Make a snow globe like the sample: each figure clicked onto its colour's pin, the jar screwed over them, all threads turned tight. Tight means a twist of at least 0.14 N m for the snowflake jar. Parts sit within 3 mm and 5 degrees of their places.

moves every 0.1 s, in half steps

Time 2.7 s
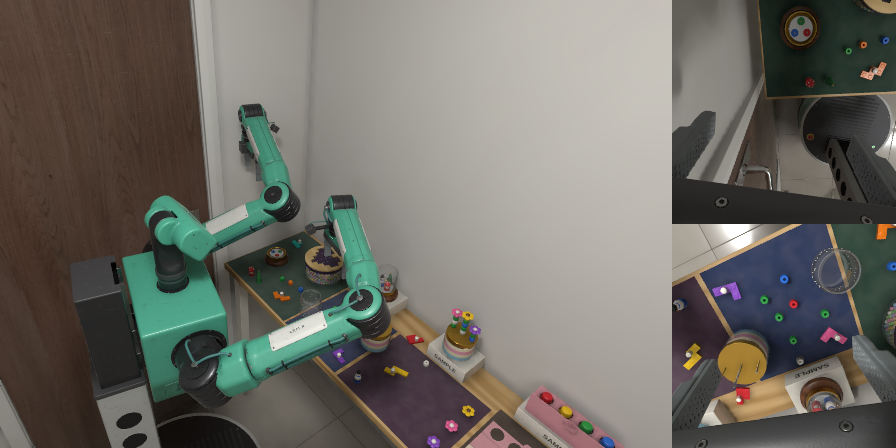C534 R521739536499600500454500589110e534697445 L444709626500600500545500411110e475689547

R499498499500500500460 L499498499500500500489
R501502493500500500460 L509486505500502497500e492484500
R505508483500502500460 L522468517498506496500e472454499
R510516468500502500463 L538442523498514493500e452426500
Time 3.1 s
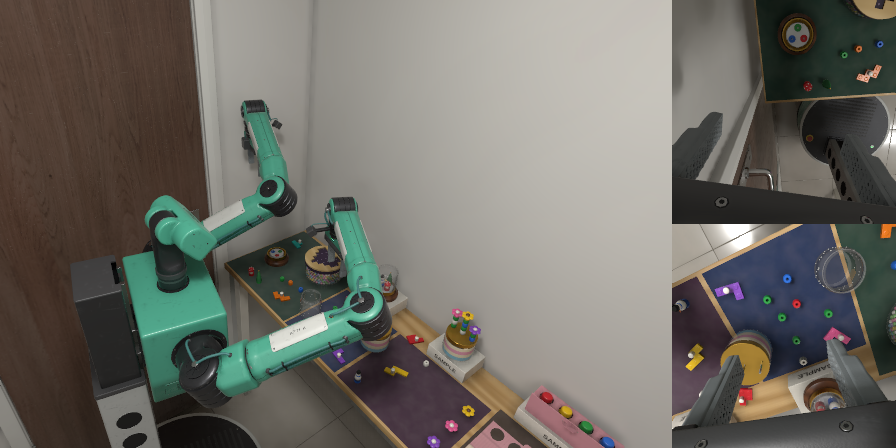C534 R521741534499600500455500589070e535697443 L448705629502600499542498409099e472684547

R513522455500502500500 L554424524498520487500e434412505
R518528447500504500500 L563410516499526483500e421406507
R522534442500506500500 L568404508497530479500e411410509
R524538438500506500500 L566400495499534477500e407416511
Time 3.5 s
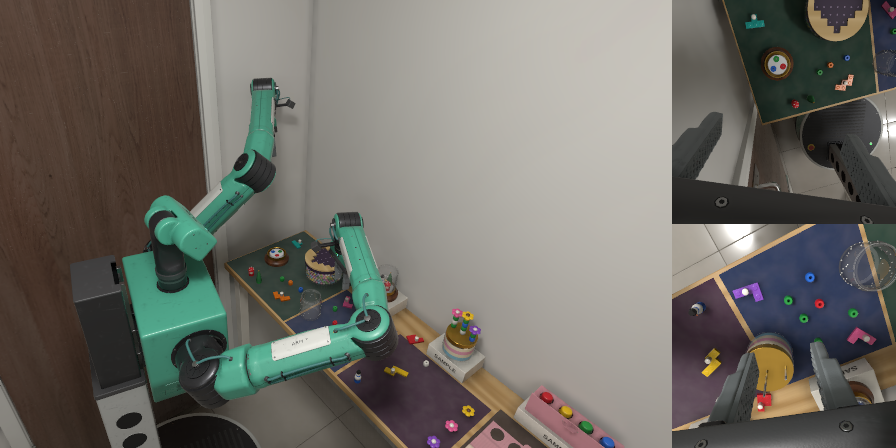C534 R526747522499600500458500591044e538701433 L462686632513599496523493403099e456665548

R524540438500506500500 L564400482500538473500e417436511
R522540437500506500500 L562400467503540470500e438458509
R525542436500508500500 L560402457503540470500e455472508
R525544436500508500500 L557406449505542470500e462476503
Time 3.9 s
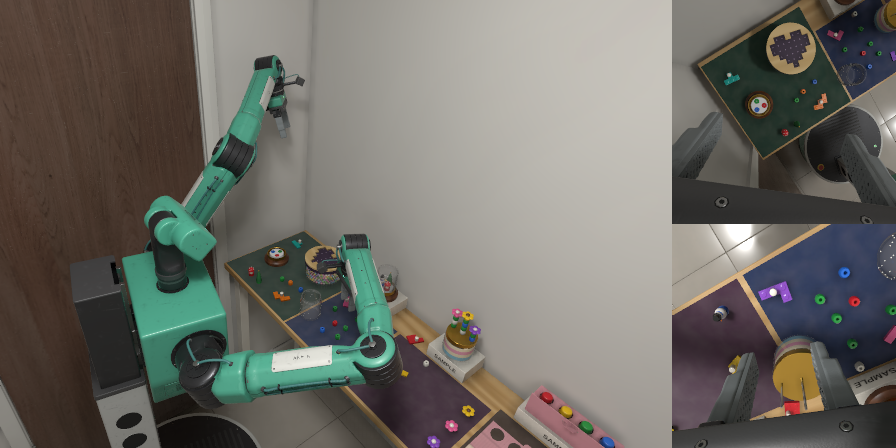C534 R531756509499600500462500593044e540707419 L475665625530595491493493401099e441654549

R524544441499508499500 L555408442507542468500e463476496
R520544442499506499500 L549410437508540467500e464478492
R520544445500506500500 L546412431510538468500e468482490
R519546449500506500500 L544414427511536470500
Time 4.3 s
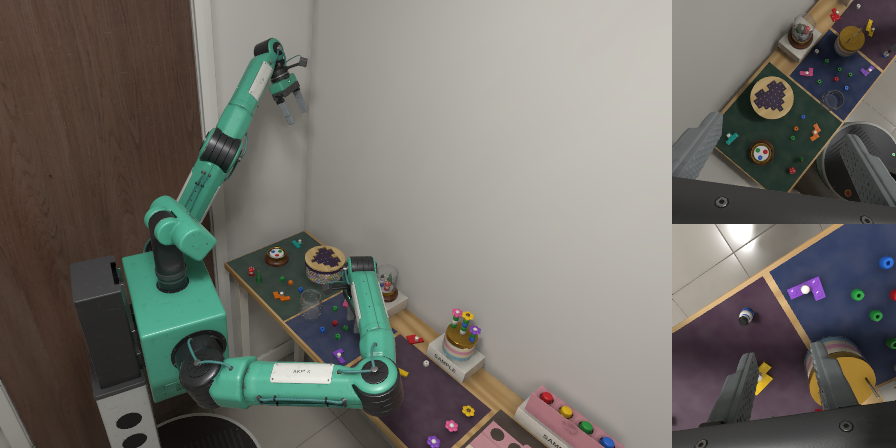C534 R536766497499600500467500594044e540713406 L486646612547587486464505407099e433649547

R519548452501508499500 L544416424512534468500
R516550455500506500500 L543418426512532468500
R515548460500506500500 L541418424514530470500
R512550465499506499500 L540420423514526472500
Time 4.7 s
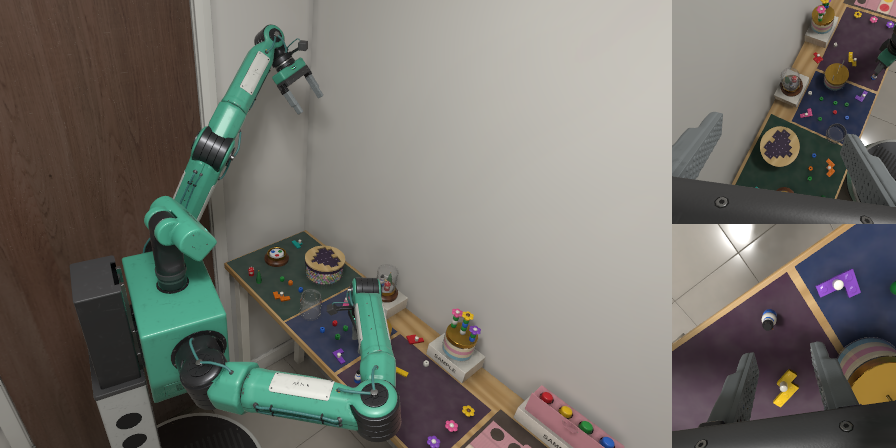C534 R539776489499600500471500596044e539719396 L494631597560578482448521417099e429647543

R510552471499506499500 L538422421514524472500
R507554477500504500500e498524482 L538424424514522475500
R505552483501504499500e498520485 L537426429512518478500
R504544490500504500500e500516492 L531440442509514484500
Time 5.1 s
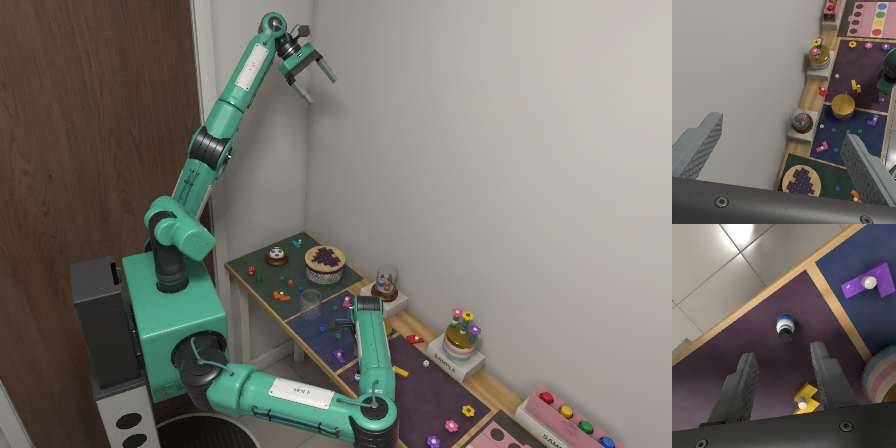C534 R542789483500600500475500597044e538724391 L504613579570568479440540431099e427646543

R501532496 L523456459506510487500
R499520499 L512476478
L501488493501502496500
hold
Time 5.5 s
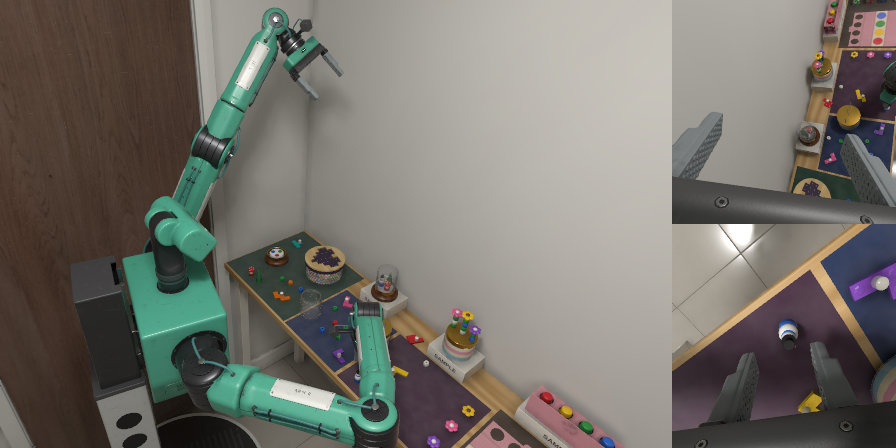C534 R542793483500600500475500597044e539726391 L507609574572565478440545434099e428647547

hold
hold
R499498501
hold
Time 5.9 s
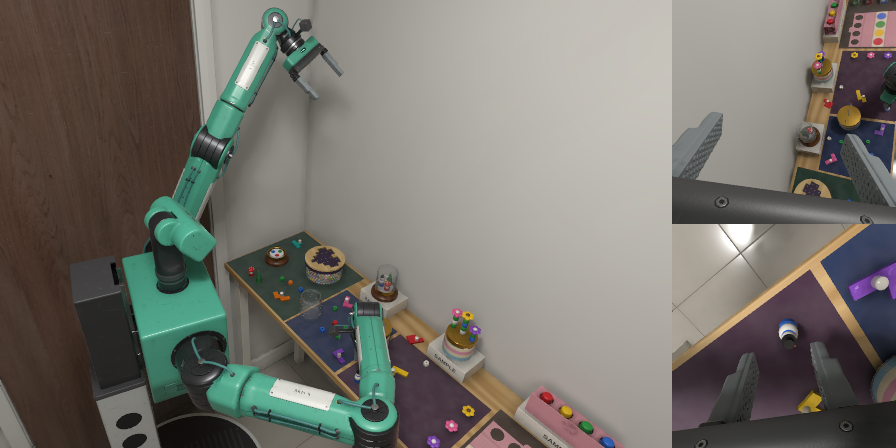C534 R542793483500600500475500597044e539726391 L507609574573565478440545434099e428647547

R497496503 L493500502
hold
hold
R497498500
L496500502
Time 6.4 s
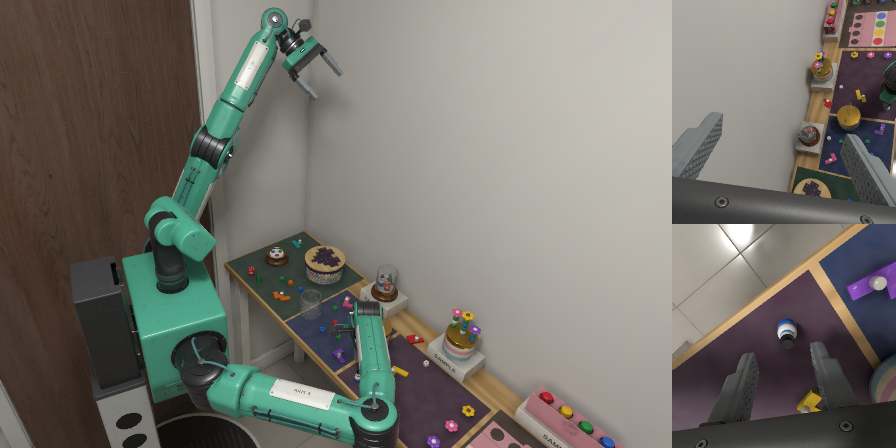C534 R542792483500600500475500597044e539726391 L507609575573565478440545434099e428647546

R497502500
R497520503
R496540504
R496554504
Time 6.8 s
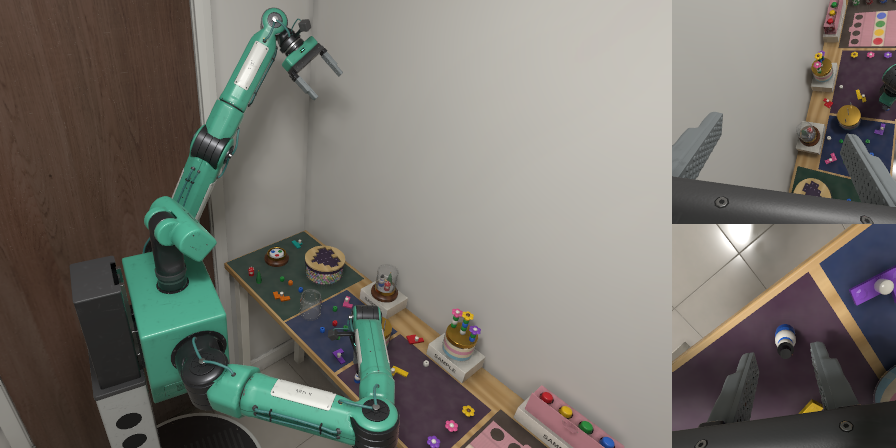C534 R542798484500600500475500597044e539728392 L507609575573565478440545434099e428647546

R497560503
R499550501
R497536500
R497520500
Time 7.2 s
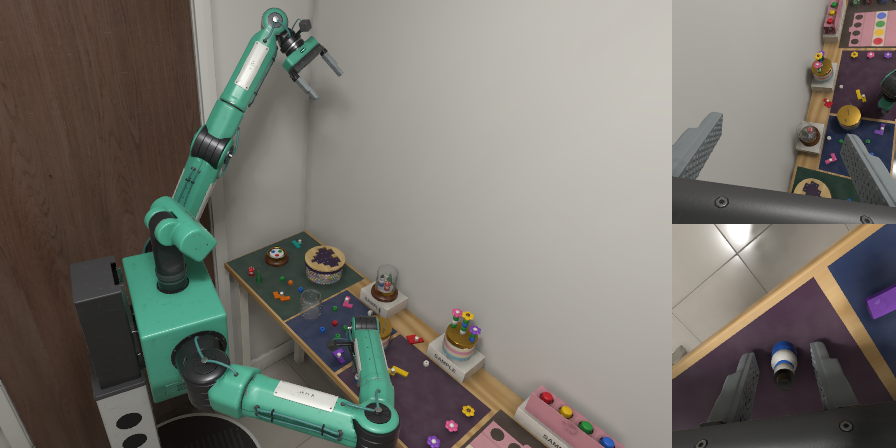C534 R541808484499600500475500597044e540733393 L507609575573565478440545434099e428647546

R497512500
hold
hold
R499498501501500499460
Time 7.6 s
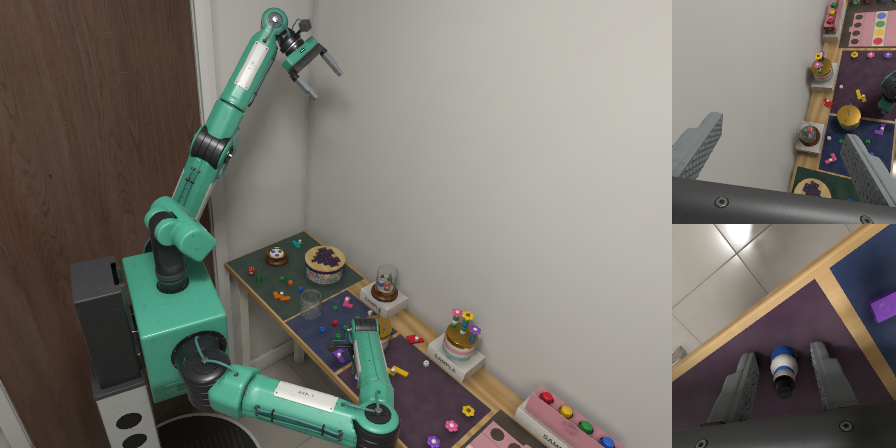C534 R542809484500600500475500597044e540734393 L507609575573565478440545434099e428647546

R497498500501500499460
R497498500500500500460
R497498500500500500478
hold
hold
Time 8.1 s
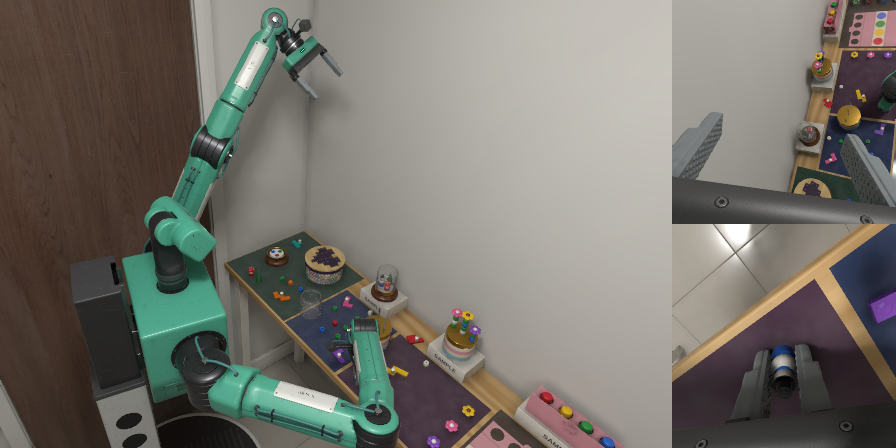C534 R541809484500600501475499597020e540734393 L507609575573565478440545434099e428647546

R497494500
R497470500
R497442503500502500500e499470501
R498414514500506500500e501458511
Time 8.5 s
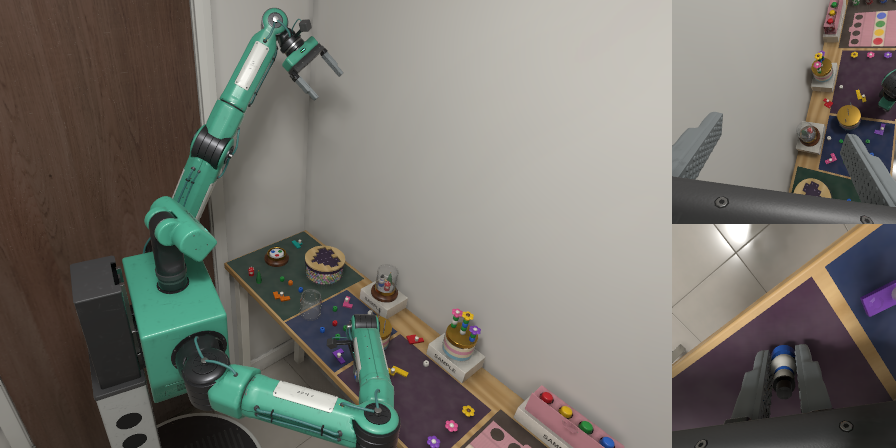C534 R541804484500600501476499597019e540731393 L507609575572565478440545434099e428646546

R499402528500510500500e504456525
R498408550499516499500e510458549 Le500502508
R498424565500518500500e512462567
R496448561500514500500e510472563
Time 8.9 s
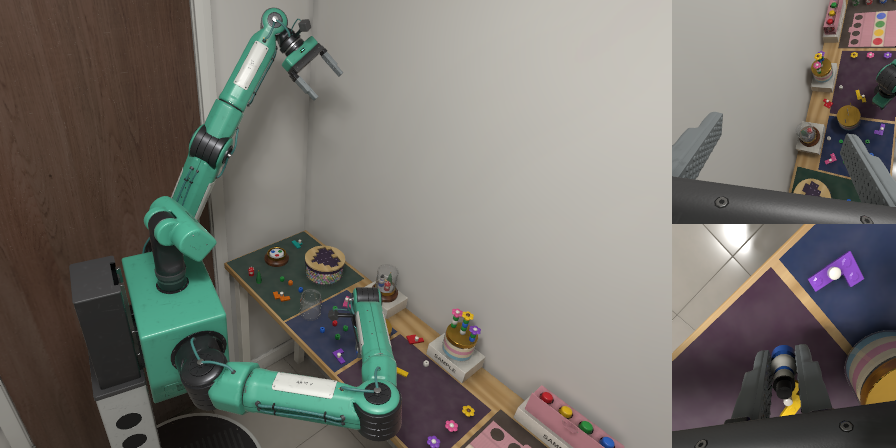C534 R542785494500600500486500599019e541722401 L507609574573565478440545434099e427646546

R497468545500510500500e508486548
R497486524
hold
hold
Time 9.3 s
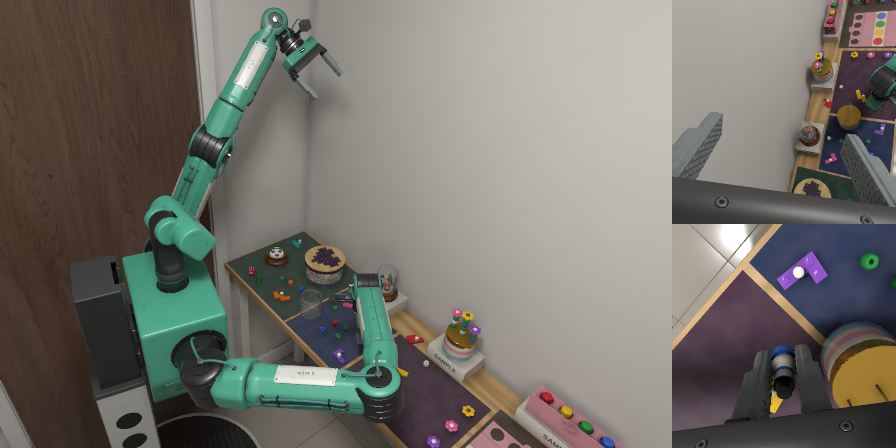C534 R541781500500600500491500600019e542720407 L507609575573565478440545434099e427646545

hold
hold
hold
B500499502
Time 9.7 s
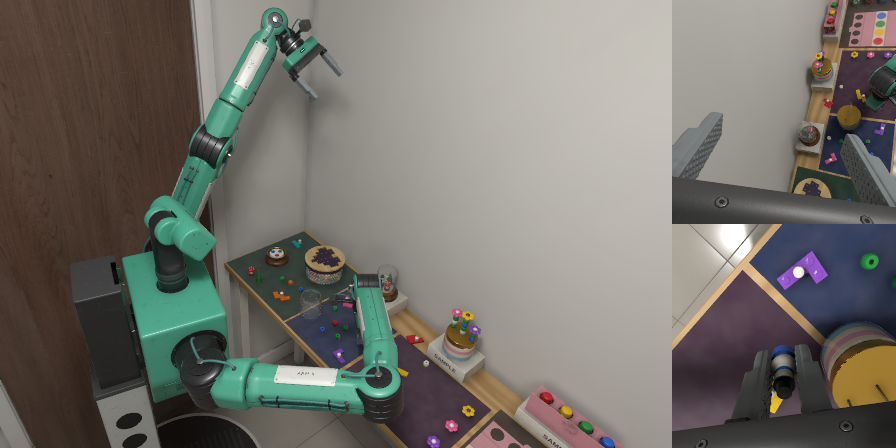C534 R541781500500600500490500600019e542720407 L507609575573565478440545434099e427646545

B500497509
B499494519
B499490529
B498487538
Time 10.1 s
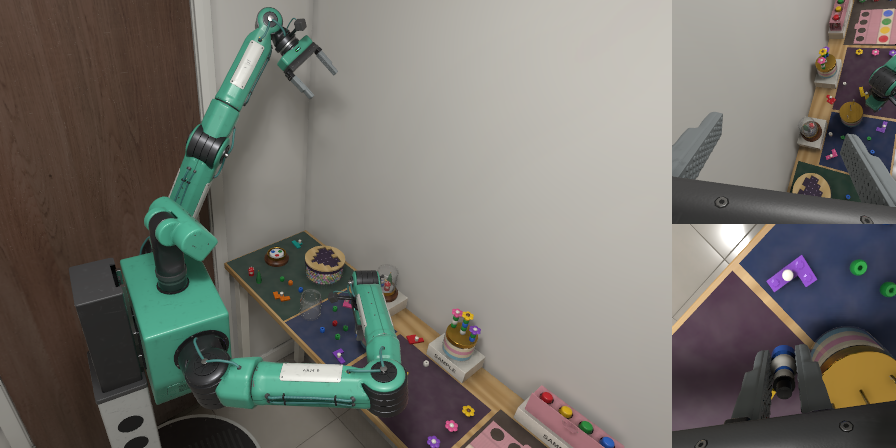C534 R541782505500600500485500599019e546720412 L502609578574565482443545431099e424646544

B498484546
B498481555
B498479562
B498477569
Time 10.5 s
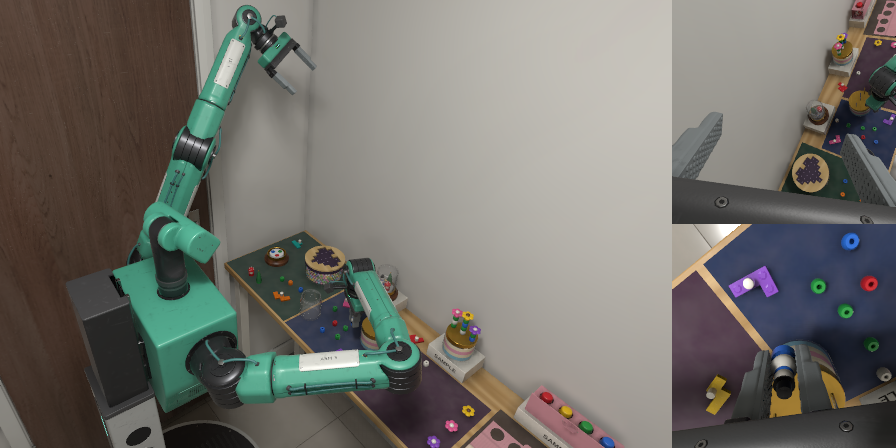C534 R537781519500600500470500595019e557720429 L487609585575565494455545423099e416646540

B498475574
B498473578
B498472581
B498472582
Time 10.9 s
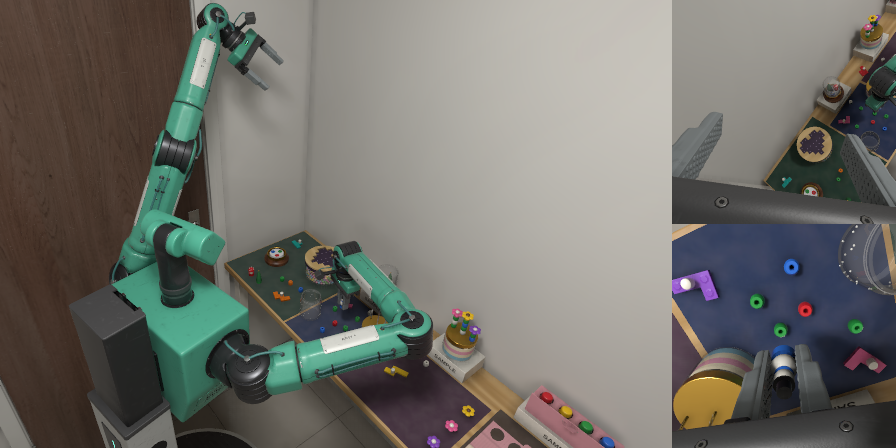C534 R527781539500600500449500586019e567720455 L464609592575565511473545415099e405646531

B498472583
B498472582
B498473580
B498474576
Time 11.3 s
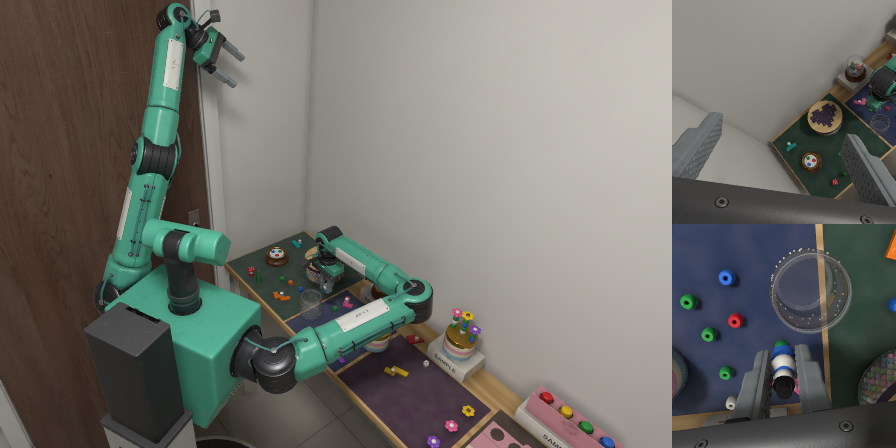C534 R513781557500600500430500571019e572720485 L439609593570565529495545411099e396646520

B498476572
B498477566
B498480559
B498483552
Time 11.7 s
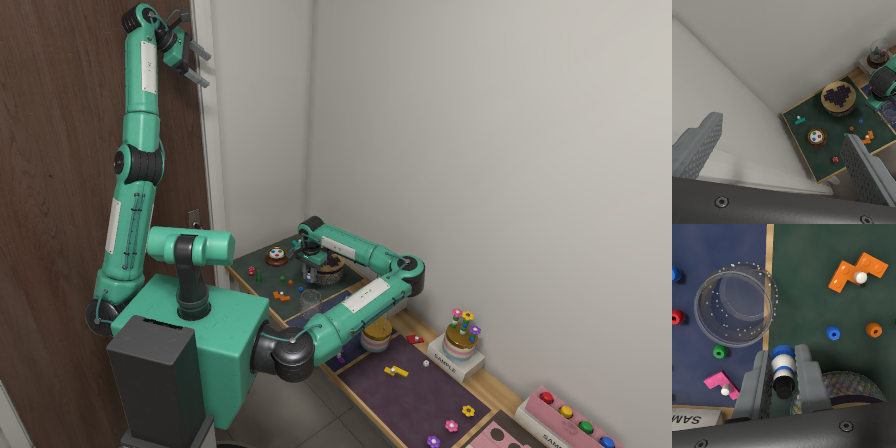C534 R498781568500600500417500556019e570720509 L419609589563565542512545412099e390646509

B499486544
B499488534
B499491524
B499495515
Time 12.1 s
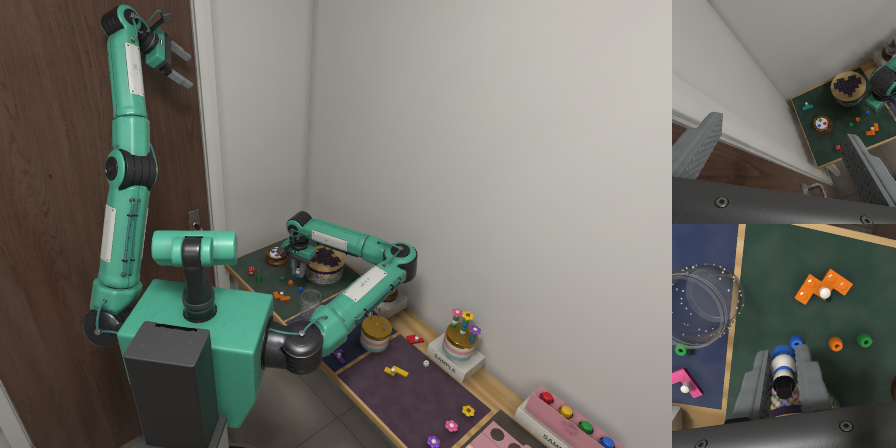C534 R489782573500600500412500547019e567720523 L408609586558565548522545413099e388646503

hold
hold
hold
hold
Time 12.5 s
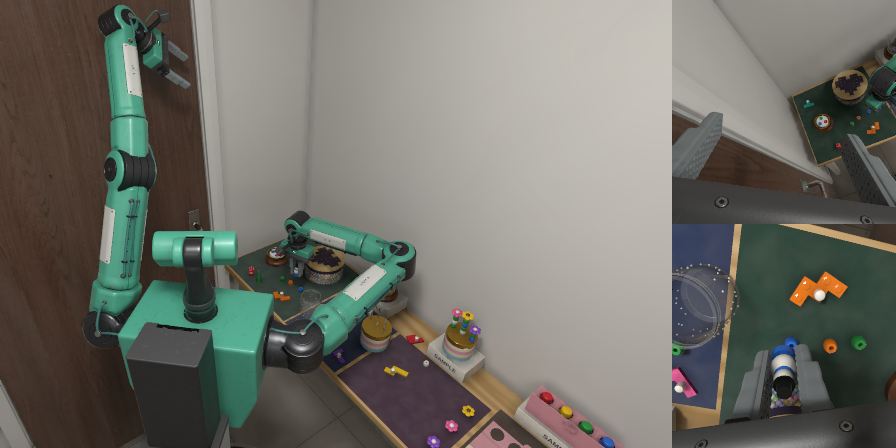C534 R488781574500600500411500546019e567720524 L407609585558565549523545414099e388646502

hold
L498498496
hold
hold
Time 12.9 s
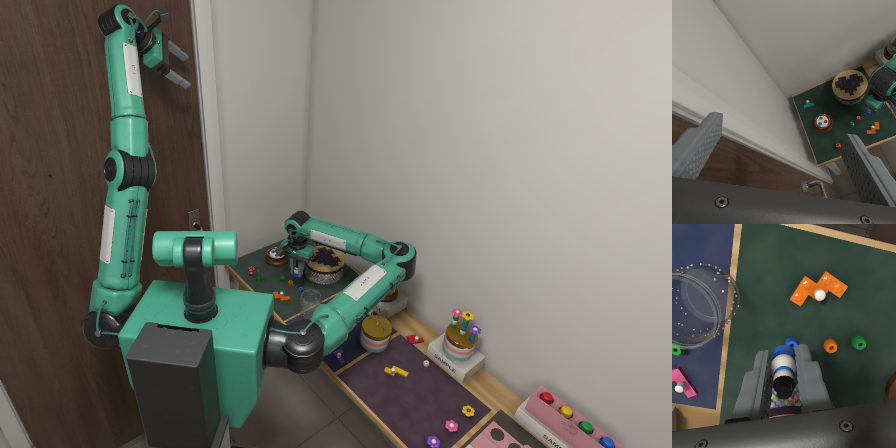C534 R488781574500600500411500546019e567720524 L407609585558565549523545414099e388646502

R487498521500506500500
R475498545500512500500
R464500570500520500500
R456500584500528500500
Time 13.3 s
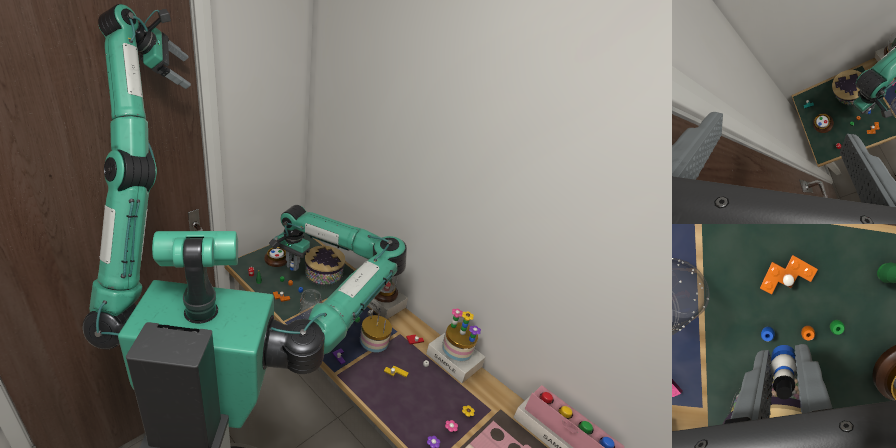C534 R483782585500600499417500556019e560721529 L407609585558565549523545414099e388646502

R451500593503534500500
R451500596503536500500
R451502596503538500500
R451504596501540501500e403506548
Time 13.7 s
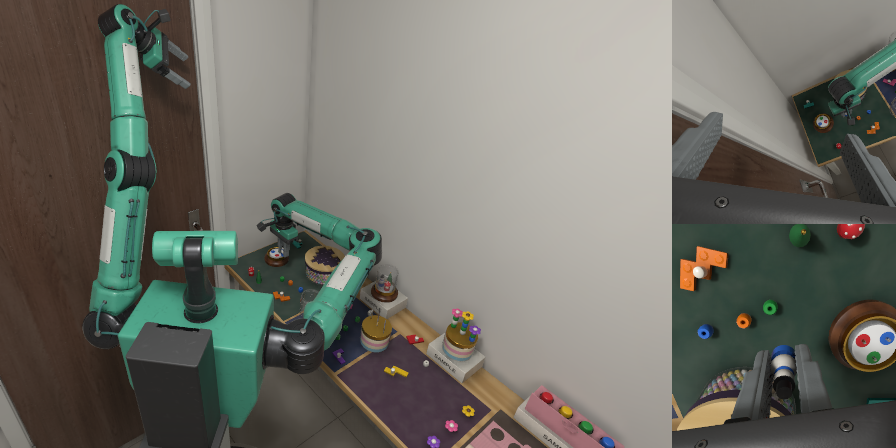C534 R473783605500600499435501576019e543722541 L407609585558565549523545414099e388646502

R453506595503544500500
R453510595503546500500
R455516589503546500500
R460518580503546500500
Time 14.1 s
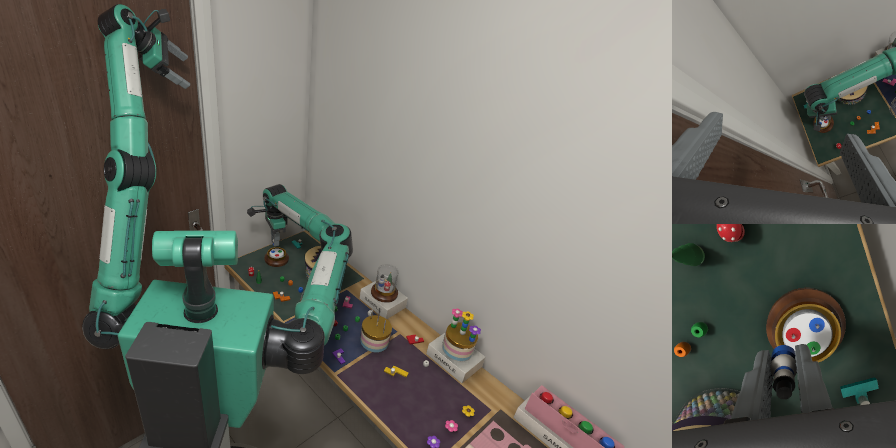C534 R463786625500600499463501593019e520725549 L406609585558565549523545414099e388646502

R472520558501540499500
R483522533501532499500
R495512514503518500500
R500502503
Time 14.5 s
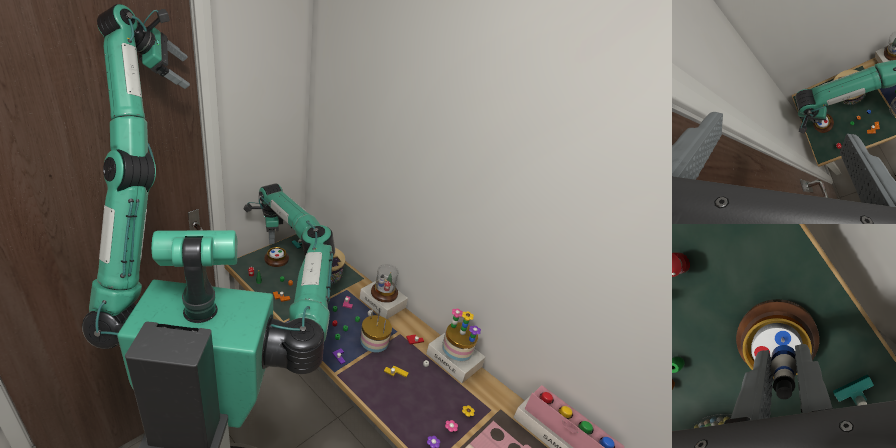C534 R460789632501600500481500598019e506729551 L406609585558565549523545414099e388646502

R501498499
hold
hold
hold
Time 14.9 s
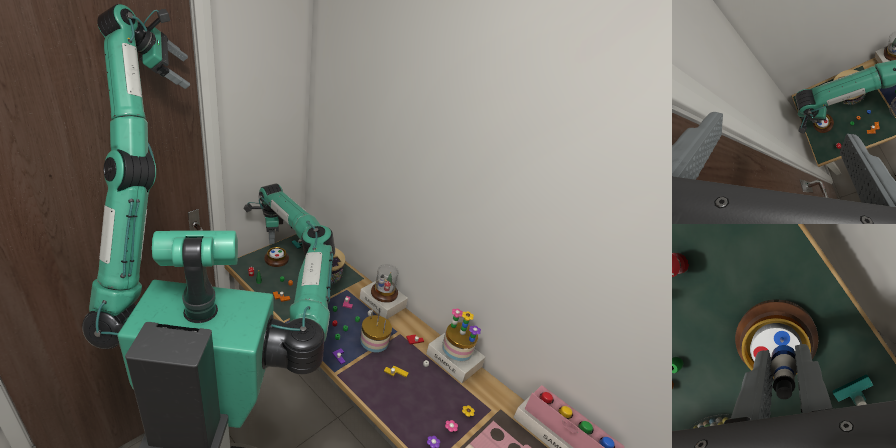C534 R459789632500600500481500598019e506729551 L406609585558565549523545414099e388646502

R501498496
R504498496
hold
hold
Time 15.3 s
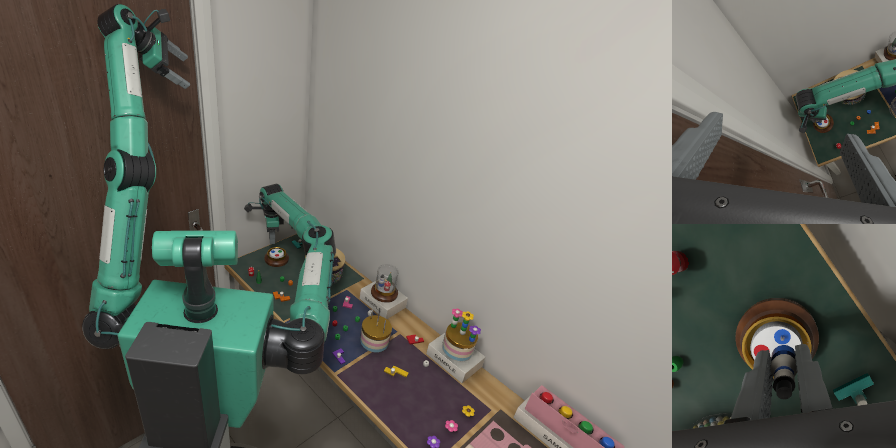C534 R460789632500600500481500598019e507729551 L406609585558565549523545414099e388646502

hold
R501512496
R504528496
R505542494
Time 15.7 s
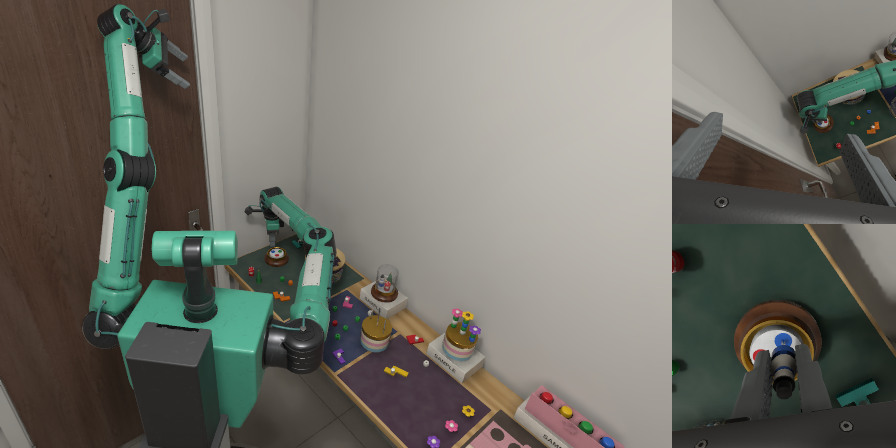C534 R460794632500600500481500598019e507731551 L406609585558565549523545414099e388646502

R504544496
R503538497
R501526499
R500518497
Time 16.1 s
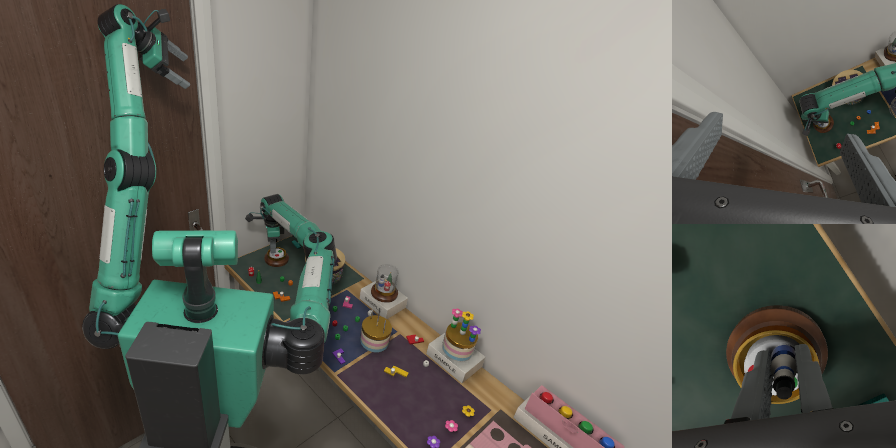C534 R461801632500600500481500598019e508735552 L406609585558565549523545414099e388646502

R501514496
R500510497
hold
hold
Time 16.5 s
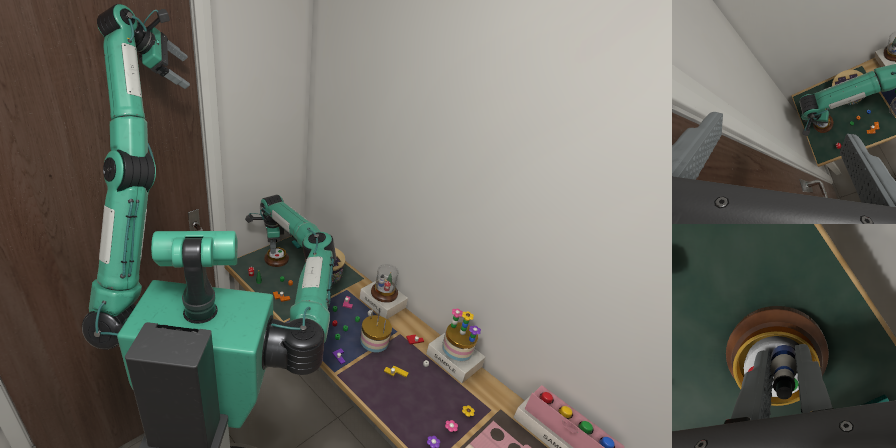C534 R461801632500600500481500598019e507735552 L406609585558565549523545414099e388646502

R500508497
R500506497500500500513
R500504497
R500500497
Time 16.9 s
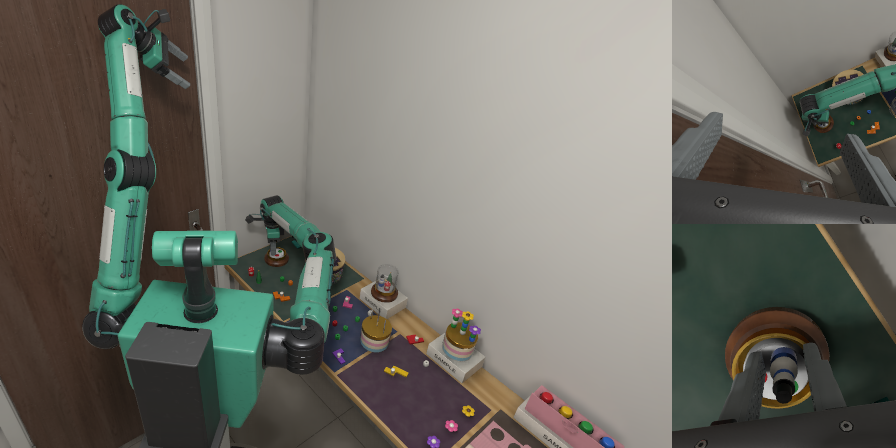C534 R461802632501600500481500598032e507736552 L406609585558565549523545414099e388646502

hold
R501494496
R501470496
R500446497500502500500
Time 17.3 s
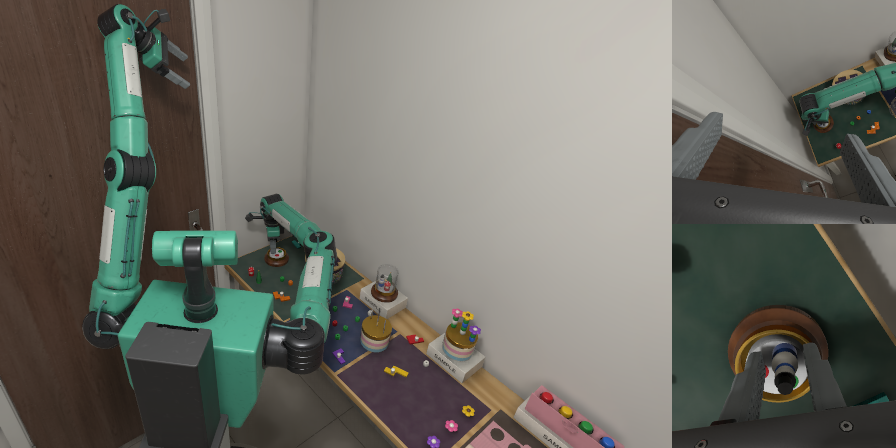C534 R461798632500600500481500598032e508735551 L406609585558565549523545414099e388646502

R497430495500506500500
R492432488500512500500
R475450464500528500500
R454474440500544500511
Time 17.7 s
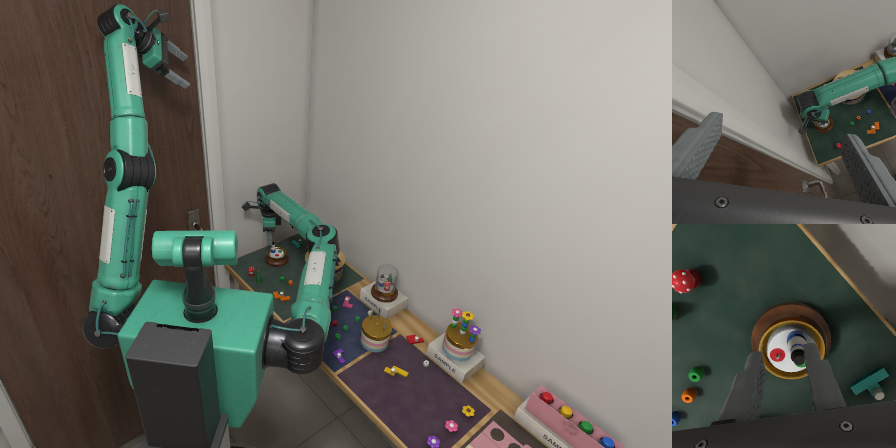C534 R457787627501600500496500600032e510727551 L406609585558565549523545414099e388646502

R439494421500552500500
R432506414501556501500e514482496
R435522417499556501500
R442532429499550501500
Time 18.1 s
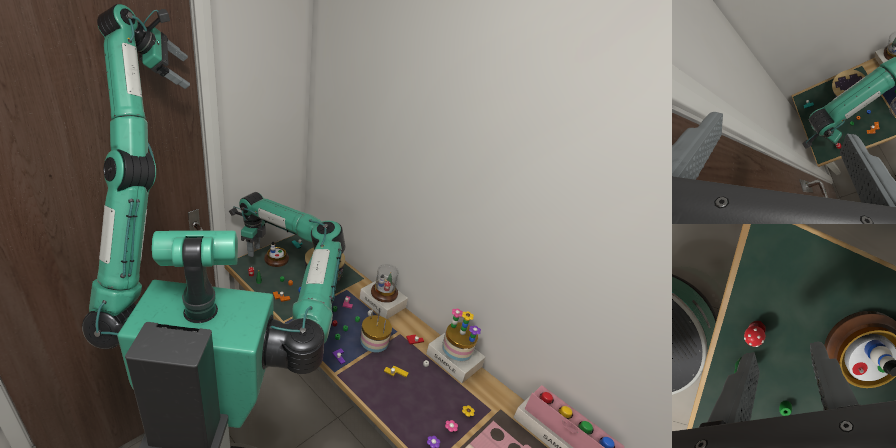C534 R443790610500600500535500594043e514723550 L406609585558565549523545414099e388646502

R461540451499538501500
R480536474500524500500
R495522490500512500500
R498506496
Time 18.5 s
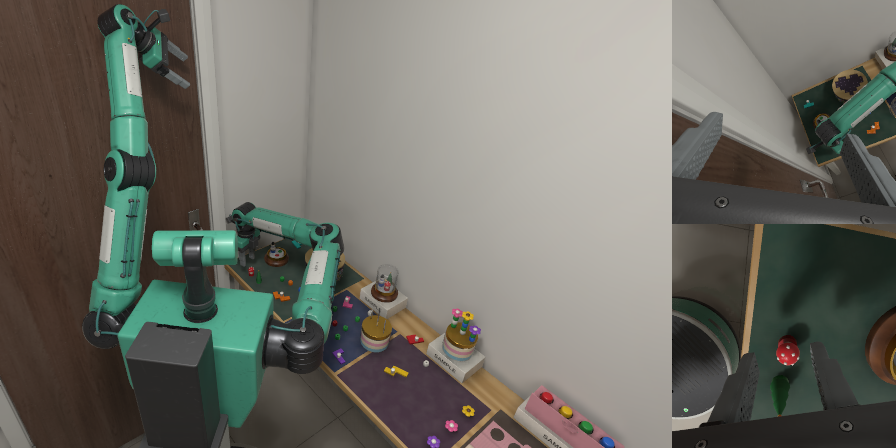C534 R439796605500600500550500587043e513726550 L406609585558565549523545414099e388646502

hold
hold
R511512494
R519530490
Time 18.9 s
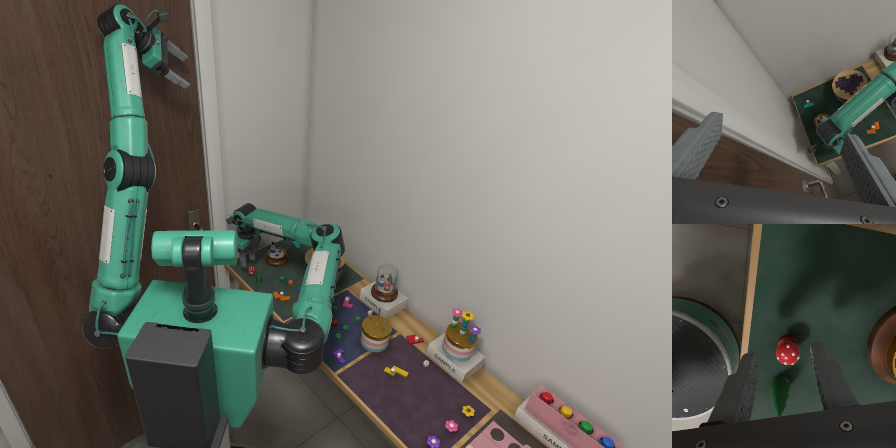C534 R440797605500600500549500587043e514726550 L406609585558565549523545414099e388646502

R521542489
R514544491
R510540495
R503534497
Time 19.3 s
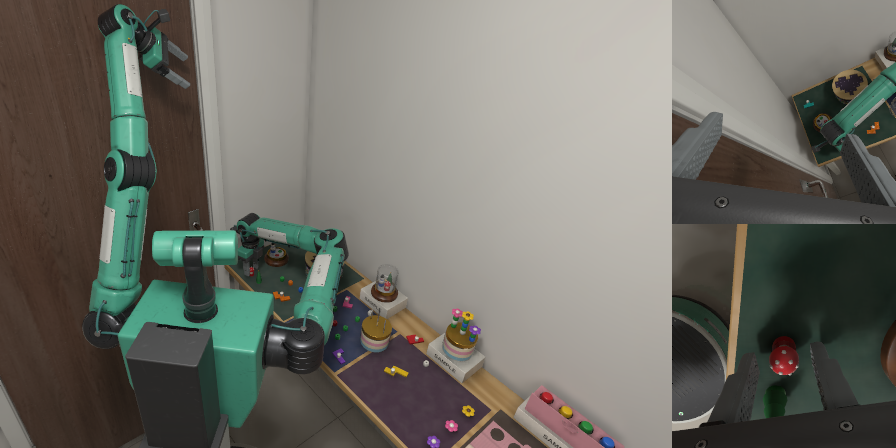C534 R443807603500600500549500587043e517731550 L406609585558565549523545414099e388646502

R499522499
R500514497
hold
R501500499
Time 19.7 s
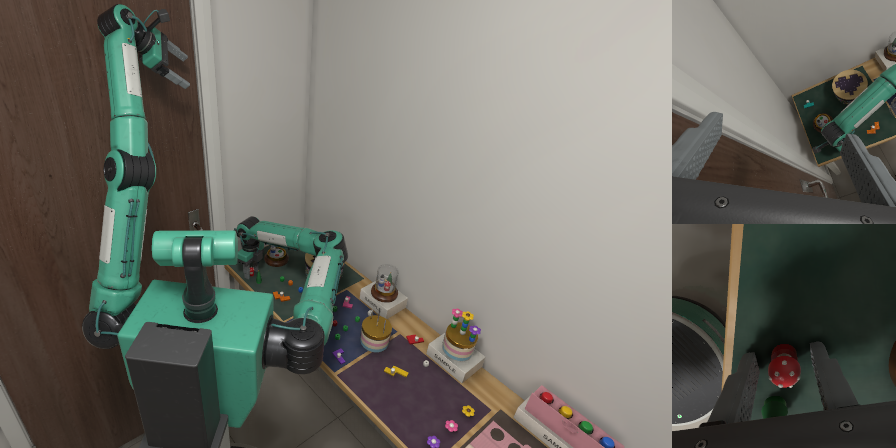C534 R443810603500600500549500587043e516733550 L406609585558565549523545414099e388646502

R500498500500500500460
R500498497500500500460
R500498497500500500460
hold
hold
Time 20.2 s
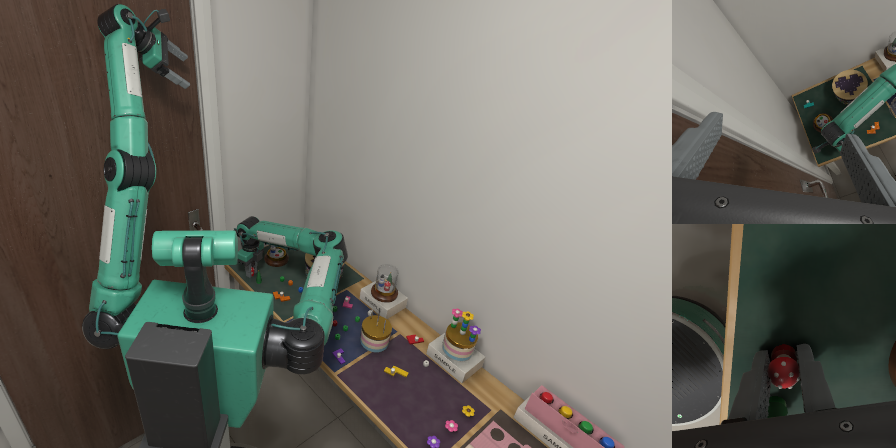C534 R443810603500600499549500587022e516733550 L406609585558565549523545414099e388646502

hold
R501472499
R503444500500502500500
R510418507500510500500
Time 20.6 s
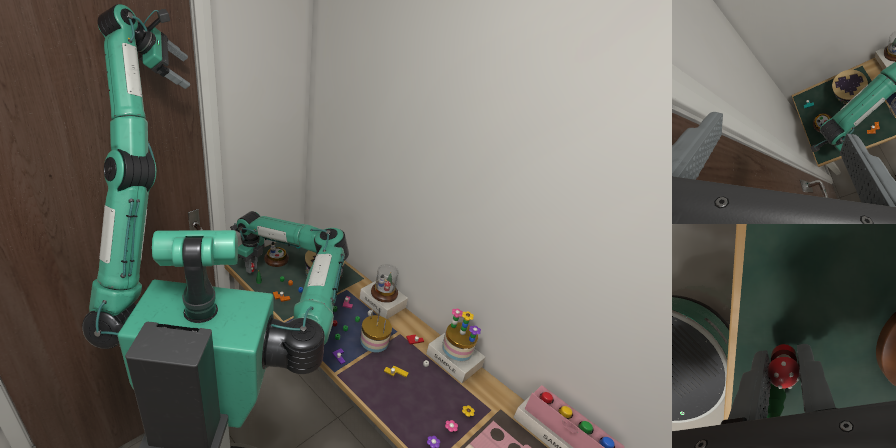C534 R443803604500600500550500586023e517730550 L406609585558565549523545414099e388646502

R519410515500518500500
R537416533500528500500
R555434549500534500500
R566456562500536500500
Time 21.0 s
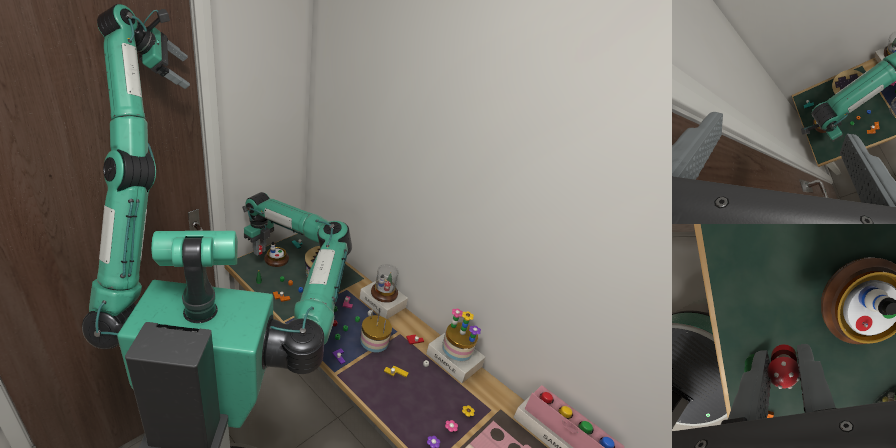C534 R452787612500600499568500574022e519722549 L406609585558565549523545414099e388646502

R566472562501536501500
R560488556500536500500
R554498548501534499500
R536508532501526499500
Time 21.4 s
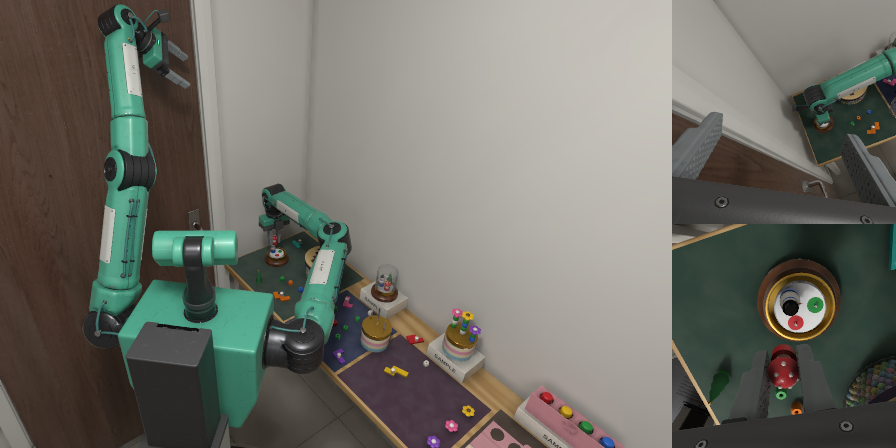C534 R464785624500600499584500554022e519723549 L406609585558565549523545414099e388646502

R521508516501516499500
R507506504501508499500
hold
hold
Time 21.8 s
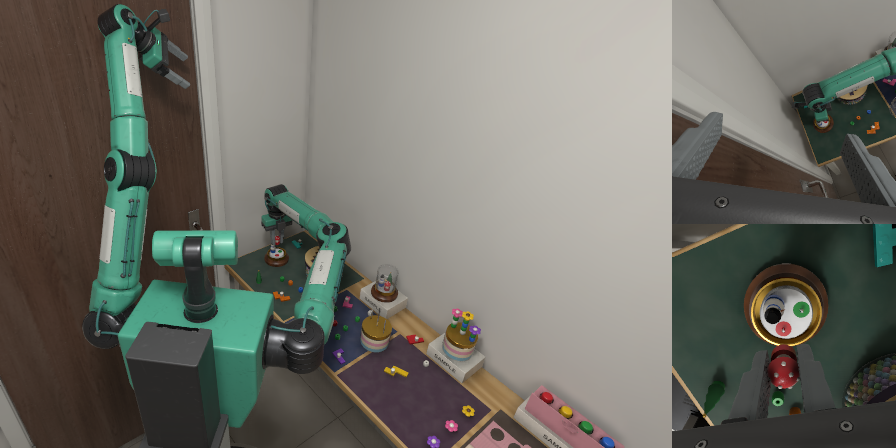C534 R466787626501600500587500550022e518724549 L406609585558565549523545414099e388646502

hold
R500518500
R500538500
R500556497
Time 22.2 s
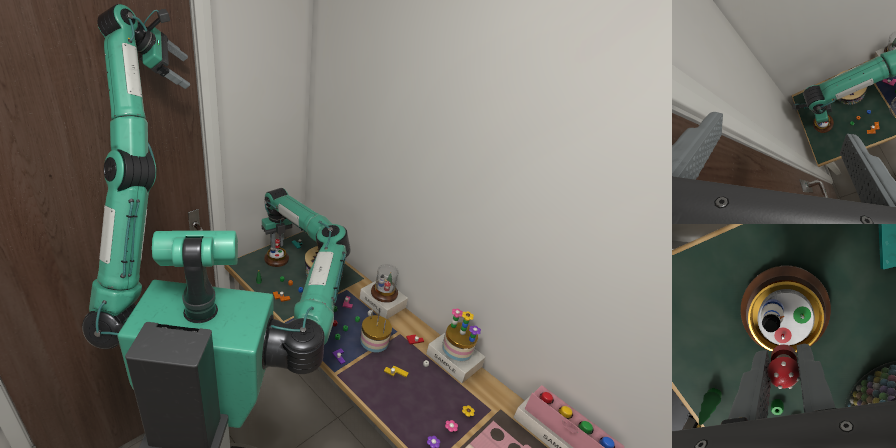C534 R466791626501600500587500550022e518726549 L406609585558565549523545414099e388646502

R500560497
R500546497
R500528497e493516502
R500516497e494510500
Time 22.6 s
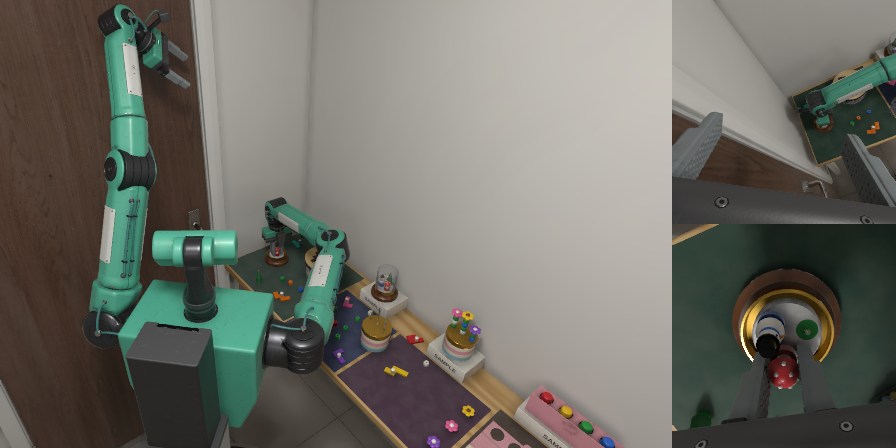C534 R466801626500600500587500550022e518731550 L406609585558565549523545414099e388646502

R500514497e493510502
Re493508502 Le496504510
hold
hold
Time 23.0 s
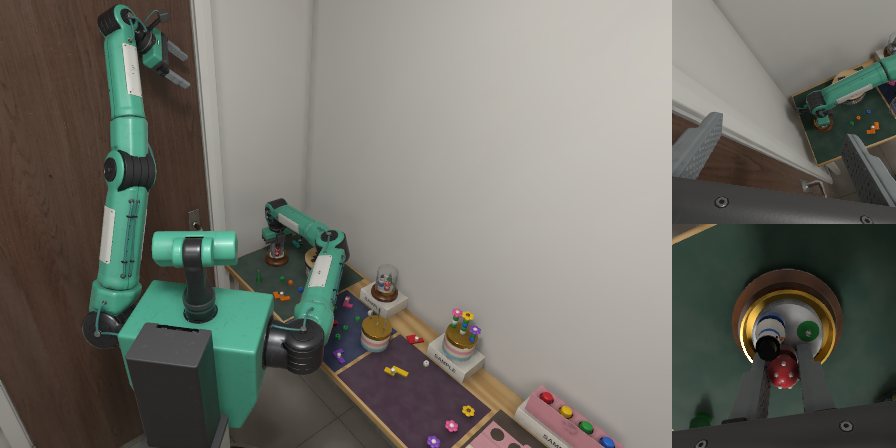C534 R466802626500600500587500550022e518731550 L406609585558565549523545414099e388646502

R500508497500500500500
hold
R500506497
R500504497500500500511
R500502497
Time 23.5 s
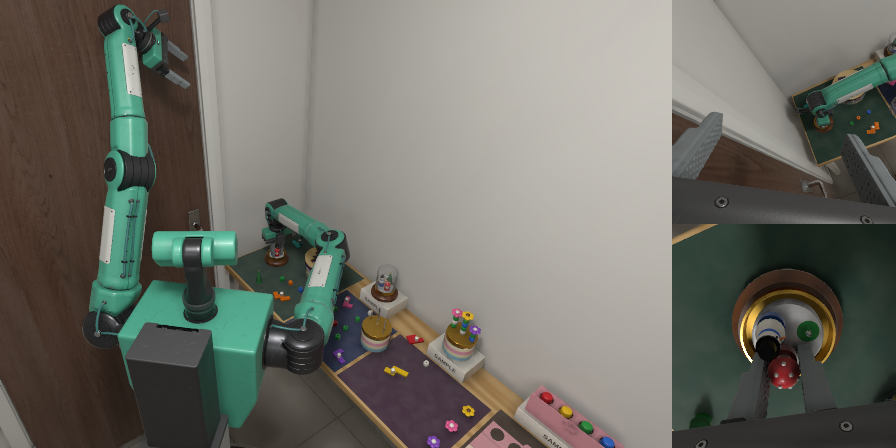C534 R465802626500600500587500550033e518731550 L406609585558565549523545414099e388646502

hold
hold
R501494499
R501472499
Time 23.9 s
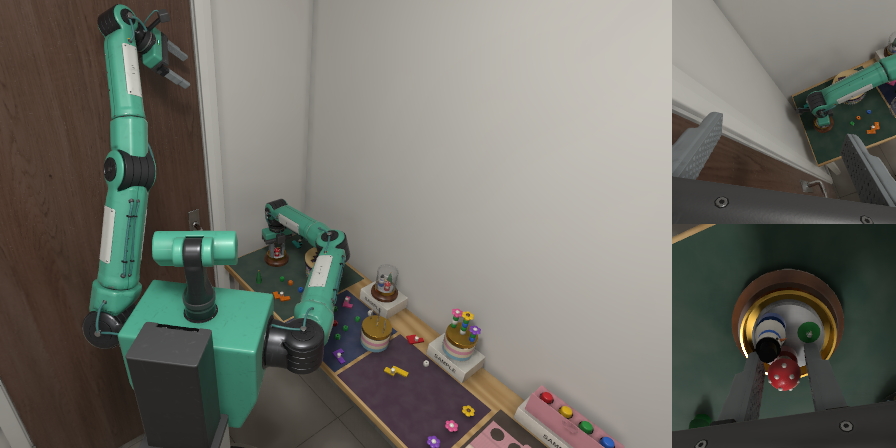C534 R465802626500600500587500550033e518731550 L406609585558565549523545414099e388646502

R500448497
R497432495500504500500
R495432488500510500500
R484448464500524500500
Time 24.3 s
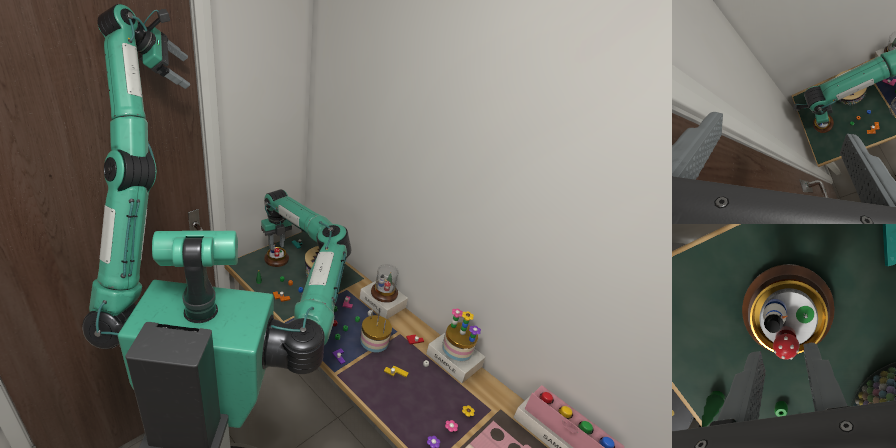C534 R465790625500600500588500547033e519725549 L406609585558565549523545414099e388646502

R471472436500538500511
R460490416500548500500
R455500406500550500500e525470487
R455510406500550500500e516476491
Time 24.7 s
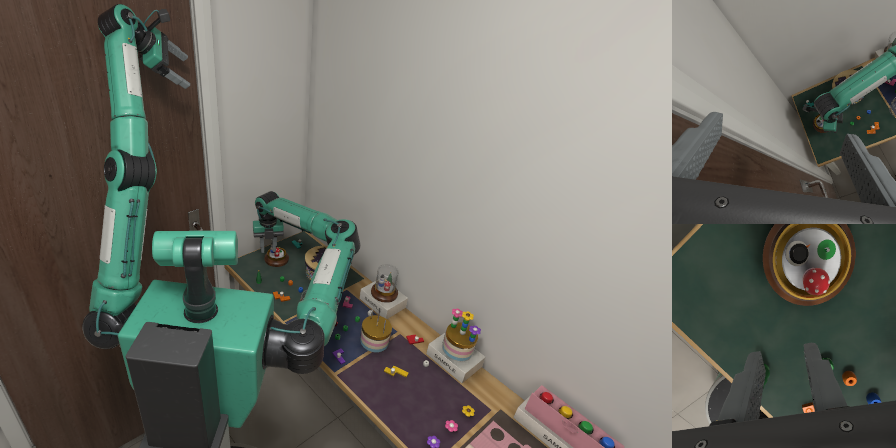C534 R457787609500600500599500517033e525718546 L407609585558565549523545414099e388646502

R460520416499548501500
R471528439499538501500
R485530465499526501500
R495520485
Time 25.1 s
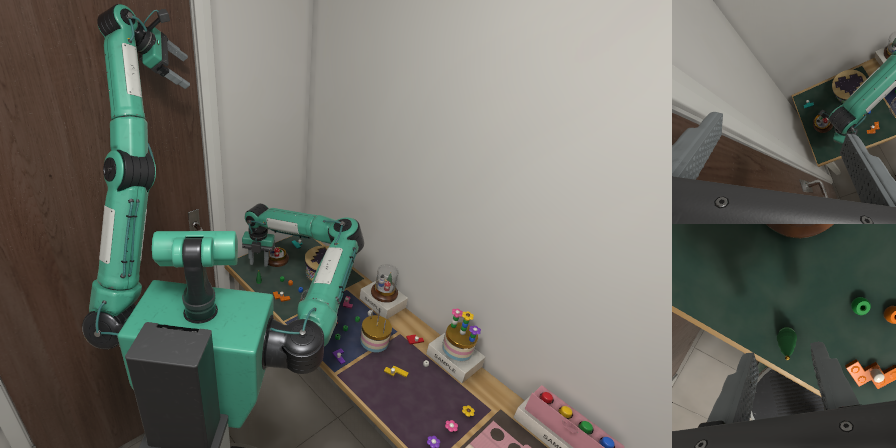C534 R451792596500600500599500489044e527717546 L406609585558565549523545414099e388646502

R500506494499504499500
R500498497
R499496499500500500500
R500498497
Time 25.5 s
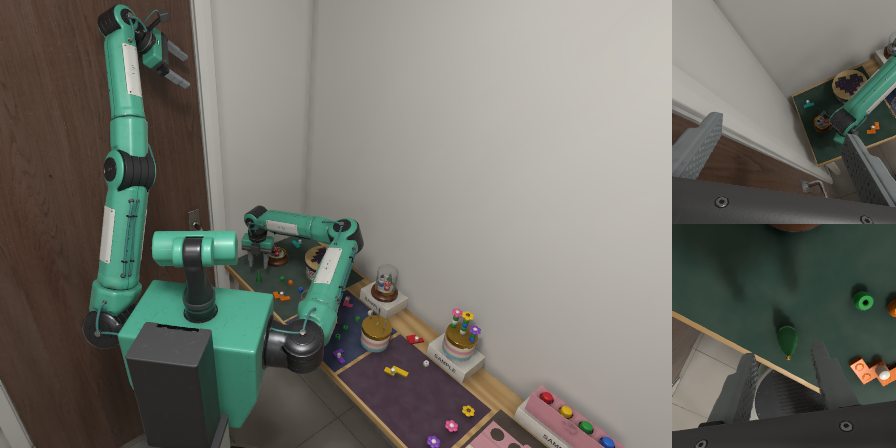C534 R451793596500600500599500487044e527717546 L406609585558565549523545414099e388646502

hold
R501510496
R501528490
R501546487
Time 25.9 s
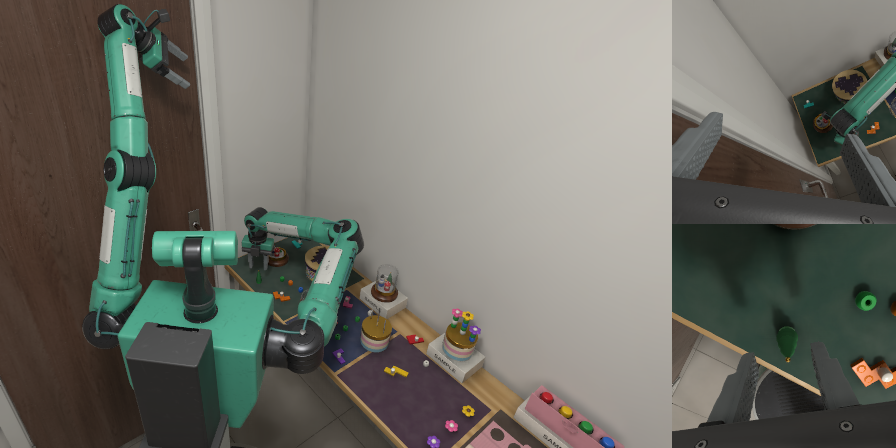C534 R451796595500600500599500487044e527719546 L406609585558565549523545414099e388646502

R501558490
R501558493
R501546496
R501530499
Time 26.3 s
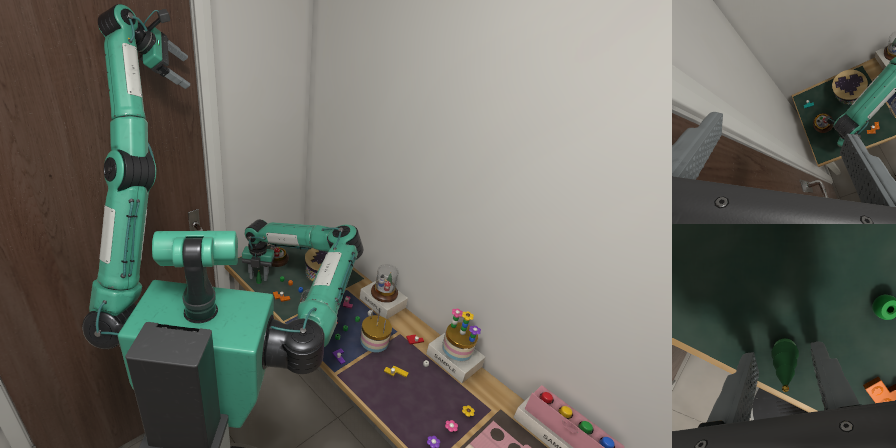C534 R451807593500600499599500487044e527725547 L406609585558565549523545414099e388646502

R501518499
R500508497
hold
hold
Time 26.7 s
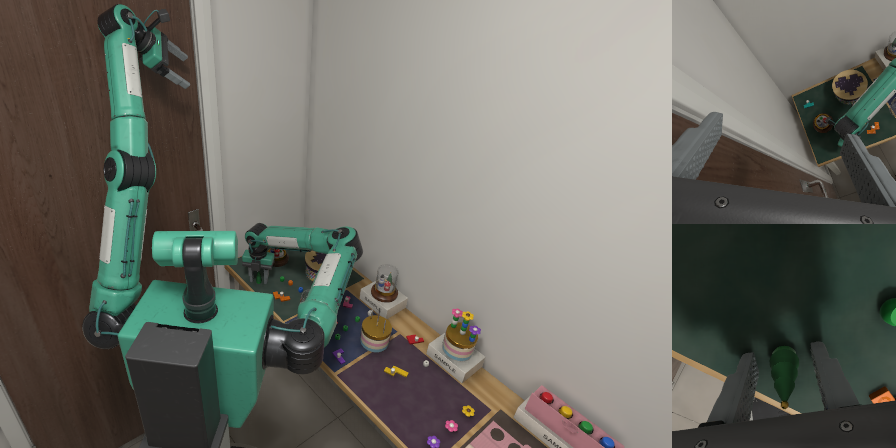C534 R451810593500600500599500487044e527726547 L406609585558565549523545414099e388646502

R500498500500500500460
R500498500500500500460
R500498497500500500465
hold
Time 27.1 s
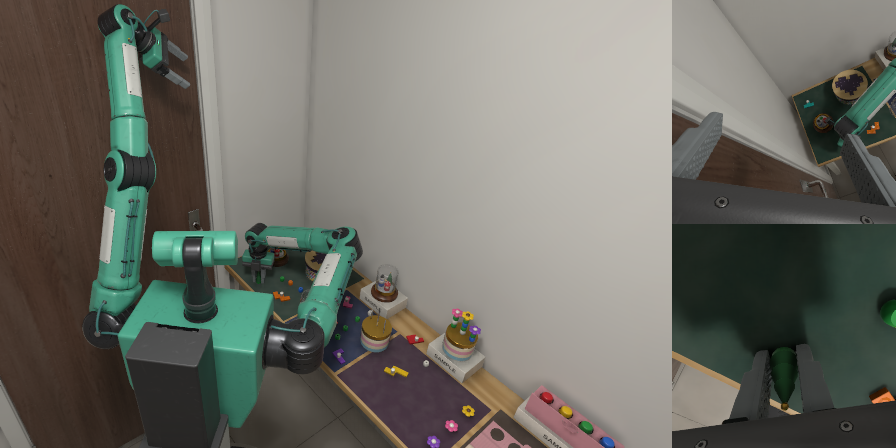C534 R451810594500600499599500487021e527726547 L406609585558565549523545414099e388646502

hold
hold
R501470499
R501440501500502500500
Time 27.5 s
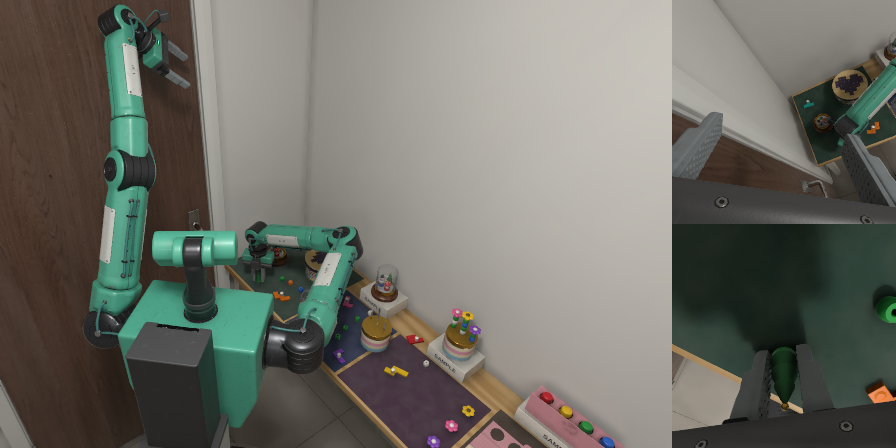C534 R452806594500600500599500487021e527725547 L406609585558565549523545414099e388646502

R508416515500514500500
R516410533500526500500
R527418559500538500500e490466496
R537438579500544500500e479480503
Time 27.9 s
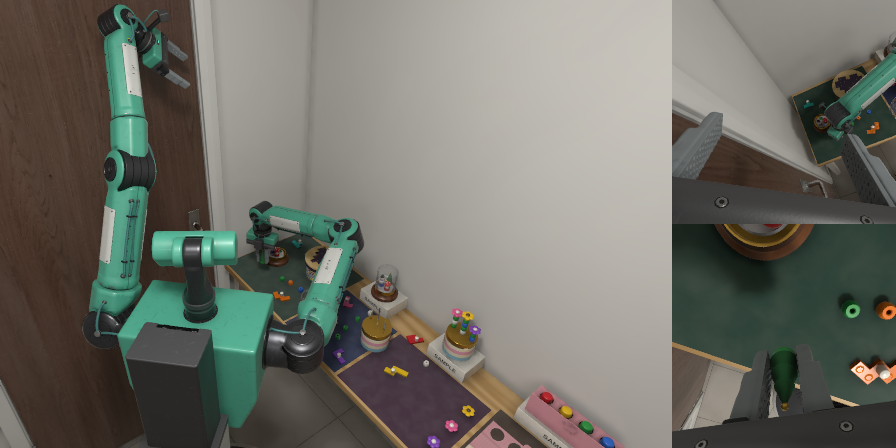C534 R456789603500600499594500466021e527717546 L406609585558565549523545414099e388646502

R543458593500548500500e469498507
R545474597500548500500
R543486595501548499500
R540496590503546500500
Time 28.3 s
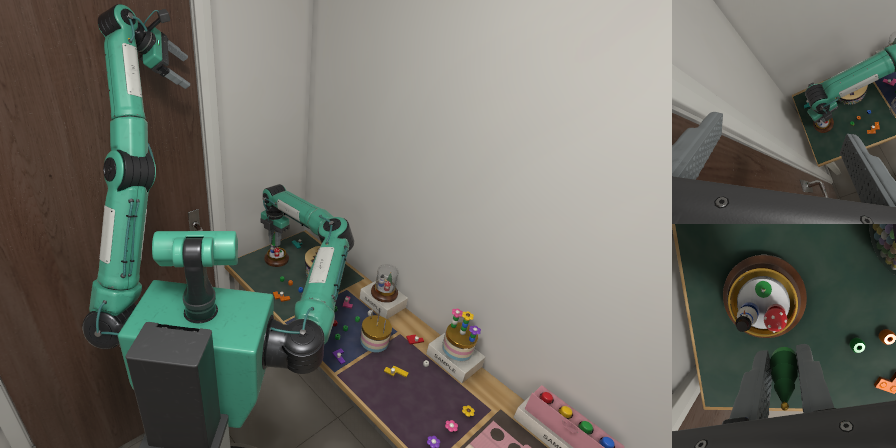C534 R465785624500600499576499435021e520718548 L406609585558565549523545414099e388646503

R532506566503540500500
R522510541501532499500
R511508518501518499500
R502502504
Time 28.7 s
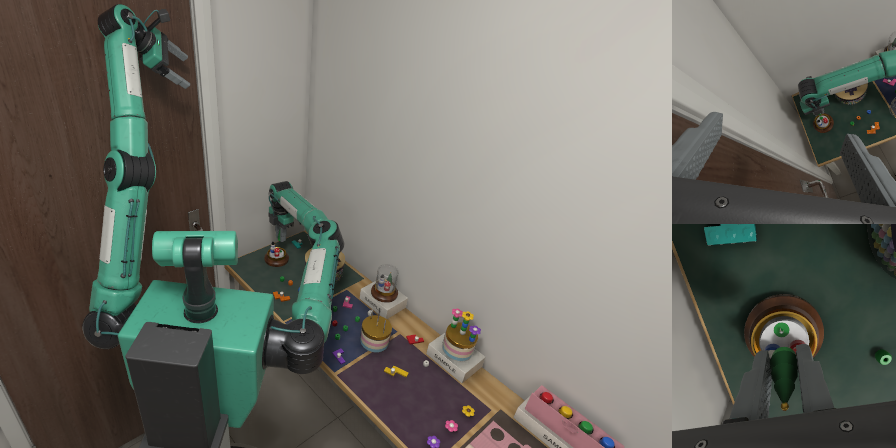C534 R469786633500600500563500422021e512723550 L406609585558565549523545414099e388646502

hold
hold
hold
R501520499
R500540500
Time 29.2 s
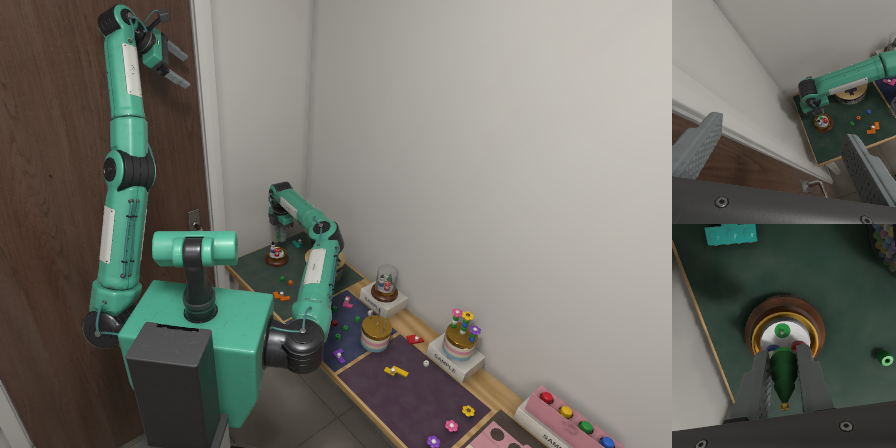C534 R469788633500600500563500422021e512723550 L406609585558565549523545414099e388646502

R499558501
R499560501
R501548499
R500528497
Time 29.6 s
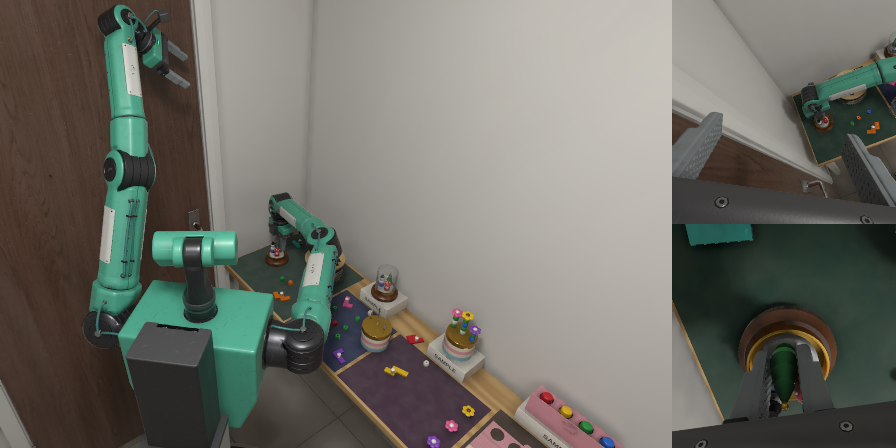C534 R468800633500600500563500422021e511730551 L406609585558565549523545414099e388646502

R501518496
R500514497
R501510499
hold
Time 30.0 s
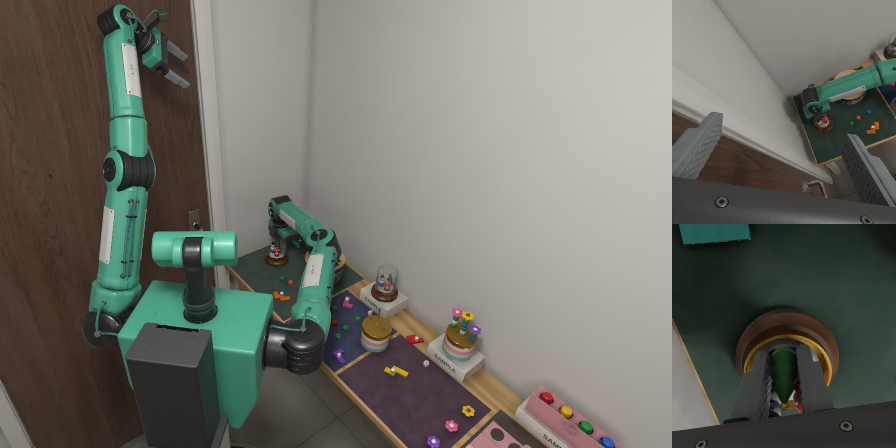C534 R468802633500600500563500422021e510731551 L406609585558565549523545414099e388646502

hold
R501506499
R501504499500500500512
hold
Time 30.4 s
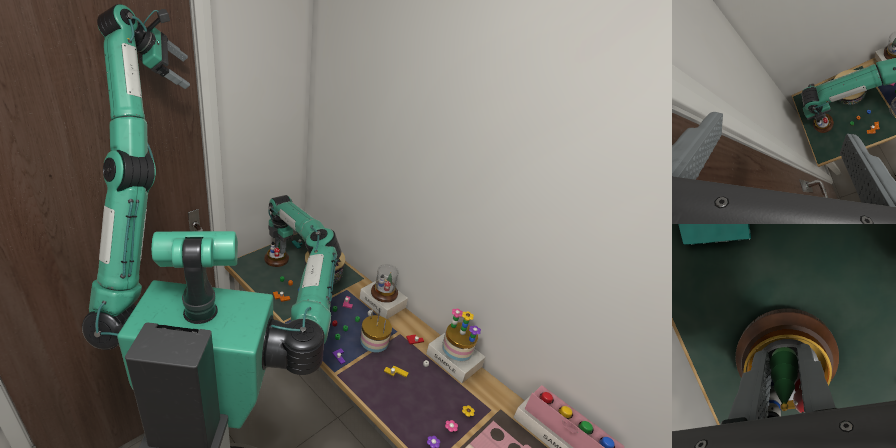C534 R469802633500600500563500422032e510732551 L406609585558565549523545414099e388646503

hold
hold
R500496497
R500472497
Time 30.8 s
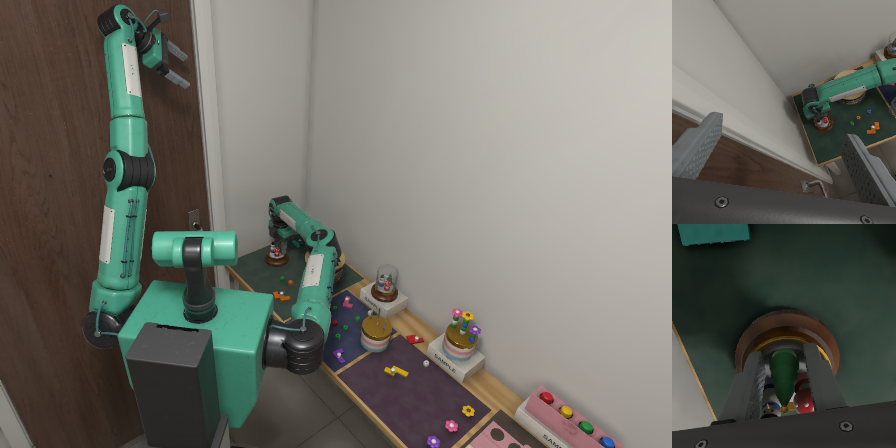C534 R468802633500600500563500422033e511732551 L406609585558565549523545414099e388646502

R500446497
R501422496
R502420491500496500500
R513434471500482500500
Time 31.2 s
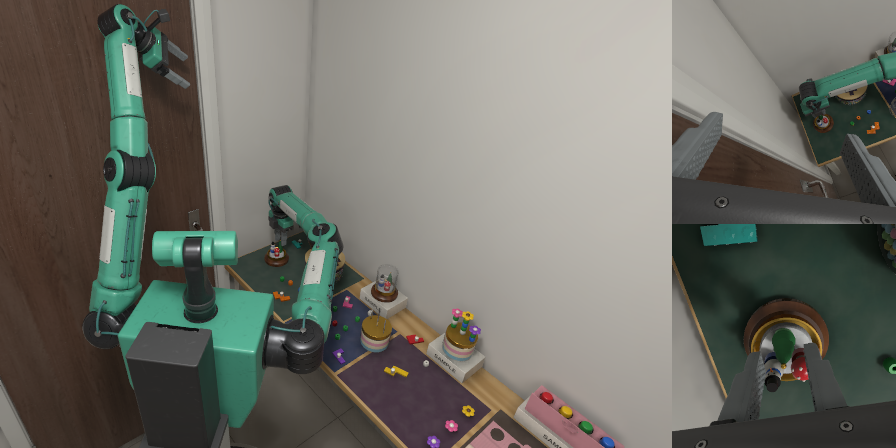C534 R469789633500600500563500423033e512724550 L406609585558565549523545414099e388646502

R525456445500468500540
R538470419500462500540
R546478401500462500540e610460459
R548484395500462500540
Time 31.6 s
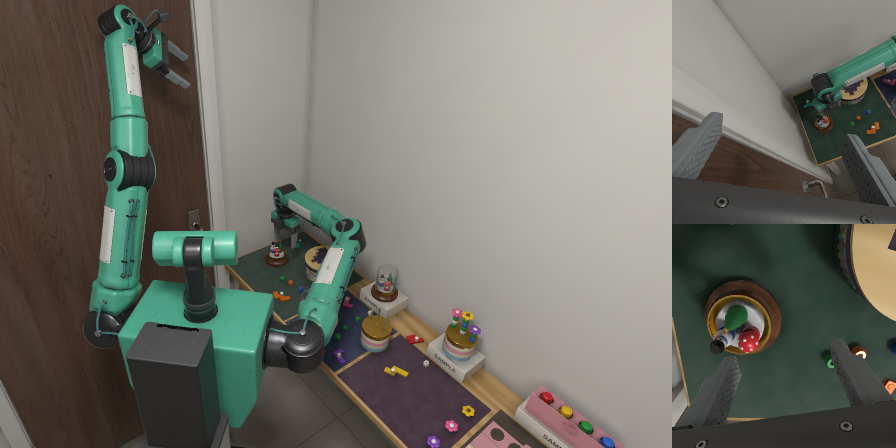C534 R476782618500600500581500441083e532715544 L407609585558565549523545414099e388646502

R547488394499462501500
R547492394497462500500
R547496394499464499500
R547496394499464499500
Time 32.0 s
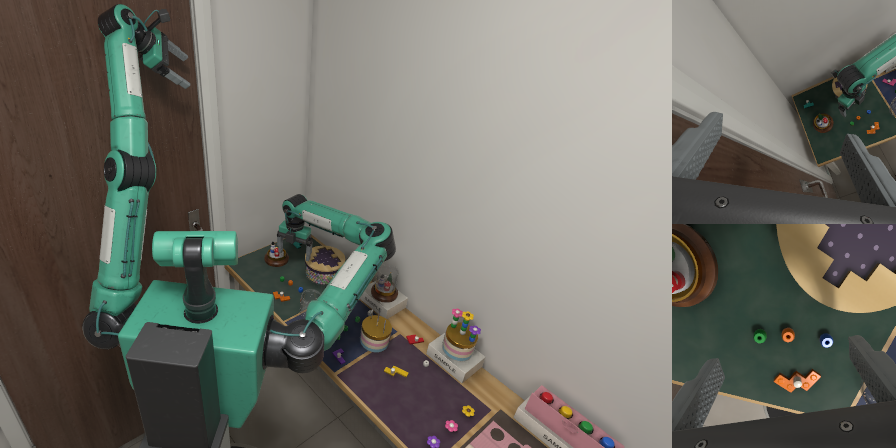C534 R486780596500600501594500465104e553711532 L407609585558565549523545414099e388646502

R547498394497464500500
R547500394497464500500e573498437
R547502394500462500500
R544504397500462500500
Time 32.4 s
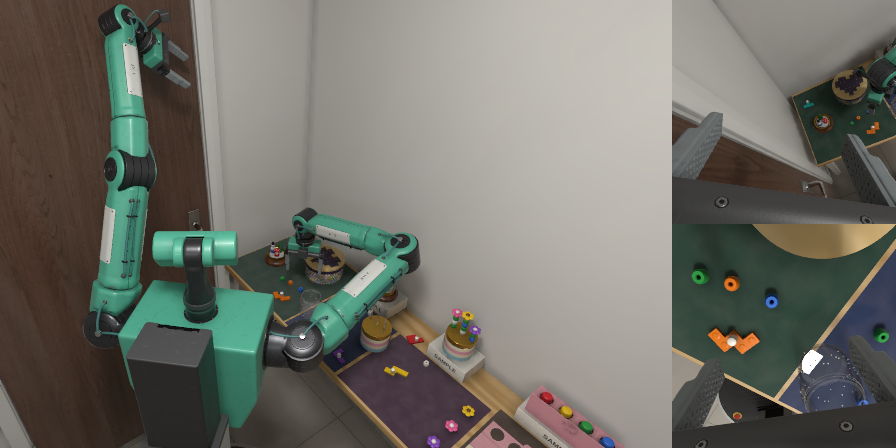C534 R496780574500600501600500491104e569710518 L407609585558565549523545414099e388646502

R542508406499462499500
R532510429499466499500
R519510455499472499500
R507506477497484500500
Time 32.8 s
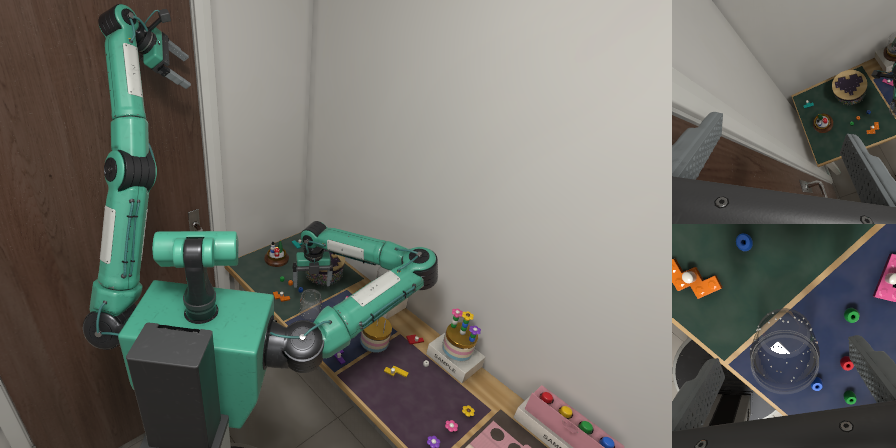C534 R503782559500600501599500516104e579714507 L407609585558565549523545414099e388646503

hold
hold
hold
hold
hold
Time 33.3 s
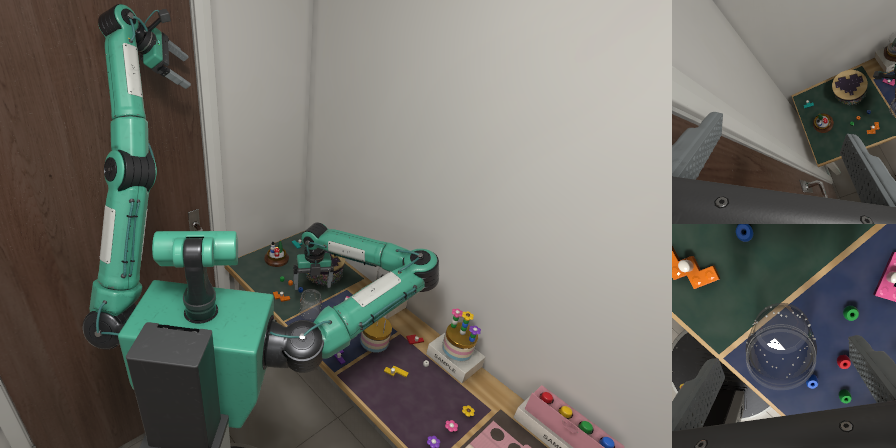C534 R503782558500600500598500518104e580714507 L407609585558565549523545414099e388646502

R497500497
hold
R496498499
hold
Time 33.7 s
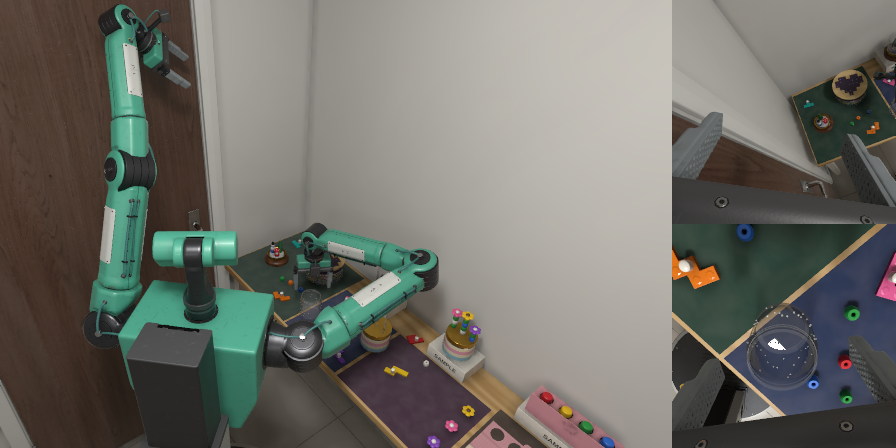C534 R503782558500600500598500518104e579714507 L407609585558565549523545414099e388646502

hold
hold
R498520487
R497542476e503512500
R497560473
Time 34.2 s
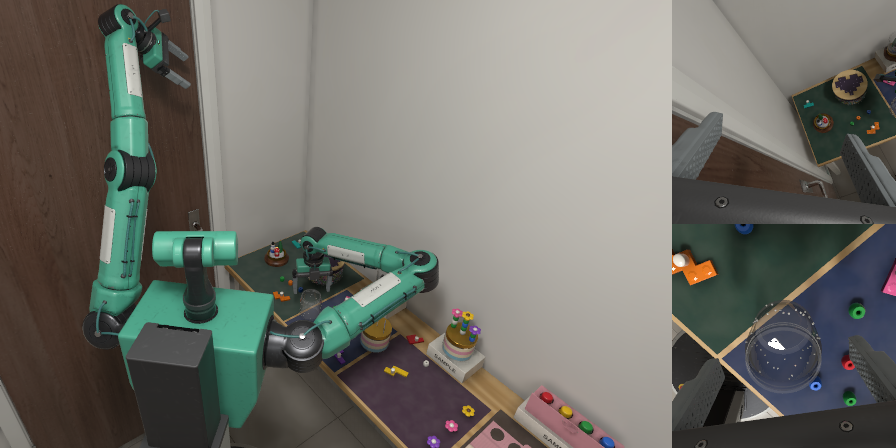C534 R503787556500600499598500518104e580715507 L407609585558565549523545414099e388646503

R496562480
R497554489
R498538496
R500522497
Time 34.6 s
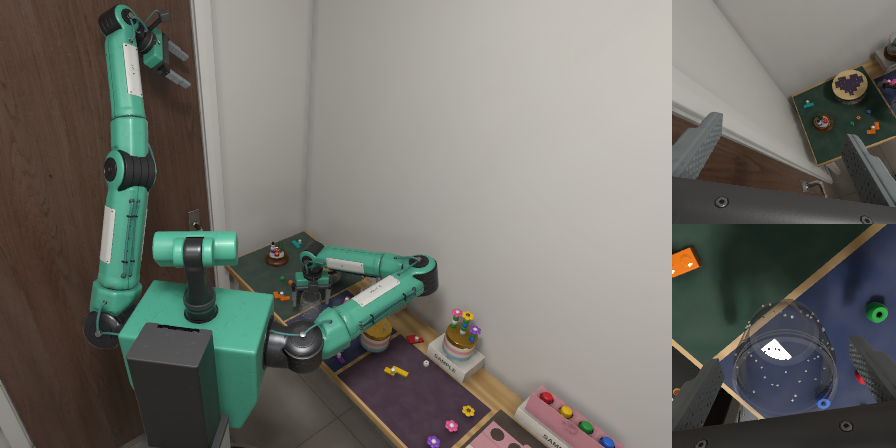C534 R502798553500600499598500518104e580720508 L407609585558565549523545414099e388646503

R499512499
hold
R499500499
R499498499501500499460
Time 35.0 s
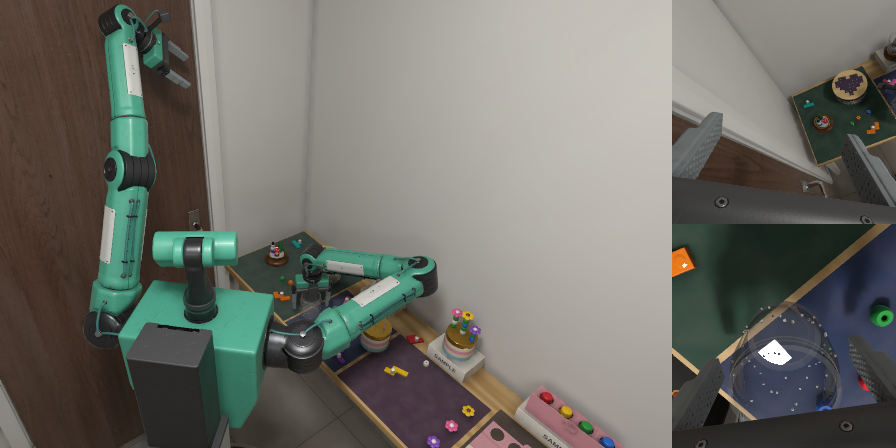C534 R502800553500600499598501518104e580721508 L407609585558565549523545414099e388646503

R499498499501500499460
R499498499500500500461
hold
hold
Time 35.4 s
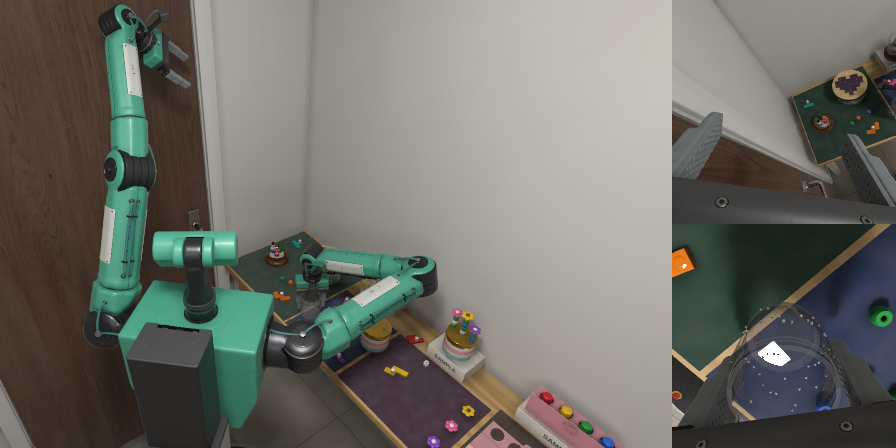C534 R502800553500600500598500518075e580721508 L407609585558565549523545414099e388646503

hold
R497476497
R497452497
R496426499500506500500e497464492
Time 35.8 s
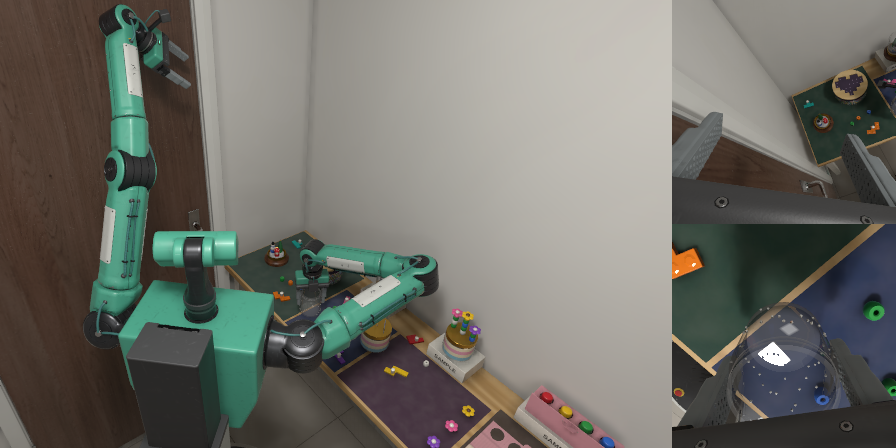C534 R502794553500600500598500518075e580719508 L407609585558565549523545414099e388646503

R493410499500512500500
R483404501500520500500
R476408503500526500500
R473424506500530500500
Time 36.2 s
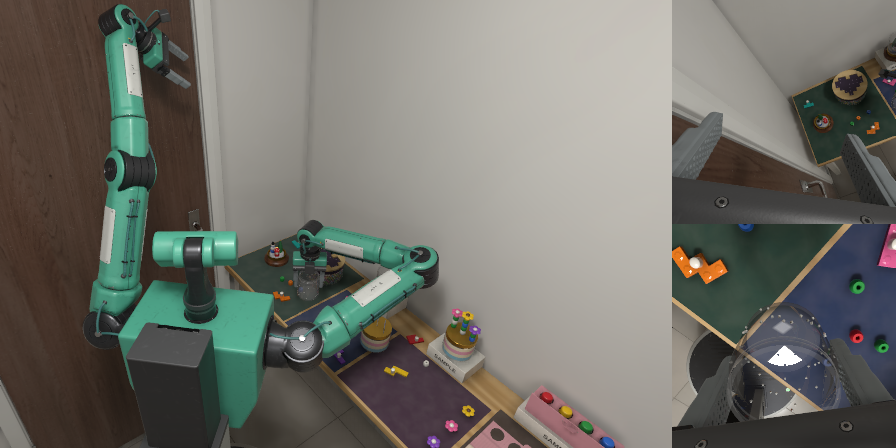C534 R500777554500600500600500504075e579711506 L407609585558565549523545414099e388646502

R473442506500528500500e478464512
R476460503500522500500
R482474502500514500500
R489486501500508500500
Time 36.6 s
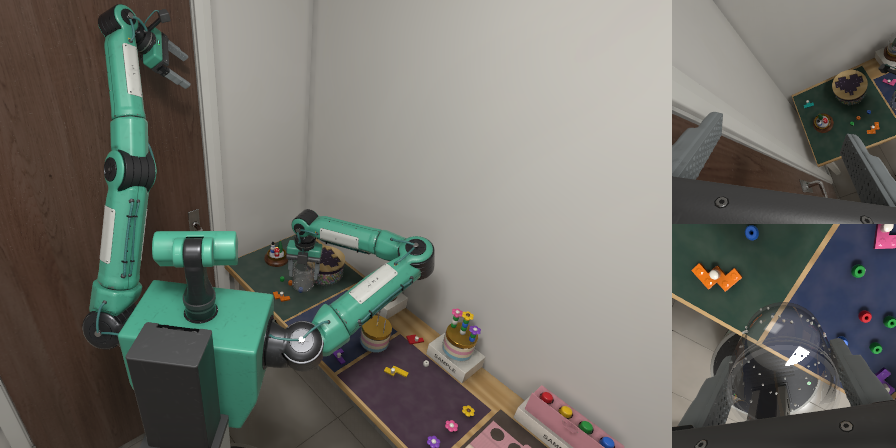C534 R495768555500600499599500487075e575705508 L407609585558565549523545414099e388646502

R496494499
hold
hold
B500500499
B497499492
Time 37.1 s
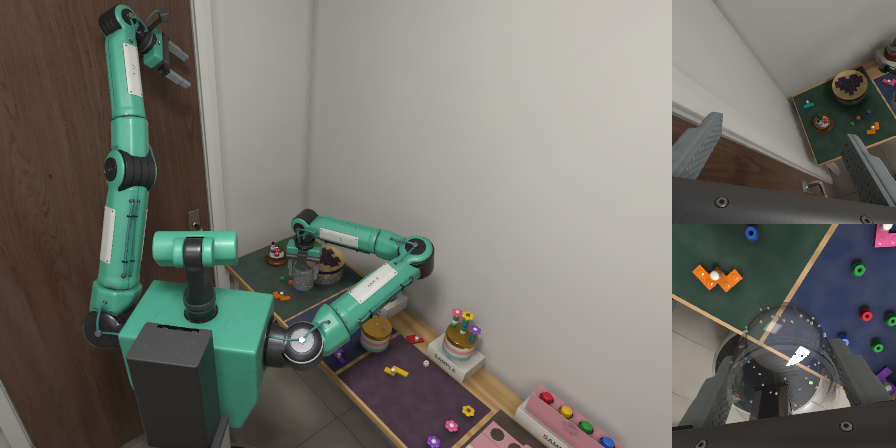C534 R495768555500600499599500486075e575705509 L407609585558565549522545414099e388646502

B493498479
B488497464
B484496450
B480494439
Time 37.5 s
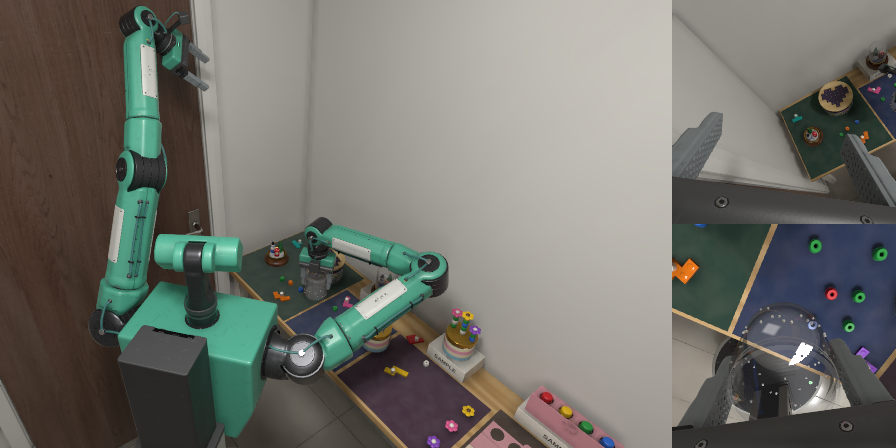C534 R509768541500600499597500475075e581704490 L425609582563565542512545411099e395646502

B477494432
B475494428
B475494426
B477494428
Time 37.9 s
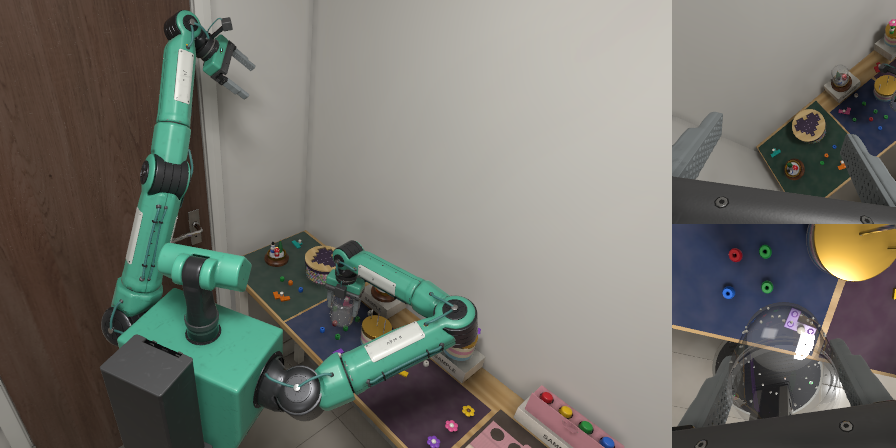C534 R530768513499600500589500455075e590705448 L457609570571565527493545411099e410646499

B479495435
B482495445
B486496457
B490497470
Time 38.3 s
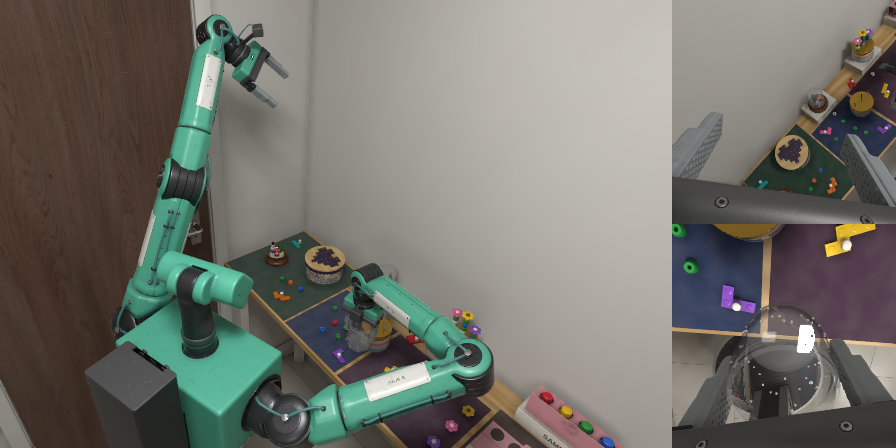C534 R541768490499600500581501442075e590705414 L477609558574565517480545413099e421646494

B495499485
hold
hold
hold
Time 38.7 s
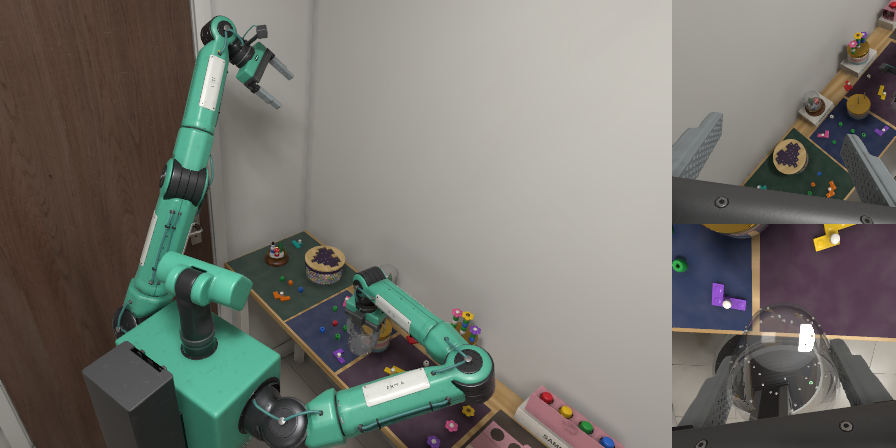C534 R541768489499600500580500440075e589705409 L479609558574565515478545413099e422646494

hold
hold
hold
hold
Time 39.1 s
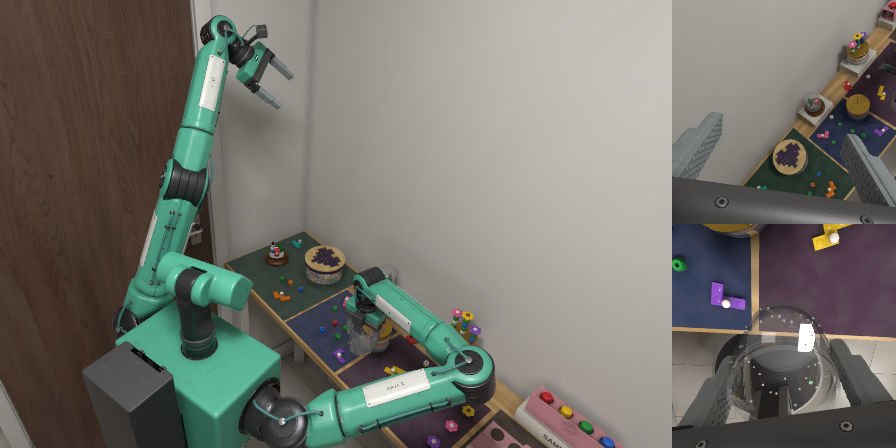C534 R541768488499600500580500440075e589705409 L479609556574565515478545413099e422646493

hold
R487480518502502507500 L495514503496498499500
R474460535502502515500 L490530505491496498500
R460442553504504525500 L488544511487494496500
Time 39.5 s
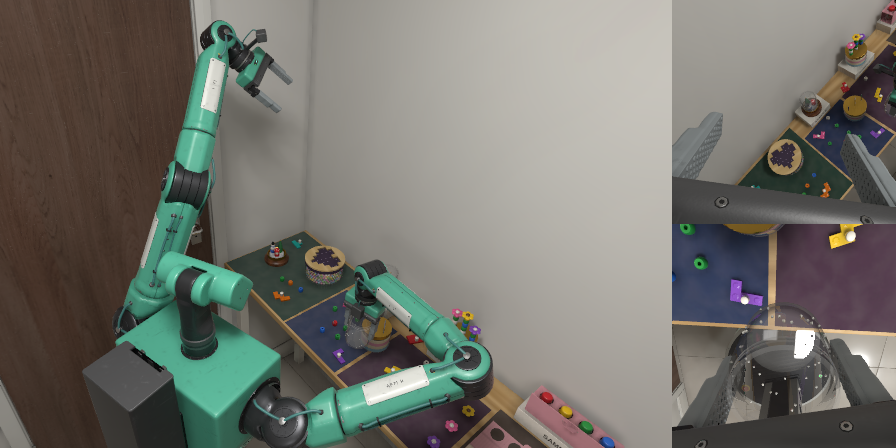C534 R538763493492600501579507440075e589704411 L478613558575565514480541411099e424646490

R452432565507504534500 L484550518484492497500
R450422573509506538500 L479550524480490495500
R447418574508506542500 L476548527477488496500
R447416571508506545500e490506544 L474544525476488497500
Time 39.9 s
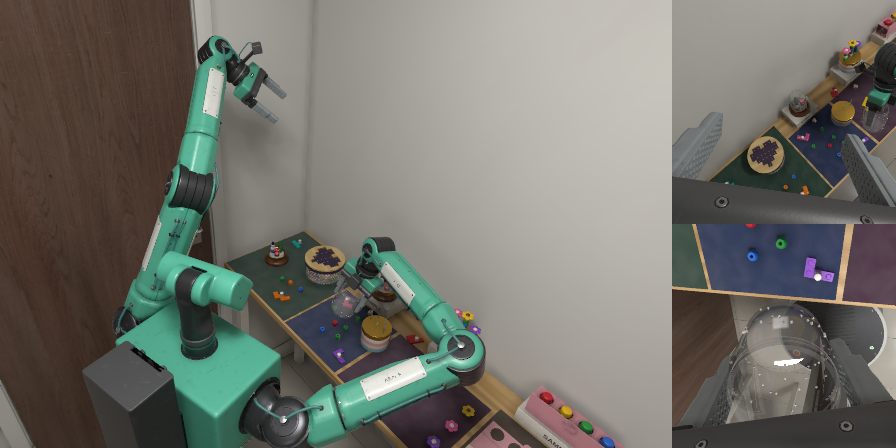C534 R528746509464593507571532437075e587704420 L474624563576564510489528405099e428646485

R448416569508508548500e490508544 L474542525476488497500
R450414571507508549500 L473538527474488496500
R450412571507506549500 L473536527474488496500
R450414571507506552500 L473534530473488497500
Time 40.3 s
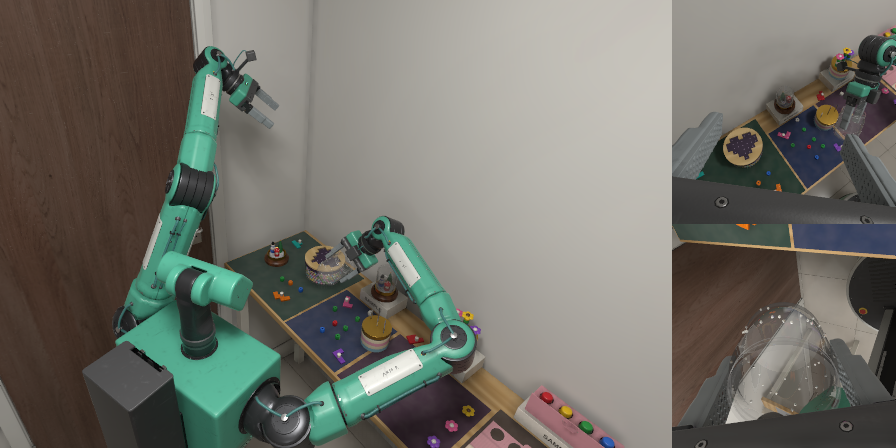C534 R517728524434574513551557436075e584706430 L469632569577563504498509400099e428646488

R450412571506506554500 L473534530473488497500
R451412569506506554500 L475534528472488499500
R451410569506504554500 L476532527472486499500
R453410568506504556500 L479530527472486499500
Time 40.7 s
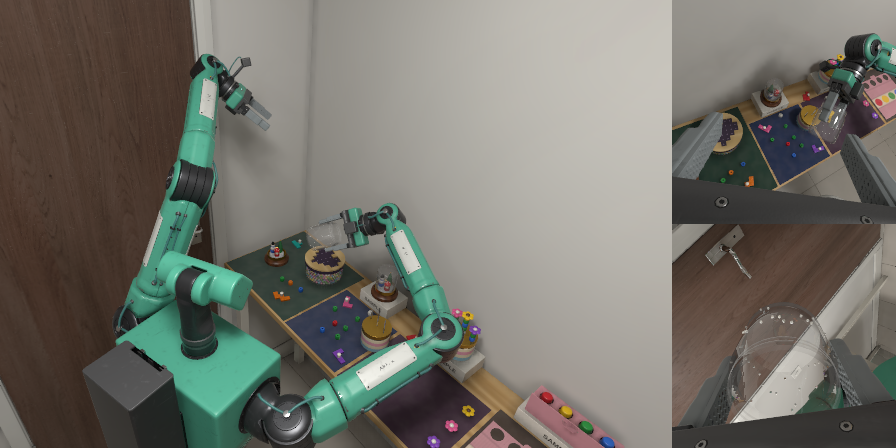C534 R507710540411542518523574437075e581713442 L465639576578562499508488401099e426647493

R455412568504504555500 L480530525470488497500
R457416569503504556500 L483530525472488499500
R457418569503502556500 L486530525472488499500
R458420567504500555500 L491530522470488500500
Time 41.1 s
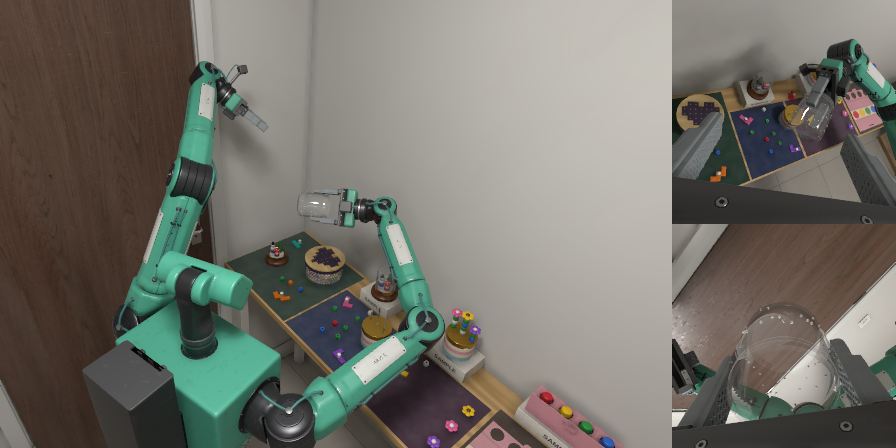C534 R500694553402508520494578438075e573722457 L462645581579561493515470406099e424649500

R460422569504500555500 L495532520470488500500
R458426570503500556500 L502534515472488501500
R460432572503498556500 L511536512472488501500
R461442573504498552500 L523538504473488503500
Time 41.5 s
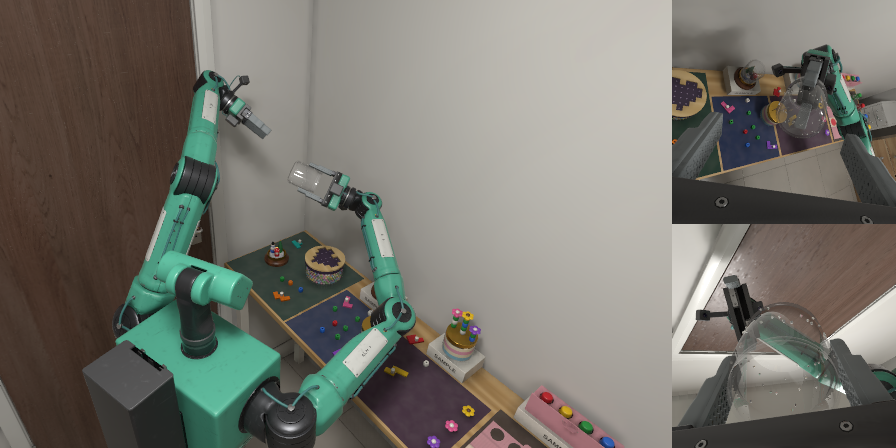C534 R491677571409464519461569439075e558731473 L463654586580559486524448418099e425651505

R463452571504498549500 L533540500475490501500
R469468555503498538500 L535534494480492501500e519510506
R478482537503500524500 L531524493487496502500
R488490516501500511500 L519512490
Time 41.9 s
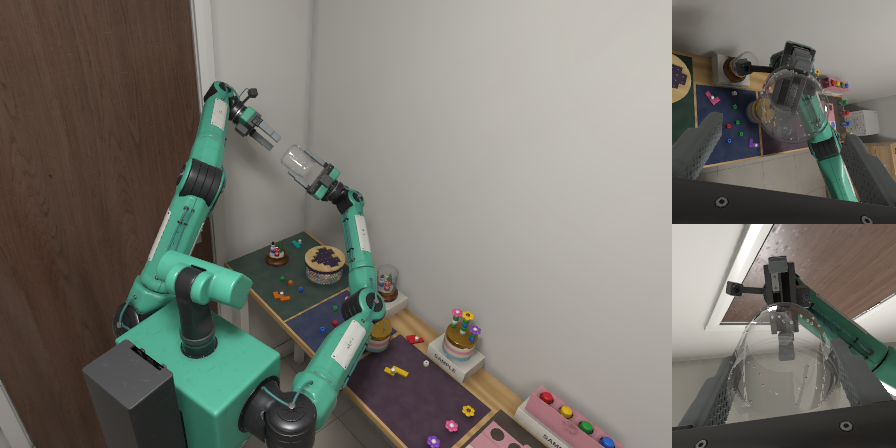C534 R485672583419443517446559440075e539735485 L470661586580558482529438427099e429653505

hold
L503498494500498500500
hold
hold
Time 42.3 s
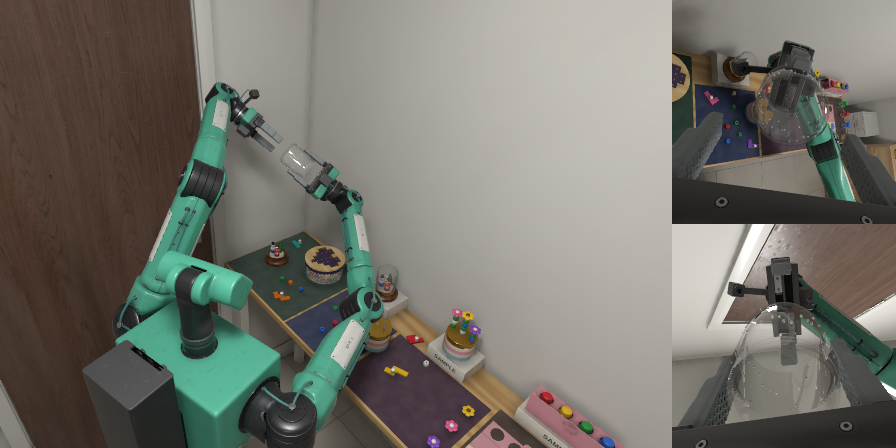C534 R485671583420443517446558440075e538735486 L470661585580558483529438427099e430653505

R500498494501500501500
R500498494
hold
L504496493
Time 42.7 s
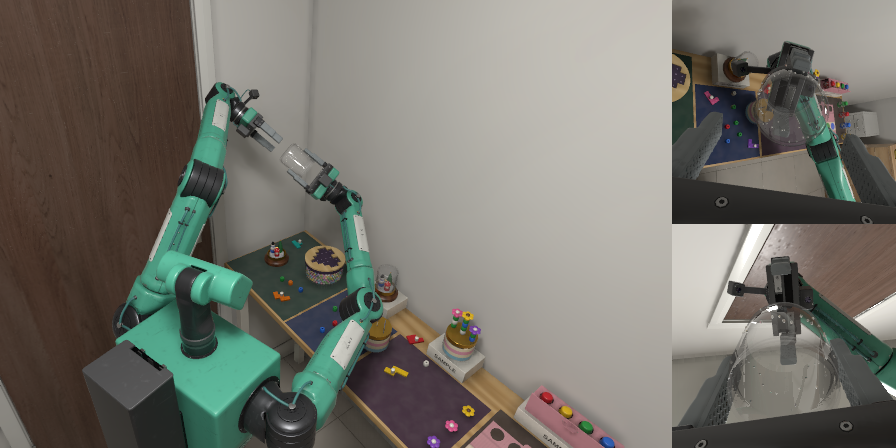C534 R485672583420442517445558440075e538735486 L470661586580558483529438427099e429653505

R500496494
hold
L500496494
hold
L503498494
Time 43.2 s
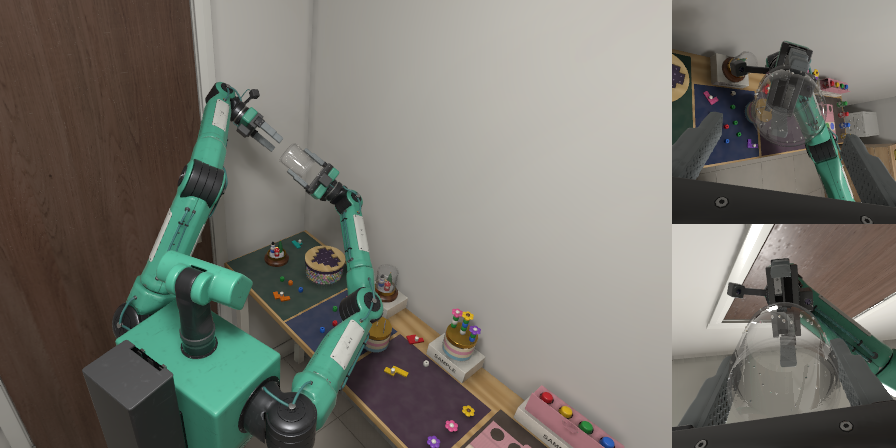C534 R484672583420442517445558440075e538735486 L470661585580558483529438427099e430653504

L519506490
L539516487
L556528483
L561534483
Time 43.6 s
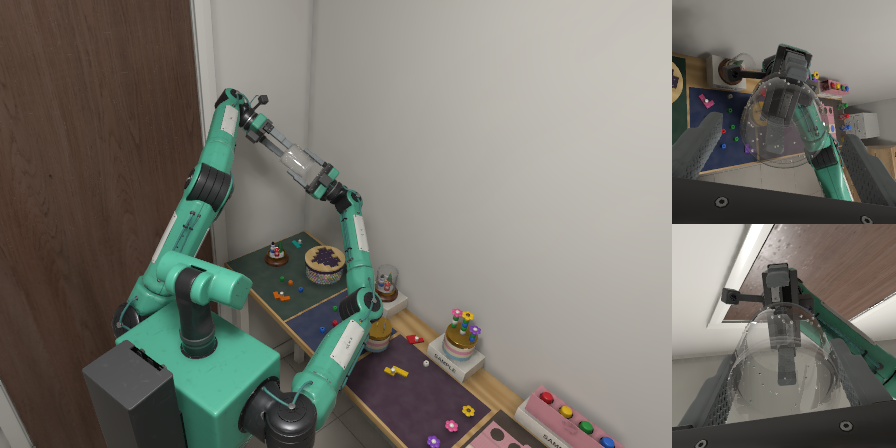C534 R484672583420442517445558440075e538735486 L477665583580558483529438427099e434654502

L550530483
L533520487
L519512490
L511506494
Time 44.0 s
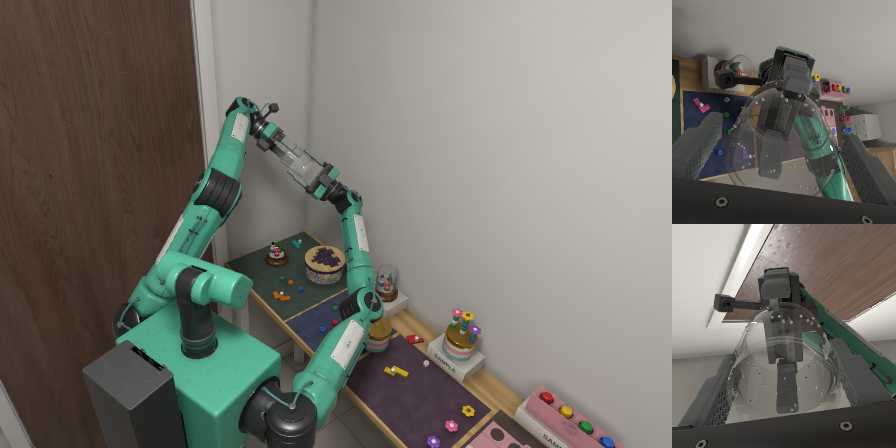C534 R485671583420442517445558440075e538735486 L486670581580558483529438427099e440656499

hold
hold
L500498497500500500462
hold
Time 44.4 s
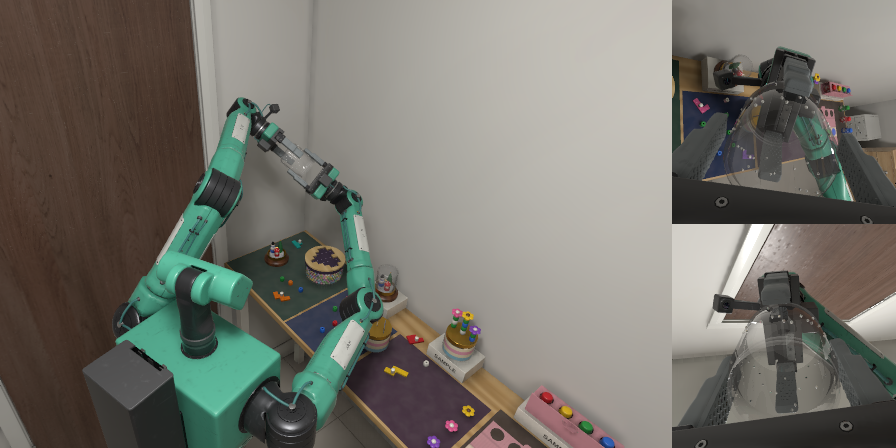C534 R485672583420442517445558440075e538735486 L486670581580558483529438427081e440656499

hold
hold
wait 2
R498498496500500500524
hold
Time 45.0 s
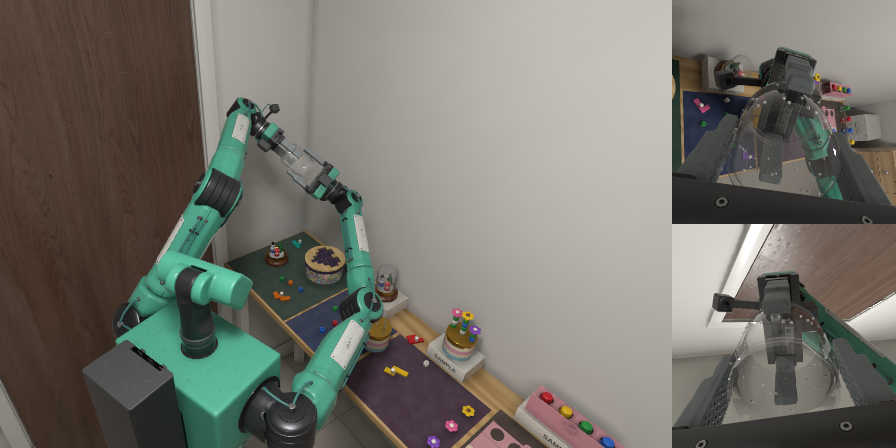C534 R485671583420442517445558440091e538735486 L486671581580558483530438427075e440656499

hold
hold
R508502494 L491490498
R522514490 L472476501
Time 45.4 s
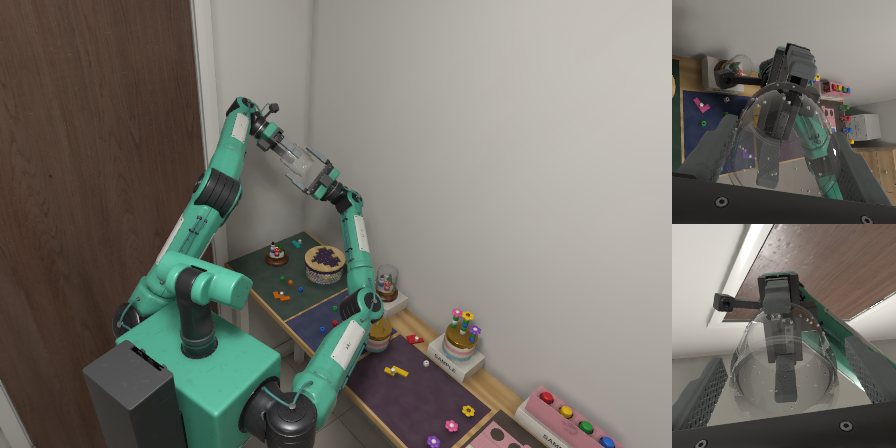C534 R486672582420442517445558440099e538735486 L485670582580558483529438427075e440656499

R529520489 L457474509500500503500
R525514490500500503500 L461490519499498510500
R517508493502500507500 L473522530498494517500
R511502494503500508500 L481562542494490524500
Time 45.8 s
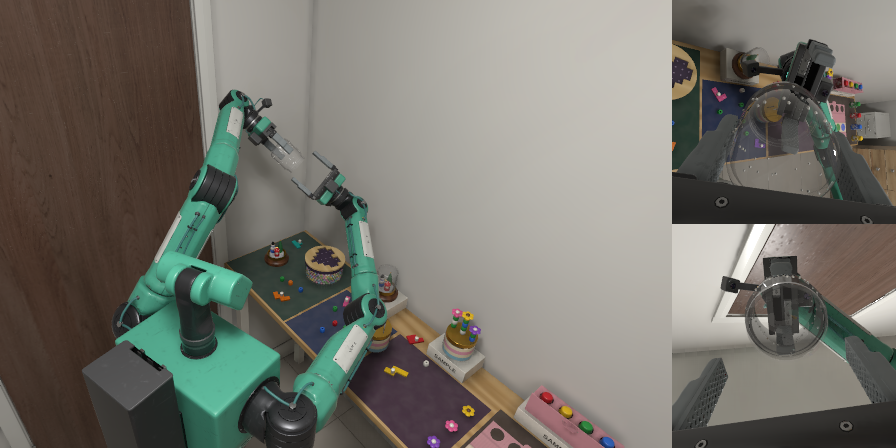C534 R490675581422440517443557440099e541739485 L478671587575565484537440429075e437656504

R508498494502500510500 L484590550493490529500
R505496494502500510500 L487602550495490530500e524542548
R504496493502500510500 L485604546496488529500e526542543
R502494491502500510500 L485602543497488527500e529546540
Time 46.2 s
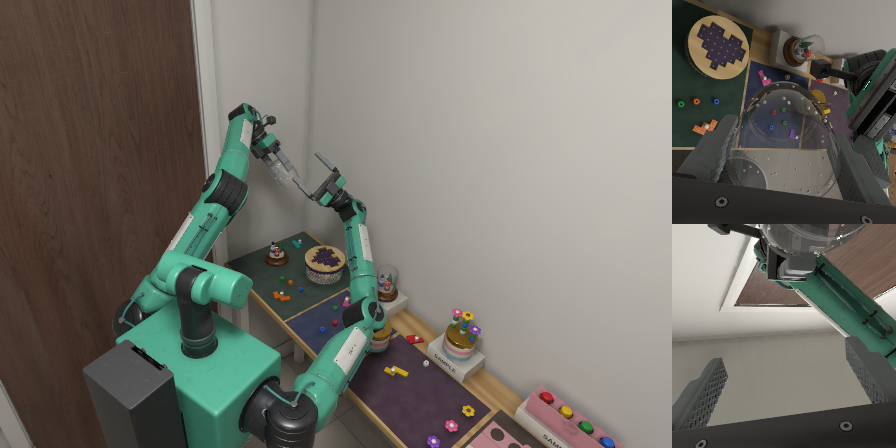C534 R491675581426434516439554441099e540743485 L475693599560579487555447436075e442664513

R502494491502500510500 L487602542499488526500e530550541
R503496494503500508500 L488602543500488527500e528552541
R504496496503500508500 L488604543499488526500
R504494493502500510500 L488602540499488526500
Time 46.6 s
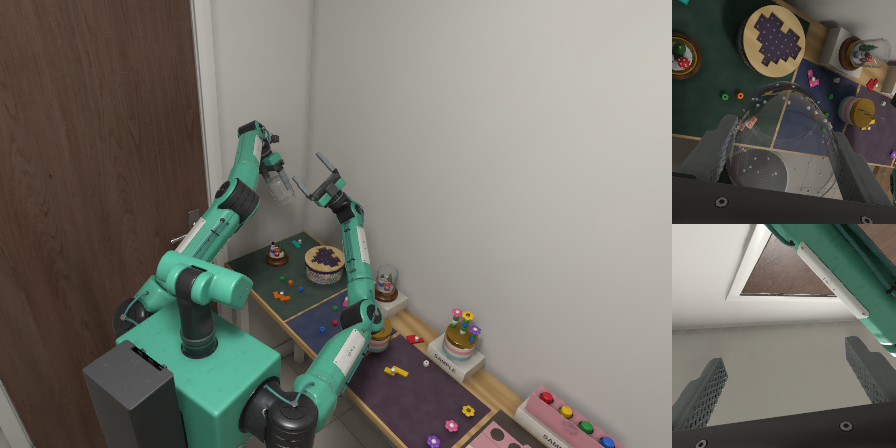C534 R492674581431429515436550442099e539745485 L472716609545588490569458442075e448674520

R504494493502500510500 L486604539500488524500
R504494493503500508500 L488602537501488525500
R501494493503500508500 L488604537501488525500
R501494493502500510500 L488602537501486525500
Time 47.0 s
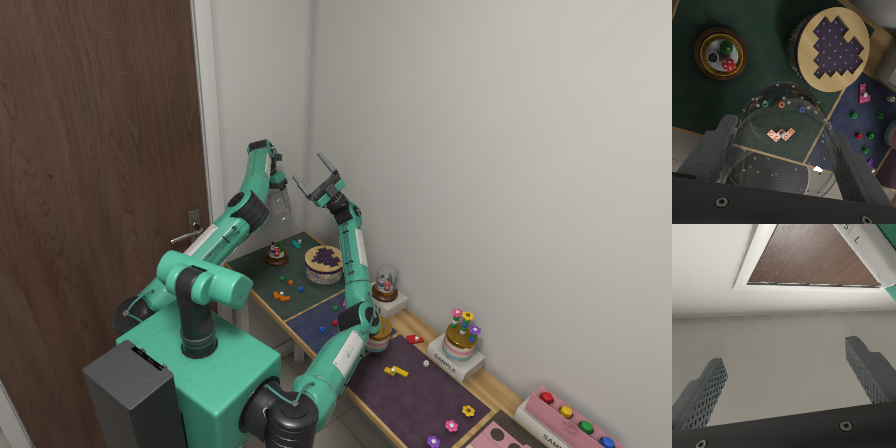C534 R493674580436425514433547443099e537748486 L470738618529595493581472448075e454687527

R503494494502500510500 L488604537503486524500e513568539
R504494493503500508500 L488602537503486524500e509570538
R504496493503500508500 L488600535504486525500e509574535
R504496493502500510500 L489598530504486525500
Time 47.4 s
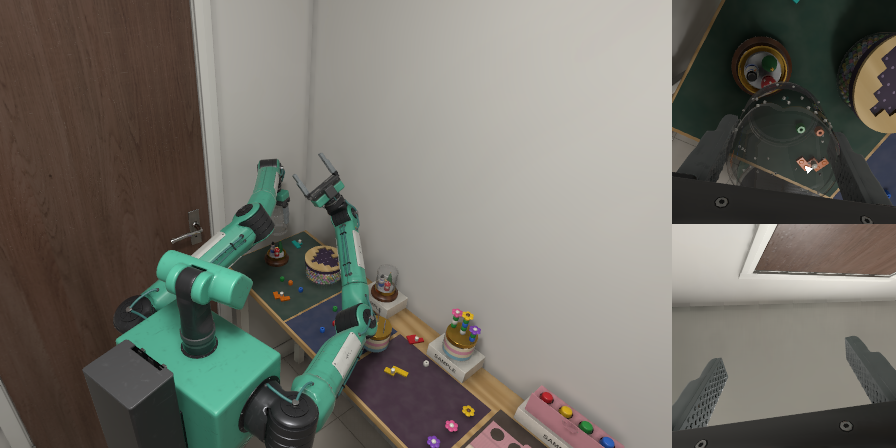C534 R493673580441420512430543444099e536750486 L467761626511599497590489457075e457701534

R504494493500500508500 L491584522504488522500
R501494493502500507500 L492558512505490518500
R501496493 L496530504503494511500
L499508499
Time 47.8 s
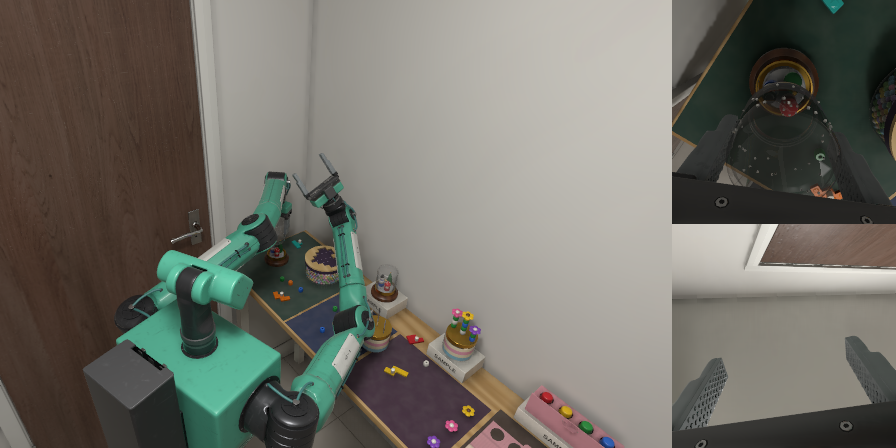C534 R494673579444418512428541444099e534752487 L466773629500600500593500463075e459711536

L498500496501498501500
hold
hold
hold
L500496497
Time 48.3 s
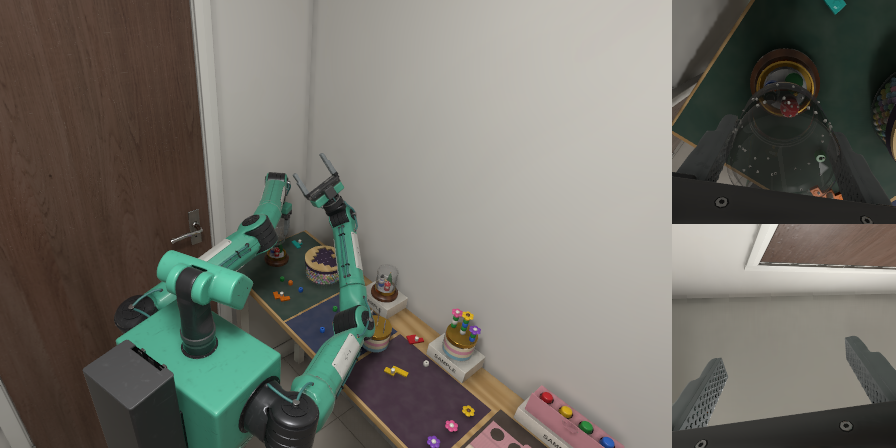C534 R494673579444418512428541444099e534752487 L466773629500600500593500463075e459712536

R501496493
R502496491
hold
hold
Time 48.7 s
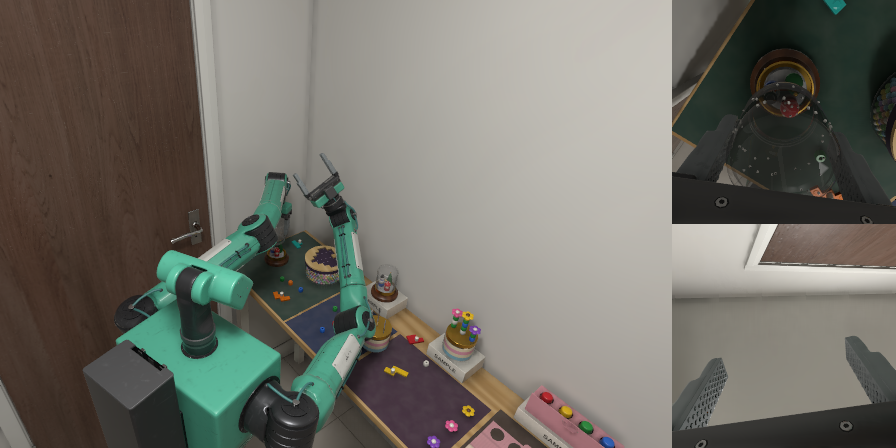C534 R494672579444418512428541444099e535753486 L466773629500600500593500463075e459712536

hold
L500500500
L503508503
L503526503
L503542500
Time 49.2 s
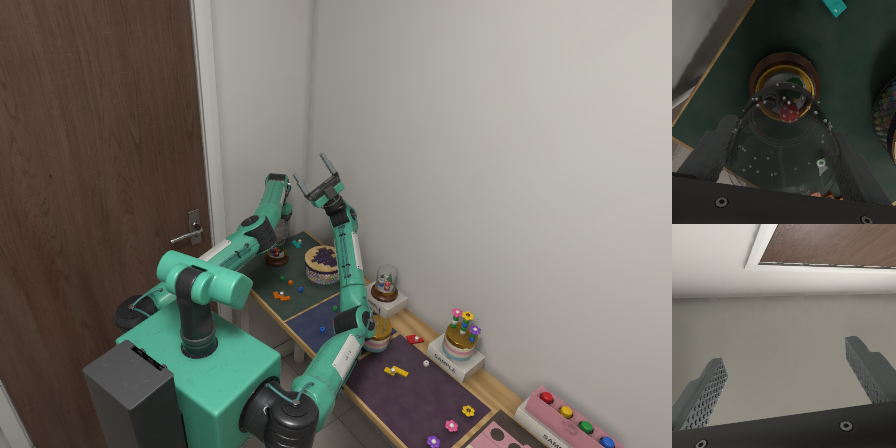C534 R494672579444418512428541444099e535753486 L466776630500600500593500463075e459714537

L501556499
L500562497
L498548496
L500530494
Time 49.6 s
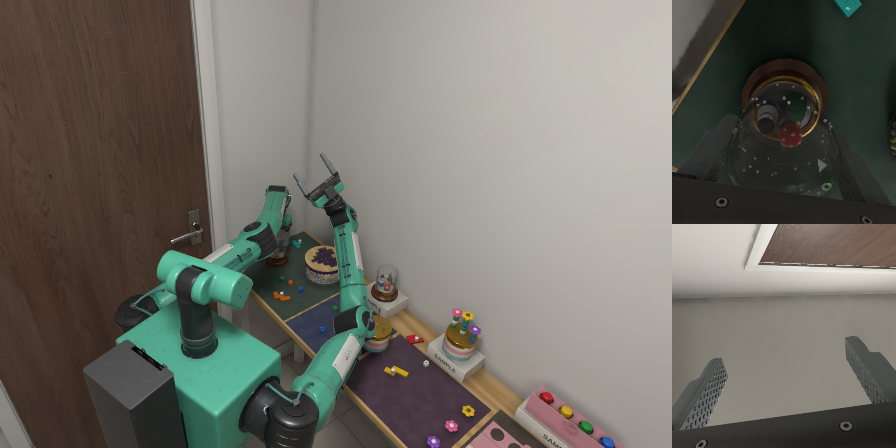C534 R494672579444418512428541444099e535753486 L466788631500600500593500463075e460720538

L501516496
L501514496
hold
hold
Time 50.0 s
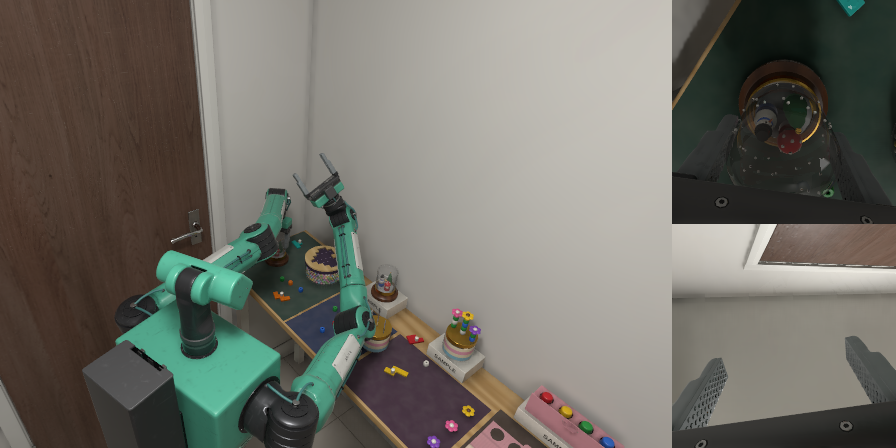C534 R494672578444418512428541444099e535752486 L466790631500600500593500463075e460721539

hold
L500510497501516501500
L500510497500538500500
L500510497500568500500e491502510
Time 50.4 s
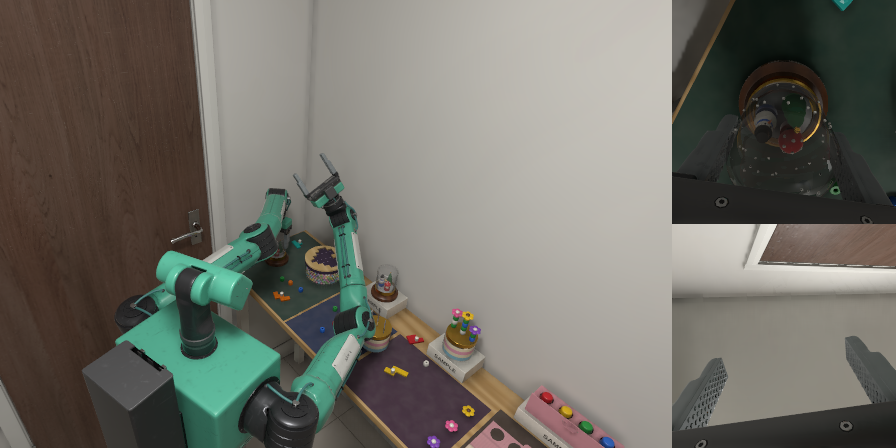C534 R494672578444418512428541444099e535752486 L466790631500600500588500452075e459721539

L500510497500592500500e490498508
L498510496500604500500e492500509
L498510496500608500500e492500509
L498510496500608500500e492500509
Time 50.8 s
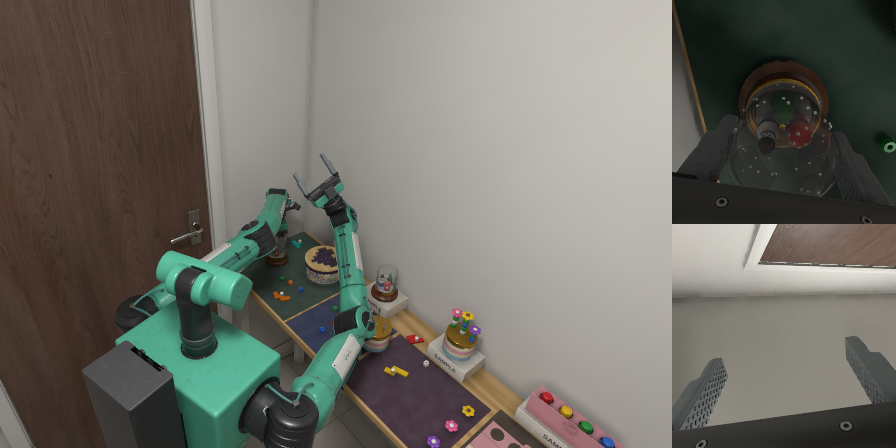C534 R494672579444418512428541444099e535752486 L467791630500600500534500406075e458718539

L498510496500606500500e491500510
Re501492501 L499510499500606500500
L499510499500608500500
L499510499500608500500
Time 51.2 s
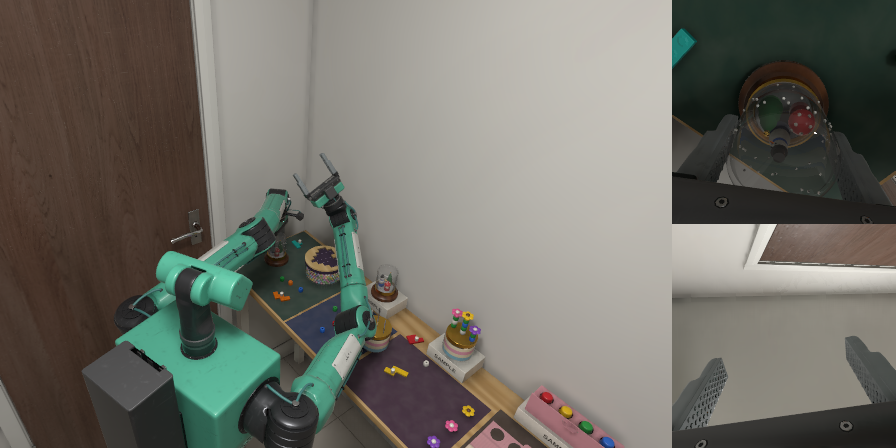C534 R494672578444418512428541444099e535752486 L467791630500600500458500409075e457716540

L499510499500608500500
L499510499500608500500e496510507
L499510499500608500500e498514509
L499510499500608500500
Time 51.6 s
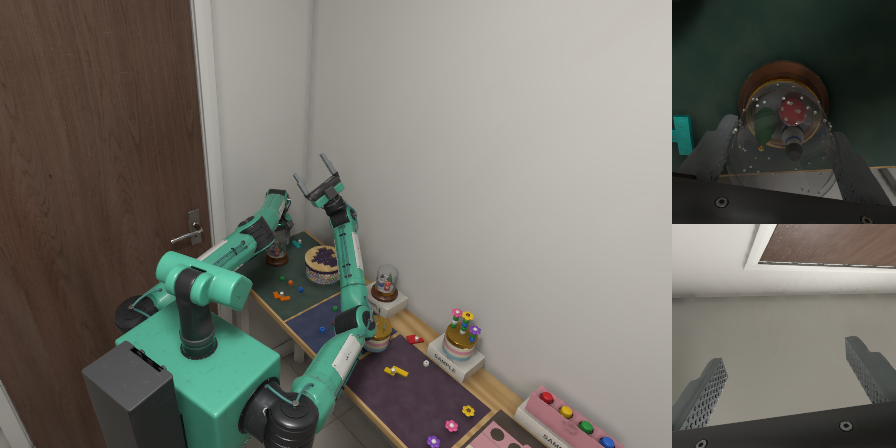C534 R494672578444418512428541444099e535752486 L466791630500600500410500456075e457715540

L499510499500608500500
L500510500500608500500e496516510
L500510500499606501500
L500510500499608501500e498518509
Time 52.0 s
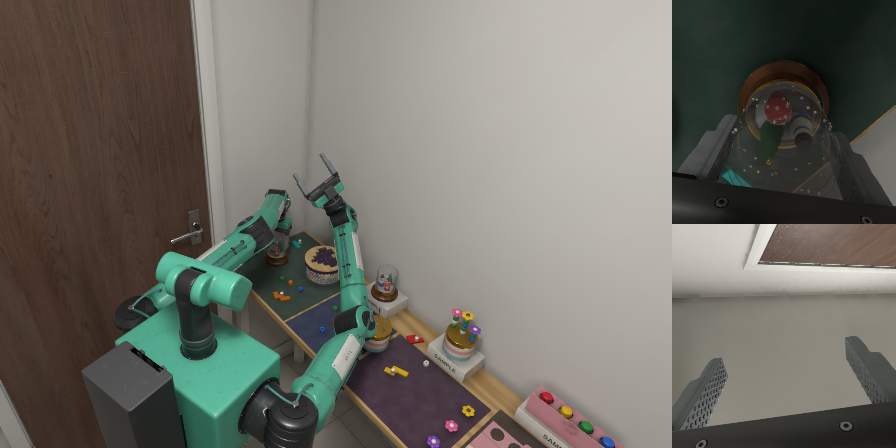C534 R494672578444418512428541444099e535752486 L466791630500600500409500541075e456715540

L500510500500608500500e499516510
L500510500500608500500
L500510500500608500500e496516510
L501510499499608501500e499520507
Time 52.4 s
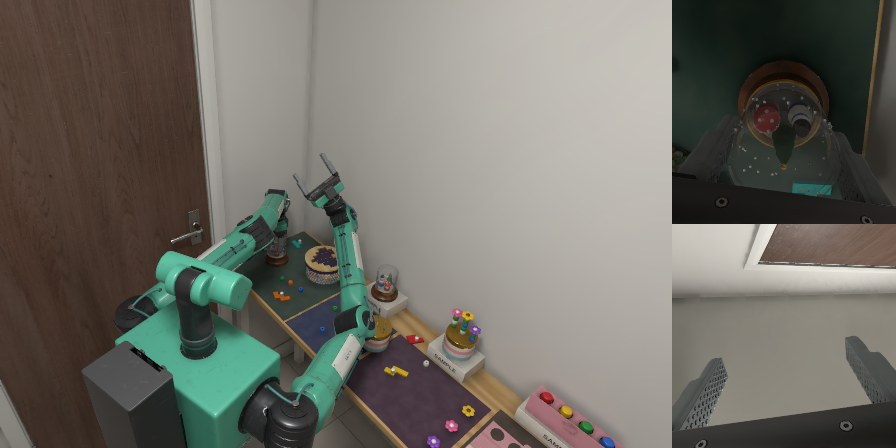C534 R494672578444418512428541444099e535752486 L466791630500600500465500594075e456715540

L501510499499608501500
L501510499499608501500e496516507
L501510499500608500500e499518507
L503510497499608501500e495514509
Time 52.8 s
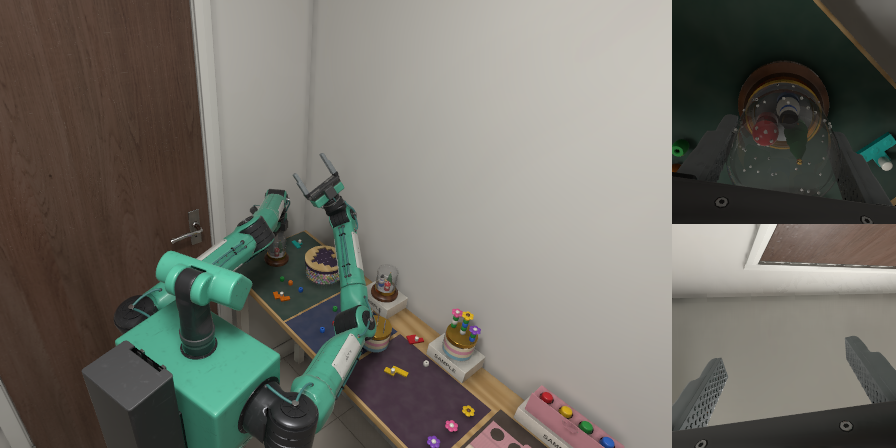C534 R494672579444418512428541444099e535752486 L466791630500600500541499591075e456715540

L503510497499604501500
L503510497500588500500
L501510496500564500500
L501510496500536500500
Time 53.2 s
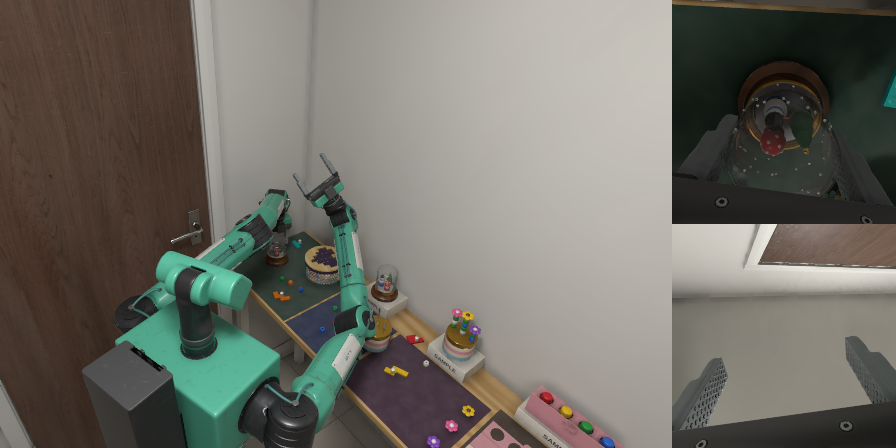C534 R494672579444418512428541444099e535752486 L466791631500600500584500554075e455714541

hold
hold
hold
L500498497
hold
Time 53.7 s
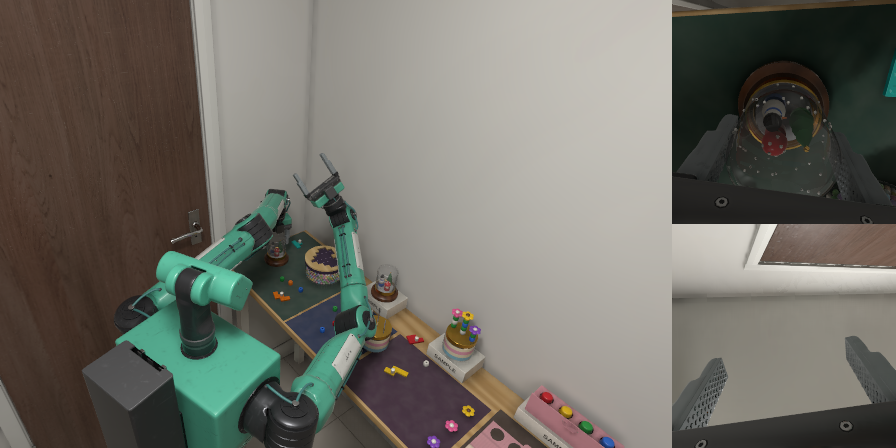C534 R494672579444418512428541444099e535752486 L466791631500600500589500545075e455714541

hold
hold
L500496497
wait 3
L501504496500500500511
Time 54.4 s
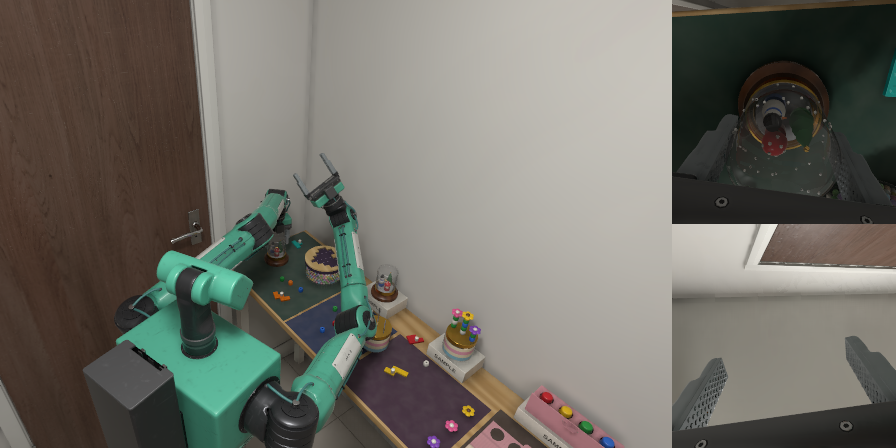C534 R494672579444418512428541444099e535752486 L466791631500600500589500545075e455713540

L501510496500494500500
L501510496499472501500
L500500497500446500500
L500498497501422501500
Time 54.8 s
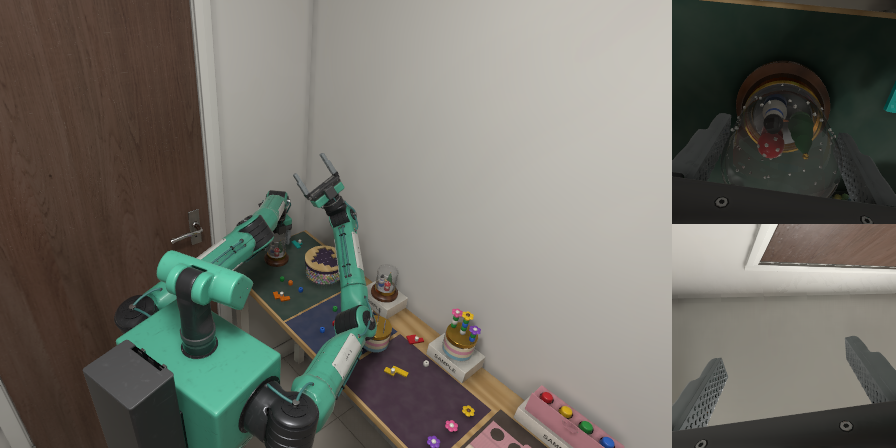C534 R494672579444418512428541444099e535752486 L466793631500600500579500562086e456715541

L498498496501404501500
L501498496500398500500
L500496497500396500500
L500498497500396500500
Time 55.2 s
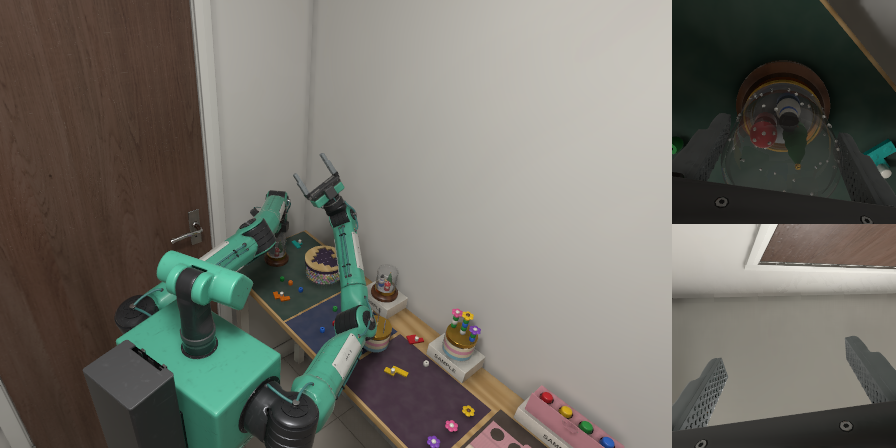C534 R494672579444418512428541444099e535752486 L466793631500600500518500598086e457718540

L498498496501398501500
L501498496501398501500
L501496496501396501500
L500498497500396500500
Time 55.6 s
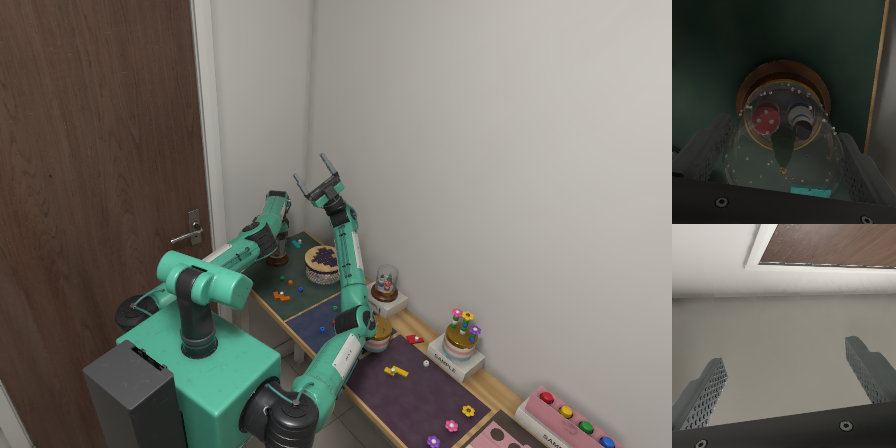C534 R494672579444418512428541444099e535752486 L466793630500600500445500584086e459721539

L500498497501396499500
L498498496501398501500e497512506
L498496496501402501500
L500496497500420500500
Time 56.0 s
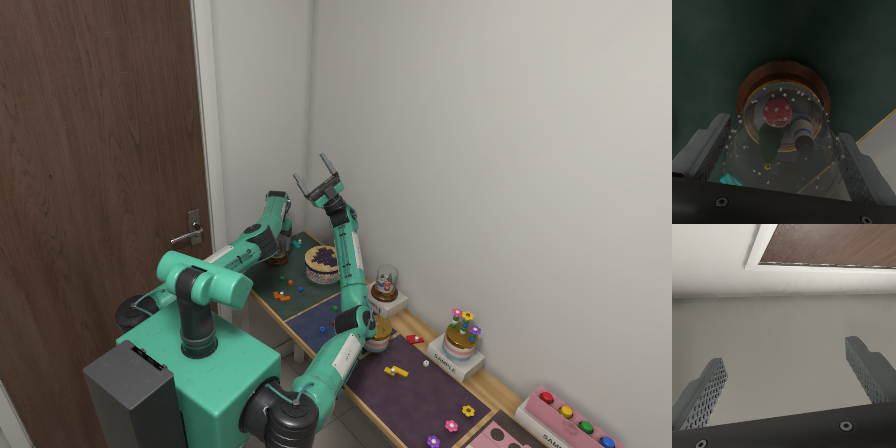C534 R494672579444418512428541444099e535752486 L466793630500600500403500524086e460722539

L500498497500442500475
L500498497500470500500
L501498496500496500500
L500498497500518500500
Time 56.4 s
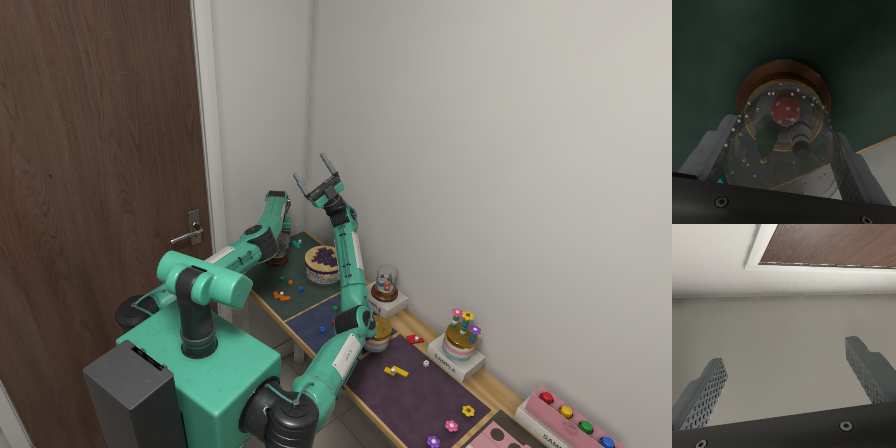C534 R494672579444418512428541444099e535752486 L466793631500600500400500498074e460723539

L500500497500538500500
L500502497500566500500
L500502497500594500500
L500504497500606500500
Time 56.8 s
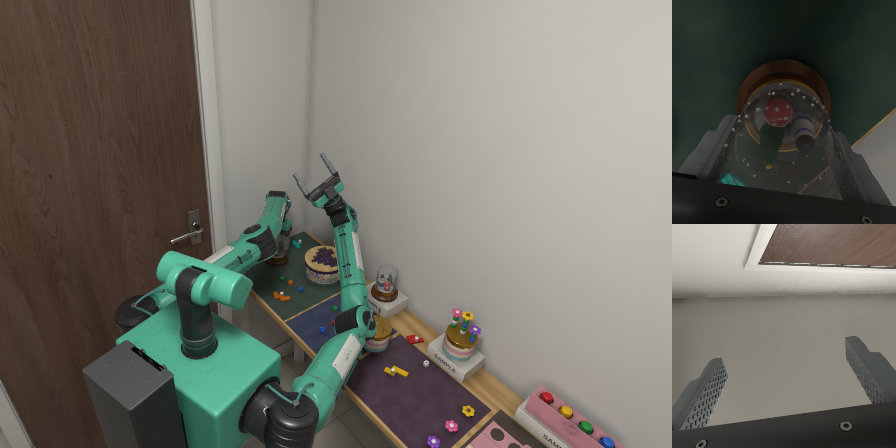C534 R494672579444418512428541444099e535752486 L466793631500600500410500543074e459722539

L500504497500608500500
L498506496500610500500e489496512
L498506496499610499500
L497508497499610499500
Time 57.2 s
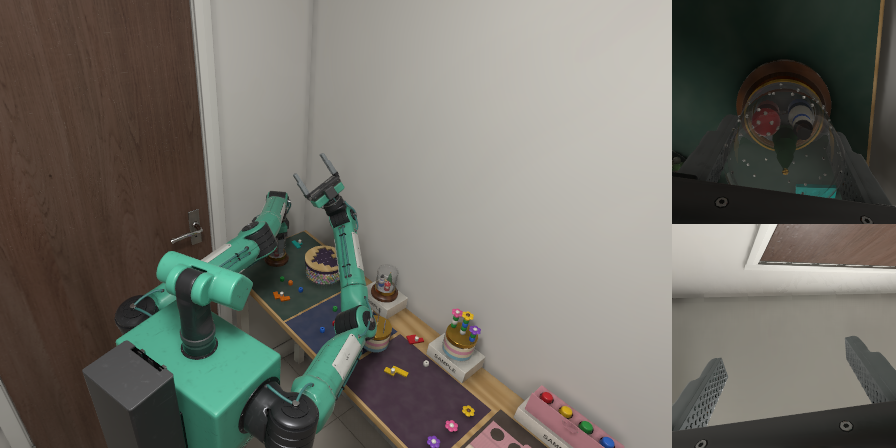C534 R494672579444418512428541444099e535752486 L466793630500600500467500595074e458720539

L497508497499610499500
L499508499499610499500
L499508499499606499500
L499508499499592499500
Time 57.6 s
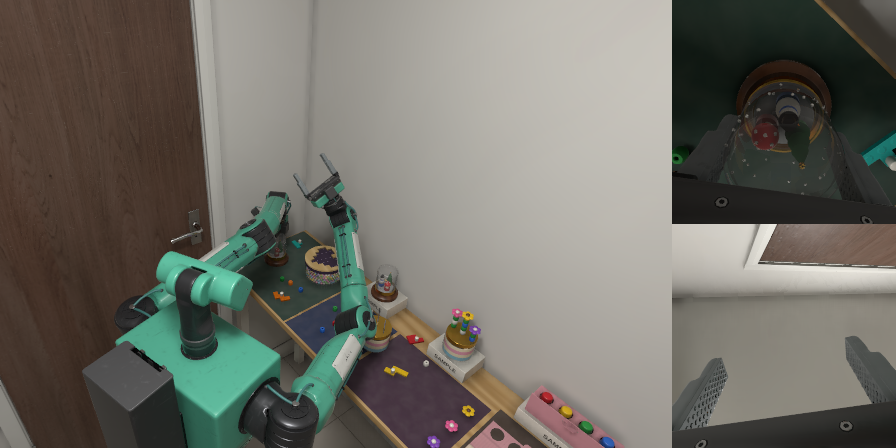C534 R494672578444418512428541444099e535752486 L466794630500600501545500589074e457718540

L499508499499574499500
L499508499499558499500
L499508499497544500500
L500508497499526501500
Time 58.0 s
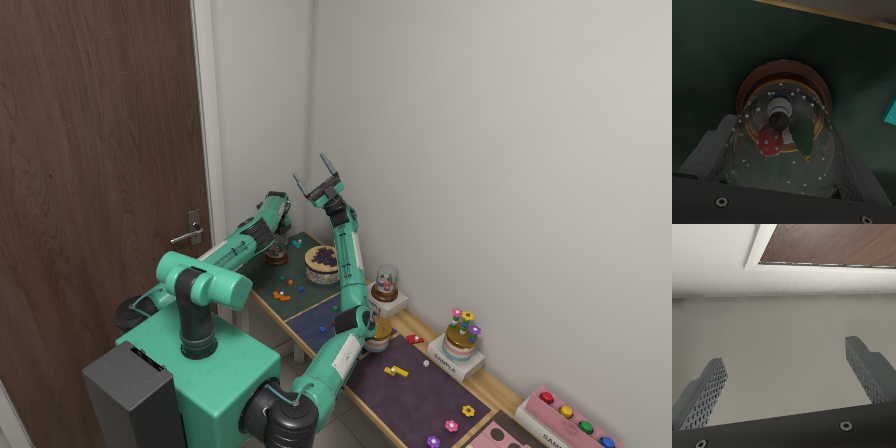C534 R494672579444418512428541444099e535752486 L466794631500600501578499562074e456716540

hold
hold
hold
L500510497497510500500
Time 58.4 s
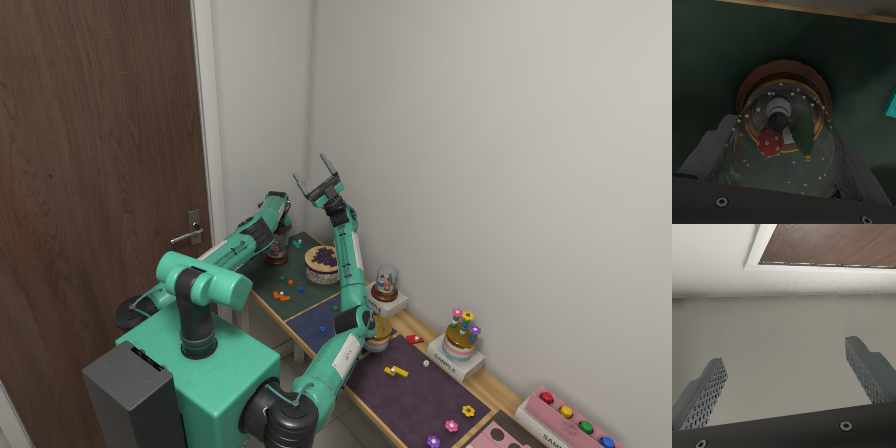C534 R494672579444418512428541444099e535752486 L466794631500600501581500559074e456716540

L500512497497520500500
L501512496497526500500
L500512494499524501500
L498512493499516501500
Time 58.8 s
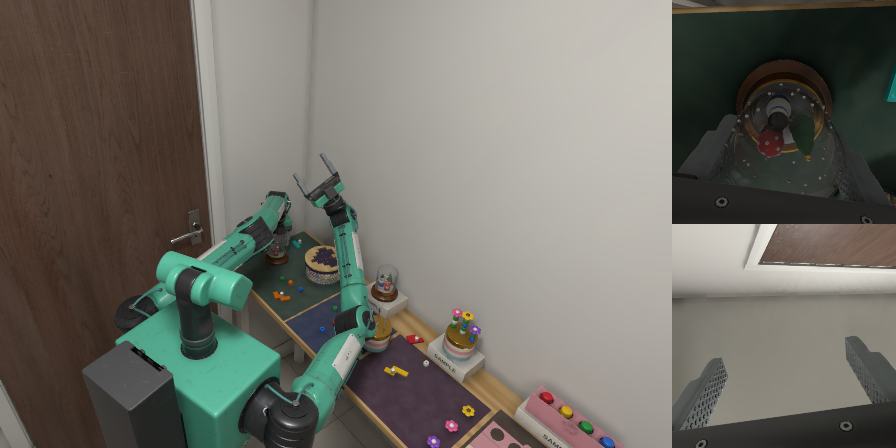C534 R494672579444418512428541444099e535752486 L467794631500600501589500545074e456716541

hold
hold
L500498497500500500500
hold
hold
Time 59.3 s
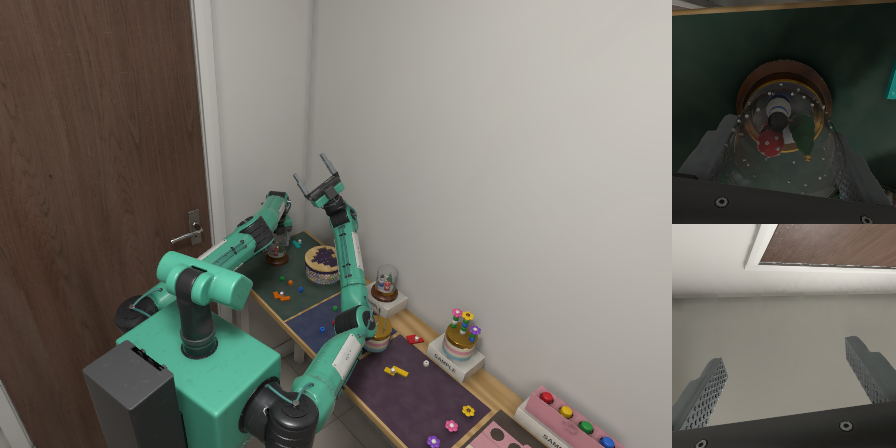C534 R494673579444418512428541444099e535752486 L467794631500600501589500545074e456716540

hold
L500498497500500500525
hold
hold
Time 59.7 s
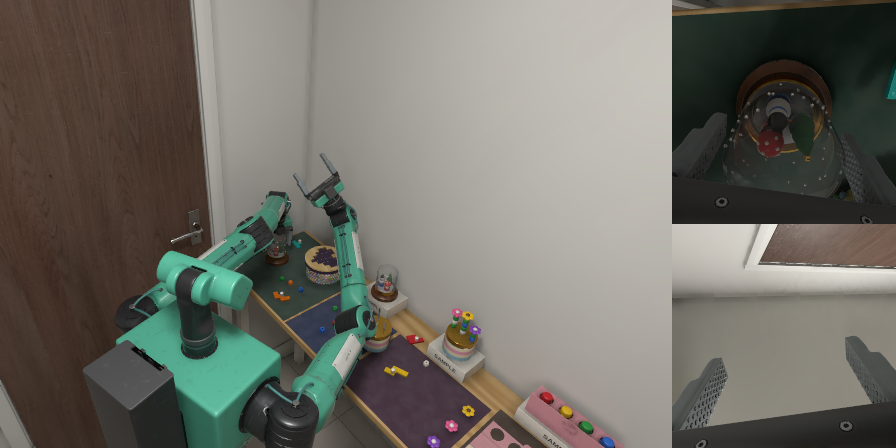C534 R494672579444418512428541444099e535752486 L467794631500600501589500545092e456716541

hold
L498496496
L498486496500502500500
L500470494
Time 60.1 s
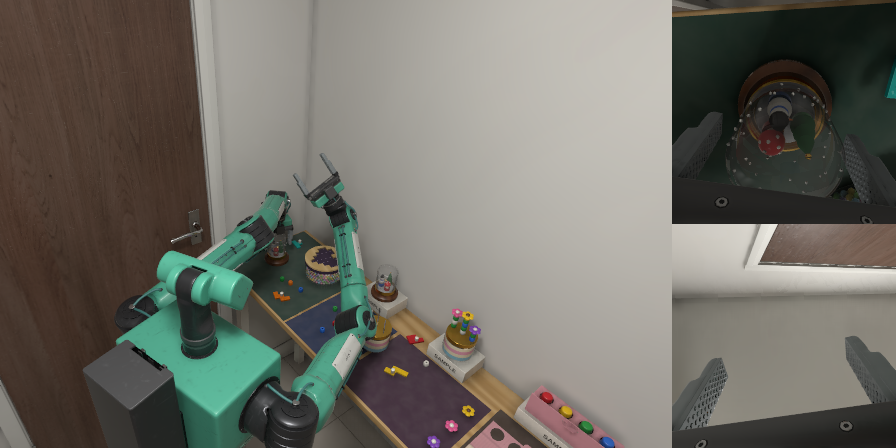C534 R494672579444418512428541444099e535752486 L466792631500600500590500544099e456715540

L500442494
L500414494
L500406497
L500414497
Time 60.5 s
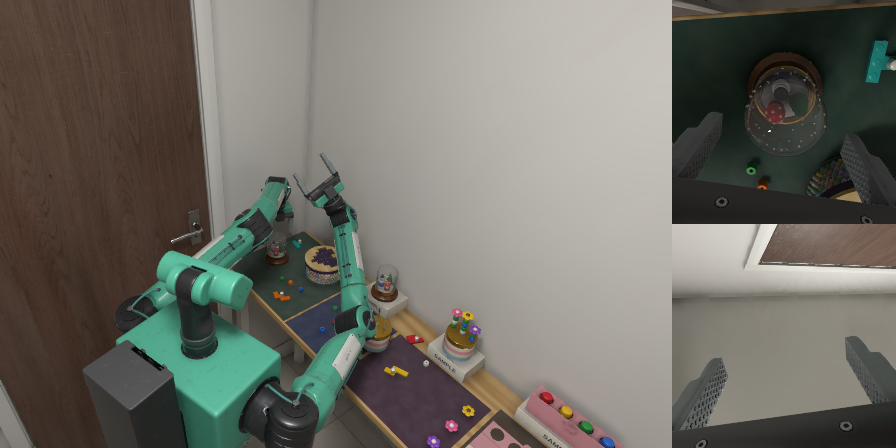C534 R494672579444418512428541444099e535752486 L466776631500600501590500544099e455708538

L500436497
L500456497
L500478497
L500490497
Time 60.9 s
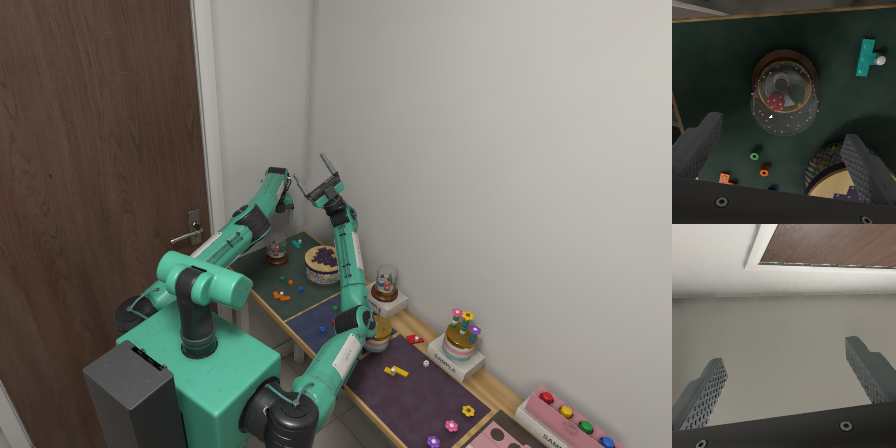C534 R494672579444418512428541444099e535752486 L466768631500600500590500544099e454704538

hold
hold
hold
hold
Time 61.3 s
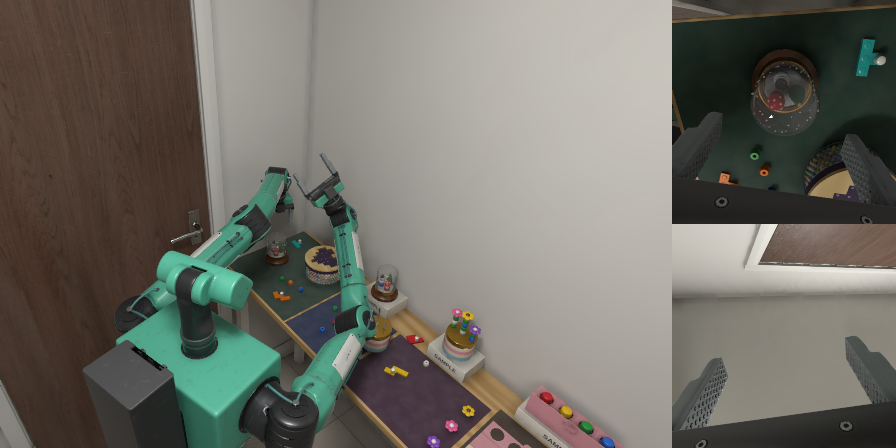C534 R494672579444418512428541444099e535752486 L466768631500600500590500544099e454704538

hold
hold
hold
hold
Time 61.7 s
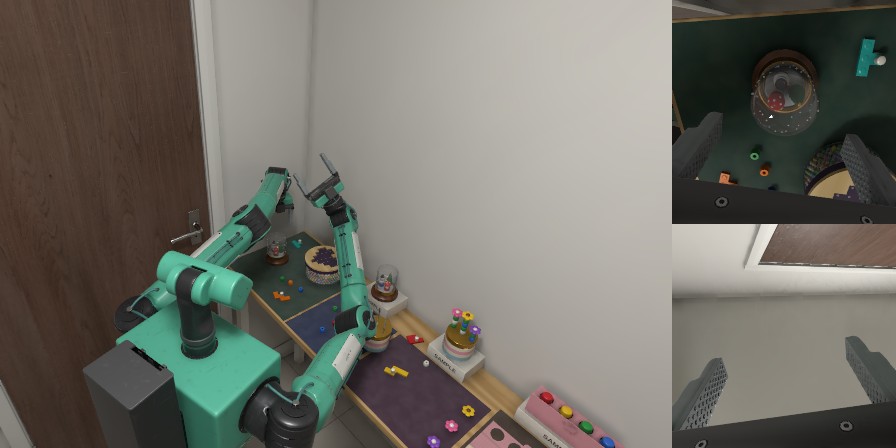C534 R494672579444418512428541444099e535752486 L466768631500600500590500544099e454704538

done
